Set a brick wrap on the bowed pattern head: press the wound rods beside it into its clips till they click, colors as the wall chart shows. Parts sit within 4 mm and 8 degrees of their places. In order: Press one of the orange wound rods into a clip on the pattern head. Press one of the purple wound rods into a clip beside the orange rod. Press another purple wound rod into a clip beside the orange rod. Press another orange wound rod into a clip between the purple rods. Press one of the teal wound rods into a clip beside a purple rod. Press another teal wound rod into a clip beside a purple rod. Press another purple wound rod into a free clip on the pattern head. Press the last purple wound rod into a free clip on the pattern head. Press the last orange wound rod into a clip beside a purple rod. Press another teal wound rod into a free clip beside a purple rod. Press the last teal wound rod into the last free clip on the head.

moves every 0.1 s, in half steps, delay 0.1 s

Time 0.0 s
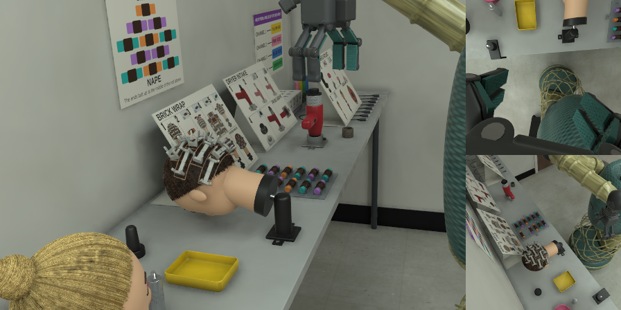C518 R538540478499600499568501573112e582492590

hold
B499500505
B497500519
R500500498 B495500537
B493500552
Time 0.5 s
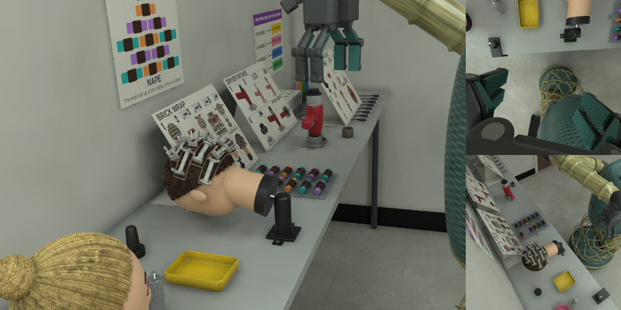C518 R539540474499600499565501576112e580492588

R499500496 B491500561
R501500496 B491499563
B491500559
R500500500 B493500548
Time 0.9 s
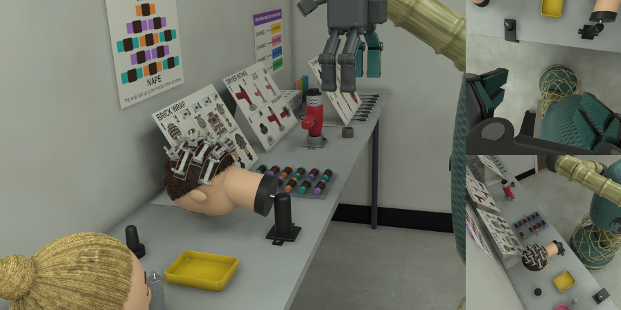C518 R545540451499600499551501586112e566492573

B495500533
R499498504 B498500515
R499500506
R499500504
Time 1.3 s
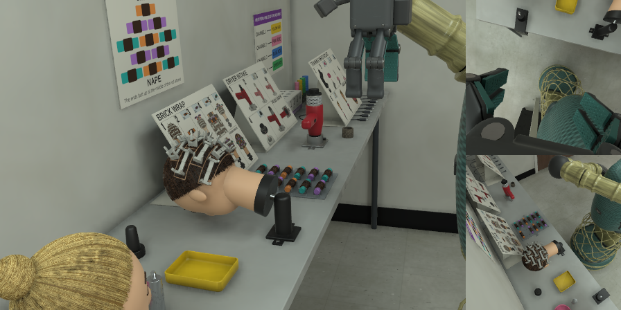C518 R549540442499600499544501590112e558491562

hold
hold
hold
R498500502
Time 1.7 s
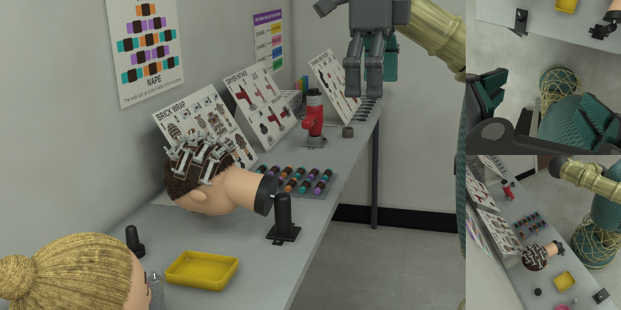C518 R549540442500600499544501590112e558492563

R496500501498502502500
R492502499495504503500
R486504500493504505500
R480506501493504505500
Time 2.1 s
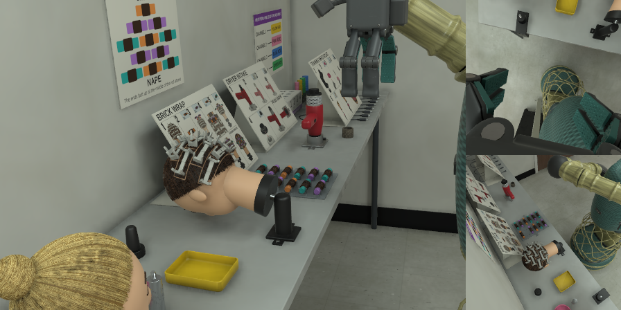C518 R547540443498600497545504589112e559492564

R476506500491506507500e505500519
R472506500489508508500e509498524
R467506501484510510500e510500528
R463506503482510511500e509504534
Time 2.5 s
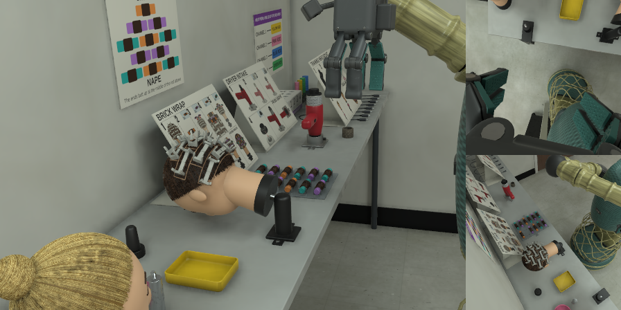C518 R542541443493599490549513586112e559492567

R457506504482510513500e509506536
R455504505480512513500e511506538
R450504507478512515500e512506542
R448502510475512517500e513508546
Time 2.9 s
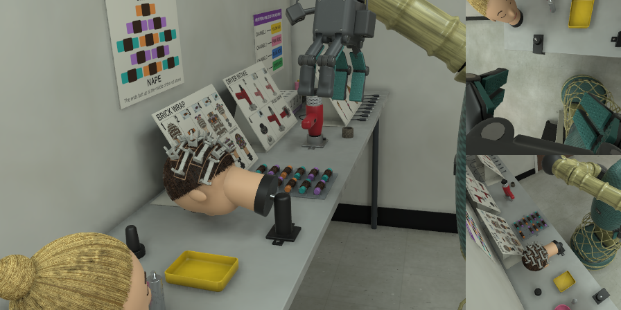C518 R534543443484596478554527580112e561493574

R446500512473510516500e515510549
R443496514473510518500e516512553
R445494516471510518500e518512553
R446492520469508520500e522514558
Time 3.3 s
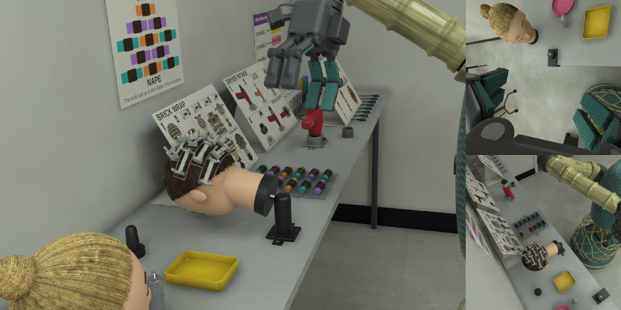C518 R520542446469586461555550567112e564495585

R448490525469506520500e525516560
R451488527469506520500e527516561
R455486530467504519500e529518561
R461482533467500519500e531520563
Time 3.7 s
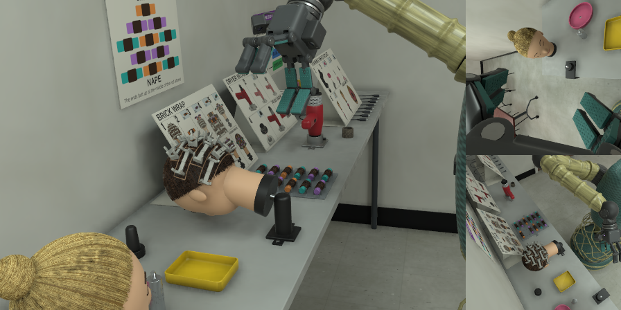C518 R509540451456570444550571550112e569498597

R468482538467498519500e533522564
R474478541467496521500e537524566
R481472544468492526500e543524567
R488464551471488530500e547524568
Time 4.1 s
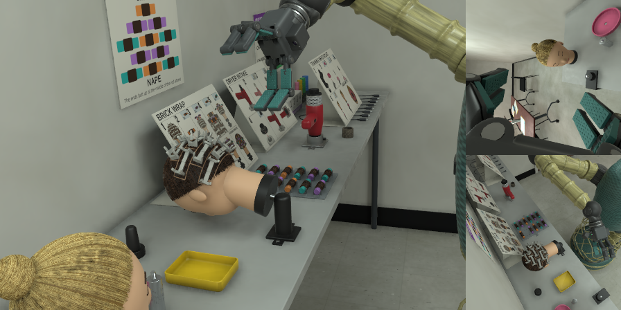C518 R502536459449547428537588531112e575503611

R495456560475486535500e553524568
R499450564480484539500e555522565
R504448565489482545500e556520559
R508446566497484548500e557516553
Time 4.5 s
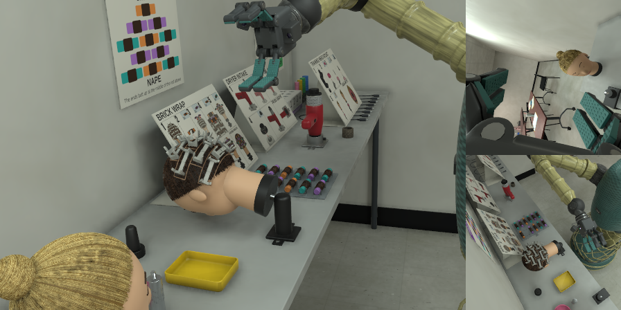C518 R502526472448520417509598518112e586507625

R513450565503484551500
R519456563506484552500
R523464564511484550500e554520544
R529474565515486549500e554522542
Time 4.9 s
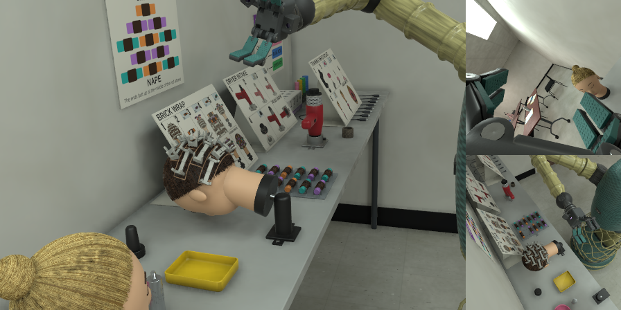C518 R504517485453505412474595519112e598510635

R532484568519484549500e559520541
R536494568521484548500e559516537
R535506566524484544500e558516535
R533516564526486540500e556516531
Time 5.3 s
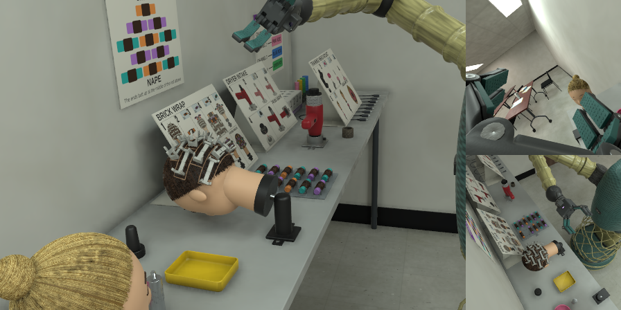C518 R512514501464501407437574526112e611514644

R533526566529486537500e556516529
R532532569531488535500e557516527
R530538571534488531500e555516524
R528546573536490530500e555516522
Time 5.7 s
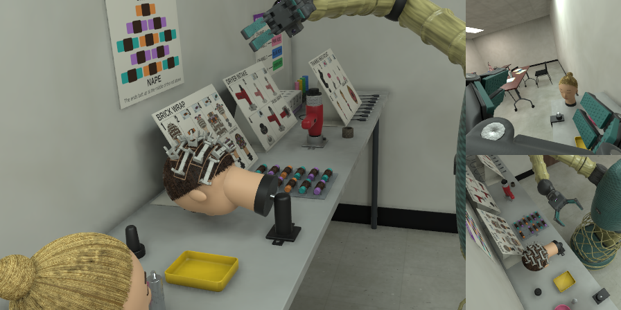C518 R519520516471512405417547532112e623518651

R525550575537492526500e556516520
R523552576537492524500e554516518
R519556578538492520500e550514516
R516556581538494518500e549514513
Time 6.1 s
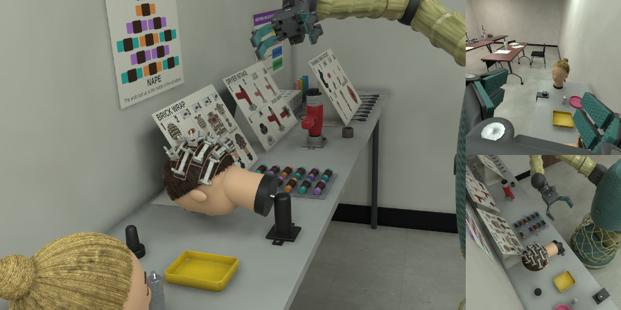C518 R523530531472529408409523535112e635523657

R514556581538496516500e547516513
R514554583536498513500e547514511
R512552583537500510500e543514510
R512550581535500507500e541512508
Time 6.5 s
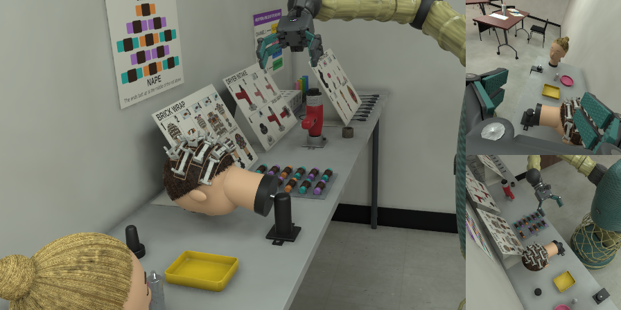C518 R527544552469551420407500536112e646527660

R513546579533500507500e539516508
R511542578532502505500e536514505
R511538574530502504500e532512505
R510536570528502502500e530510504
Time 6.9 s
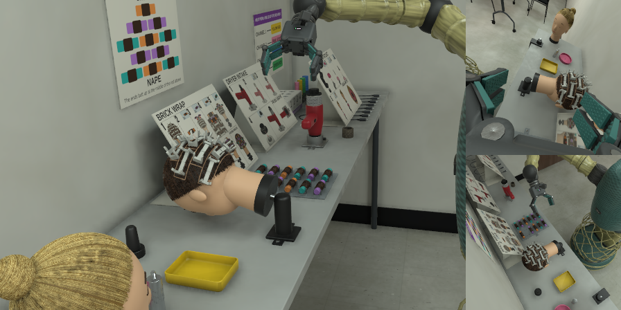C518 R529554570465567434407487535112e654531662

R511530564524504502500e528508502
R510528558522504501500e526510502
R510524554520504501500e522510501
R509520548518504499500e518510503
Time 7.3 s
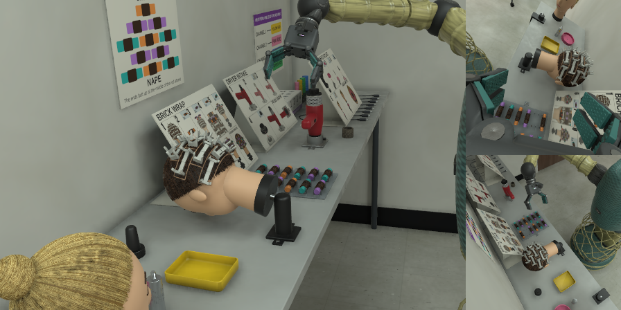C518 R531560582463575445408480534112e661534663

R508516542516502500500
R507514533514502500500
R506510527510502499500
R503506519508502499500
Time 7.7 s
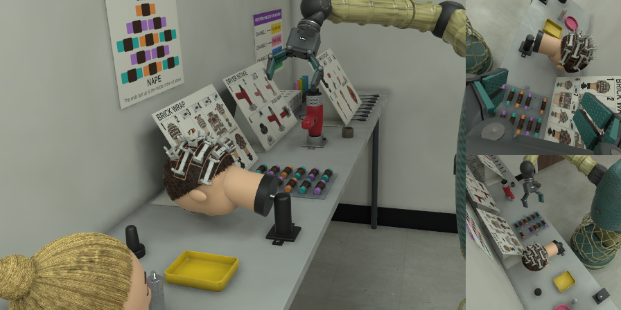C518 R533564593462581456409475533112e665536663

R502504512
hold
R500500500502500500500
hold
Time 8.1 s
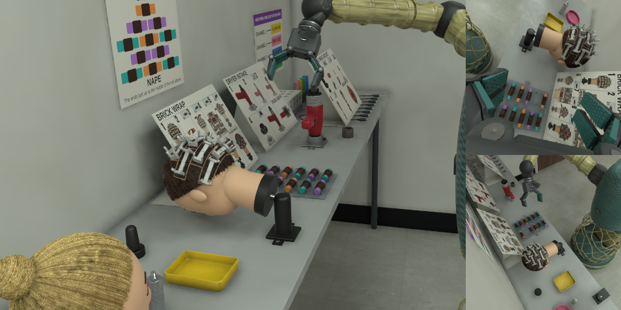C518 R534565595461582459409474533112e667536663

hold
hold
hold
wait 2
R492516501500500500460
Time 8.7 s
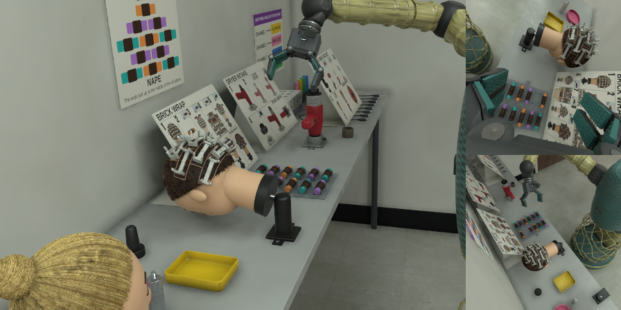C518 R534565595461583459409474533112e666536663

R481534503500500500460
R469558507500502500460e477516505
R460574510500502500460e469522505
R454588513500502500463
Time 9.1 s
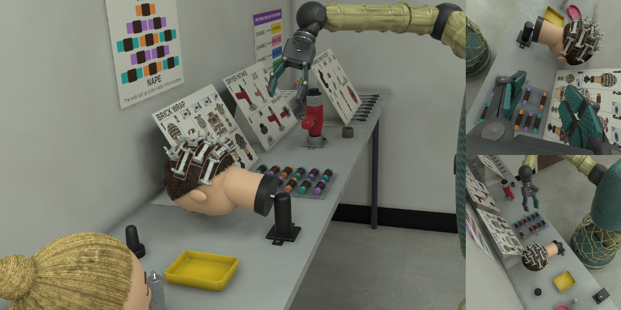C518 R530572596461583459409474533067e664537664

R451594517
R449598517500502500500
R449598517e455528503
R447600514e451530503
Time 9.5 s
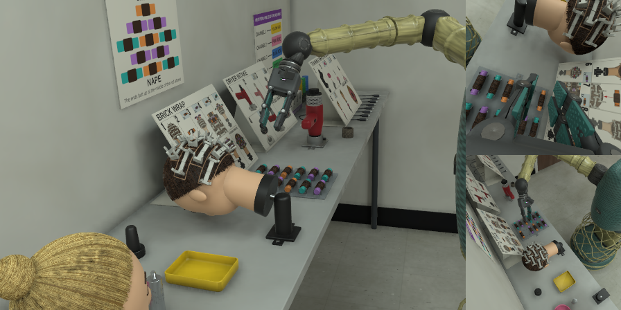C518 R518594600461583459409475534030e655541664

R449598515500504500500e451528501
R458590512e460526500
R466576511e466524499
R476558509e472516498
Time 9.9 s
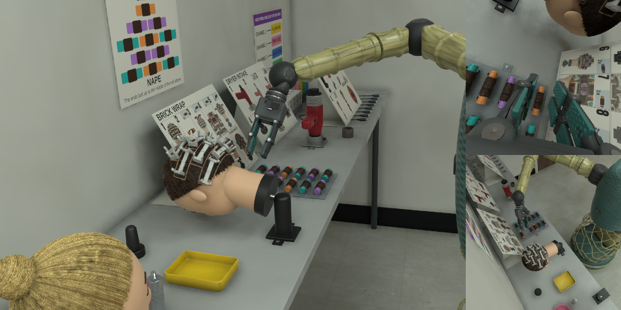C518 R508615602461583459410475535030e644548664

R485538506e484512500
R494518501
hold
R500498498
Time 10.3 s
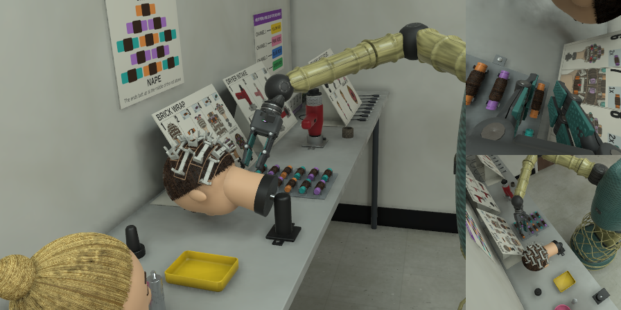C518 R506622603461583460410475536030e640551664

hold
hold
hold
R496512499
R494526501
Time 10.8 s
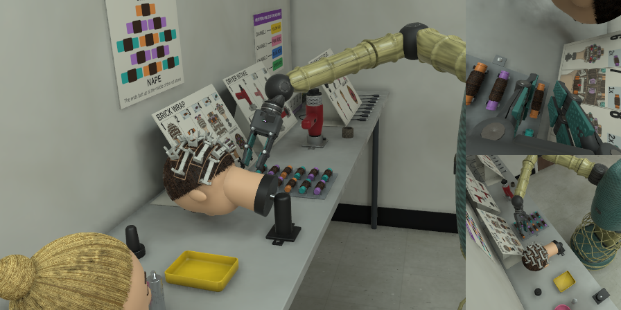C518 R506622603461583460410475536030e640551664

R491538503
R491540503
R494534501502502500500
R494526501
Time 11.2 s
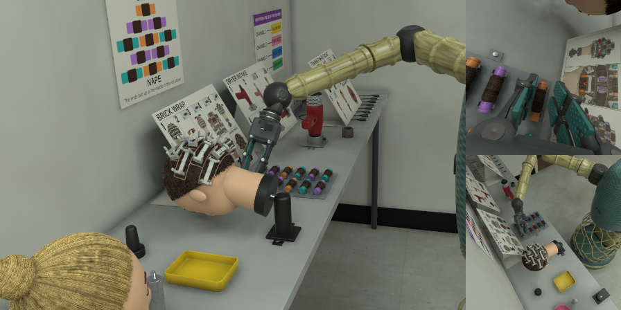C518 R504629604461583460410475535030e638553664

R494516501
R496510499
R498504498
hold
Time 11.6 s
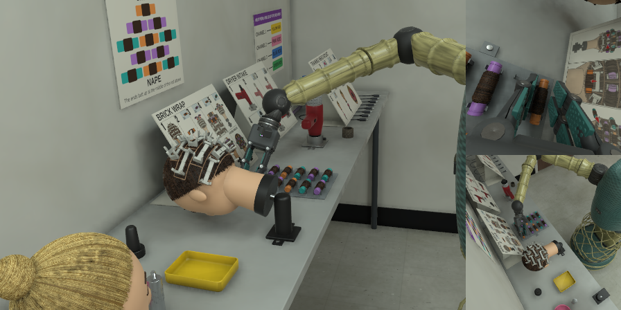C518 R503633604460583461410474536030e636554664

R500500498500500500470
hold
hold
hold
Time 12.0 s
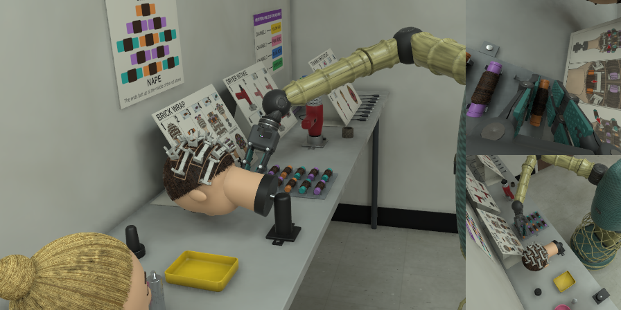C518 R503634604460583461410474536022e636554664

hold
hold
R500482500e504502501
R498460498
R489436490499500496500
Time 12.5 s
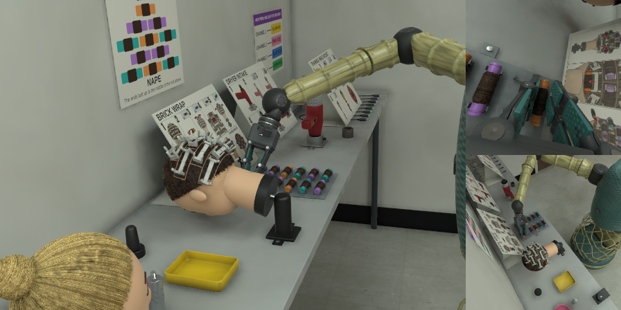C518 R503631604460583461410474536021e636554664

R480420483497498491500
R467412475496498489500e461468488
R460408470494500487500
R453408463494500485500
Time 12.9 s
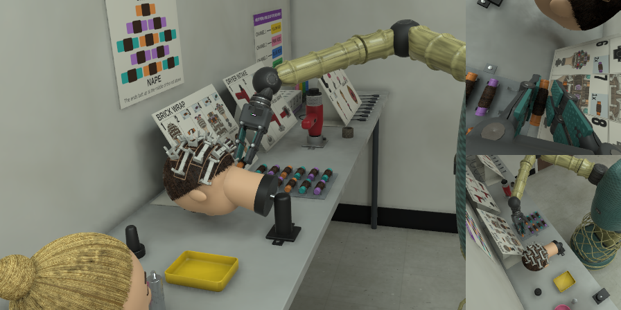C518 R499617601465584459409479536021e632548662

R448410458494500485500
R444416453494500483500e422462466
R442418453492500483500
R439424450492500483500
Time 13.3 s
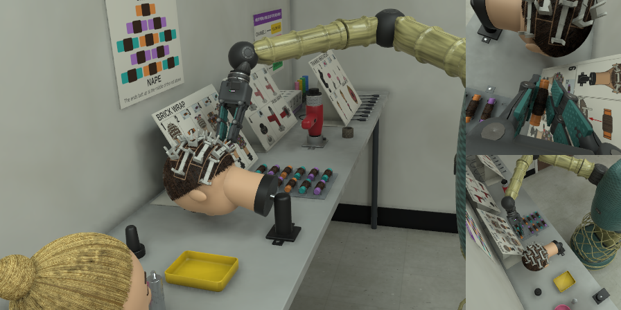C518 R487595591476586454407494537021e617538656

R435426446492500483500
R432432441492500483500e407472444
R430436441492500483500e406480440
R428446439492500485500e405484433
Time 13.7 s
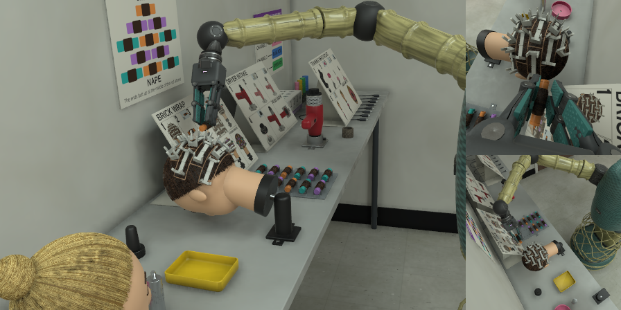C518 R473580579488585449407509537021e598531644

R425454434494500485500e406486425
R426466428494500485500e407496421
R426480426494500487500e407502417
R437504432496500489500e424510428
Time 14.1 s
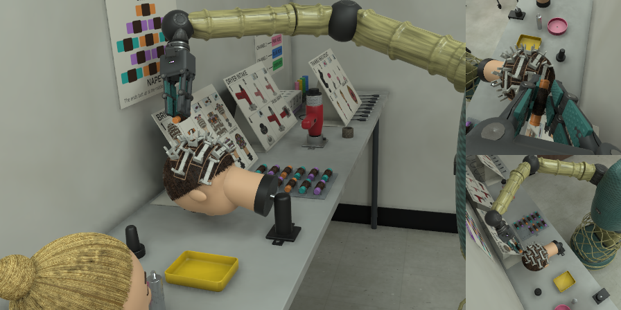C518 R457571565499584445409522536021e577528628

R454524441497500491500e441518445
R478532458
R495528479498502498500
R503516494
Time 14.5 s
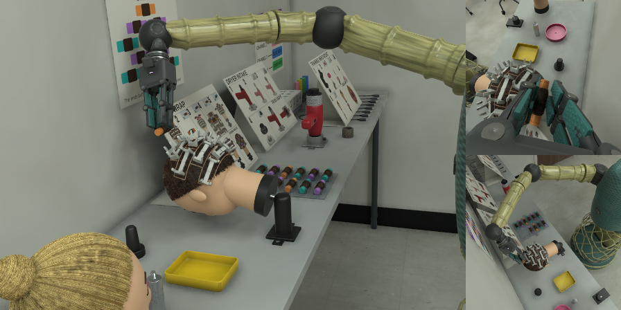C518 R449575554503583444410527535021e565531616

R502506498
hold
hold
R502500500
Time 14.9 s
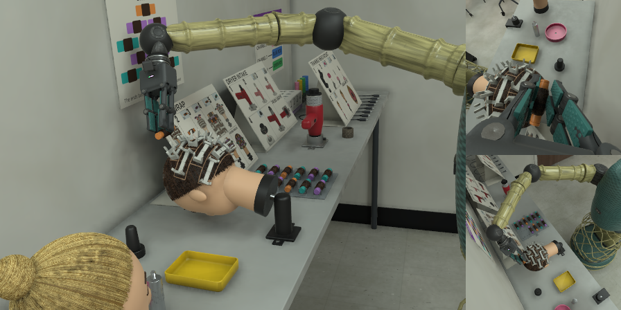C518 R450577553503582443411528536021e564532616

R502500502
R504506499
R509514491500502500500
R514518490
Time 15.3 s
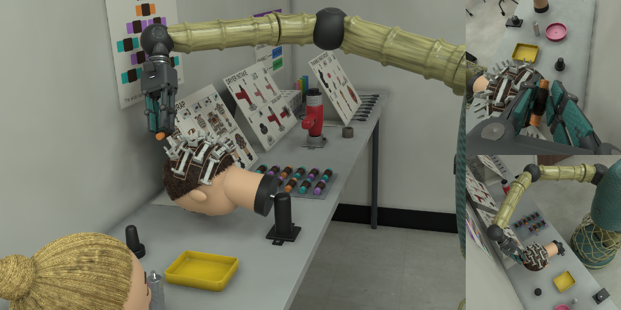C518 R450578553503582443411528536021e565532616

R515518494
R513516496
R509512495500500498500
R507510493
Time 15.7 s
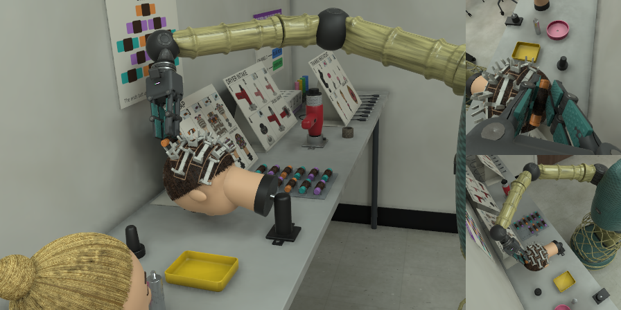C518 R453581552503582443411528536021e567533619

R507508493
R507508497
R507508497
R509510495
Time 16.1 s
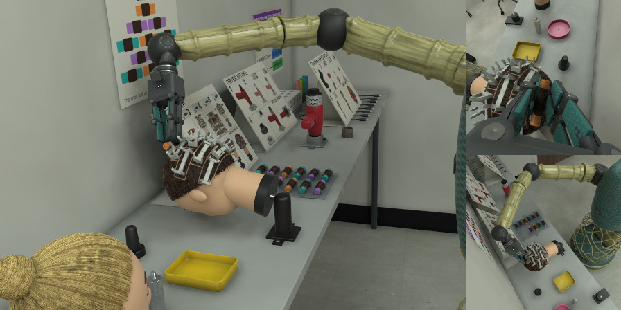C518 R454583551503582443411528537021e567533620

hold
R509510497
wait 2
R504504499
R500496502
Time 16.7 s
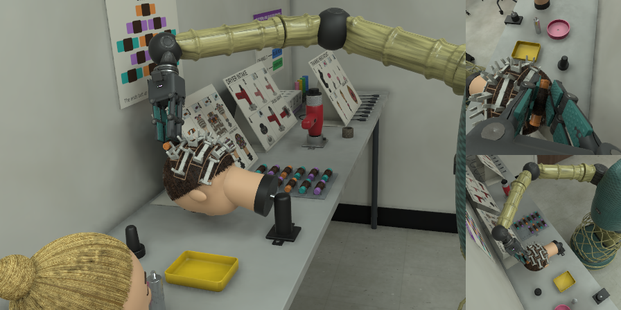C518 R454583551502583444411527537021e568533620

R498496502
hold
hold
R498496500500500498510
R498496500500500500505
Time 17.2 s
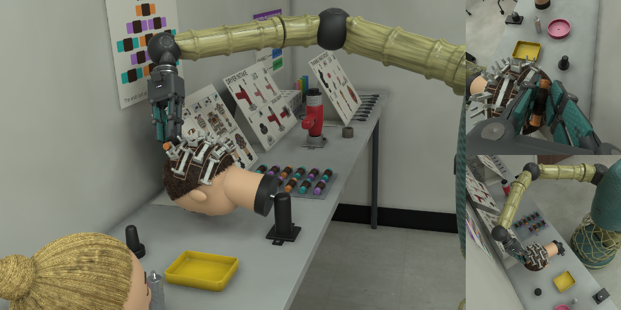C518 R454583551503583444411528536021e567533620

hold
hold
hold
hold
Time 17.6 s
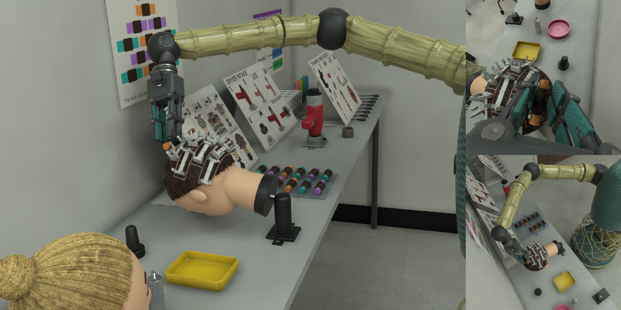C518 R454582551503583444411528536026e567532619

hold
hold
R496482501e497500495
R491462505500500500504e495492491
R494440513502500502500e501476492
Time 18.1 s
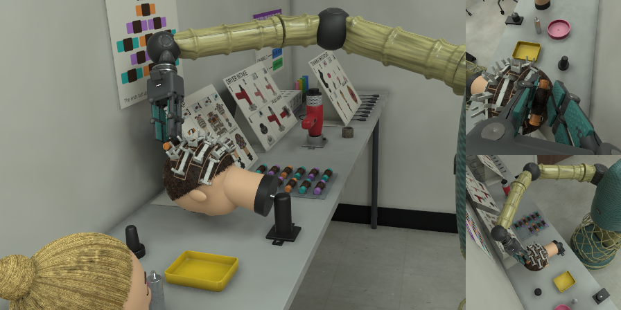C518 R453581551503583444411528536026e567533619

R507430521503500505500e519466505
R539446538505500509500e549468538
R569474553504500511500e579476568
R586504559504500511500e593490581
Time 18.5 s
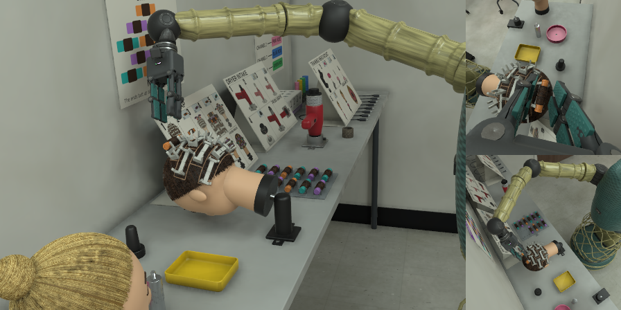C518 R456569556500584445410524537030e571527621

R589526554504500511500e597502579
R588542547504498511500e596512575
R586546547504498511500e595516569
R586552545506500511500e596518563
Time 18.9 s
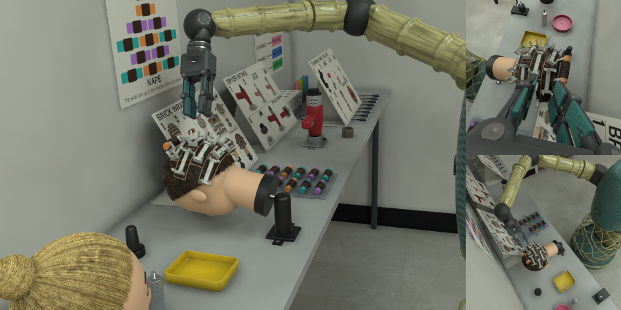C518 R474573568492585448408514537030e592526639

R584558545506500513500
R581560542506498513500
R579564540506498513500
R577566538506500513500
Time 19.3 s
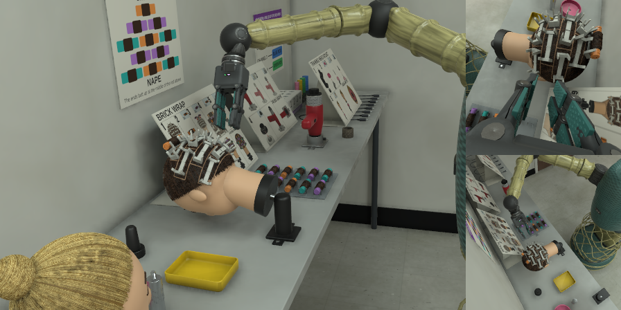C518 R492585578484586452407503538030e612531652

R575568537506500511500e589538538
R571570537506498511500e586542533
R568574534504498511500e583544528
R564578532504500511500
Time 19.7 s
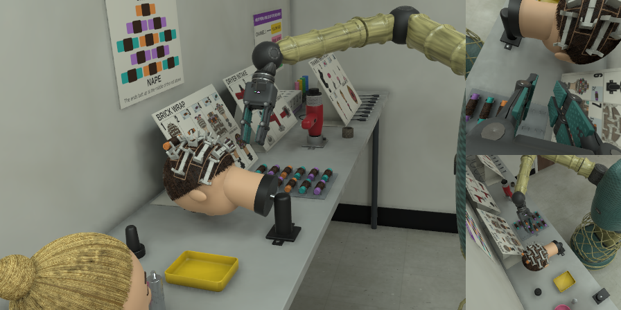C518 R508600587475586456407493537030e632538660

R560580531505500509500
R548578527505500509500
R535570521503500507500
R520554513503500505500e523528506
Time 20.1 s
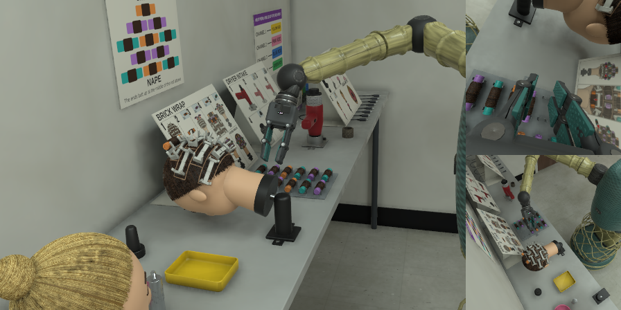C518 R520617594469585458408484537030e647546665

R509538507
R502518502
R500506500
hold
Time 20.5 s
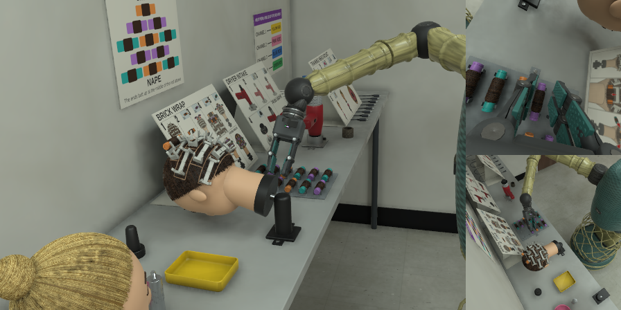C518 R523626596467585459409482536030e650550666

hold
R496516499
R494530501
R496534501
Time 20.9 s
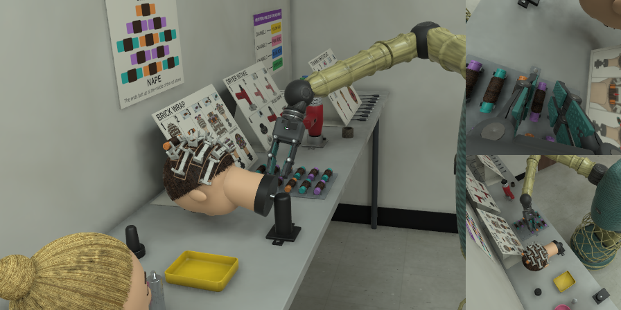C518 R523628596467585459409482536030e650551666

R496526501
R496518499
R498510500
R500504500
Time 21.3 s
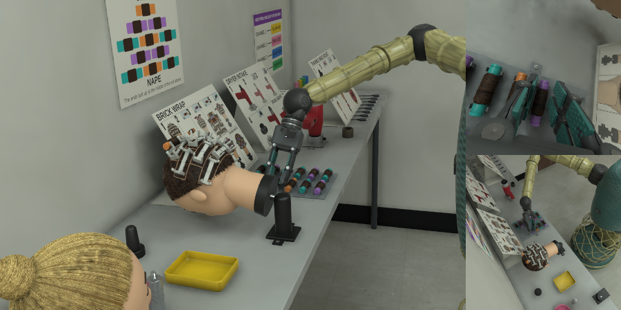C518 R522634596467585459409482536030e648552665

R500500500
R500500500500500500470
hold
hold
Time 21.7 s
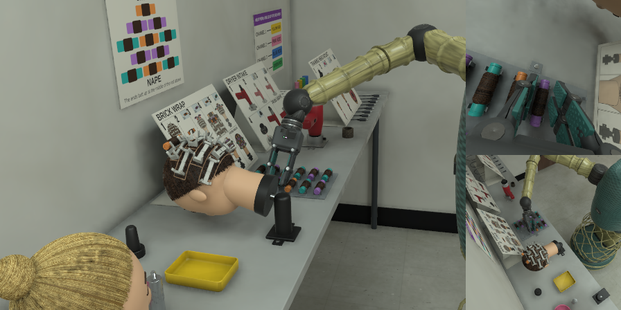C518 R522634596467585459409482536025e648552665

hold
hold
hold
R498480498
R499460496e504490499
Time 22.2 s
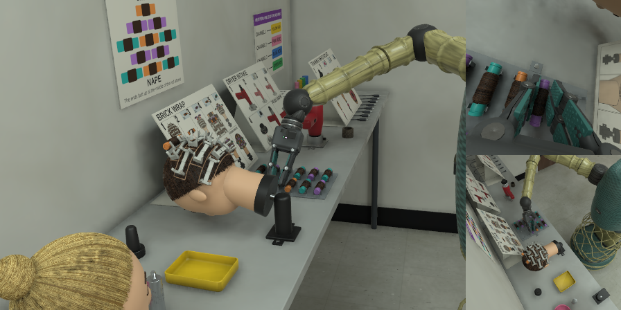C518 R522634596467585459409482536021e648552665

R491436491502500498500e496480497
R483420481505502495500e477464493
R470408471507502493500e459448488
R463406466507502491500e450442484
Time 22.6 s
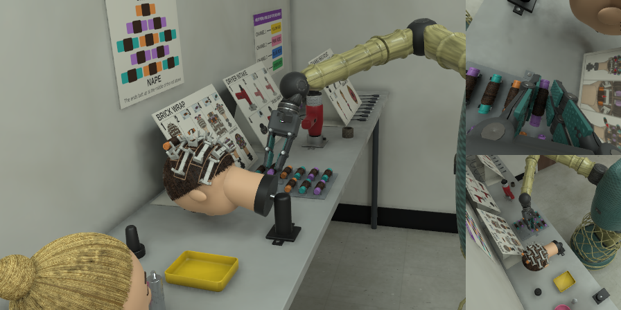C518 R519619594468587461409483537021e647548665

R457406461507504491500e438438479
R454408457507504491500e433438474
R449412452507504491500
R447414450508504489500
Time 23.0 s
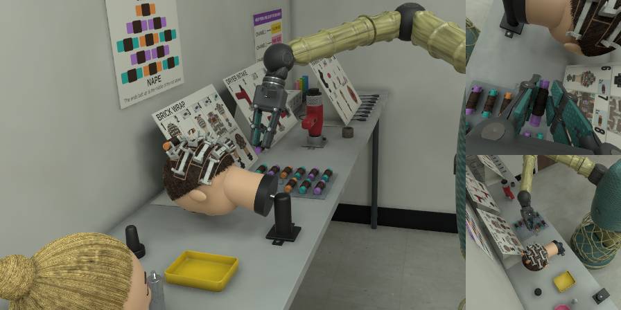C518 R510599585473590467409487539021e634535660

R443418447510504489500
R439424446509504491500e415440449
R436428442509504491500e411448444
R436432442510504489500
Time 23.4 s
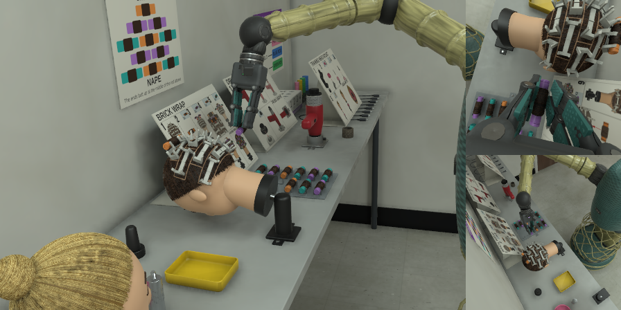C518 R499584575478594473409491540021e617520650

R432436439510504489500
R429442435509504491500e410452422
R425450432509504491500e409462418
R423460432509504491500e408468413
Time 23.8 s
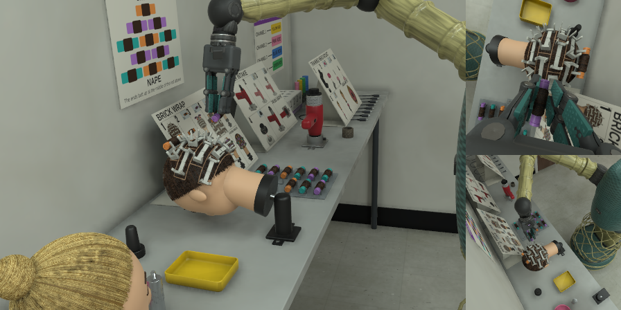C518 R483568560486597481410495543021e597509634

R421472430509504491500e409476408
R420484425509504491500e409486404
R418502427507504493500e409500402
R421518432507502495500e415510406
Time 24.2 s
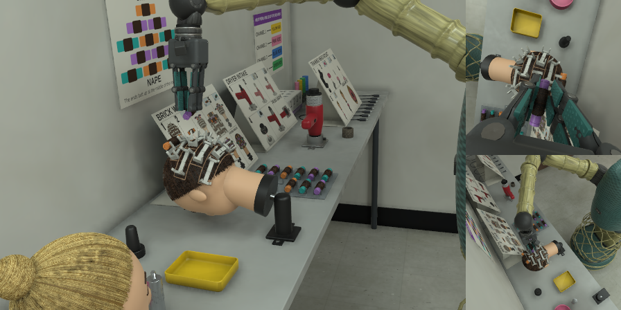C518 R466563545493599488411499545021e578504614

R438542444507502495500e430522425
R455554461505502497500e447526448
R478552483502502498500e471524477
R494538497
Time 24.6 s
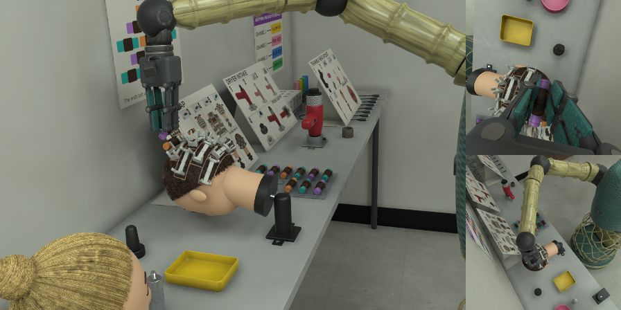C518 R454572534497600492411501546021e562508597

R504520503
hold
hold
hold
R500500500
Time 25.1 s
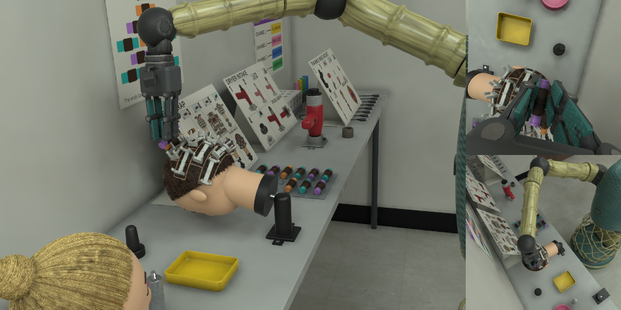C518 R454576534497600492412501547021e561510597

R502502502
R505508505
R511516510
R511520508
R509518505500502498500
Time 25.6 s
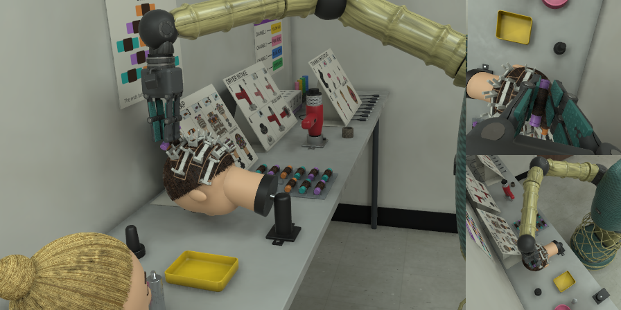C518 R455578535497600492412501547021e562510598

R508514503
R508512501
R508510501
R506510501
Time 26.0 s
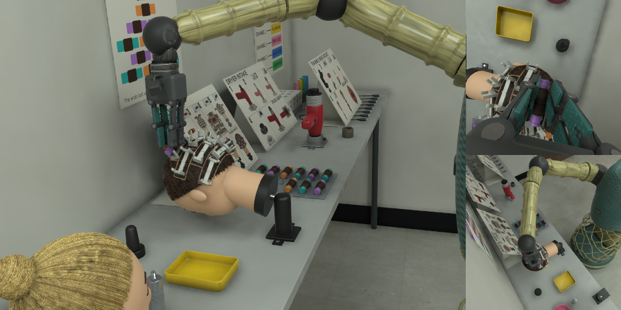C518 R457581536498600493412502547021e563511600

R506510501
R506510501
R508510503500500500500
hold
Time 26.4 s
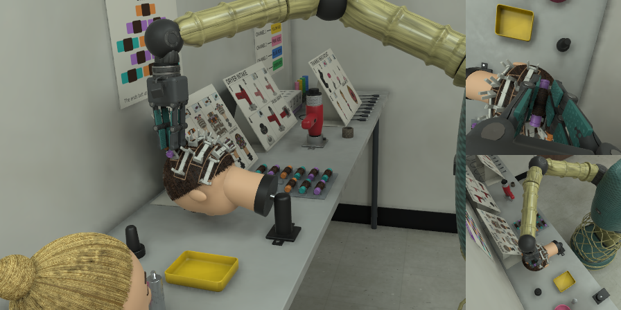C518 R457582536497600492412501547021e563511600

R508510503
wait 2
R504502501e498506502
R500496498e496504499
R500494498
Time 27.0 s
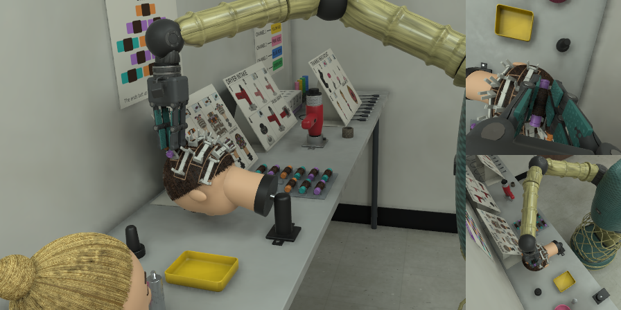C518 R457582536497600492412501547021e563511601

hold
R500494498
hold
R500494498500500500510
R500494498500500500504
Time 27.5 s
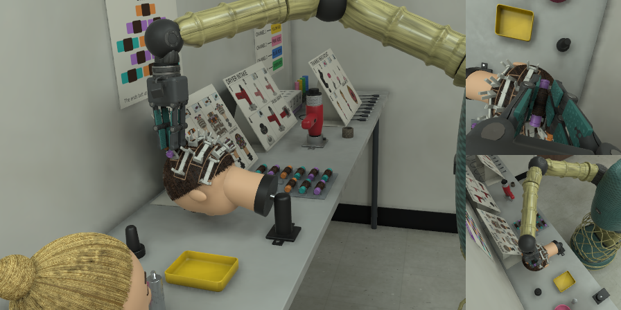C518 R457582536497600492412501547021e563511601

hold
hold
hold
hold
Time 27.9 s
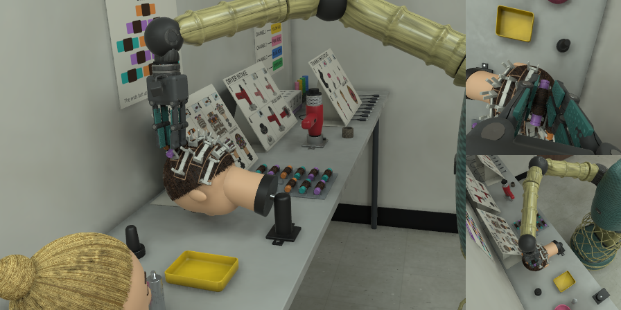C518 R457581536497600492412501547025e563511600

hold
R497482493
R495464491500500500505
R504442501500498502500
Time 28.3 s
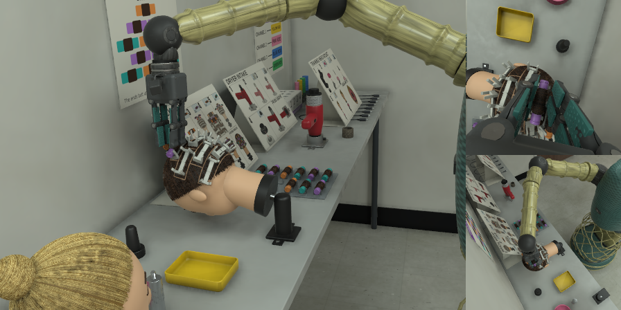C518 R457579535497600492412501547025e563511600

R522432517497498504500e531476523
R544440547495498505500e554480557
R560458572493498507500e573484580
R567478583493496507500e582494589
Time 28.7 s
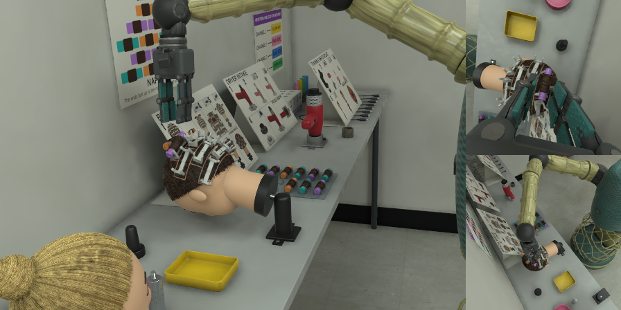C518 R461568540495599491411500546030e569505605

R568492585493496507500e585506592
R570508585491496505500e587516592
R570518587491498507500e590524588
R568526585491496507500e591532584
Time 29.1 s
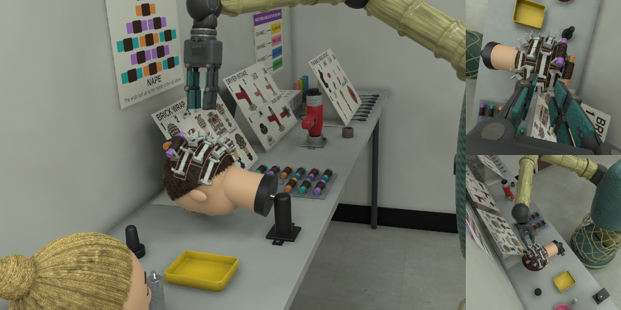C518 R477566560489598484410497544030e587506625

R566530585491496507500e591540580
R565536582493496507500e590544574
R563544580493496507500e591548568
R561548578491496509500e590552562
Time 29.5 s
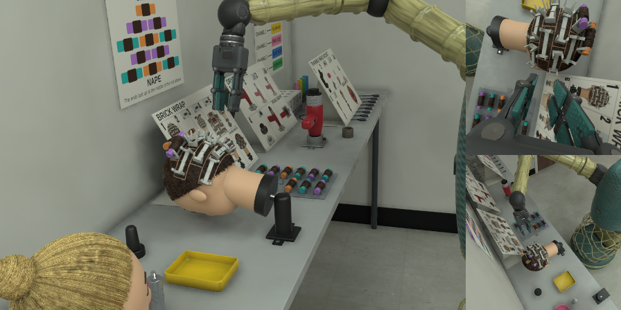C518 R490572577484596478409495542030e607514642

R558552575491496509500e591554556
R558558573491496509500e588558549
R554562571491496507500e584562545
R553564568491496507500e581562538
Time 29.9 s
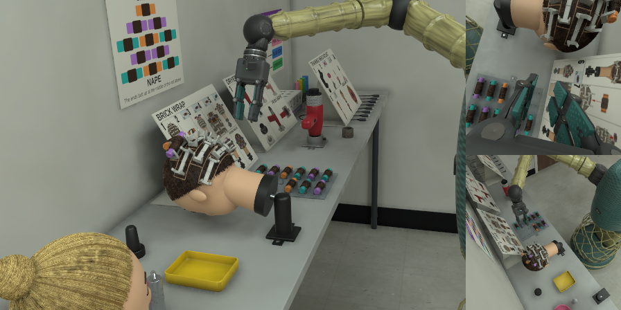C518 R504585595478593470409491539030e626526655

R551570566493496507500e578560532
R549574566493498507500e575558525
R545576561493498507500e570556520
R542582559493496507500e566558518
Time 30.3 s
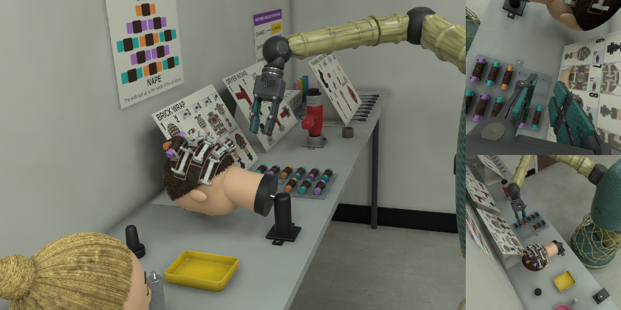C518 R514601610474590464408489538030e643539663

R536584554493496507500
R529582547495498505500
R521574535497500506500
R513558522497500504500
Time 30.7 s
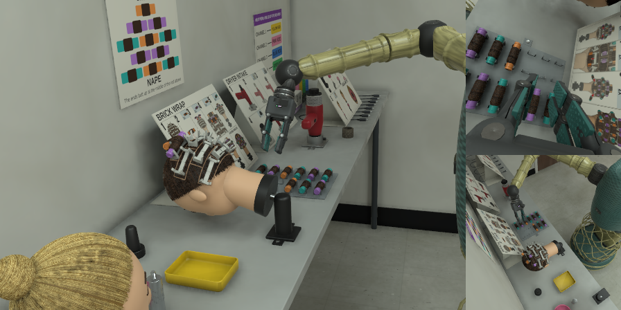C518 R522618621471586459408486536030e655550666

R506542511
R499520504
hold
hold
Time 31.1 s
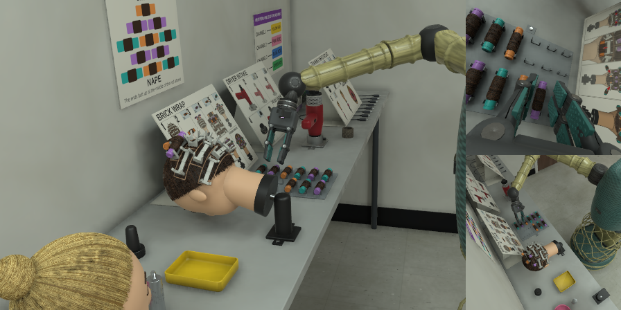C518 R523626624470586458408485536030e657553666

R499498496
R498502498
R498516500
R496530501e494516501
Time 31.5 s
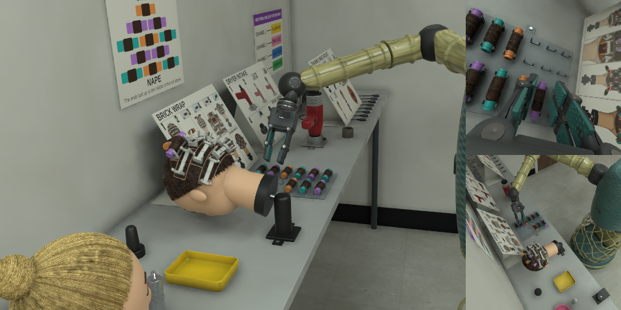C518 R523627624470586458408485536030e657553666

R496532501
R496528501
R498516500
R498510498
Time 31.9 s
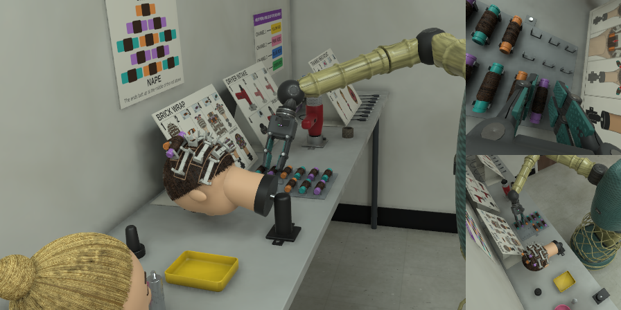C518 R522633624470586458408485536030e655556666

R498504500
R500502500
hold
R500498498500500500470
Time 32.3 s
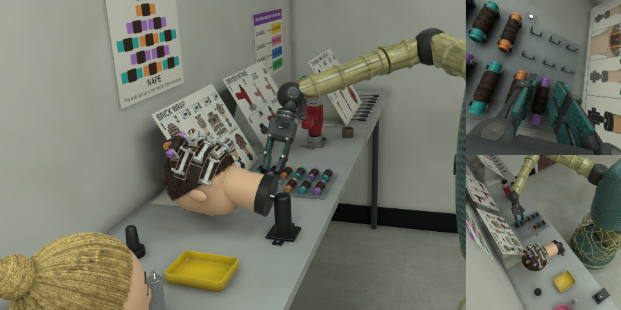C518 R522634624470586458408485536030e655556666

hold
hold
hold
hold
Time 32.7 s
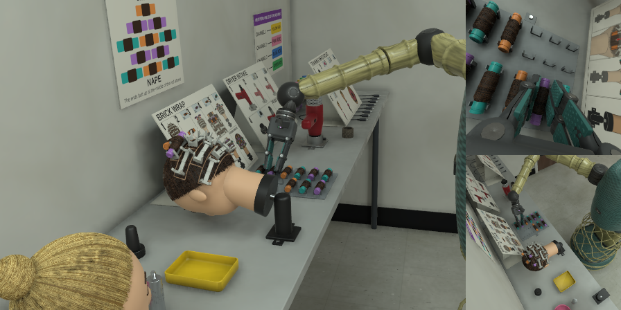C518 R522634624470586458408485536021e655556666

hold
R500482500
R498460498
R490438488498500500500
R477424476494498499500
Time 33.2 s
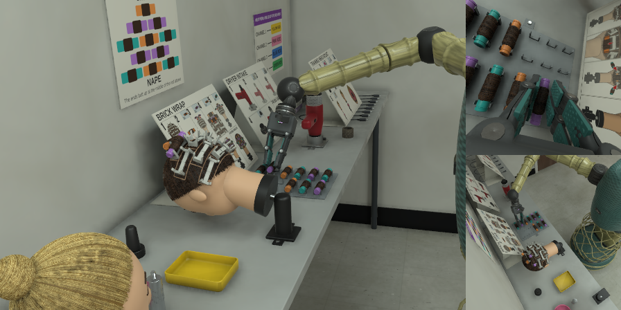C518 R521630624470586458408485536021e655555666

R461416464490496499500e466482497
R450416452488496498500
R445420447486496500500
R441422445484496500500
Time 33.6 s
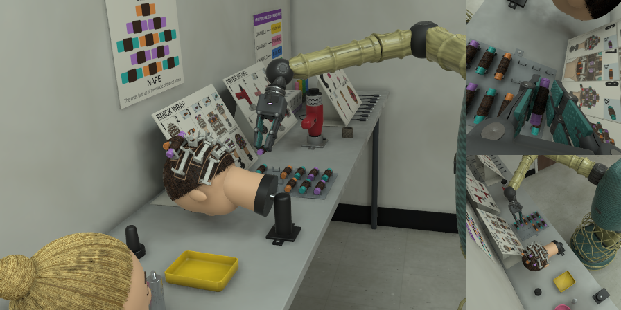C518 R513611616472583451407489535021e648550665

R440426441484496500500
R436430438484496500500e431488486
R432432437482494499500
R433434435482494499500
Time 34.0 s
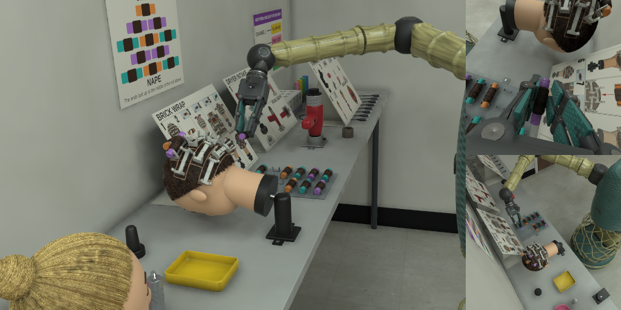C518 R500595603474576441406494533021e634545662

R433436435482496499500
R433436431482496499500
R433442431484496500500e425498473
R434446429484496500500e425502471
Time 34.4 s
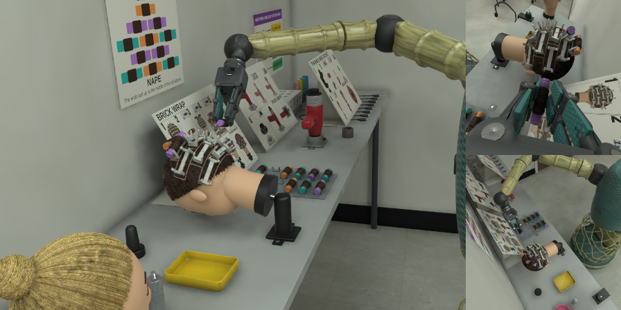C518 R485582589478568430405500530021e618542657

R432450427484496500500e422502466
R432456425486496500500
R440474426488498500500
R453492432492500501500
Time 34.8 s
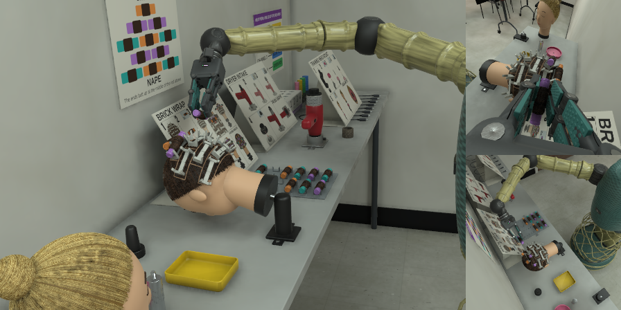C518 R471572573481561423404504526021e600542649

R473508451494500501500
R488518470496500501500
R496514487
hold
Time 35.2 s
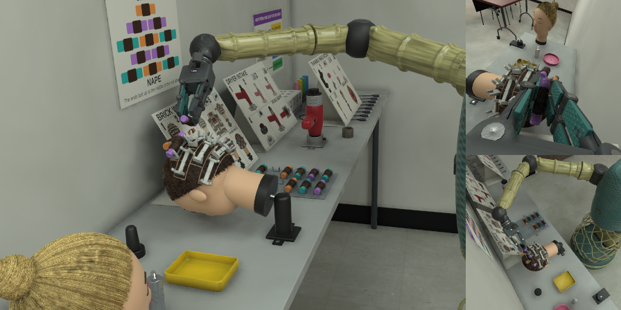C518 R466574563481557420404504526021e592543644

hold
hold
R503514492500498500500
R504526486
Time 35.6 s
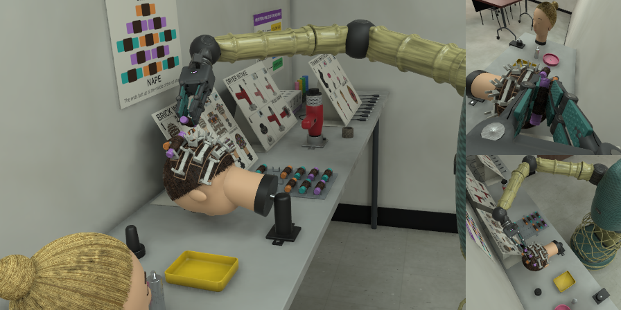C518 R466574563481557420404504526021e592544644

R504526484498500498500e498518502
R504518488e498516502
R505516491500500500500
R503512492
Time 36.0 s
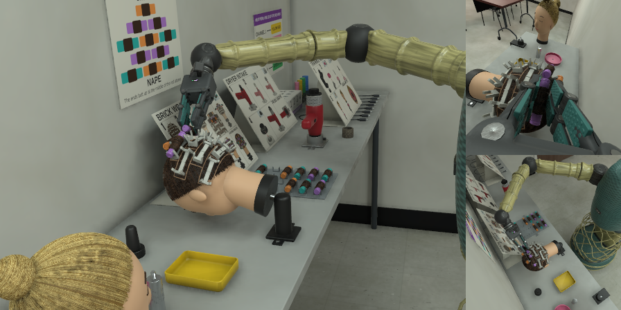C518 R467579561482557420403505526021e592547644

R503510494
R501510494
R501512490
R503510490
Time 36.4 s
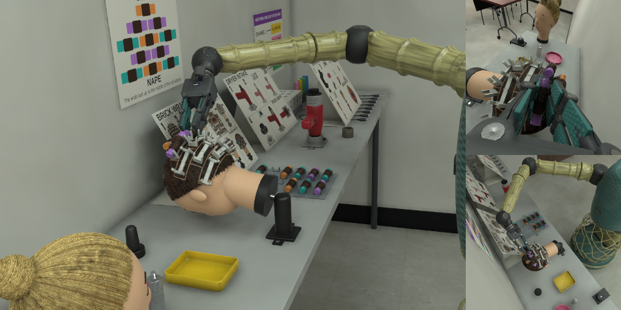C518 R467581559481557420403505526021e592548645

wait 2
R501504496
R500496500
hold
R500494500
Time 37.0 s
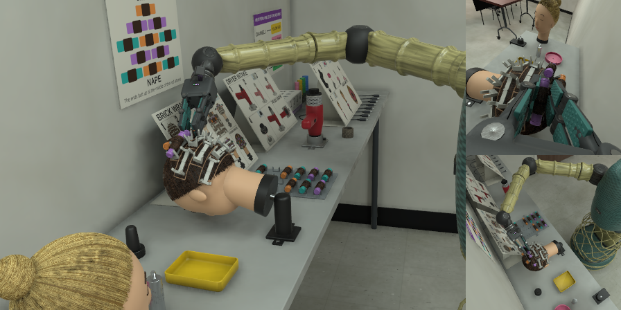C518 R467581559482557420403505526021e592547645

R502496502
hold
R502496502500500500510
R502496502500500500505
hold
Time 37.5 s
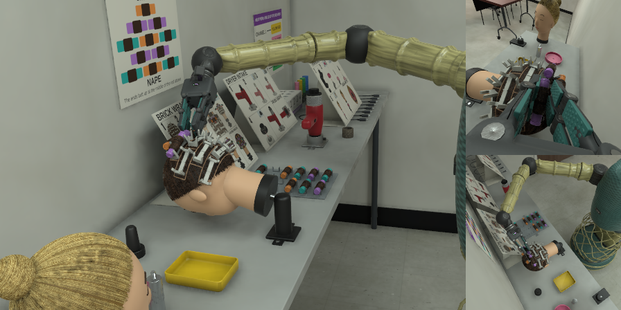C518 R467581559481557420403505526026e592547645

hold
hold
R500500498
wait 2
R501484504
R506468515502500500504
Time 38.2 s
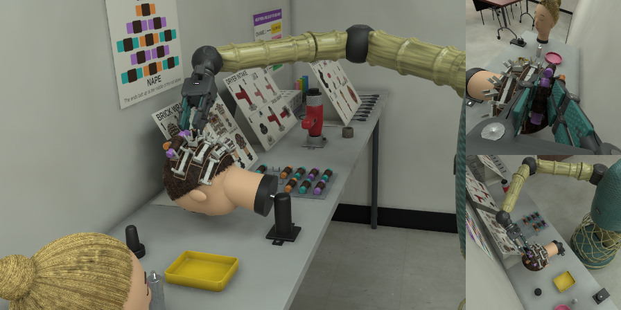C518 R467581560482557420403505526026e592547645

R528462530504500499500
R552472542509502497500
R574496549513502496500e572482535
R588522549515502496500
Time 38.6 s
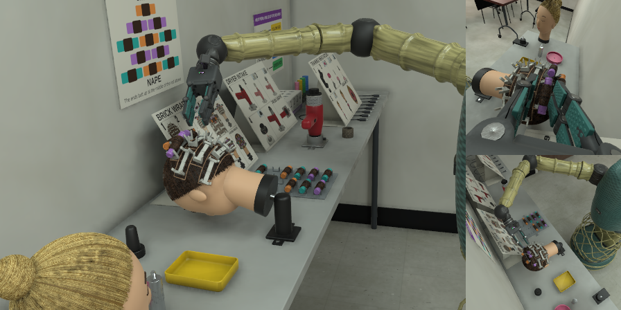C518 R473575566481560422404505526030e598542648

R593542544517502494500
R591550540519504495500
R588556535521504495500
R587562537521504493500e575496523
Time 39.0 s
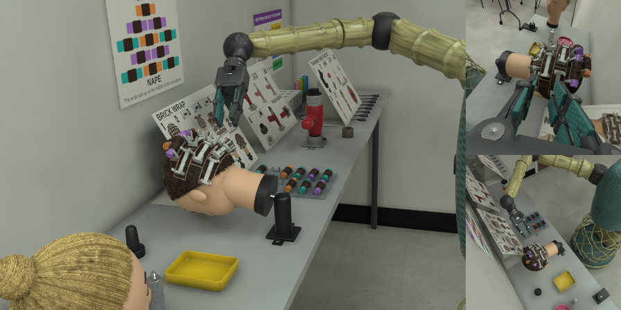C518 R491582576481569430405504530030e616540656

R584568537521502493500e570502520
R580572532521502493500e566504518
R576574530521504493500
R575576527521504493500
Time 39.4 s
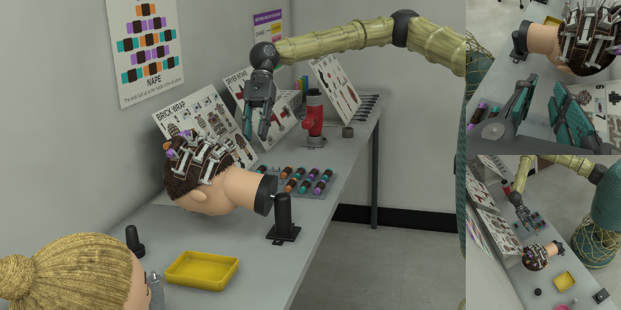C518 R509596584482580442406502533030e632540661

R571580527519502495500
R563582524517502496500e547518511
R552580520515502496500e535522509
R540572514513502496500
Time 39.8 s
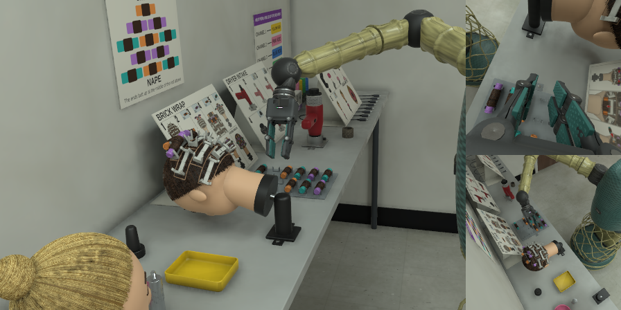C518 R525613590483587454407500536030e644542663

R525556508509502497500
R512538504
R504520503502500498500
hold
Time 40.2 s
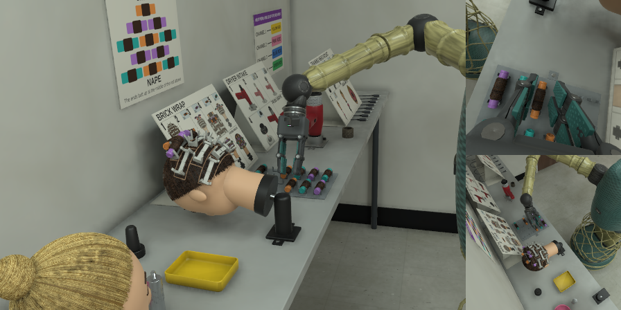C518 R531626593484590460407500537030e647545664

hold
R501498496
R500502498
R498516498
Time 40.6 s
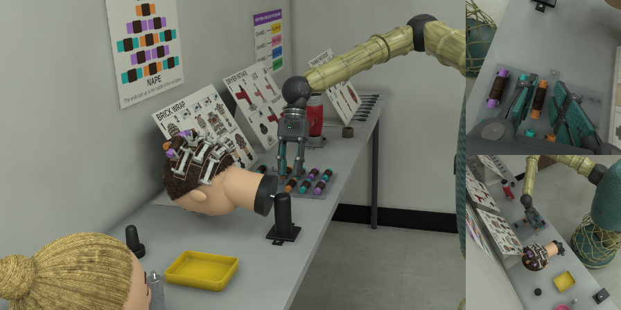C518 R531627593484590460407500537030e646544664

R498528498
R498532498
R500526500
R500518500
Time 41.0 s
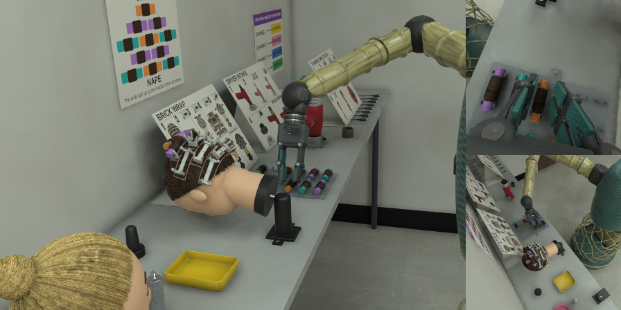C518 R531632593484590460407500537030e645546664

R500510500
hold
hold
R500500498500502500470
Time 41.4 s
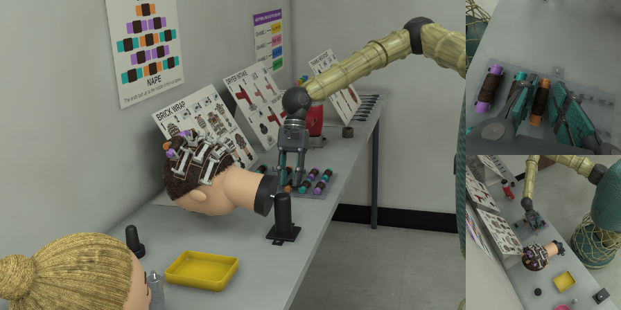C518 R531634593484590460407500537030e644547664

Re500506500
hold
hold
hold
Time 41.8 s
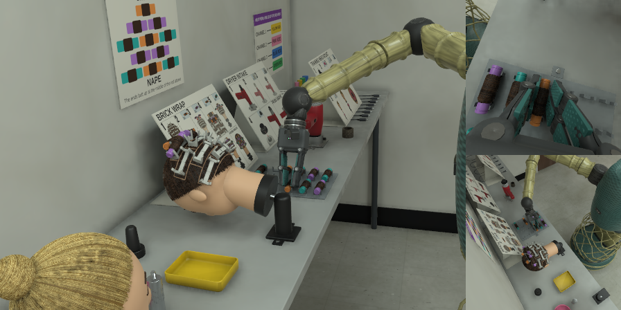C518 R531635593484590461407500538021e644547664

hold
R500480500
R498460498
R489434490
R479418481502498500500e487472494
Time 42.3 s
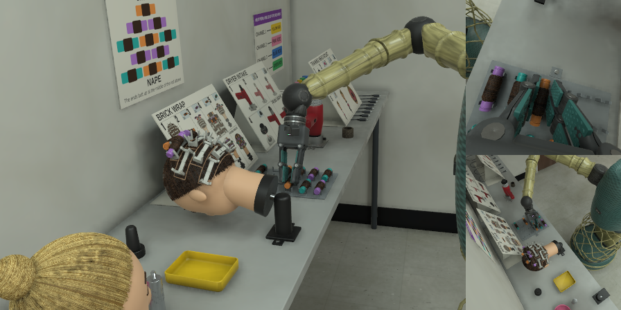C518 R531631593484590460407500538021e645546664

R466408471
R457408463
R452408458
R446410456e445454478
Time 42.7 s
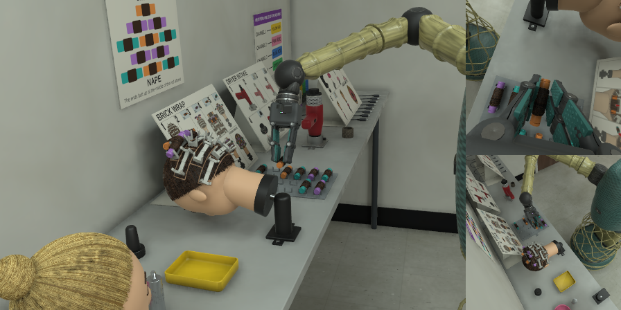C518 R524612587484591461407499537021e640537662

R443414451e439458475
R441418451e437458472
R437420446502500502500e434456468
R436424444
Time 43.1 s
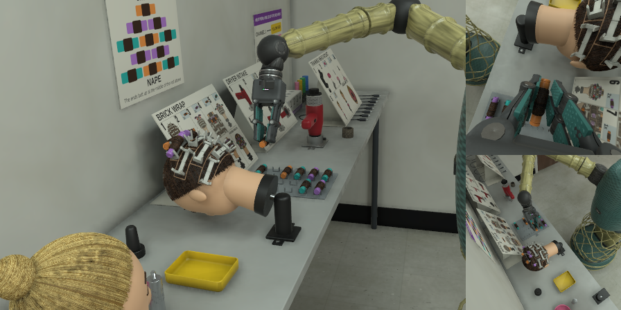C518 R512593577484591461407499537021e627527656

R432428441
R430432443
R428436441500500502500e428466453
R426442438e424474450
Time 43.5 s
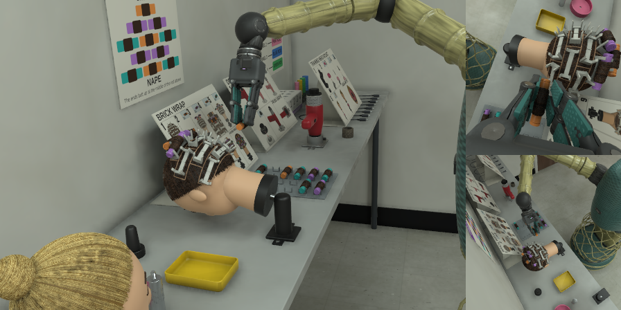C518 R498577565484591462407499537021e612517647

R421452436e421476444
R419462433e420478440
R426486438502500502500e425488444
R437506448e438500454
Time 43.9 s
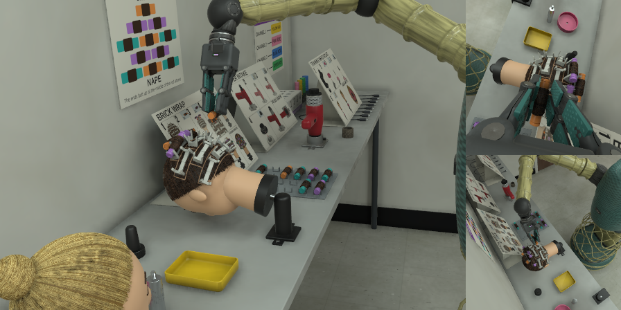C518 R483567553483591462407498537021e595512634

R458522468
R480528487
R494518497
hold
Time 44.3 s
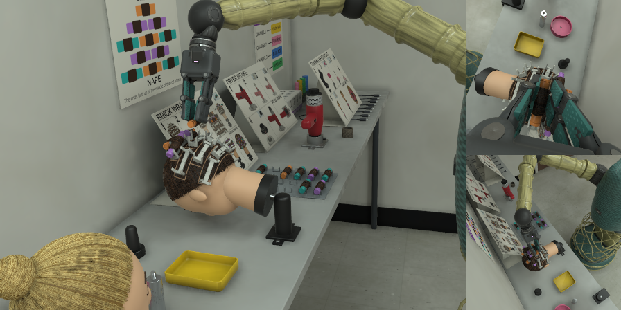C518 R472570543483591463407497537021e585513627

R500502500
hold
hold
hold
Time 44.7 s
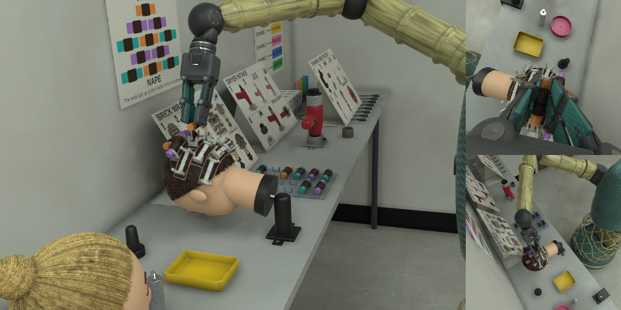C518 R471571543482591462407497537021e585513627

R502500502
hold
hold
hold
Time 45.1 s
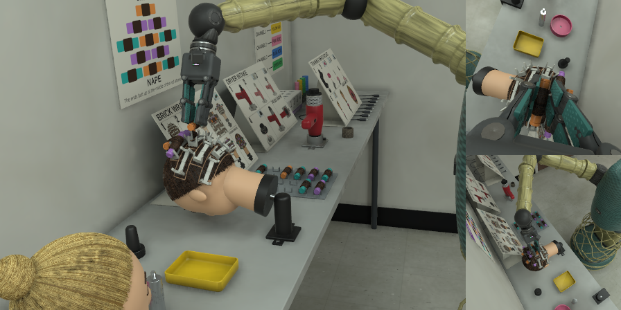C518 R472571543482591462407497537021e585513627

hold
R500510502
R499518504
R498522502
R498520500
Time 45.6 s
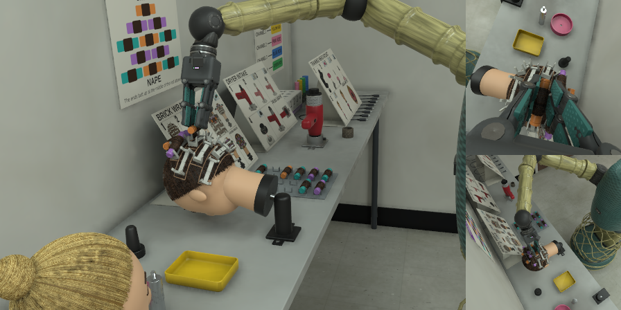C518 R472573544482591462407497537021e585514628

R500518500
R500514500
R500512500
R500512498
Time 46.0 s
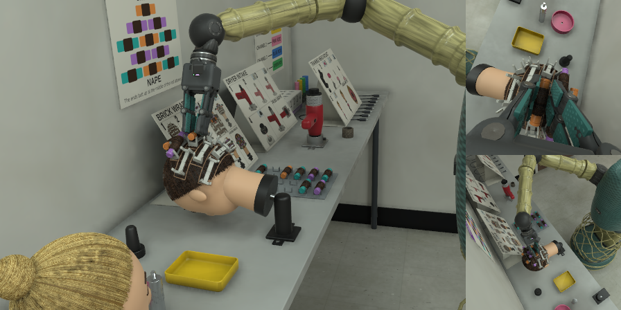C518 R471577544482591462407497537021e584515628

R500512500
R500512500
hold
hold
R500504502e501508506
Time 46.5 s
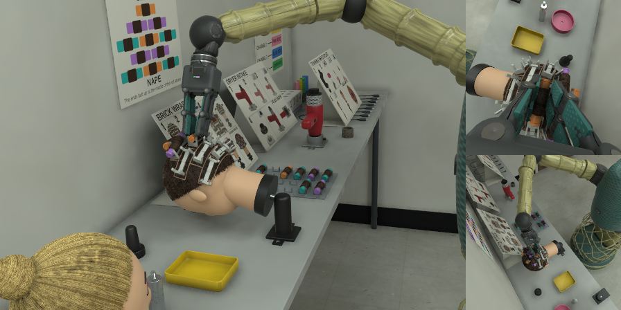C518 R471578544482591462407497537021e584516628

R500496502
hold
R502494502
hold
hold
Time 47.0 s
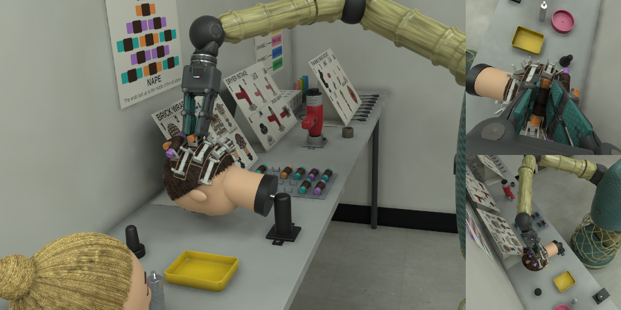C518 R471578544482591462407497537021e584516628

R502494502500500500510
R502494502500500500505
hold
R498500498
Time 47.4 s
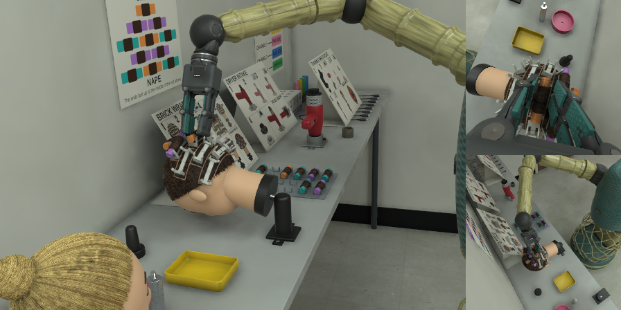C518 R472578544482591462407497537030e584516629

hold
R498500498
hold
hold
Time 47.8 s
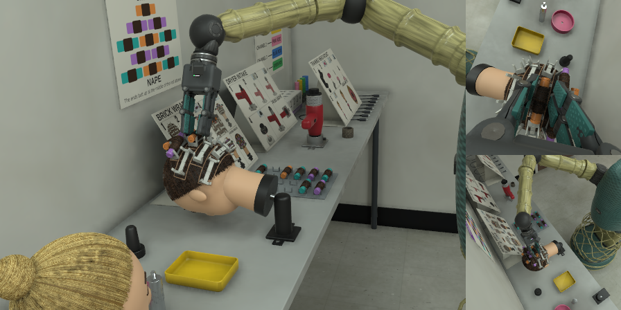C518 R471578544482591462407497537030e584516628

hold
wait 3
R502482500
R506462501500500500504
R526448514
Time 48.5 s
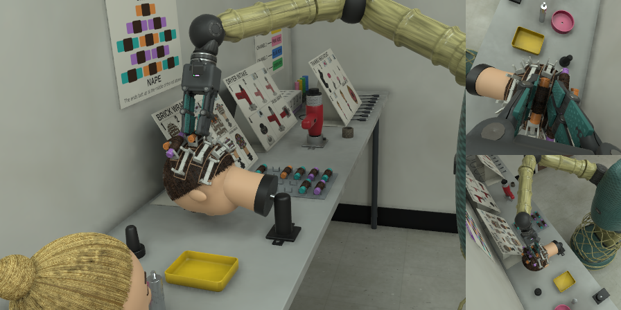C518 R471577544482591462407497537026e584515628

R552454530e552486530
R576478548e574498549
R589506556e584508559
R593526556498500498500e588518562
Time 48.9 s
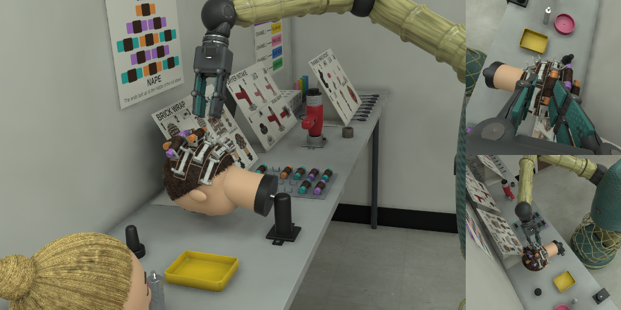C518 R481568550482591462407497537030e595512634

R591540556e587526557
R587552555e587532555
R585558553e583536551
R583562553
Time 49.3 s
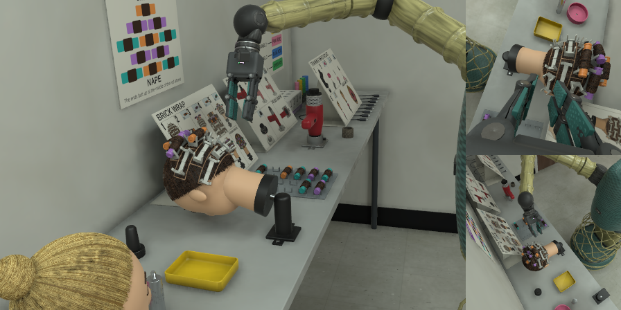C518 R500576562482591462407497537030e613517647

R579566550
R576570548498500498500
R572574545e572550533
R568578545e569550528
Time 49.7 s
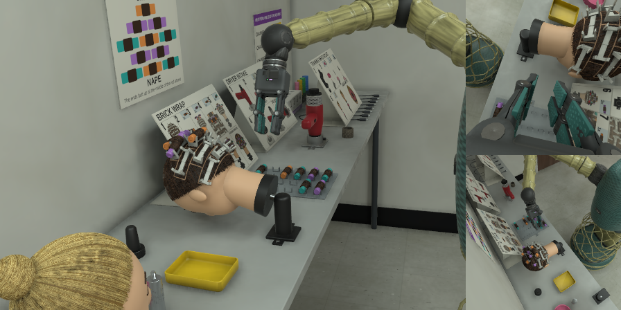C518 R517590574482590461407498537030e631525657

R567580542500500498500e567550524
R563584540e560550519
R558588535500498498500e552548516
R547584527e543542512
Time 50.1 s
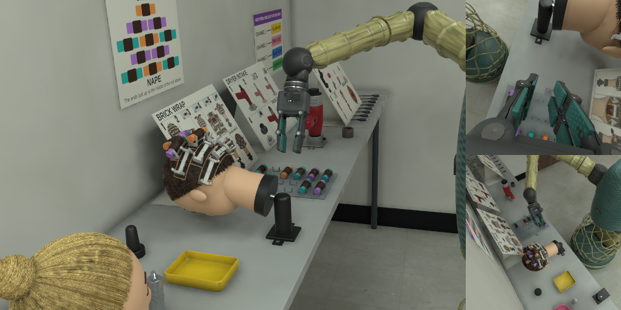C518 R532607583483590461407499537030e646537663

R535576521500500498500e529534508
R522560513e519526507
R511542506
R506522503
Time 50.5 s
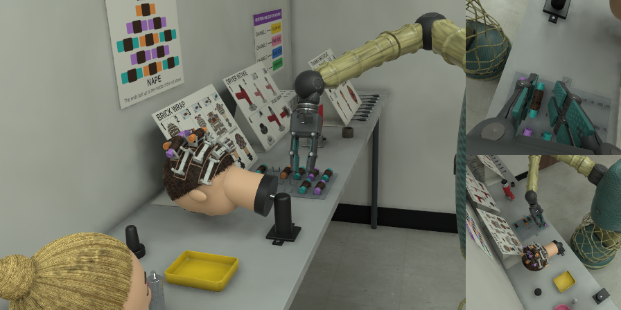C518 R539623588484591460407500537030e653544665

hold
hold
R498498498
hold
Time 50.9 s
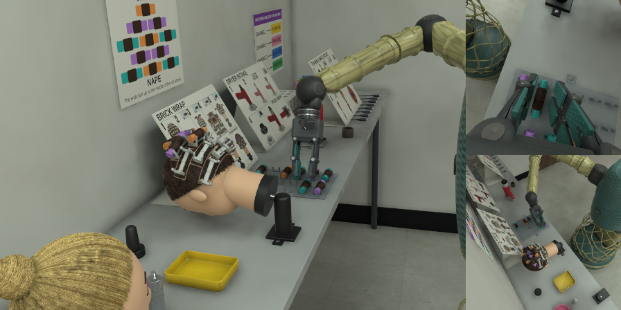C518 R541627589484591461407500537030e654545665

hold
R498498498
hold
R498500498
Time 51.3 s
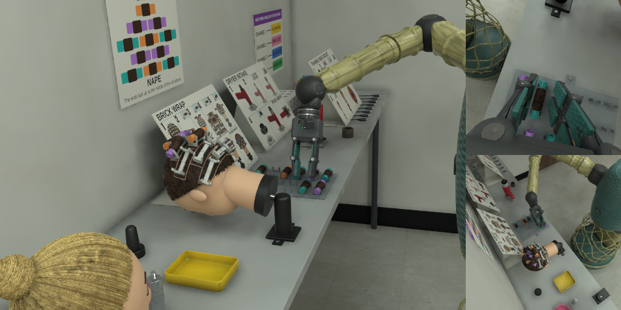C518 R540626589484591461407500537030e653545665

R498500498
hold
hold
R500516500
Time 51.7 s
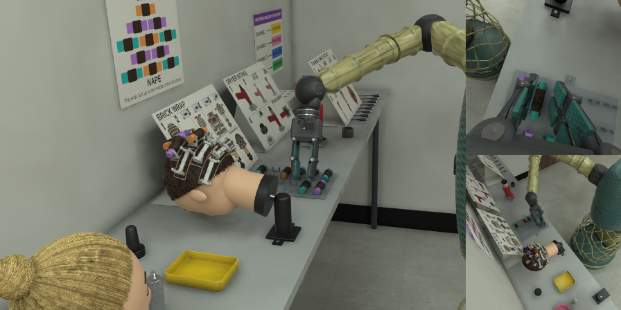C518 R540627589484591461407500537030e653545665

R500530500500502500500
R500534500
R500526498
R500518498
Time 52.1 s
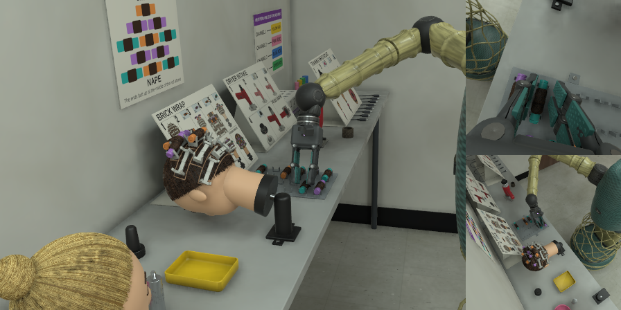C518 R540632589484591461407500537030e652546665

R500510500
R500504500
hold
R500500498500500500470
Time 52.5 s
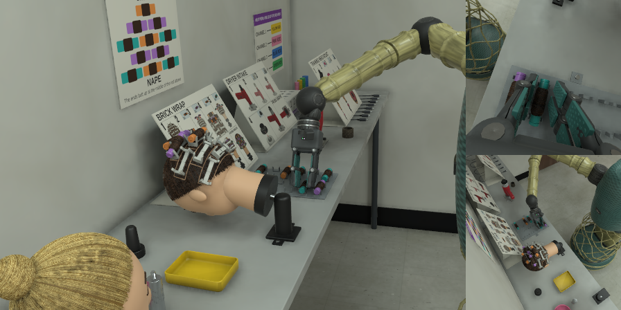C518 R540634589484591461407500537030e651547665

hold
hold
hold
hold
hold
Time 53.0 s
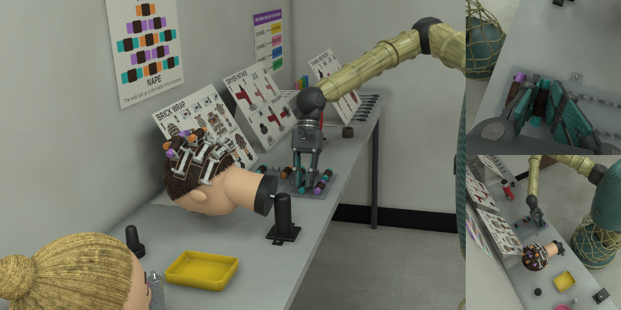C518 R540634589484591461407500537021e651547665

R500480498
R498460498
R495436493504500499500e501476496
R490418488509502497500e489464492
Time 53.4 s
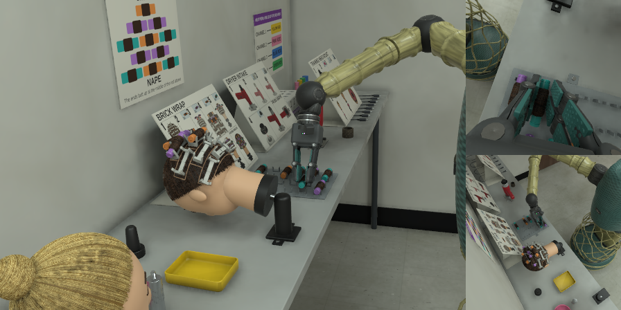C518 R540629589484591461407500538021e652546665

R481406481513502494500e470446487
R472400474513502494500e452436481
R465402464515502494500e441428475
R459406460515504494500e432424468
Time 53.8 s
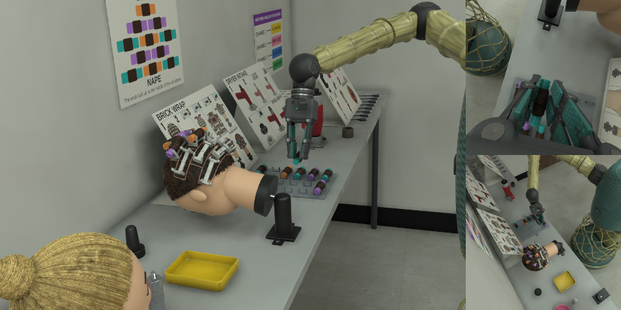C518 R535608584486594470408499539021e647535662

R454412455517504492500e421422460
R447416452517504492500e414420453
R443420447519502493500e409418444
R440426443519502493500e408422436
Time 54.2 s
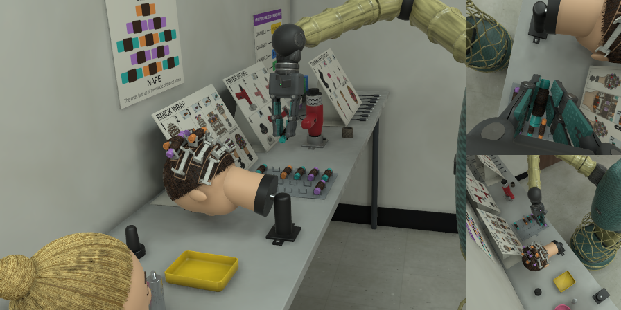C518 R525590574491598482409499542021e631518654

R436430440519504493500e406426427
R432436439519504493500e407430419
R430444437519504493500e406434413
R429450435519504493500e405442405
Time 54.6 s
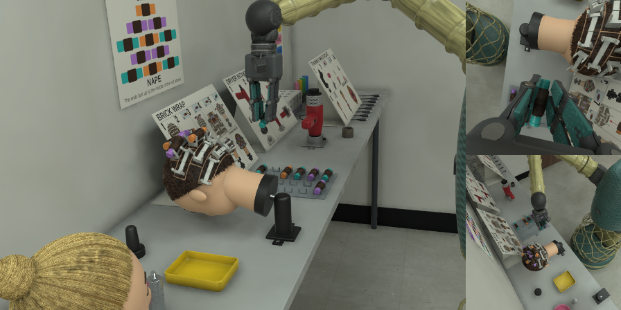C518 R511575561496600497410498543021e611502638

R425456432521504495500e406450399
R421466430521504495500e406462395
R420474429519504495500e405470389
R418484429519504493500e408480385
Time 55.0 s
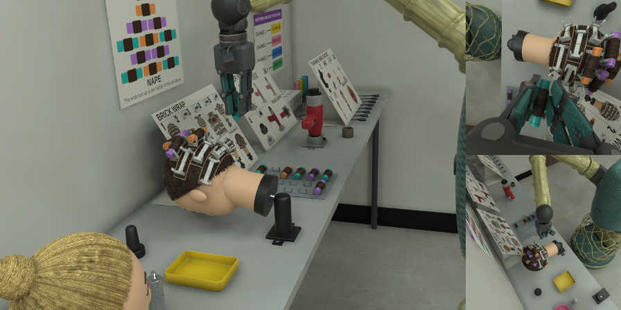C518 R495566546501599512411496546021e591492616

R418494429519502495500e408494383
R416504429519502495500e412506384
R417516431517502494500e414518384
R417530433517504496500e418530385
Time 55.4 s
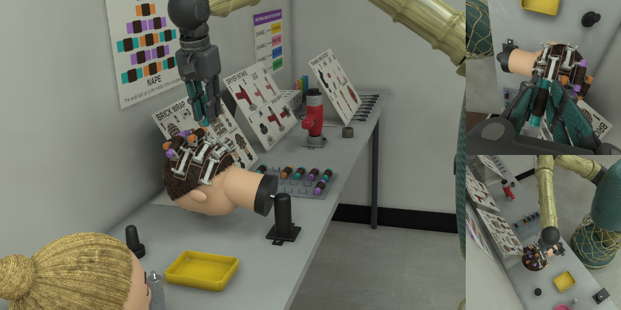C518 R478565531507597525412494547021e571490591

R420546440517504496500e423544392
R427558449515502496500
R441566465512500498500
R458568482510500499500
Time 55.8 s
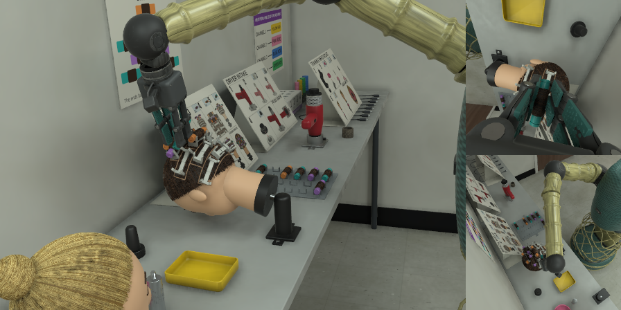C518 R462575518512593535413493549021e555499566

R480556501506500499500e475536480
R496540514504500499500e490522502
R502520514e497510510
hold
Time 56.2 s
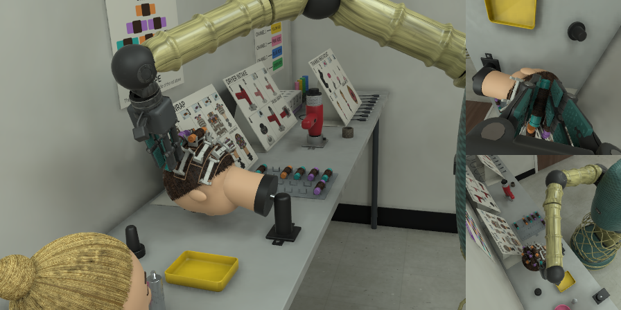C518 R458586518513591540413491548021e549506559

hold
hold
hold
R502500502500502500500
R503502507
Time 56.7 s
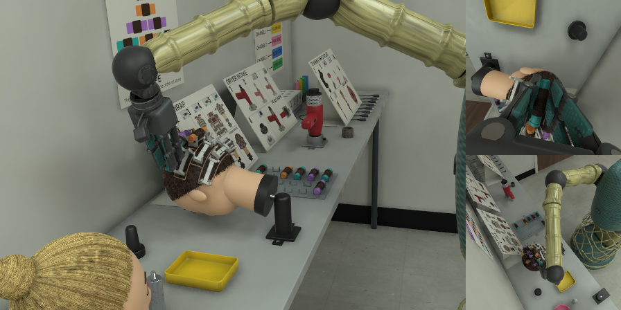C518 R458586518513591540413491548021e548507560

R508506513
R510510518
R510512516
R506512511
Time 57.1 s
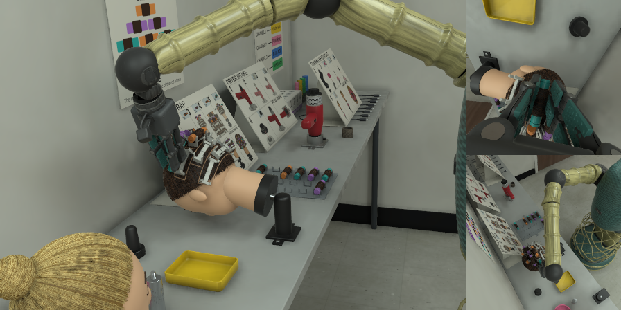C518 R459587520513591540413491549021e549506562

R505510509
R505508509
R505508509
R505506509
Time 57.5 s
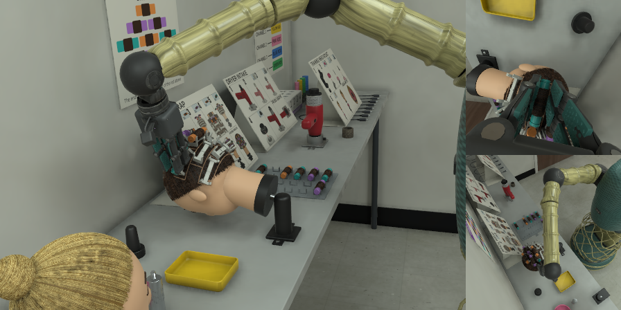C518 R460590523513591540413491549021e550506564

R505508509
hold
R505508509
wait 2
R502502502
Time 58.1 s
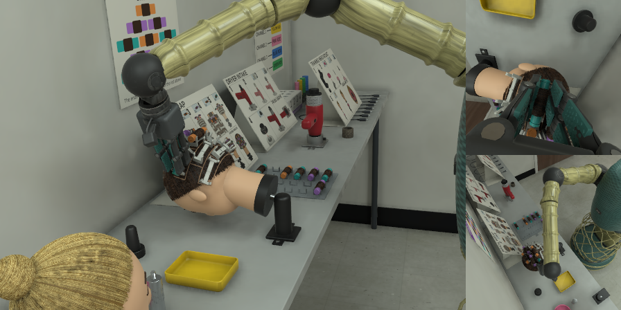C518 R461590523513591540413491549021e550506565

R498496498
R498496498
hold
R498494498
R499494496
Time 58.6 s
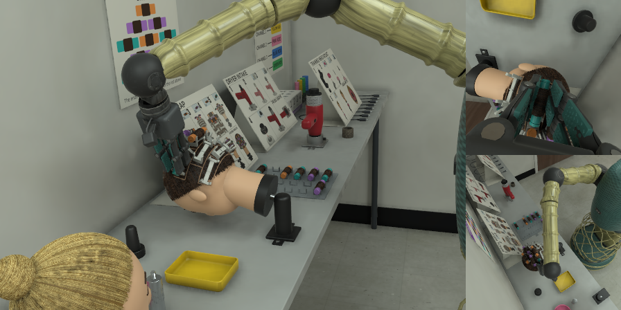C518 R460590523513591540413491549021e550506565

R499494496500500502510
R499494496500500500505
hold
hold
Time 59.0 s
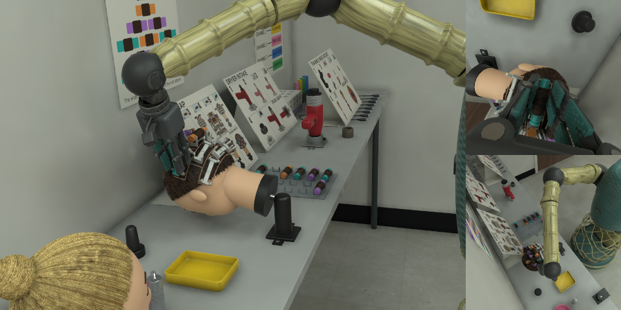C518 R460590523513591540413491549025e550506564

hold
R502500502
Re499504506
hold
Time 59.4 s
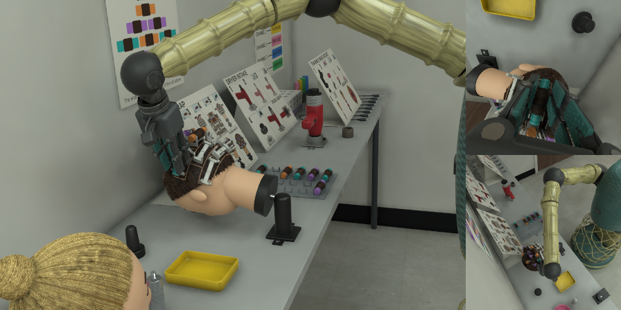C518 R460590523513591540413491549026e550506564

hold
R494488489
R489472478500500502504
R494446483497500504500
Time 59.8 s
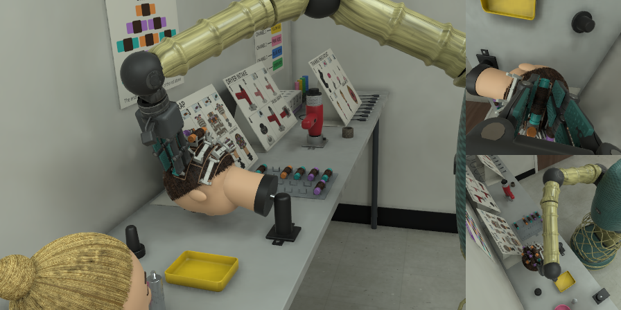C518 R460589522513591540413491549026e550506564

R502426500493498503500e520470513
R518418531490498502500e535464548
R532424559487498504500e551458576
R541434579487498506500e563458594
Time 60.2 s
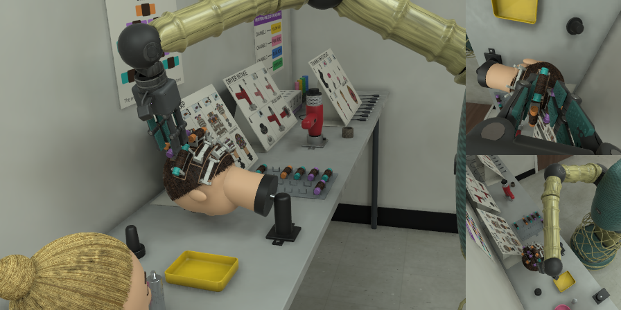C518 R460577521511592537413491549030e554500566

R546446586485496506500e568466601
R547460592485496504500e569478605
R546472596485498504500e571488608
R548484596483498506500e573498608
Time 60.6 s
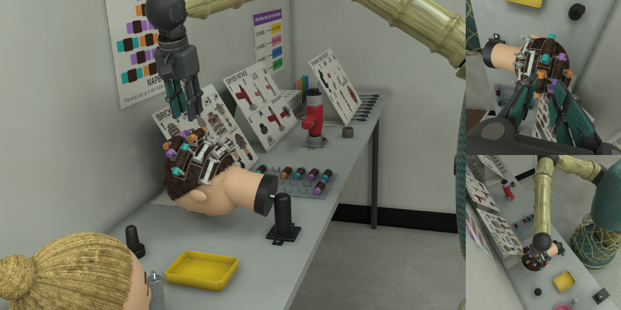C518 R469563541506596526412493547030e568493588

R550490596483496506500e577508608
R550500600483496506500e579516607
R548510598481496505500e580524601
R548520596481496505500e581534597
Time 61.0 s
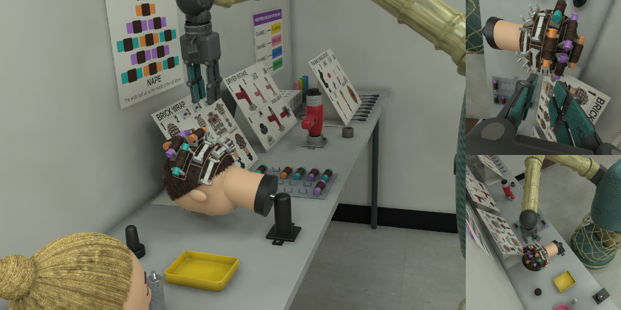C518 R479561562501599514411494546030e584494612

R549526594483496506500e579542593
R547534592483496506500e578548588
R545542590481496505500e579554582
R542548587481498507500e578558576
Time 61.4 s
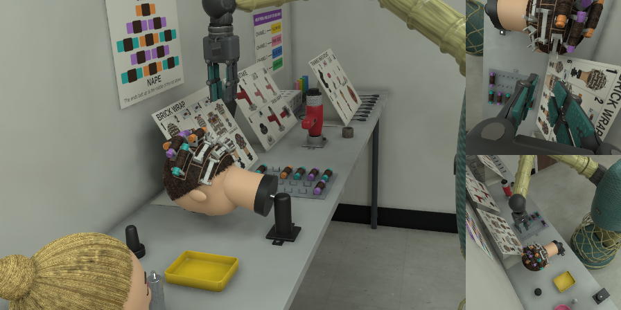C518 R489567583496600501410497543030e601502632

R540554583483498508500e573562567
R539560579483496506500e570564561
R539568575483496506500e567566554
R536572572483496506500e565568550
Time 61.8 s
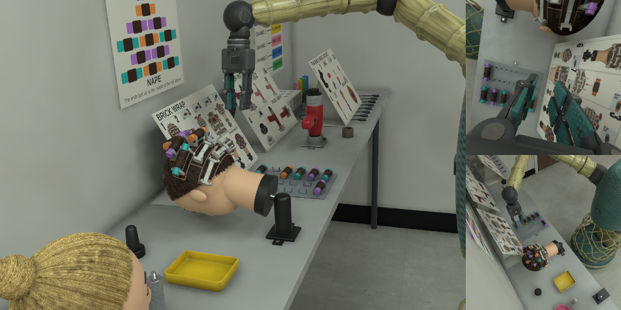C518 R498579601492599487409498542030e617515648

R536578570483496506500
R531582563485496506500
R528586557485498506500
R523592550485498506500e541566526
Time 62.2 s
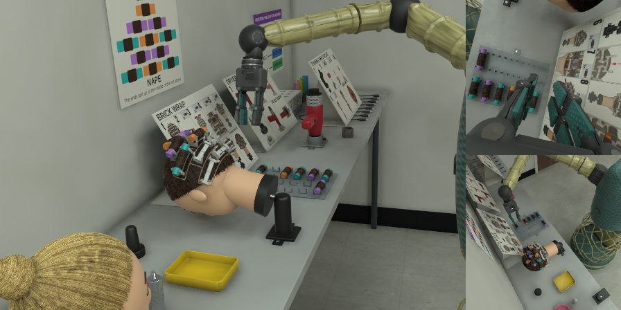C518 R506595617488596474408499539030e629529657

R522596546487498506500e535568523
R517592535489498504500e524554516
R513582524491498505500e515542510
R506564511493498503500e507536507
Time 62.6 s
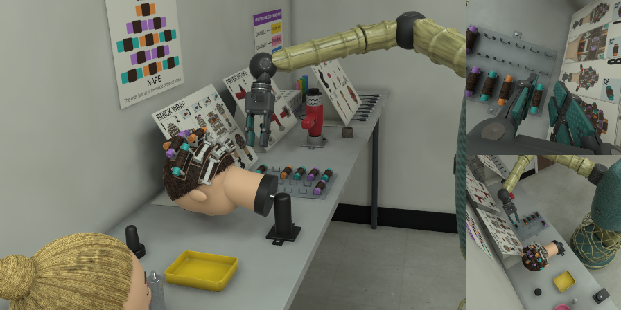C518 R510613626486593465407500538030e636543662

R503546505e501524504
R500524500
R500508500
R498498498
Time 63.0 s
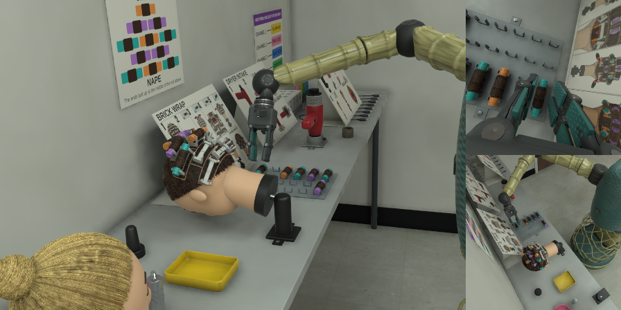C518 R511627628485591461407500536030e637548663

hold
hold
R500500498
hold
hold
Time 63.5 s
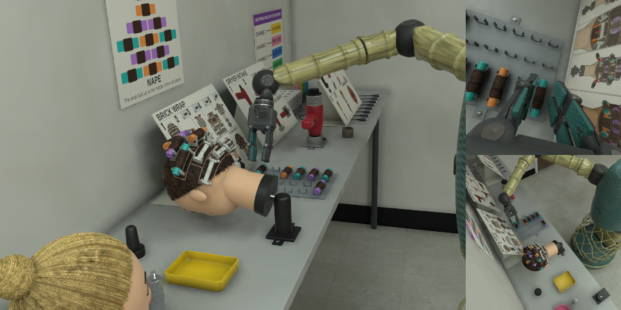C518 R511627628485591461407500537030e637548663

R500500498
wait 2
R500516500
R502532500
R502534500
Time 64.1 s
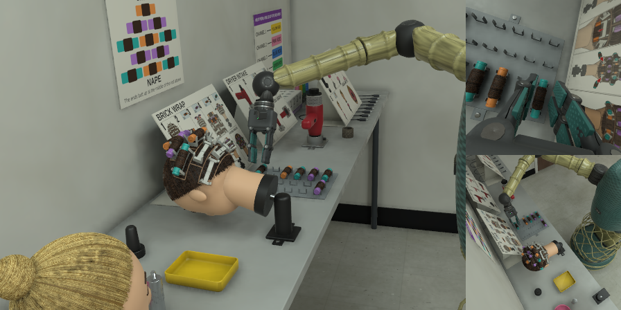C518 R511629628485591461407500537030e637548663

R500526498
R498518498
R498510498
R500504500
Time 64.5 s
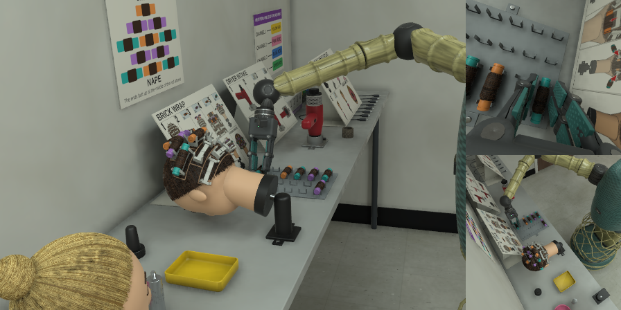C518 R511634628485591461407500536030e636550663

hold
R500498500500502500470
R500498498
R500500498500500500500
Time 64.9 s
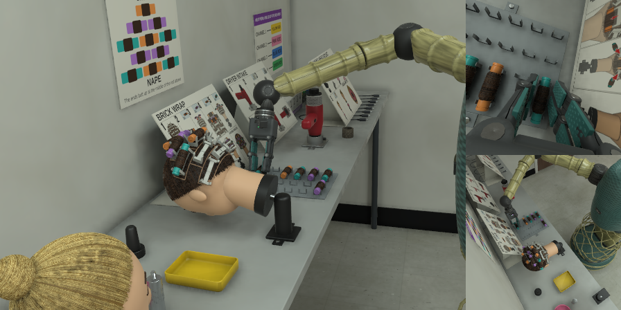C518 R511635628484591461407500537023e636550663

hold
hold
hold
R500482498
R499460496498500502500e510496501
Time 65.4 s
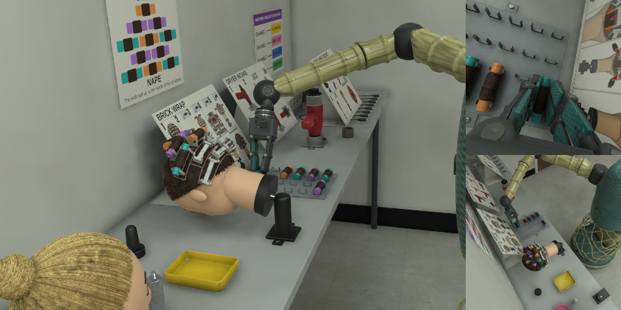C518 R511635628485591461407500537021e636550663

R492434485491498505500
R484420471485496508500
R472412455478494509500
R464412442472494512500e488504498
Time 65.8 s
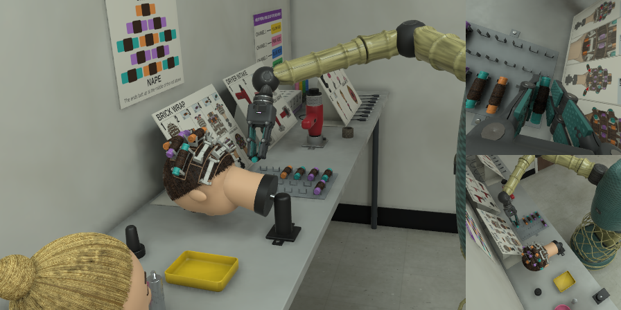C518 R509620624482587454406499535021e638548663

R459412433467494515500e484516500
R460418431465494515500
R460424429465492517500
R456428427463492517500
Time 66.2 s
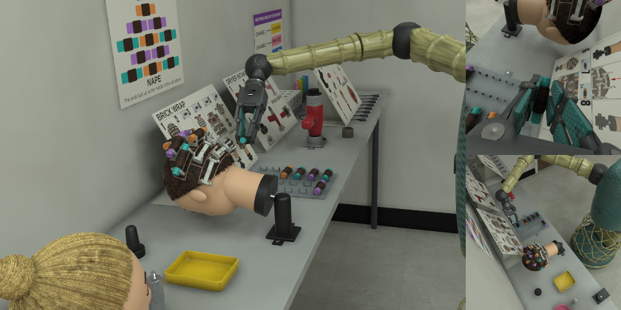C518 R501602610477572434405498531021e634549663

R455432423463494517500
R451436420463494517500e457532492
R450440416465494517500e455542491
R450448412467494515500
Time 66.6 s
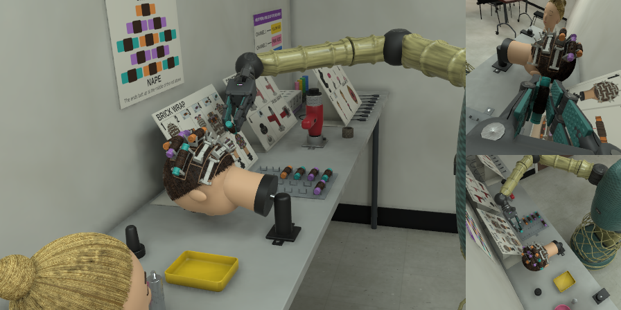C518 R491588593474549417404494527021e626554661

R454462416472496512500
R461482423478496509500
R472496443485498508500
R481508463491500505500
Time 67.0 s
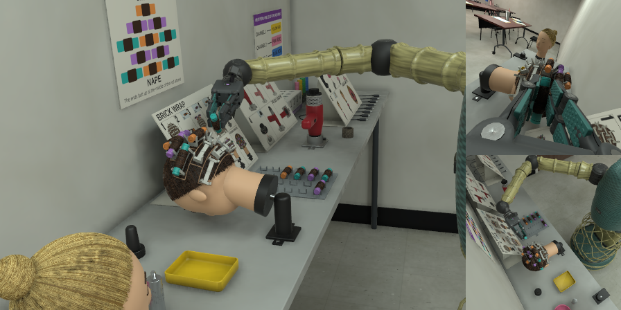C518 R482581576474532409403491524021e615561658

R493508481496500501500
hold
R500500498
hold
R498502498
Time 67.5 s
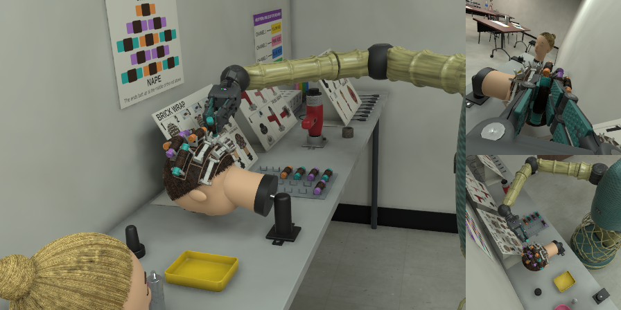C518 R481582573474528408403491524021e612564657

R497512491
R494522483
R495522481
R496516483
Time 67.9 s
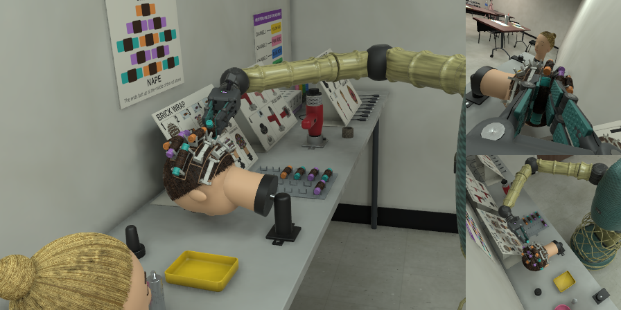C518 R480584571474528408403491524021e611565657

R496512487
R496510489
R496508489
R498508490
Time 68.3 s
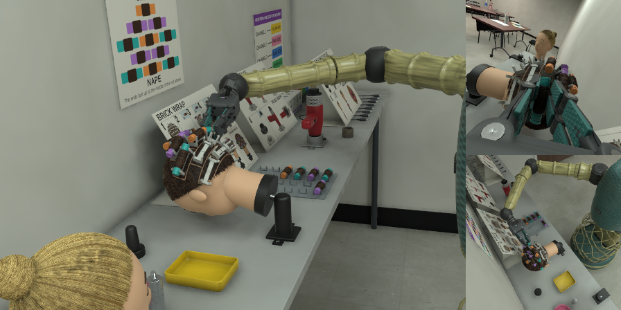C518 R479587568474528408403491524021e610566656

R498508490
R497506491
R497506491
R497506491
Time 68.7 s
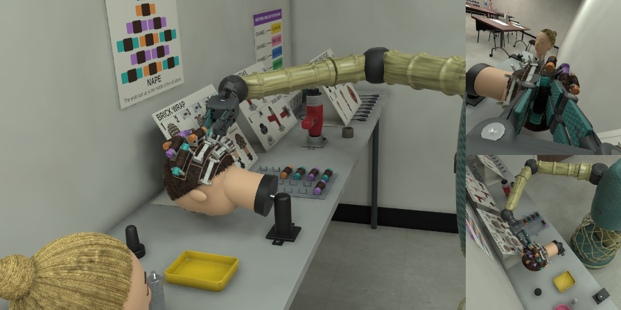C518 R479588567474528408404491525021e609566656

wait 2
R499502496
R500498500
R500496500
R502496500
R502498502
hold
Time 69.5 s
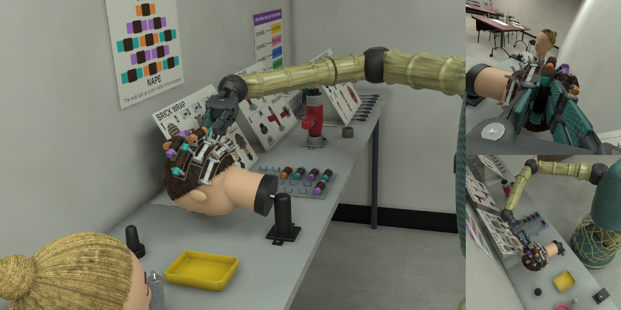C518 R479588567474528408403491524021e609566656

hold
hold
R503494507
R506488513
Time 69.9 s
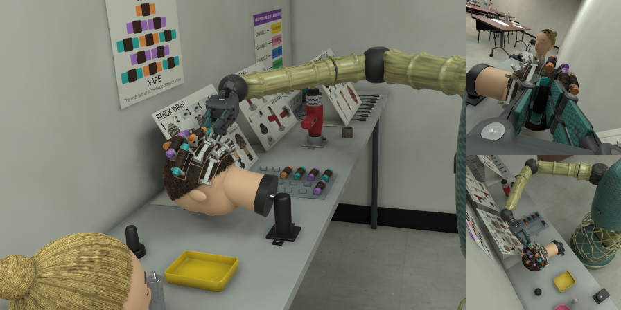C518 R479588567474528408403491524021e609566656

R506486513
R501490504
R499500496e498508500
R497506491
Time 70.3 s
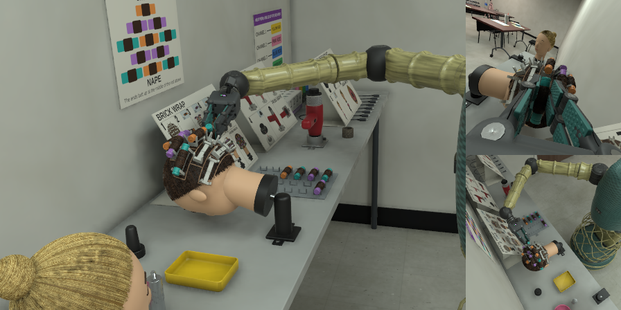C518 R480586570474528408403491524021e611565656

R496510489
R496506489
R496508489
R498510490
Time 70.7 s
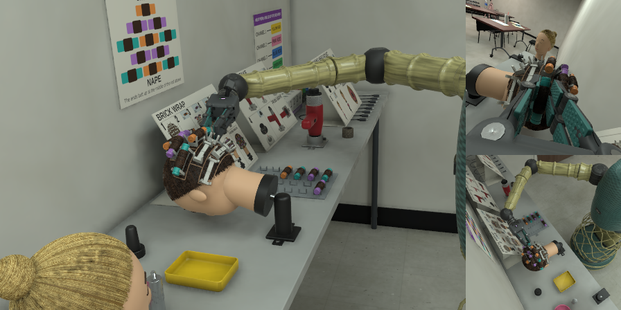C518 R479587568474528408403491524021e609566656

R498510490
R496510487
hold
R496512487
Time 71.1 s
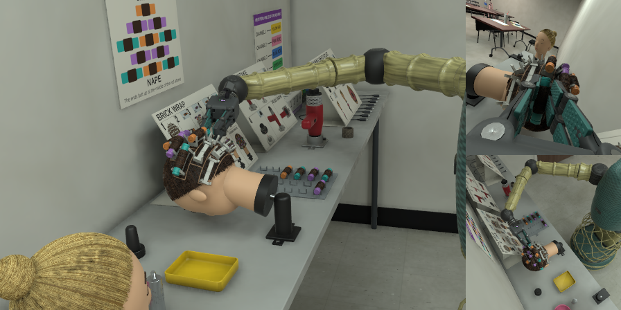C518 R479588567474528408404491525021e609567655

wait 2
R499504494
R500498500
R502498500
R502498500
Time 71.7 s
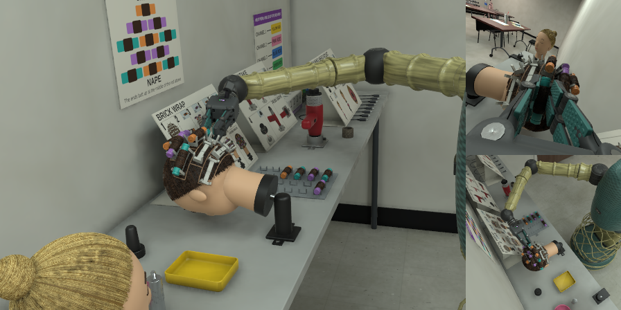C518 R479588567474528408403491524021e609567656

R502498502
hold
R502498502500500500510
R502498502500500500505
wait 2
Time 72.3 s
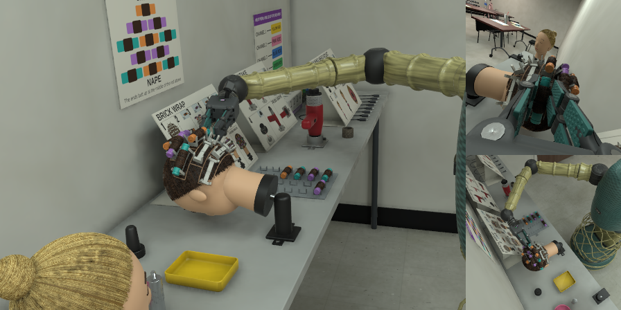C518 R479588567474528408404491525026e609567656

hold
R499500496
hold
hold
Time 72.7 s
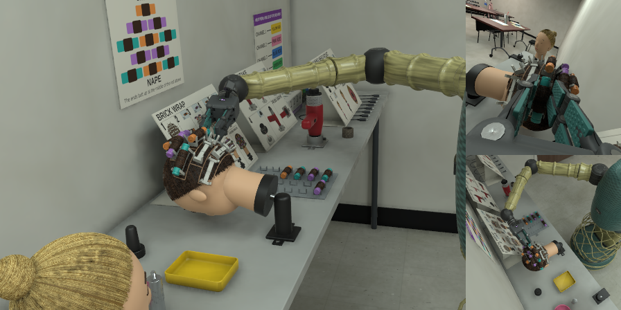C518 R479588567474528408404491525026e609567656

hold
R504488511
R513478524500500500504
R533476535507502497500
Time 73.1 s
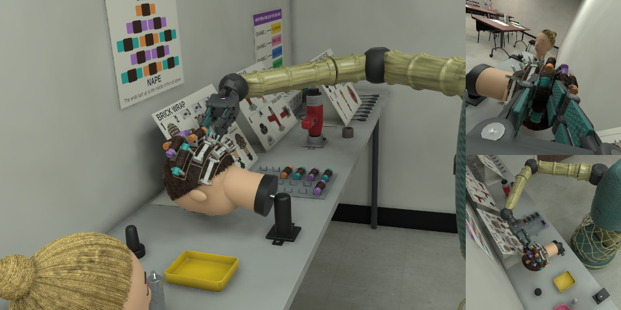C518 R480586569474528408404491525026e610566656

R553486538513502494500
R576500536519502493500
R591520528524504489500e587468525
R596534522526506488500e588468521
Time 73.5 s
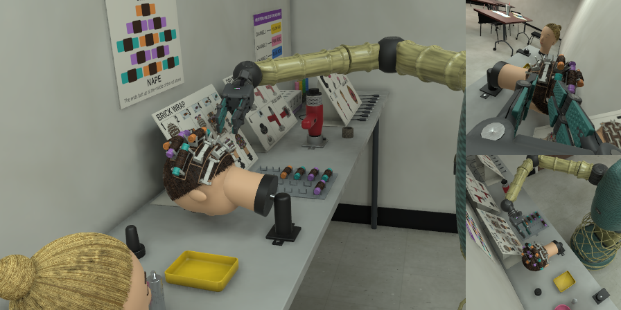C518 R492585577473539412404492526030e621559660

R597542516528504486500
R595546512531504484500
R594548510533506485500
R594552510533506485500
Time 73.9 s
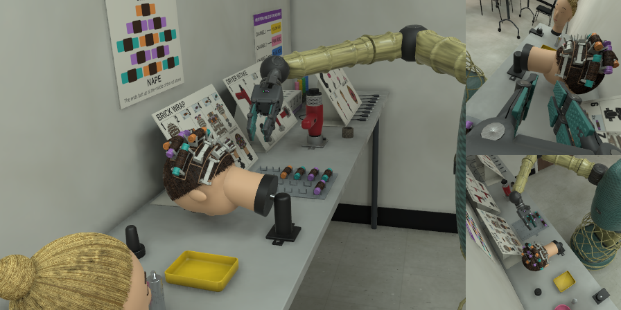C518 R513594581474559424404496529030e639552664

R592554508533504485500e560478503
R588558507533504483500
R586562505531504484500
R582564504528504486500
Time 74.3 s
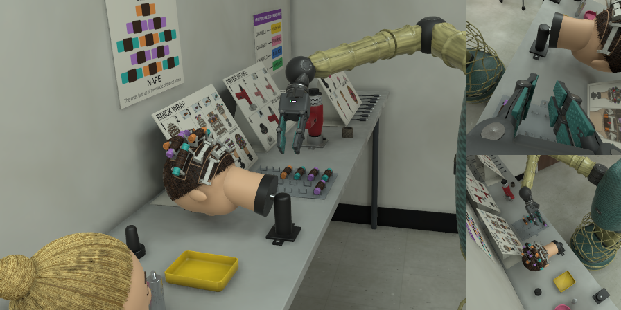C518 R532606584478577441406498533030e653547665

R578568506526504486500
R562566503522504487500e522504501
R546562501518502490500e512510502
R526550500513502494500
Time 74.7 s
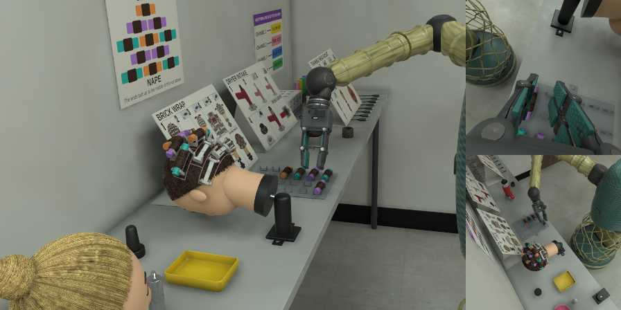C518 R547620585483588456407500536030e662546665

R512534500
R504516499504500499500
hold
hold
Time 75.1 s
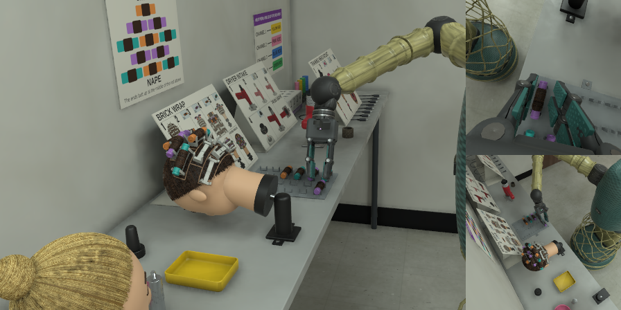C518 R550627585484590461407500537030e662547666

hold
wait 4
R498516500
R498530500
R500532500
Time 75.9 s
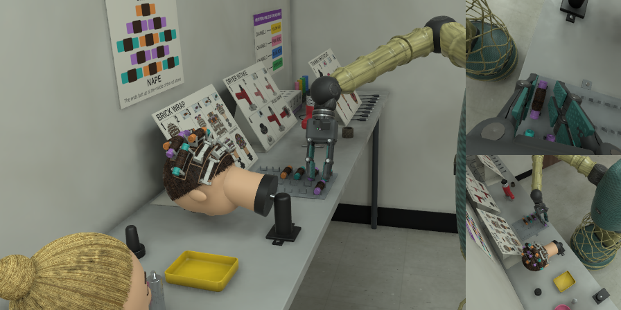C518 R550628585484591461407500536030e661547666

R500526500500502500500
R500518498
R500512498
hold
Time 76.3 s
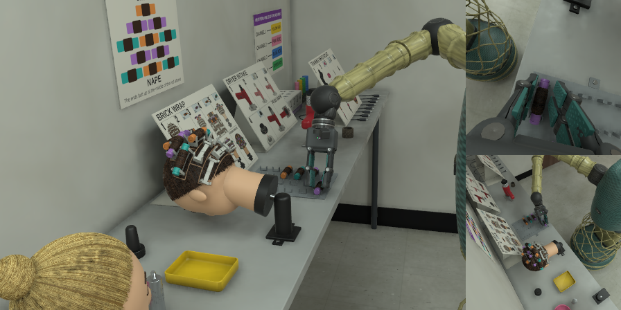C518 R550634585484590461407500537030e660549666

hold
R500498498500500500470
hold
hold
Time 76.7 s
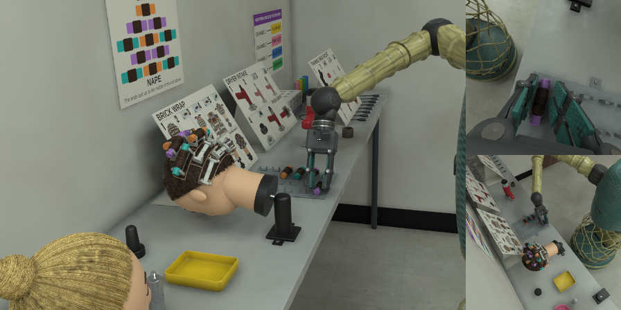C518 R550634585484590461407500537029e659549666

R500500500
hold
hold
R500482498
R498460498
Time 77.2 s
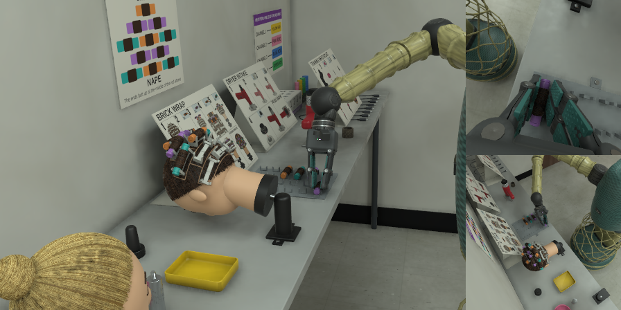C518 R550634585484590460407500537021e660549666

R488438488504500501500e492478497
R476424474508500501500e471464494
R461418460512500502500e447450490
R451420450514500504500
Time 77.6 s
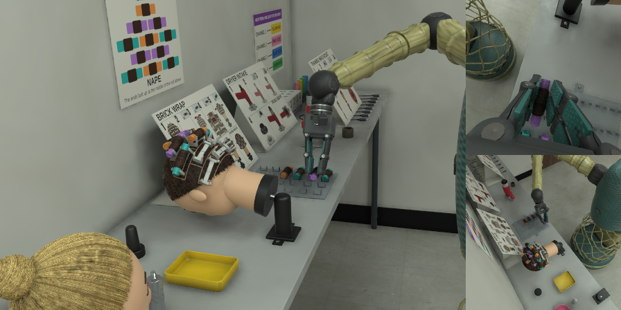C518 R547620582483592464407498537021e658544665

R444424443514500504500
R440428441514500504500
R436432440516500504500e408428464
R434436438517500507500e405430456
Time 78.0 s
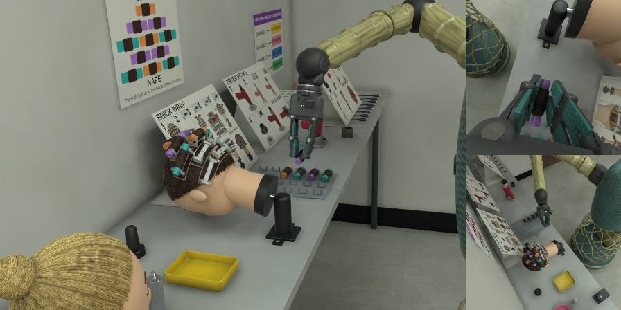C518 R534604569480595474407491537021e641529660

R433440433517500507500e403428447
R431442433517500507500e404428439
R429444433517500507500e407430432
R427448433517500507500e410434426
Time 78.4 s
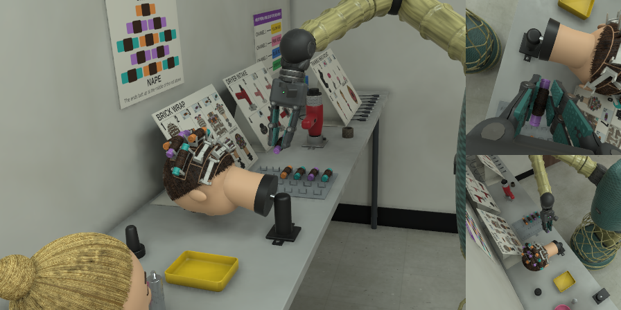C518 R520591555476596486408482535021e620513648

R427450433517500507500e413438420
R425454432517500507500e415444417
R423458432517500507500e418450413
R421460434517500507500e420456409
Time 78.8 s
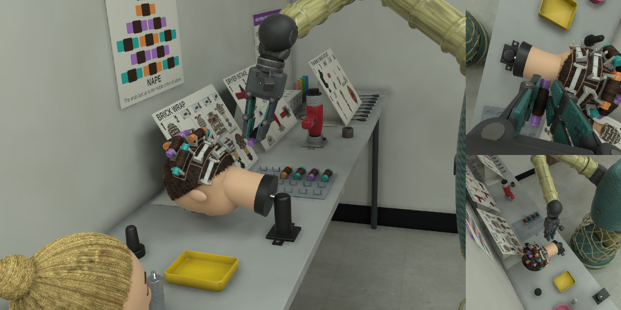C518 R504581540472596499409474532021e601500631

R417466435515500506500e422464410
R414476437513500506500e426474410
R419492447511500506500e433488421
R429506463510500503500e443502437
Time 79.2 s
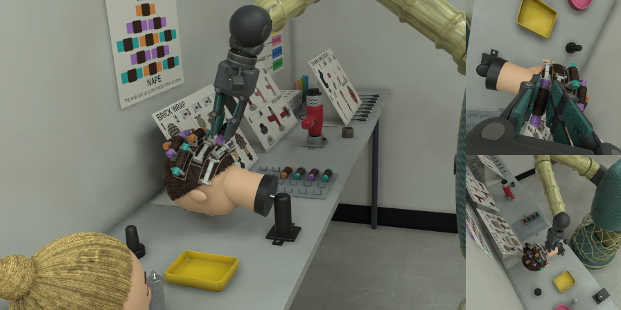C518 R489574528469595508410468529021e584492611

R449518488506500503500
R473524504504500503500
R491516509
R499506504
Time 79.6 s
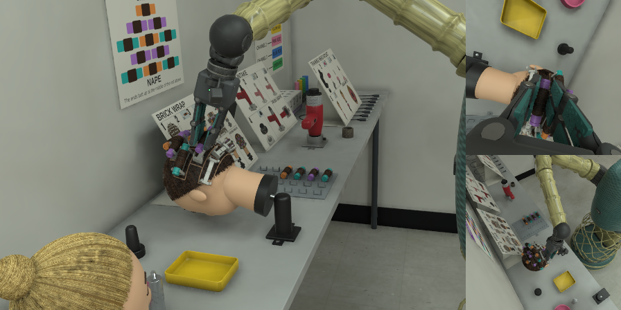C518 R477578523467594513411465528021e576493601

hold
hold
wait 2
R502500502
hold
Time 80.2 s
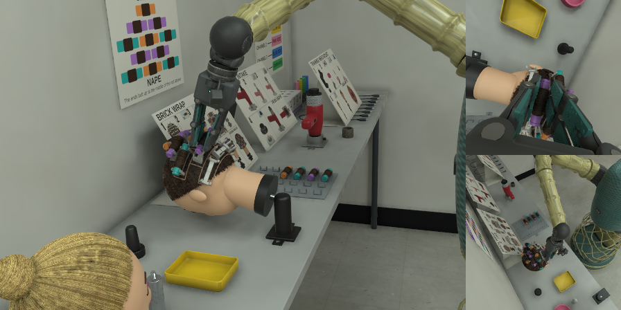C518 R477578524467593513411465528021e576493601

hold
hold
hold
R497504508
R494510515
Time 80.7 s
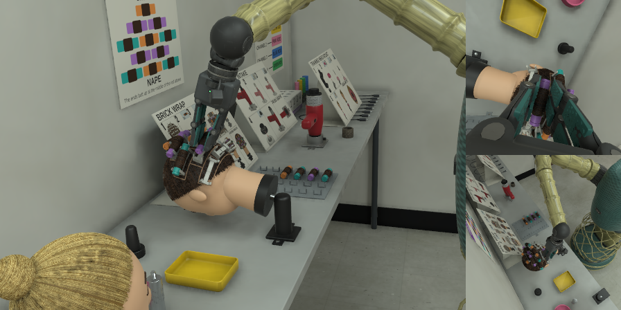C518 R477578524467593513411465528021e576493602

R492516515
R494516511
R497514508
R499510506e499512510
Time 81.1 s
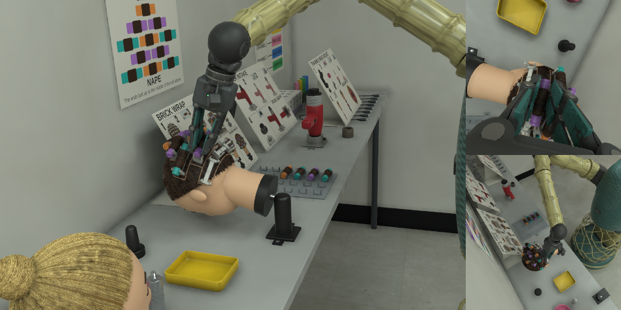C518 R476581527467594513411465528021e575495603

R499510506e499512510
R497510506
R497512506
R497516508
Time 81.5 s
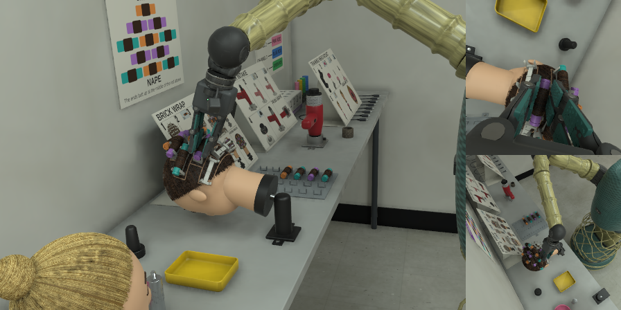C518 R476584528467594513411465528021e575497604

R497516510
R496516512
hold
hold
R499506504
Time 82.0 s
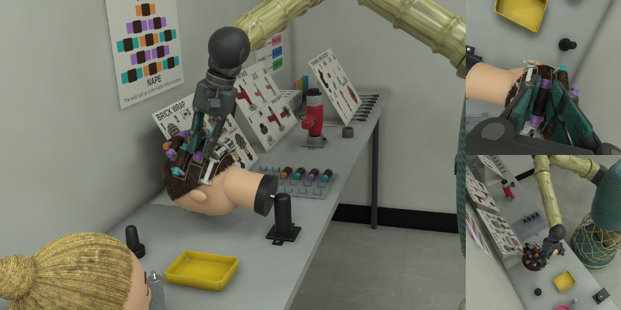C518 R475584528467593513411464527021e575497604

R500498500
R500496498
hold
R500496498500500500500
hold
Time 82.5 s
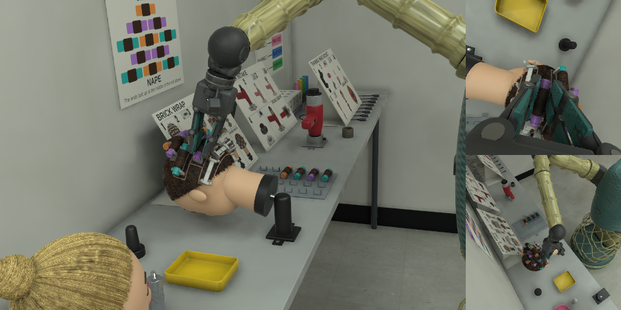C518 R475584528467593513411465528021e575496604

R500496498500500500510
R500496498500500500505
hold
hold
hold
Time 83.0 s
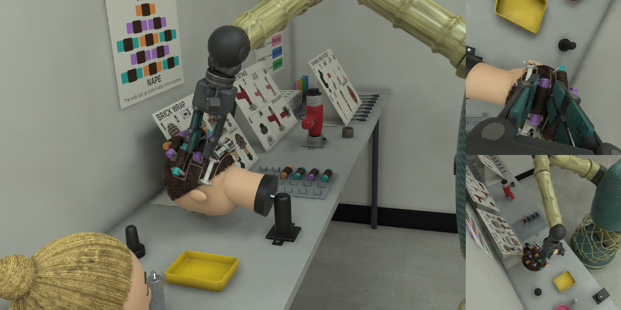C518 R475583528467593513411464528026e575496604

hold
R502500500
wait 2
R503486490
R509468483500500500504e507490497
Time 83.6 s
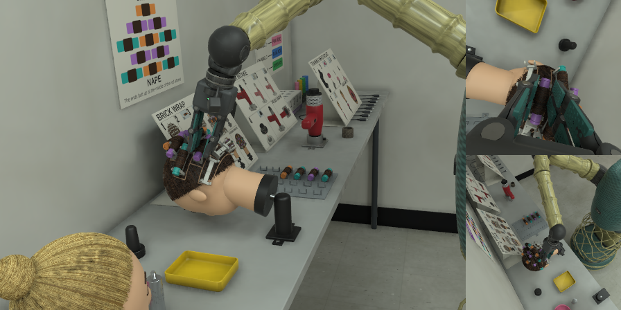C518 R476583528467593513411465527026e575496604

R526450490496500499500
R545446509494500499500
R563456538492500497500e562486556
R574476560490500497500e573504578
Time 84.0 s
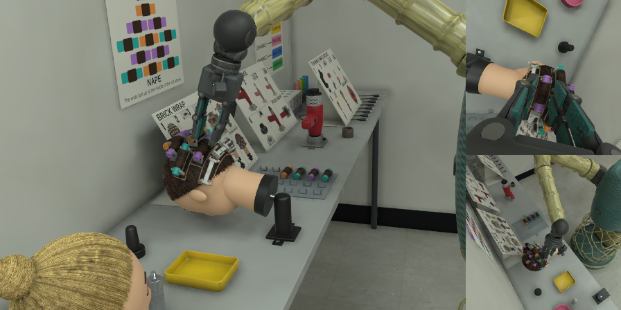C518 R481574527467594511411465528030e581492606

R574494574488500496500e582516589
R573506580487498494500e584526589
R573514582487498494500e586536590
R571522583487500494500e588544586
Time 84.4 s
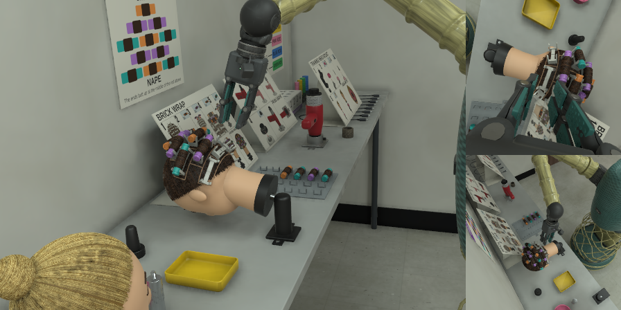C518 R494571539469595504410469530030e597495624

R569528583487500494500e587550580
R567530583487500494500e590556576
R565534580485500494500e591560570
R563538578485500494500e590562564
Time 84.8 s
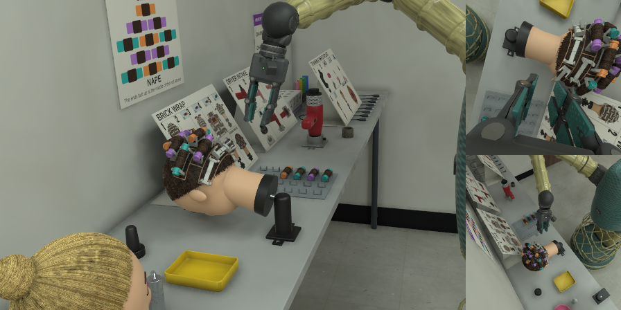C518 R511577560473596494409476533030e616505642

R561544578485500494500e590564558
R559546578487500494500e590566550
R558550575487500494500e589568543
R556552571486500496500e587568537
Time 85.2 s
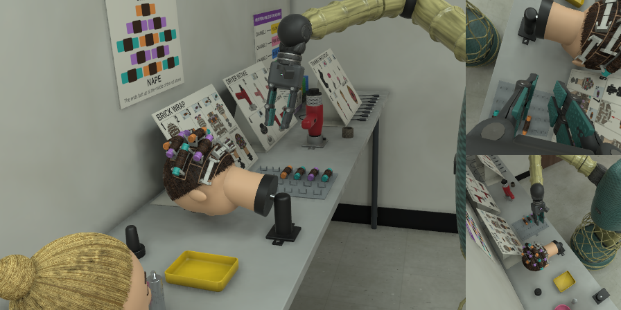C518 R524586577477596483408484535030e636519655

R554554571486500496500e586566531
R554560571487500494500e581564524
R553564568487498494500e576560517
R549566566488498496500e571558513
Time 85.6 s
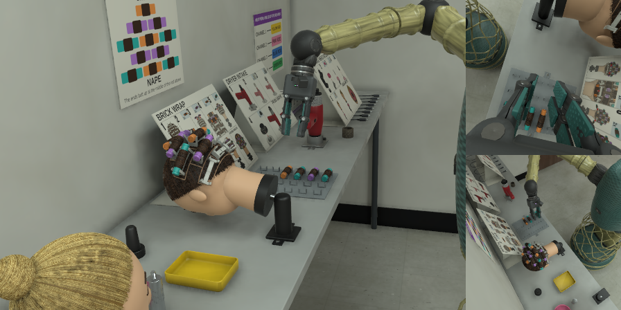C518 R536598593480594473407491536030e654534663

R545572563488500496500e567556510
R544576557490500497500e560554507
R536574546492500497500
R525568534494500497500
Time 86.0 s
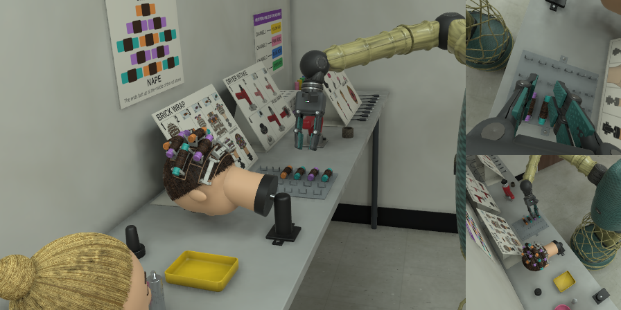C518 R546614607483592464407497536030e669546665

R515554520496500497500
R508538511498500498500
R503520505
hold
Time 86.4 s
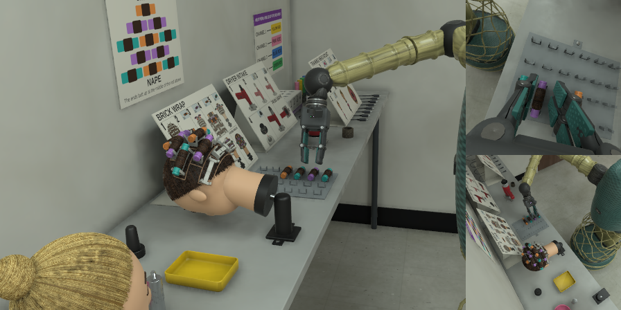C518 R550626612485591461407500536030e673551666

R498498498500502500500
R499498496
R498498498500500500500
R498502498
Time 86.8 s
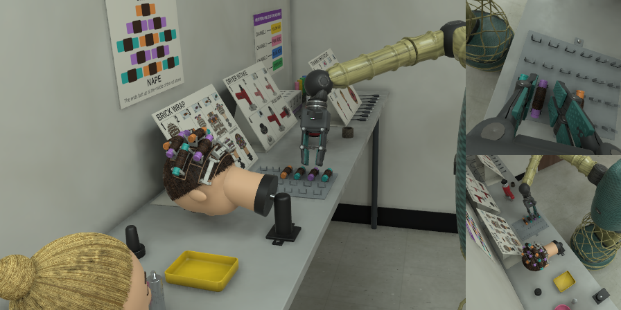C518 R550627613485591461407500537030e673551666

R500516498
R500530500500502500500
R500532500
R500526500
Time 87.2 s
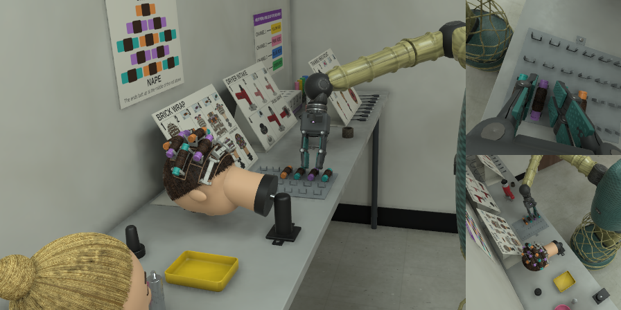C518 R550630612485591461407500537030e672552666

R500518500
R500510500
R500504498
hold
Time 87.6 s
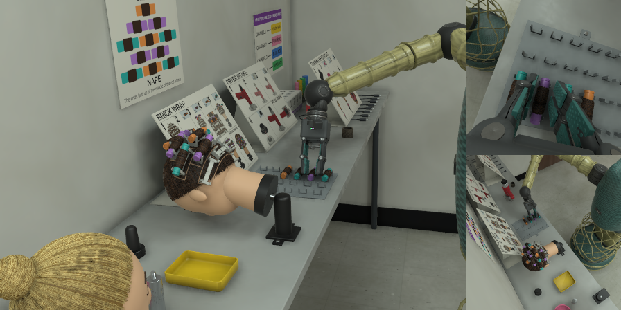C518 R550634613484591461407500537030e672553666

hold
R500500500500500500470
hold
hold
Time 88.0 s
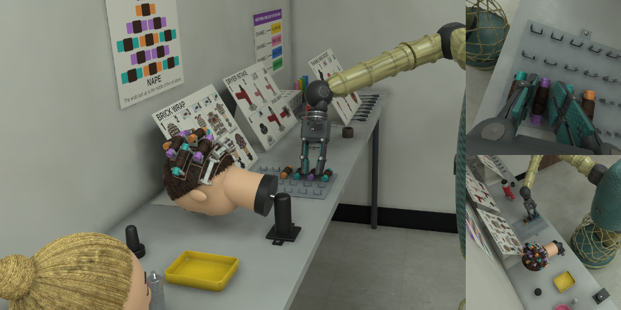C518 R550635613484591461407500537029e672553666

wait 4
R500498498
hold
R498498498
hold
hold
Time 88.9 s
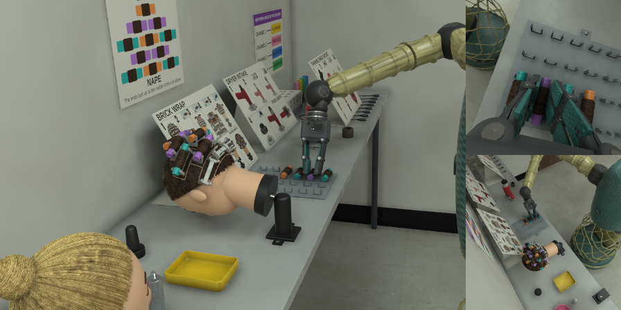C518 R550635613484591461407500537021e672553666

R500500498
R500496498
R500482498
R498462498
R490440488499500504500e506494499
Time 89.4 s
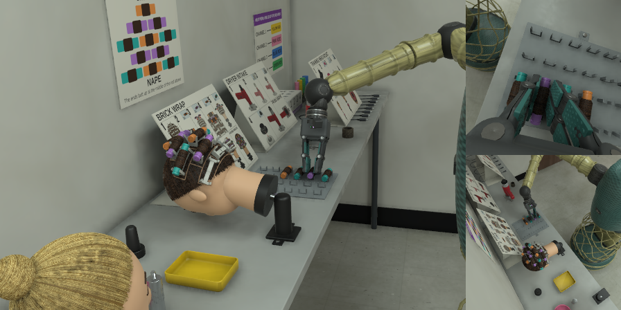C518 R550632612484591461407500537021e672552666

R477424476497500508500
R465416462494500511500
R452414452492498513500
R445418445492498515500
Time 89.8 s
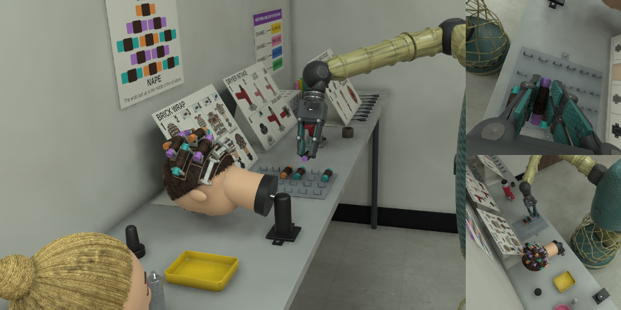C518 R544616607479588458407495537021e671549666

R442424443491500517500
R440428441491500517500e458478498
R438428438491500519500e456482497
R435432436491500519500e452482497
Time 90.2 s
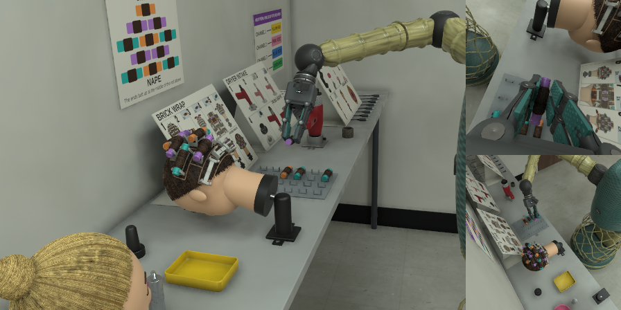C518 R532599594469583453408487537021e663543665

R433434433489500519500
R433438433489500519500
R431440433489500521500
R431444433491500519500
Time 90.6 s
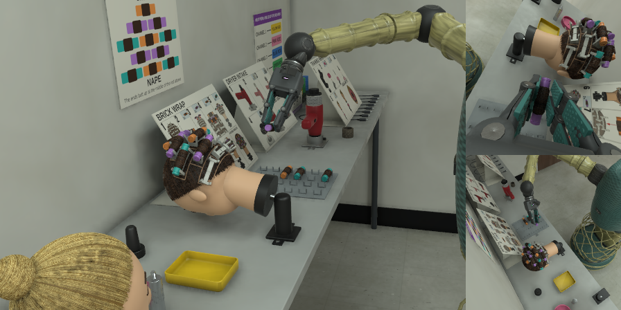C518 R519587582460575448410479538021e651538663

R427446431491500519500e433482488
R423452430491500517500e427486485
R423464432491502517500e424484481
R429480437492502513500e428486479
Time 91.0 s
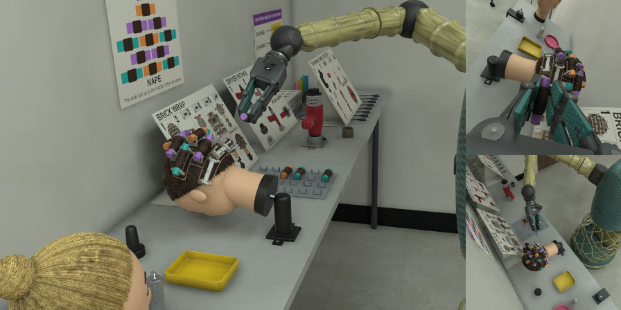C518 R502575565451565442413469540021e636533660

R437494446494500511500e434492480
R453510463497500508500e449502486
R468518481497502506500
R487514494
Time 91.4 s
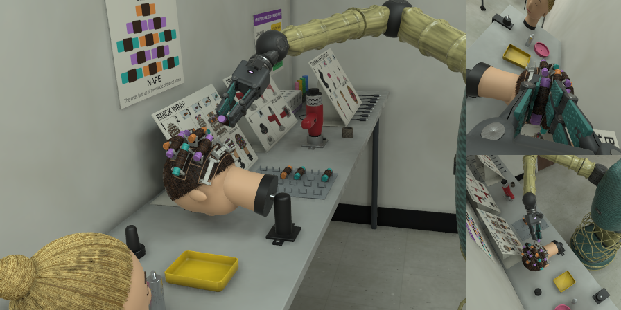C518 R490574554446560440416465541021e622531656

R496504497500500502500
R500500498
hold
hold
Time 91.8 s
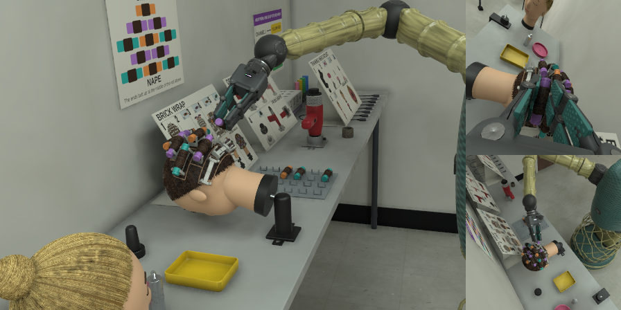C518 R489575554445559440416464541021e620532655

hold
R494512497
R490526497
R488528496500498500500
R490520497
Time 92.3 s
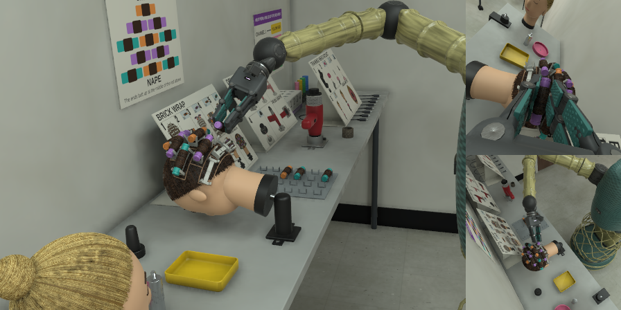C518 R488577553445559440416464541021e619532655

R492514497
R493512495
R493512495
R493510495
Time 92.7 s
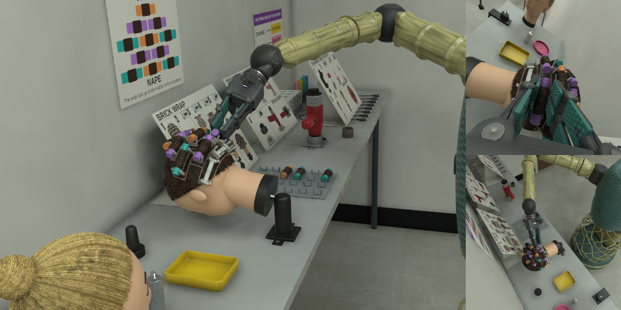C518 R486582553446559440416464541021e617534655

R493512495
R491514495
R489516494
hold
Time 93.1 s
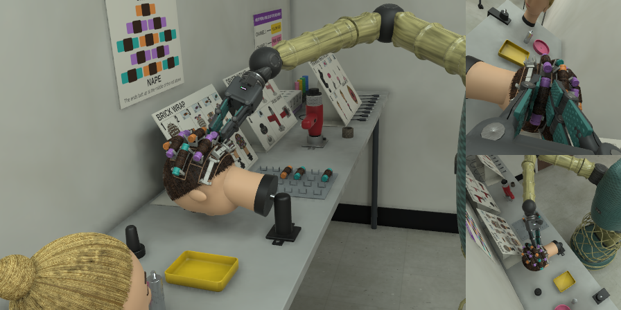C518 R486583552446559440416464541021e615534654

hold
R496506497
R500498498
R502496498
hold
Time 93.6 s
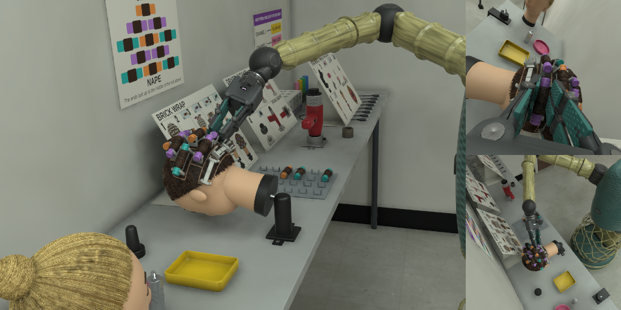C518 R486583552446559440416464541021e616534654

R502496500
hold
R502496500500500500510
R502496500500500500505
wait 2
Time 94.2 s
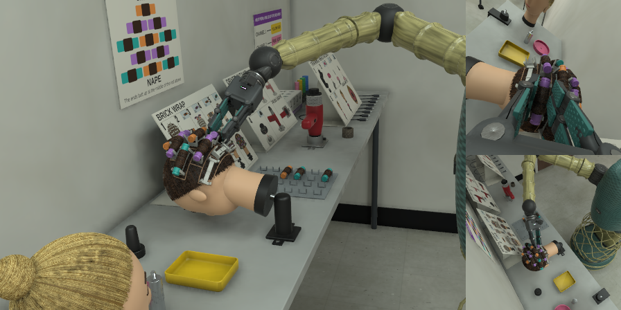C518 R486582552446559440416464541026e616534654

hold
R498500498
hold
hold
hold
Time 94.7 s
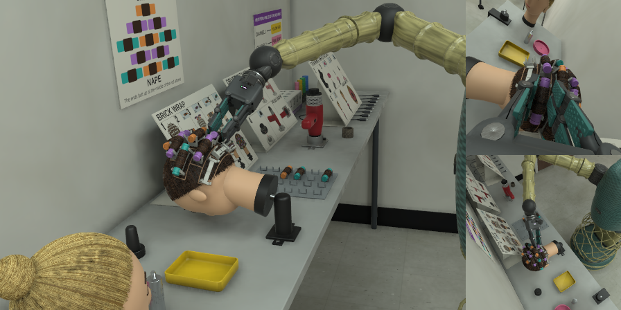C518 R486582552446559440416464541026e616534654

R508486503
R519472511500500498504
R535468525503500496500e541496512
R546474543505500493500e554504518
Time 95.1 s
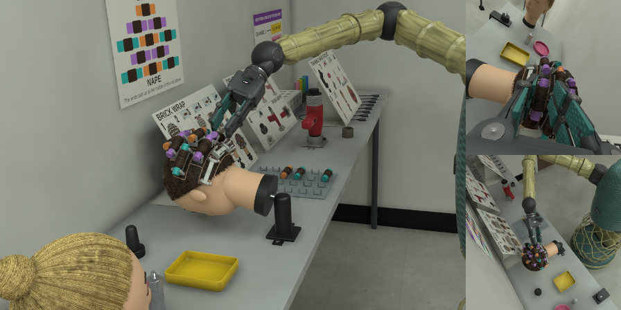C518 R488578554446559440416465541030e618533655

R553496563506500489500
R558516575506500487500
R557532579506500485500
R553540581509500483500
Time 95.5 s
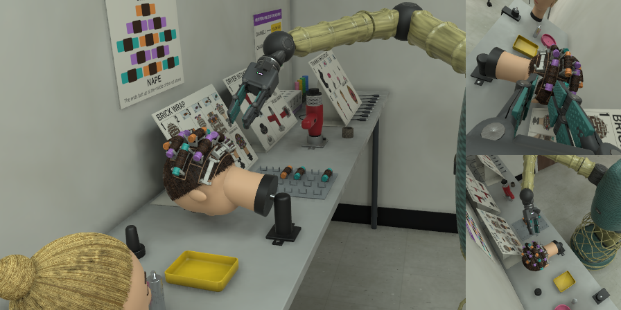C518 R500579568451566443413470540030e631534659

R551548578509500481500e551520514
R549552578511500481500e545520511
R549556578511500481500e541516508
R547556578511500479500e537514508
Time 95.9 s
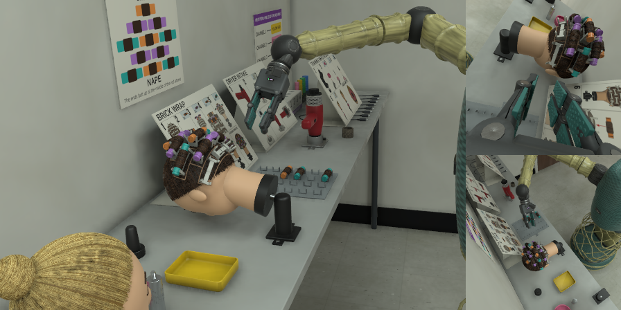C518 R510589586460575448410478538030e643538663

R545560575509500479500
R544564573511500479500
R542566573511500481500
R540566569511500483500
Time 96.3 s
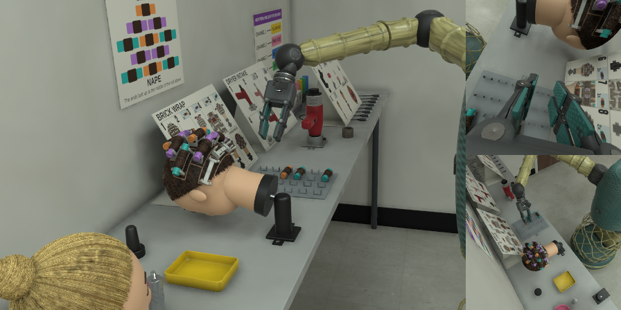C518 R520602602470583453408488537030e651542664

R539570564509500483500e518522505
R535572562509500483500e512522504
R529570551506500487500e508518503
R521562535505500491500e504516503
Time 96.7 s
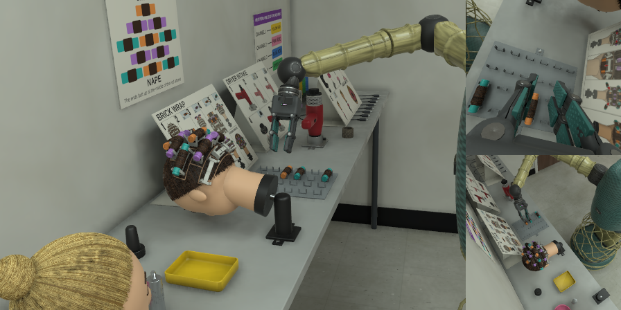C518 R528617616481589458407497537030e655546665

R513548520505500493500
R507534509
R502518502
hold
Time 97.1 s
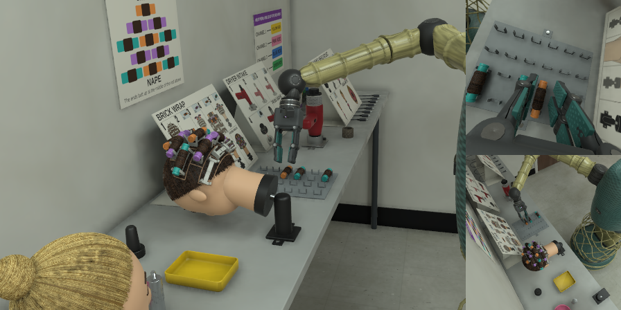C518 R531626620484590460407500537030e655548666

hold
R498498498
hold
hold
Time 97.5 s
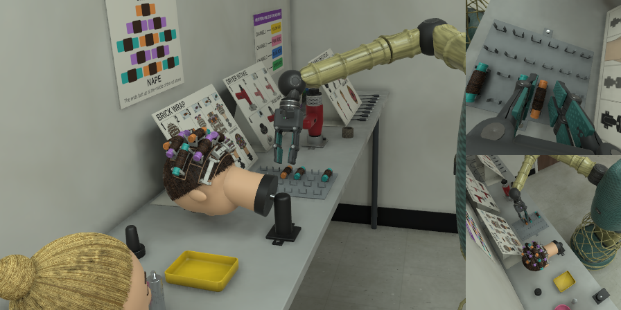C518 R530627620484590460407500537030e655548666

R500516498
R500532498
R498534500
R498526500
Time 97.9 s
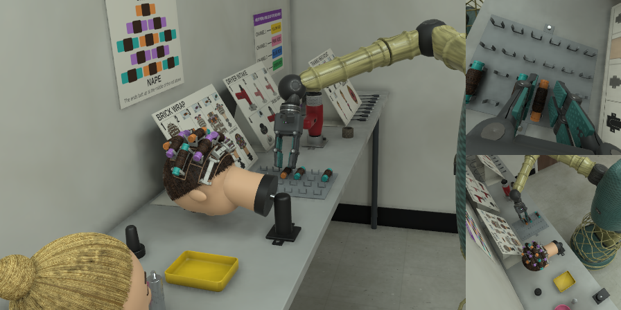C518 R530631620484590460407500537030e654549666

R500518498
R500512498
hold
hold
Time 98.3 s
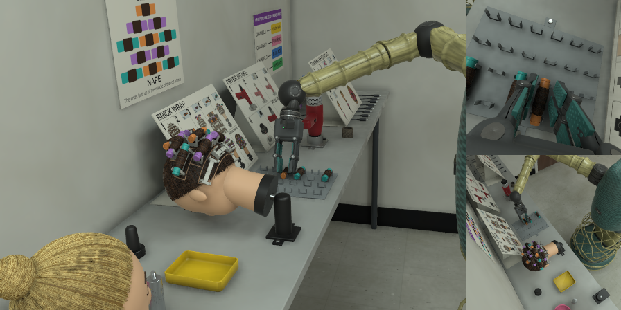C518 R530635620484590460407500537030e653550666

R500498500502500500470
hold
hold
hold
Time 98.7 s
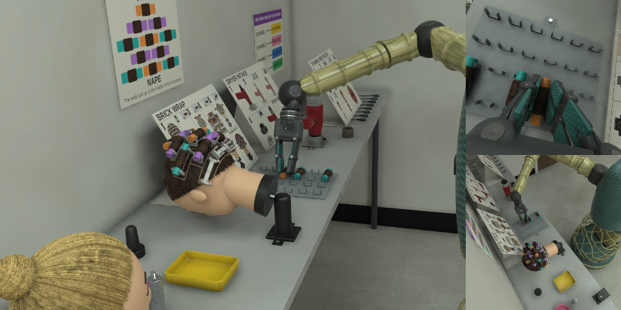C518 R530635620484591461407500537021e653550666

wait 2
R500482498
R499462496
R496442483501500504500e512490500
R491430466503500509500
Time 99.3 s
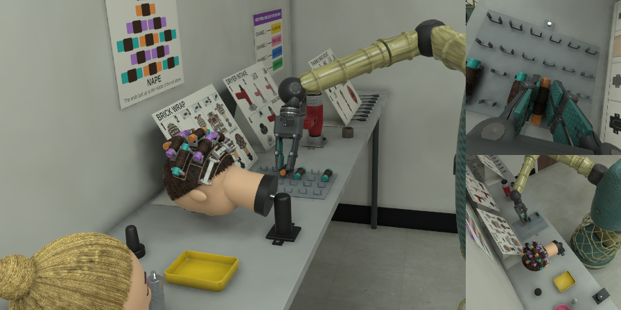C518 R530632620484591461407500537021e654549666

R486426447504500511500
R480426430506500513500
R478430420508500517500
R476436418507500519500e487472494
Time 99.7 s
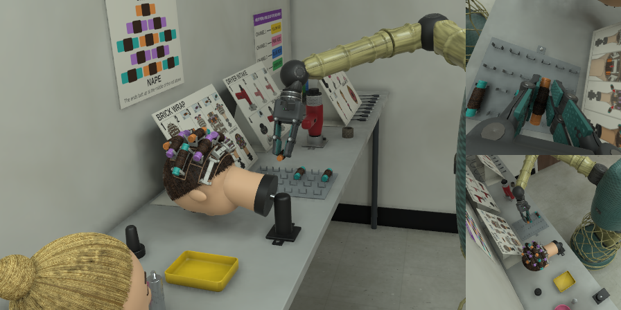C518 R527616610477590464407491537021e654544665

R474440415507500519500e477474493
R472442413507500519500e469466489
R473446411509500522500e467464489
R471448411509500522500
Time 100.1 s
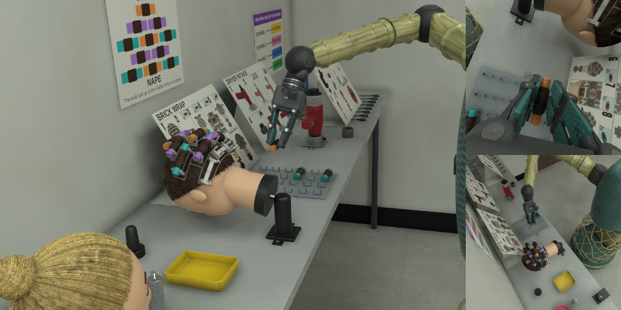C518 R522603592464588469410476536021e649536663

R469450408507498521500
R467450408507498521500e447454478
R467454406509500522500e443456477
R467456408509500522500e436454470
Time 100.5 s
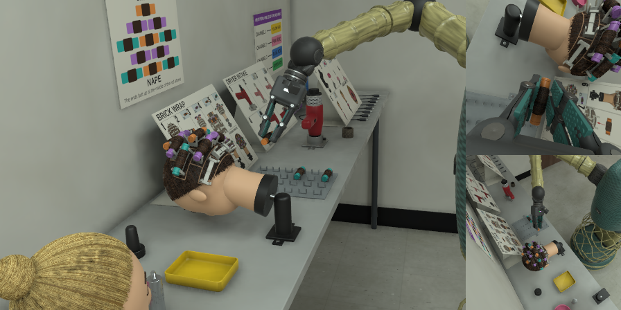C518 R516592572450583475415459533021e639527659

R465458410509500522500e432454468
R463460410507500519500e427456463
R457464409507500519500e417460457
R453470410508498517500e414466453
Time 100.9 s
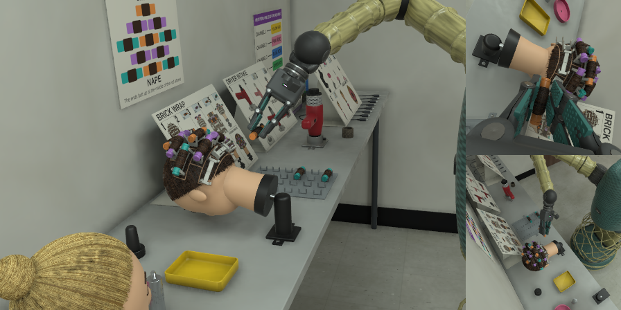C518 R508582552438576480422445531021e624516651

R451482424506500515500e418478455
R452498442502500512500e429492461
R460510468503500509500e449504476
R471516490501500504500
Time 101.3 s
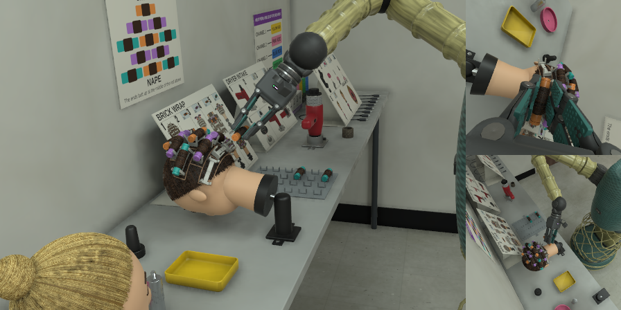C518 R498578536430569483429435528021e607511641

R486512500
R496504501500500502500
hold
hold
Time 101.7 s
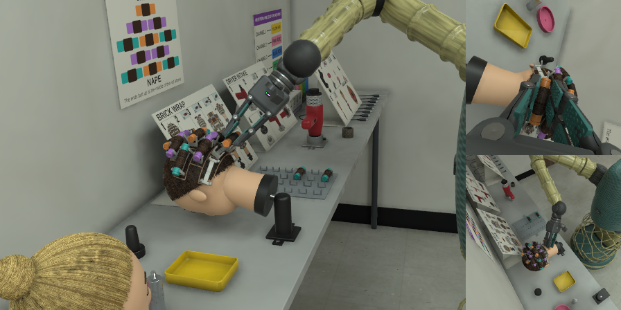C518 R494581534429568483430434527021e603513640

R491506505
R484512510
R484514510
R487514506
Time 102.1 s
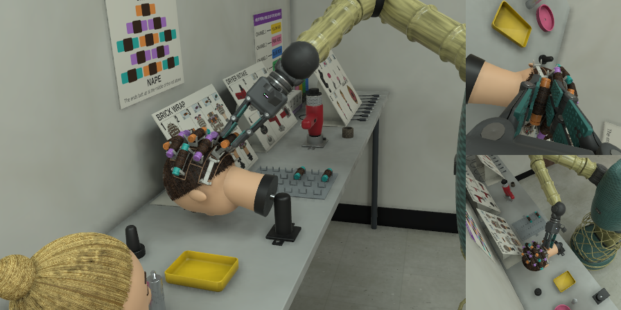C518 R492582535428568483430434527021e602514640

R489512504
R491512505
R493510503
R493508503
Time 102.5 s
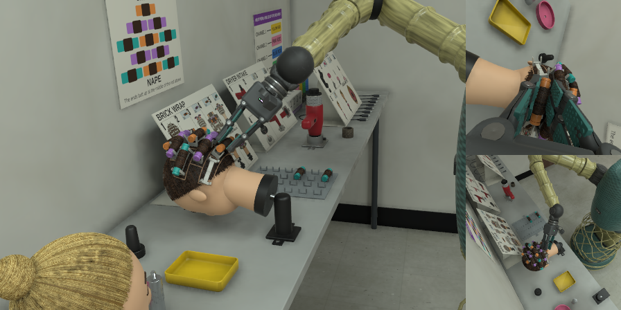C518 R490584536428568483431434527021e601515640

R490510501
R488512500
R488512502
hold
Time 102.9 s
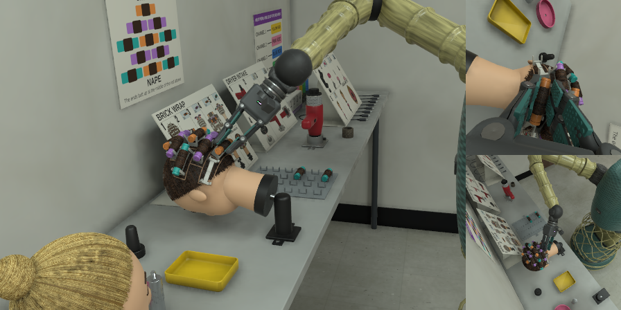C518 R489586537428568483431434527021e600516640

hold
R496504501
R500498498
R502496498e501504504
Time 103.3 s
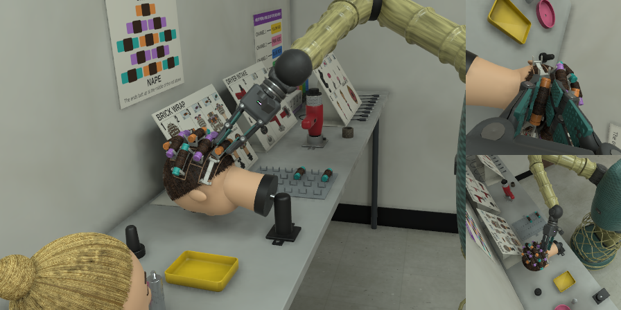C518 R489586537428568483430434527021e600516640

Re501506504
R502496500
hold
R502496500500500500510
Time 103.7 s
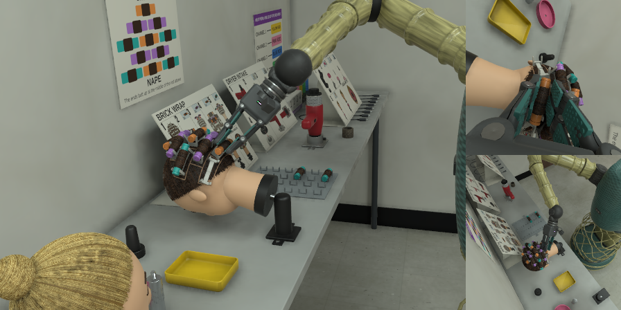C518 R489586536429568483430434528021e600517640

R502496500500500502505
hold
hold
R500500498
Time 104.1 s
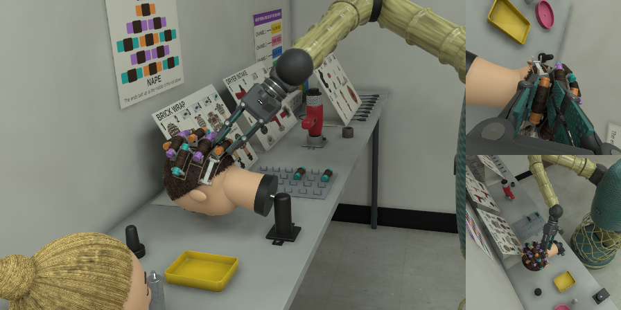C518 R490585537428567483431433528026e601517640

R500500498
R500500498
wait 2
R511488496
R523474493500498498504
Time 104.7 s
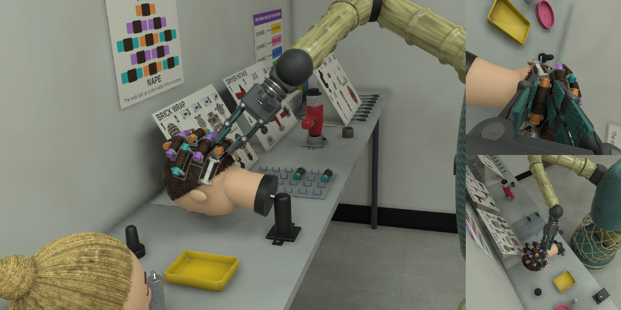C518 R490585536428567483431433528026e601517640

R544468504499500496500
R557472523497500491500
R565490550496500487500e579500538
R564510572494500485500e590520548
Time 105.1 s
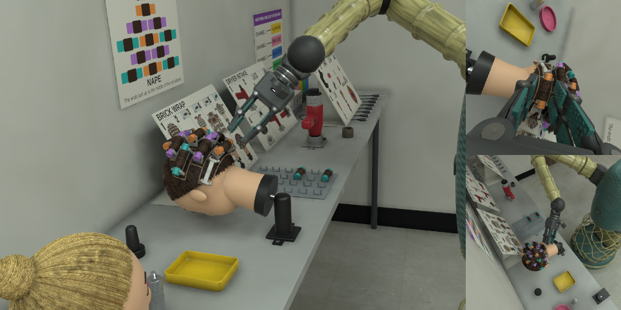C518 R500579539431570482428436528030e609512642

R558524583492500483500e594530548
R554530585491500480500e591536544
R552534585491500478500e585542539
R550538586491500478500e584546537
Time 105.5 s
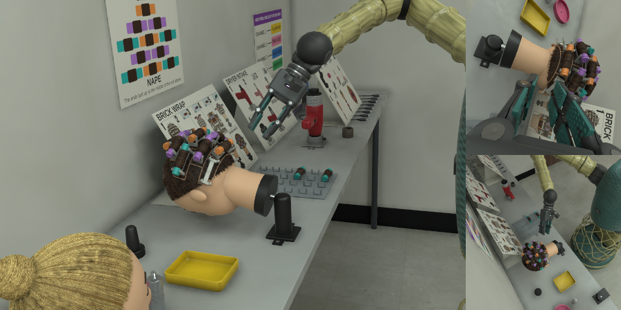C518 R512584557440577478421448532030e628518653

R547540590491500476500e578546532
R545542590491500476500e573546527
R542544585491500476500e562546521
R542546585491500476500e558546519
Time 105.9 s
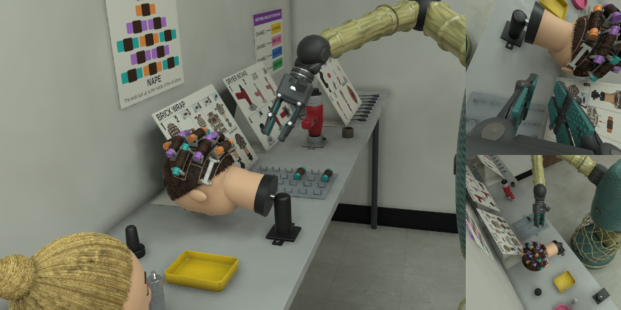C518 R522593576454584472413464534030e645528660

R540548585491500478500e553542514
R538550583491500478500e545538511
R539552581493500479500e541540510
R537556580493500479500
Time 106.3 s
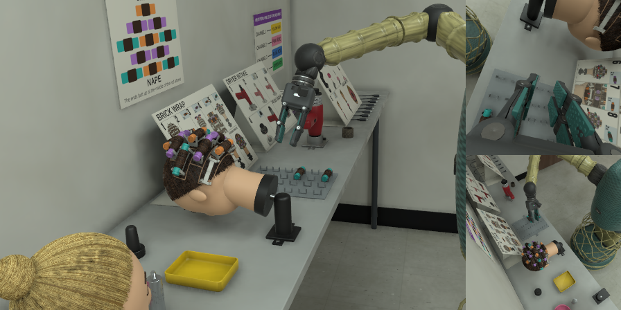C518 R531604595468588466409481536030e657537664

R535560578495500481500
R532564571494500483500
R526562558496500487500
R520560543498500490500
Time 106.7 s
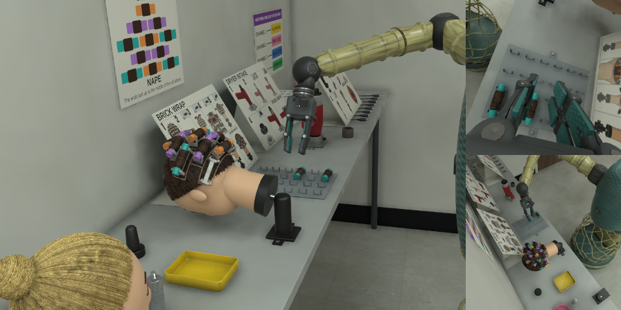C518 R538617611480590462407495537030e664545665

R512548526497500491500
R504534511499500494500
R502518502
hold
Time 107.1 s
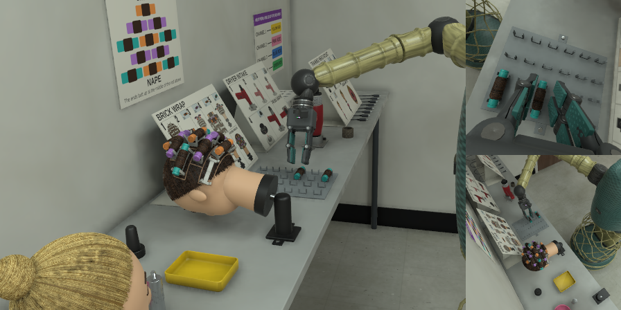C518 R540627616485590460407500537030e664548666

hold
hold
R498516500e500512502
R500530500500502500500
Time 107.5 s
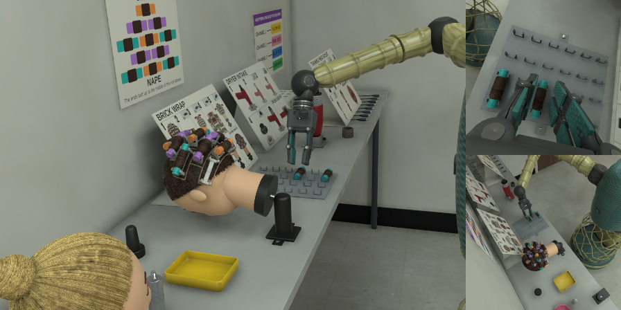C518 R540627616485590460407500537030e664548666

R500534500
R500526498
R500518498
R500510498
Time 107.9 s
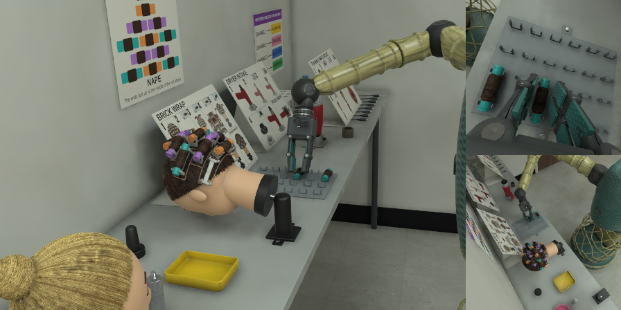C518 R540634616484590460407500537030e663550666

R500504500
hold
R498500498500500500470
hold
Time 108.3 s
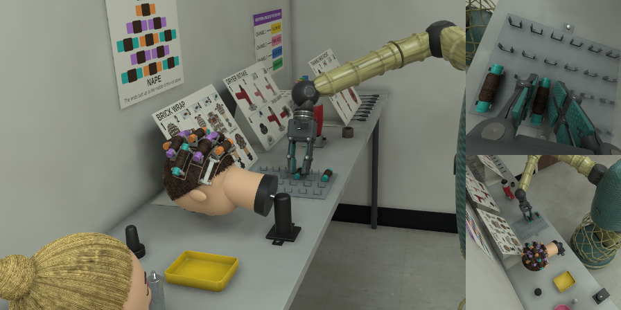C518 R540635616484590460407500537030e663551666

hold
hold
hold
hold
R500482500
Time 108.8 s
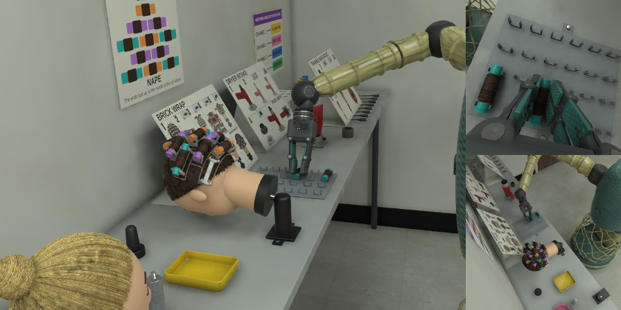C518 R540635616484590460407500537021e662551666

R500462498502500500500
R496442485506498501500
R490428470512498502500
R480420455516498504500e481464495
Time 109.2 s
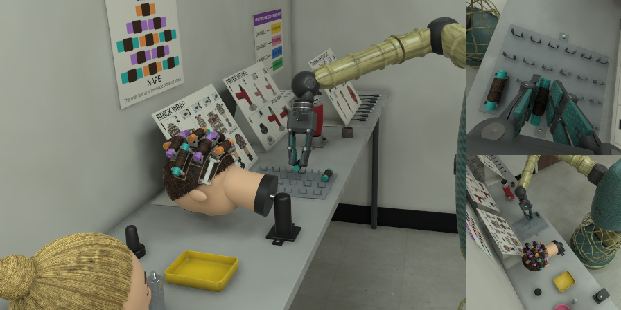C518 R540626615484591463407499537021e663548666

R474420442518496505500
R473426435520498503500
R470430429521498505500
R467434422521496505500e433434478
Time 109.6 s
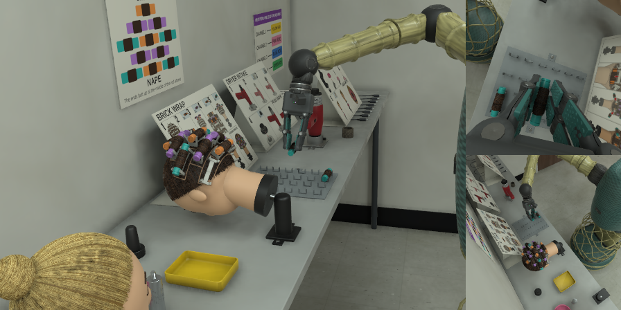C518 R534609602481595476407490535021e656538664

R465438420523496506500e425432473
R464444418525496506500e418428466
R462448415525496506500e411424457
R461454411525496506500e405420447
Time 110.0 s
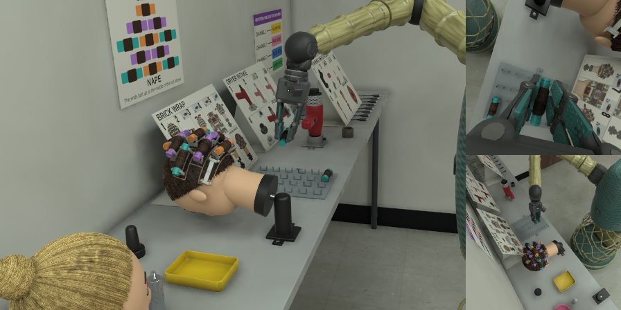C518 R527596585477597492406480529021e641523658

R457458411525496508500e402420437
R457462411527496508500e401422429
R459466409527496506500e399426418
R457470409527496506500e398428408
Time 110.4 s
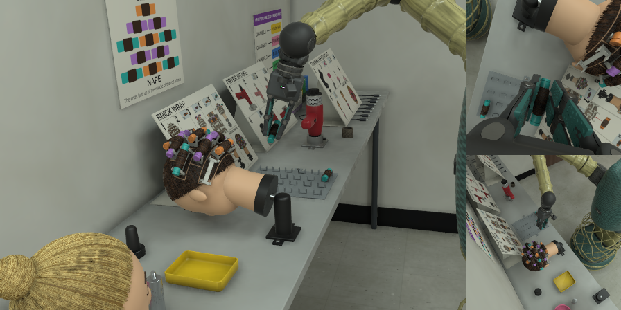C518 R518587566472595511407470521021e620506644

R455478408527496508500e400434400
R453482408527496508500e403440393
R453486408527496508500e406448385
R451492406525498508500e408458381
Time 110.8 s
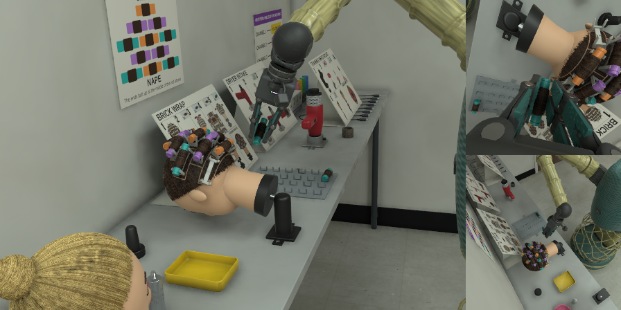C518 R510583548467590527408462513021e599491623

R449496408523498507500e413468378
R447504409523496506500e416478374
R446512411523496506500e420490375
R444522415521496507500e423502377
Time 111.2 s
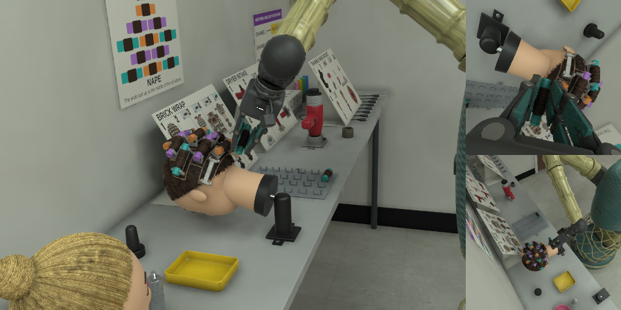C518 R499582528462582542410456504021e580484596

R441530422519496507500e428512384
R444538443516498504500e439522406
R450542468512498504500e451528432
R464538495508498503500e471524465
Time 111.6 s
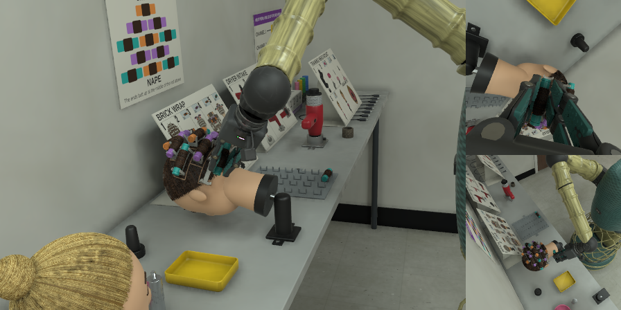C518 R486589510458573554412453495021e565486571

R478524513506498503500e485514490
R492510515
hold
hold
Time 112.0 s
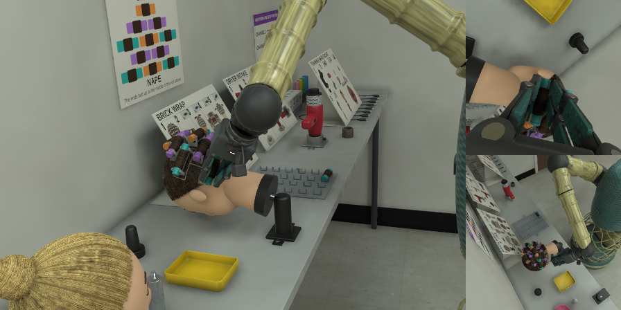C518 R482594511456570556413452493021e561489566

R500500500
hold
R500500502
hold
R502500502
hold
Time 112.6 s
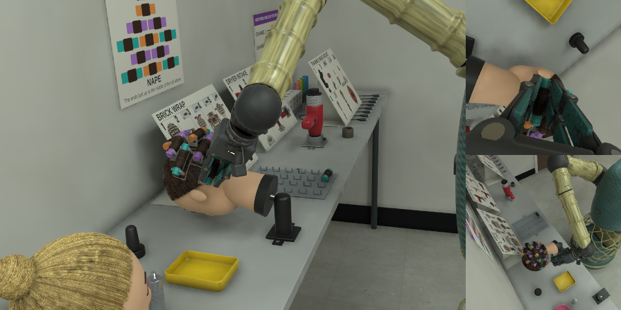C518 R482594512456571556413452493021e561489567

hold
R500500500
hold
R497502504
R494506513
R493510519
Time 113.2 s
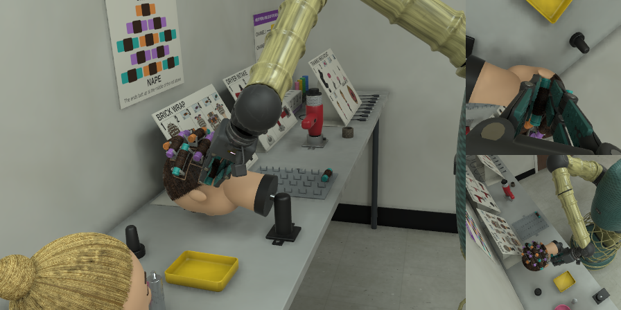C518 R481594512456571556413452493021e561489567

R495510521500500498500
R495508518
R496506514
R497506510
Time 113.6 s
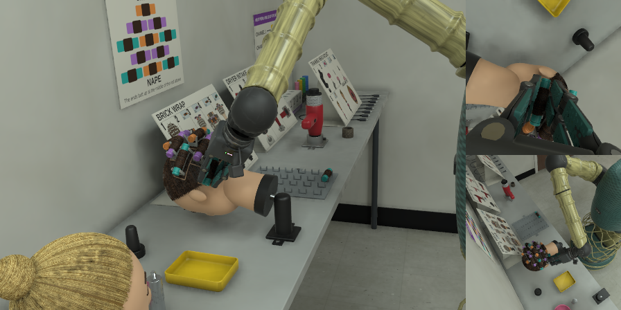C518 R480596516457571556412453492021e561490569

R497504510e497508508
R496504512e499508510
R494506515e499506510
R493508519e501504510
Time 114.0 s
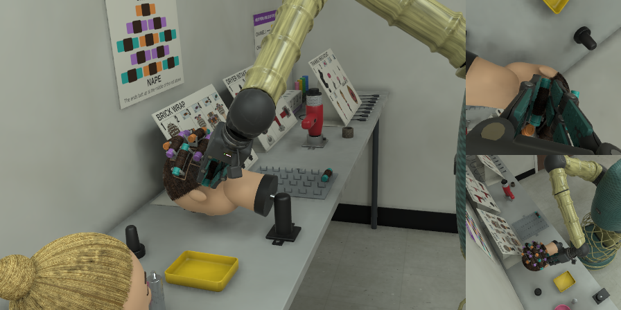C518 R479597518457571556412453492021e561491571

Re501504508
hold
hold
hold
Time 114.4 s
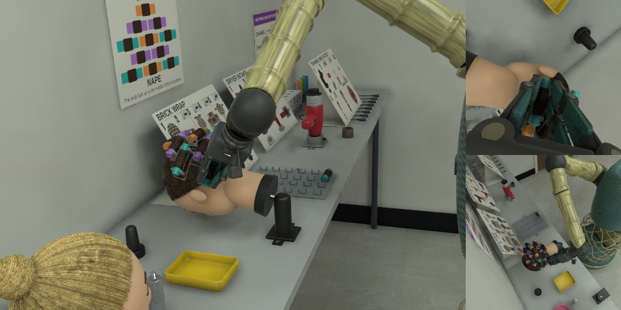C518 R479597518457571556412453492021e561491571

R497502508
R500498500
R500498498
hold
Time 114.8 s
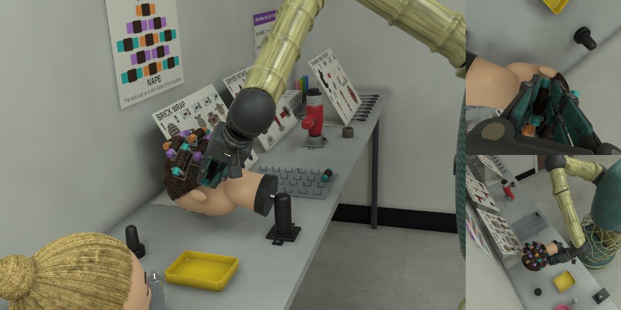C518 R479597518457571556412453492021e561491570

R500498498
hold
R500496498502502500510
R500496498502500500505
R500498498500500500500
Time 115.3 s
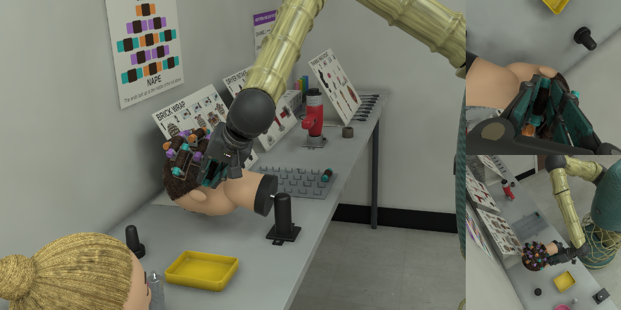C518 R479597518457571556412453493024e561491570

hold
hold
hold
R502500500
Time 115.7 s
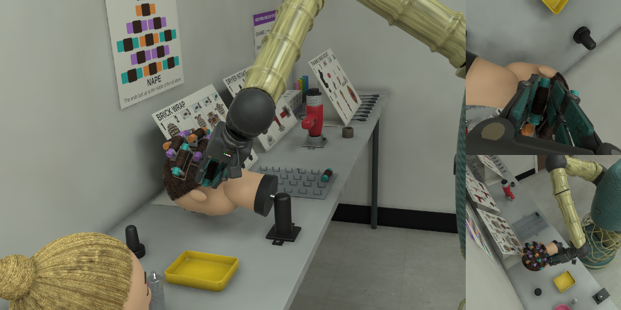C518 R479597518457571556412453493026e561491569

hold
hold
R504492484e499500496
R512482472500500500504e500494488
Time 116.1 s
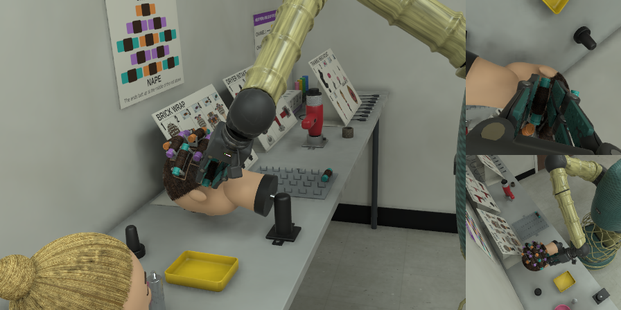C518 R480597518457571556412453493026e561491570

R531464470498502498500e513478492
R551450485499504496500e529466508
R566446518497506493500e545462537
R574452549495506493500e558462561
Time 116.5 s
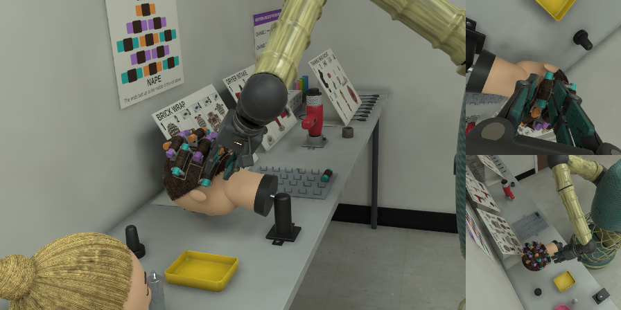C518 R488588513459572556411454495030e564487569

R575462568495508491500e565468576
R575470578494508489500e567478581
R573480582494510489500e566484585
R570486587494510489500e566490585
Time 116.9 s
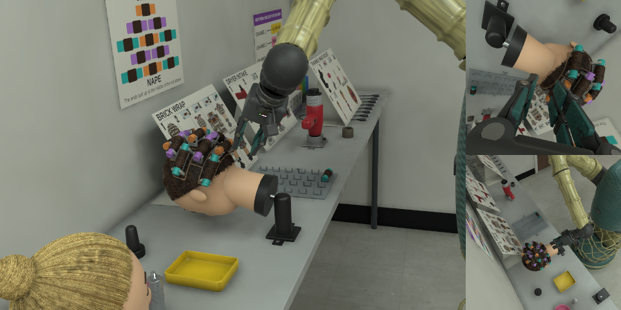C518 R503581528467577555409459501030e577480584

R570496589494510489500e566500585
R569500591494510487500e568506585
R569508591494512487500e567510583
R565514591494512487500e567516579
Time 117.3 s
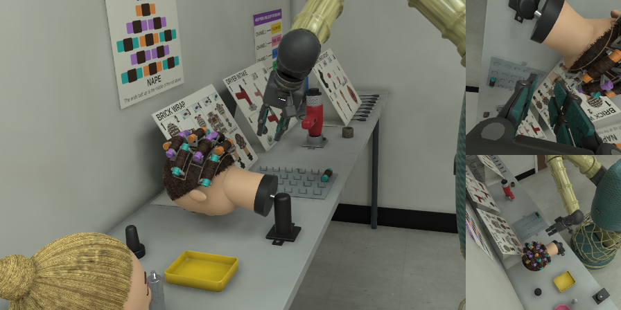C518 R518580547477582553406467509030e591479603

R564520588494510487500e565522576
R564524588494510487500e568526575
R562530588494512489500e566530572
R560536584494510489500e563534566
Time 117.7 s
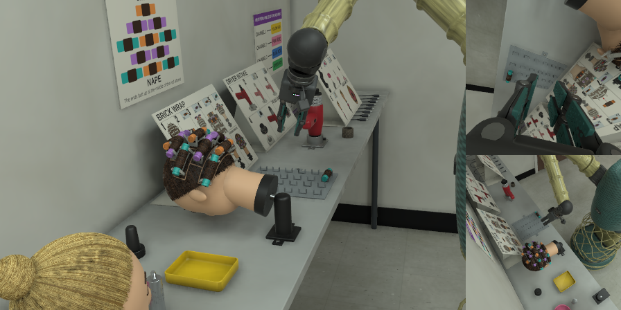C518 R531584567488586550405476518030e606483620

R559540582494510487500e561538564
R557544581494510487500e560542559
R555550581494510489500e559544555
R553554579496510489500e557548555
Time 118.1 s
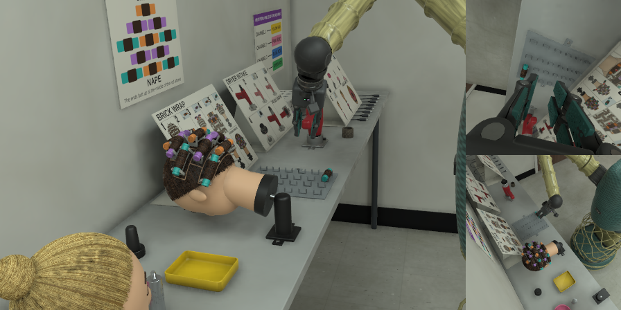C518 R542592583498588547404484525030e619492635

R552558574496508489500e551550550
R548564570495508491500e550550546
R545570565495508491500e542552541
R542576561495506491500e535552536
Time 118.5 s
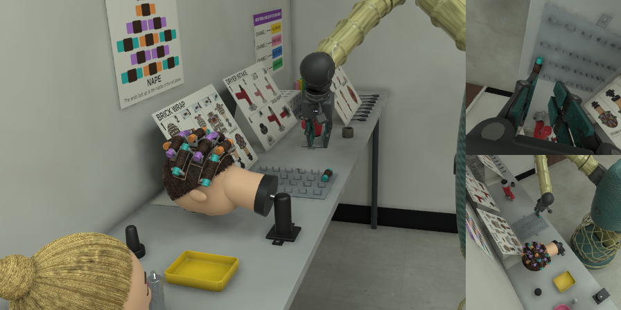C518 R554607601508590542406493532030e631502646

R533574549497506493500e522548528
R525568536499506496500e511540522
R515554522499504496500e500530514
R506538511e493520507
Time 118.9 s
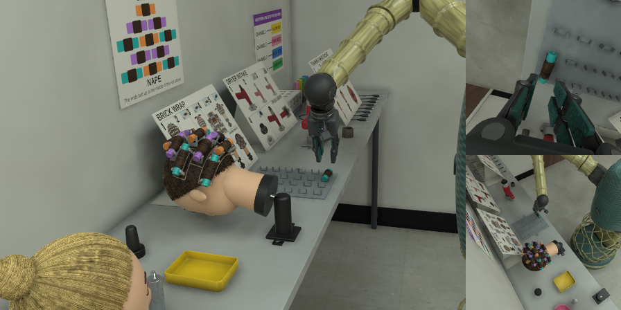C518 R560621611514591540407499536030e637513653

R502520502
R500506498500500500500
hold
hold
hold
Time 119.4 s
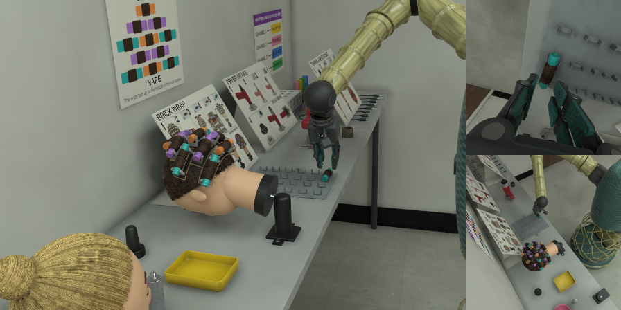C518 R561627612516591539407500537030e636516654

hold
R498498498
hold
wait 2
R500514500
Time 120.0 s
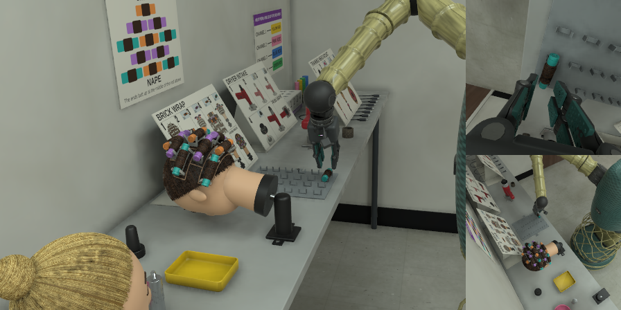C518 R561626612515591539407500537030e636515654

R498530502
R498534502
R500526500
R502516498
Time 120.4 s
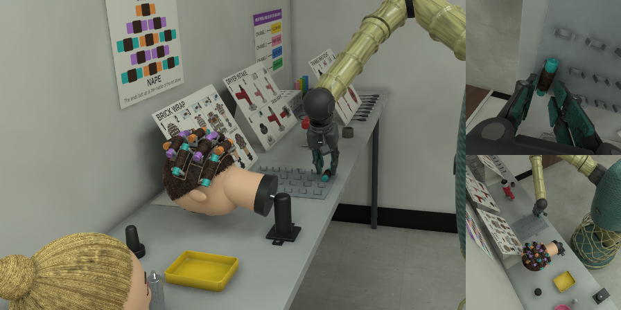C518 R561632613516591539407500537030e633517654

R500510498
R500506500
Re502508502
hold
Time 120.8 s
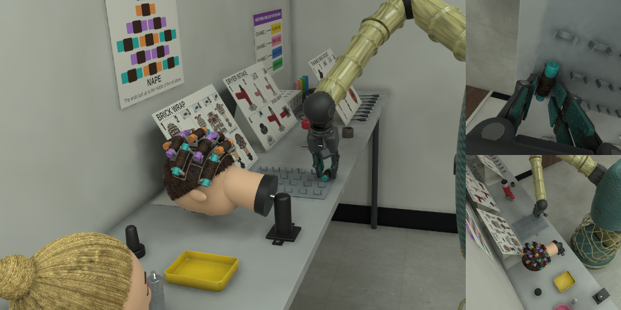C518 R561634613516591539407500537030e632518654

R500498498500498500470
hold
hold
R500500500
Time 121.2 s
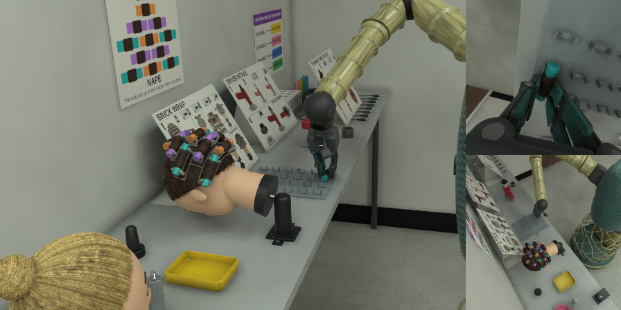C518 R561634612515591539407500536021e632519654

hold
hold
R500482500
R498464498500502502500
R488444488495502507500e532484501
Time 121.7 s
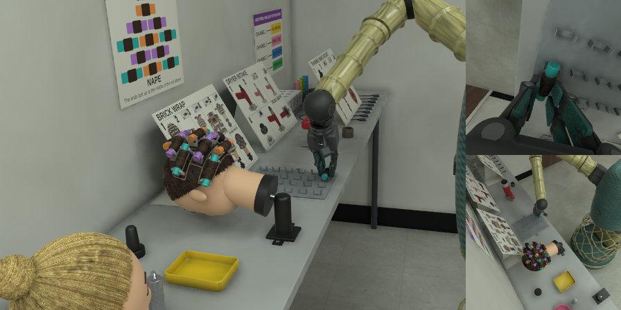C518 R561632613515591539407500536021e633518654

R477432476492502515500e540486502
R461428464487504522500e538486502
R448430454484504528500e528488500
R441438449481504530500e522496503
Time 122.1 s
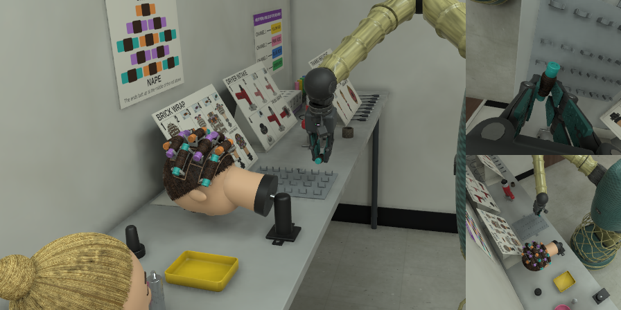C518 R555618607504595532408491539021e640514654

R441448449481506532500
R445456451481506534500
R447460452481506534500
R445462451479504533500
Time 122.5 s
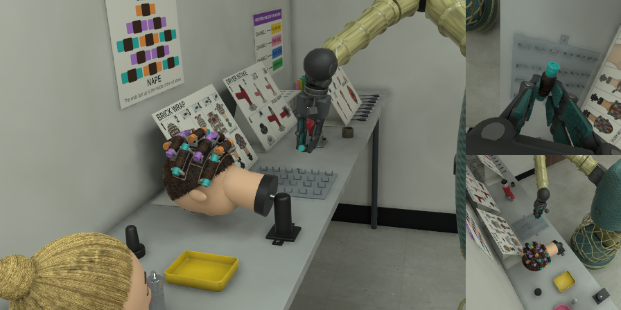C518 R543607596483597519414476545021e643513654

R441466449479504531500e501514506
R441468449481504532500e495516507
R439470448481504534500e489514504
R437470446481504534500e484510502
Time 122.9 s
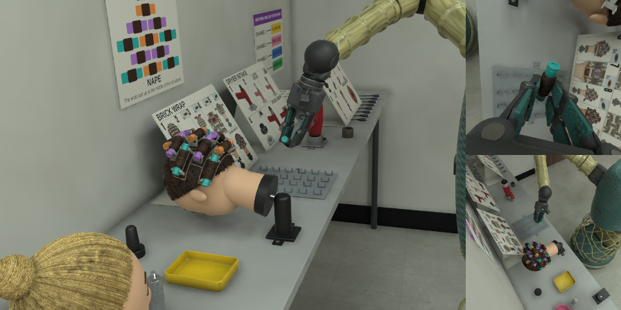C518 R530599585462592506422464552021e643515655

R434474444481504532500e473512502
R426476440481504532500e460514498
R424480440481504532500e452514497
R428488443482504528500e444516494
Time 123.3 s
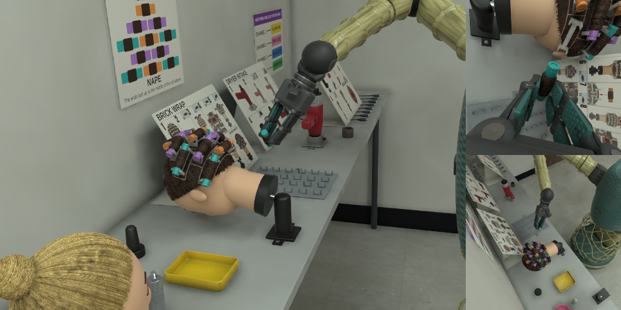C518 R516593573442581496433456560021e637516654

R434496452487504522500e442520493
R448506466491502517500
R467508479494500511500
R483506489
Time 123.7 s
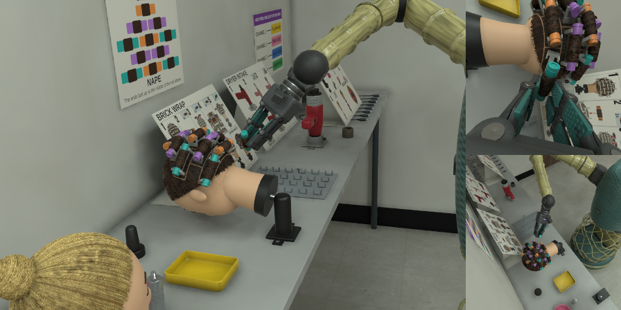C518 R503593564431572490441452565021e625519653

R494504497
hold
hold
hold
hold
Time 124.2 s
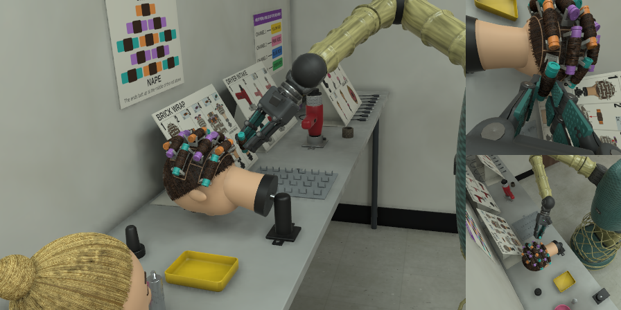C518 R502594563430571490442452565021e623521652

R490508497
R483514493
R479514491
R483510491
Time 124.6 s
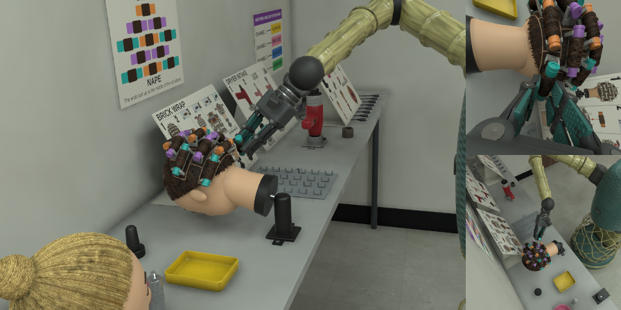C518 R500595562430571490442452565021e621521652

R487508492
R489506494
R489504494
R489504492
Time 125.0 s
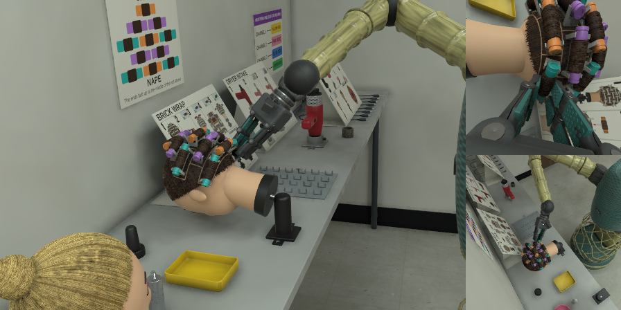C518 R497597561430571490442452565021e617522651

R487506492
R485506492
R485506494
hold
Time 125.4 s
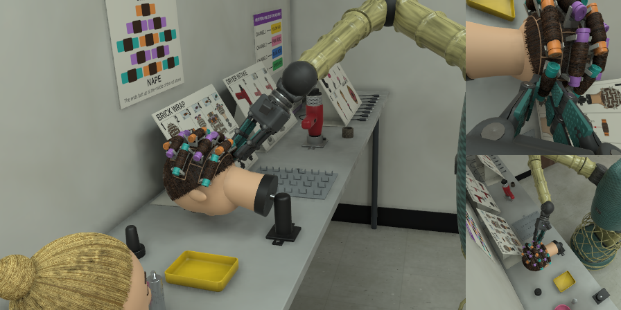C518 R496598560430571490442452565021e615522650

R485506494
hold
R487506494
R494502497
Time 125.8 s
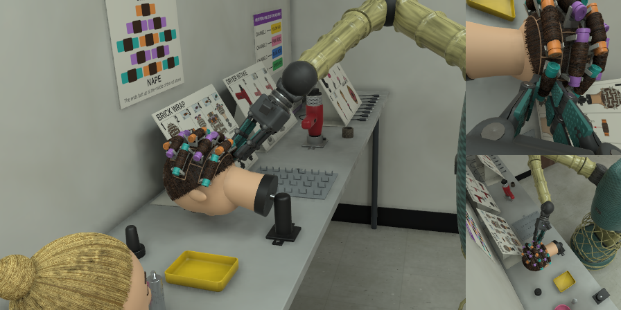C518 R496598560430571490441452565021e615521649

R502498500
R504498501
hold
R502498500
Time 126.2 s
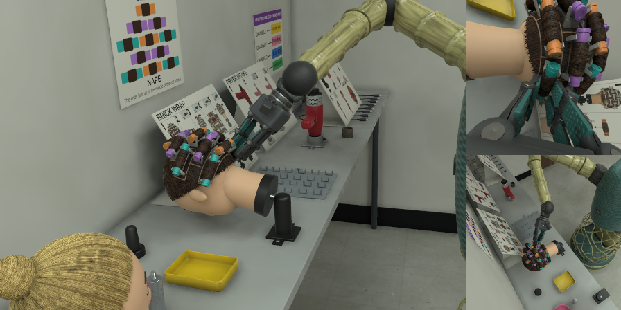C518 R496598560430571490442452565021e615521650

hold
R504498501500500500510
R504498501500500500505
R502498500
hold
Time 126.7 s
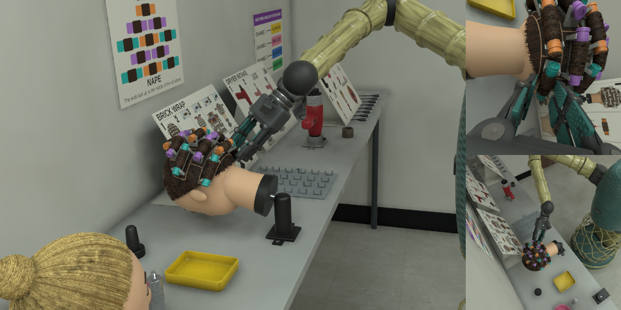C518 R497597560430571490442452565030e616521650

hold
hold
R514492504
R527482510500500500540
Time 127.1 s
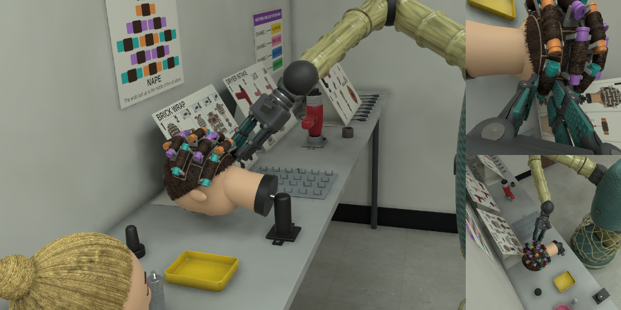C518 R497597560430571490442452565026e616521650

R538462516500500502540e551492514
R542444518500500500540e561486513
R543426521500500500540
R543418521500500500540
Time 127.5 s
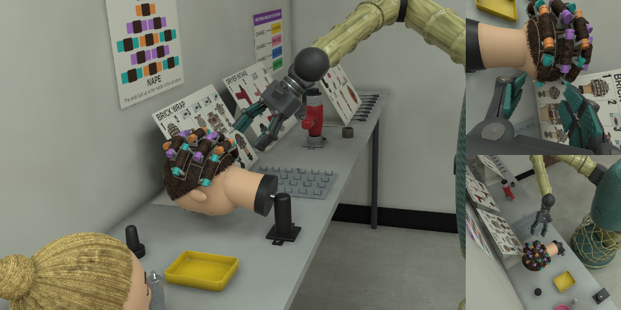C518 R504590564430571490442452566067e626519653

R542424518500500500532
R536438515
R525456512
R517470509e526500504
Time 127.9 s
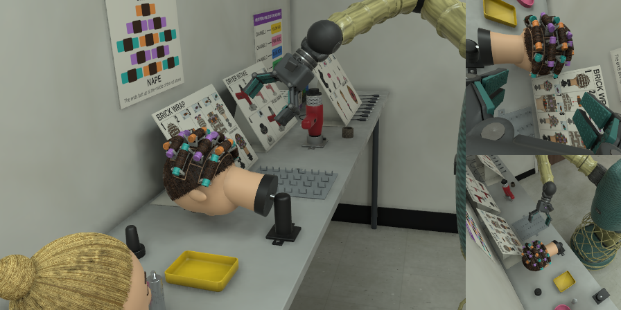C518 R513573569430570490442452566112e641514654

R508486503
hold
hold
hold
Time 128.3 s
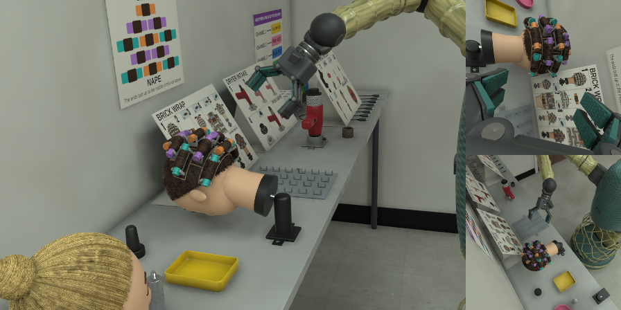C518 R515570570430571490442452566112e644514655

hold
R500500498
hold
hold
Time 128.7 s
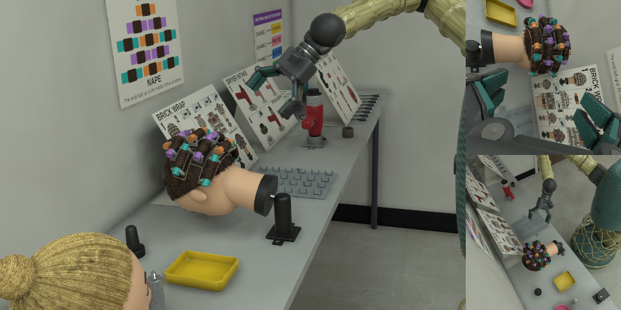C518 R515570569430571490442452566112e644514655

hold
hold
hold
hold
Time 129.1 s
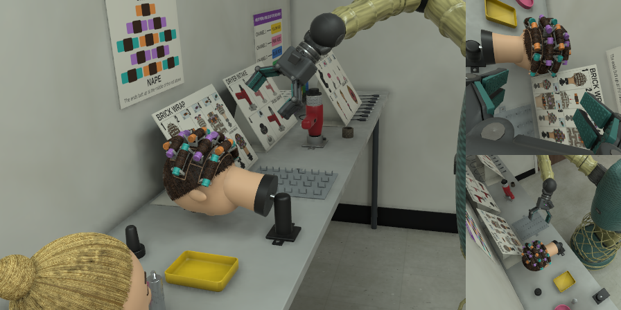C518 R515570569430571490442452566112e644514655

done
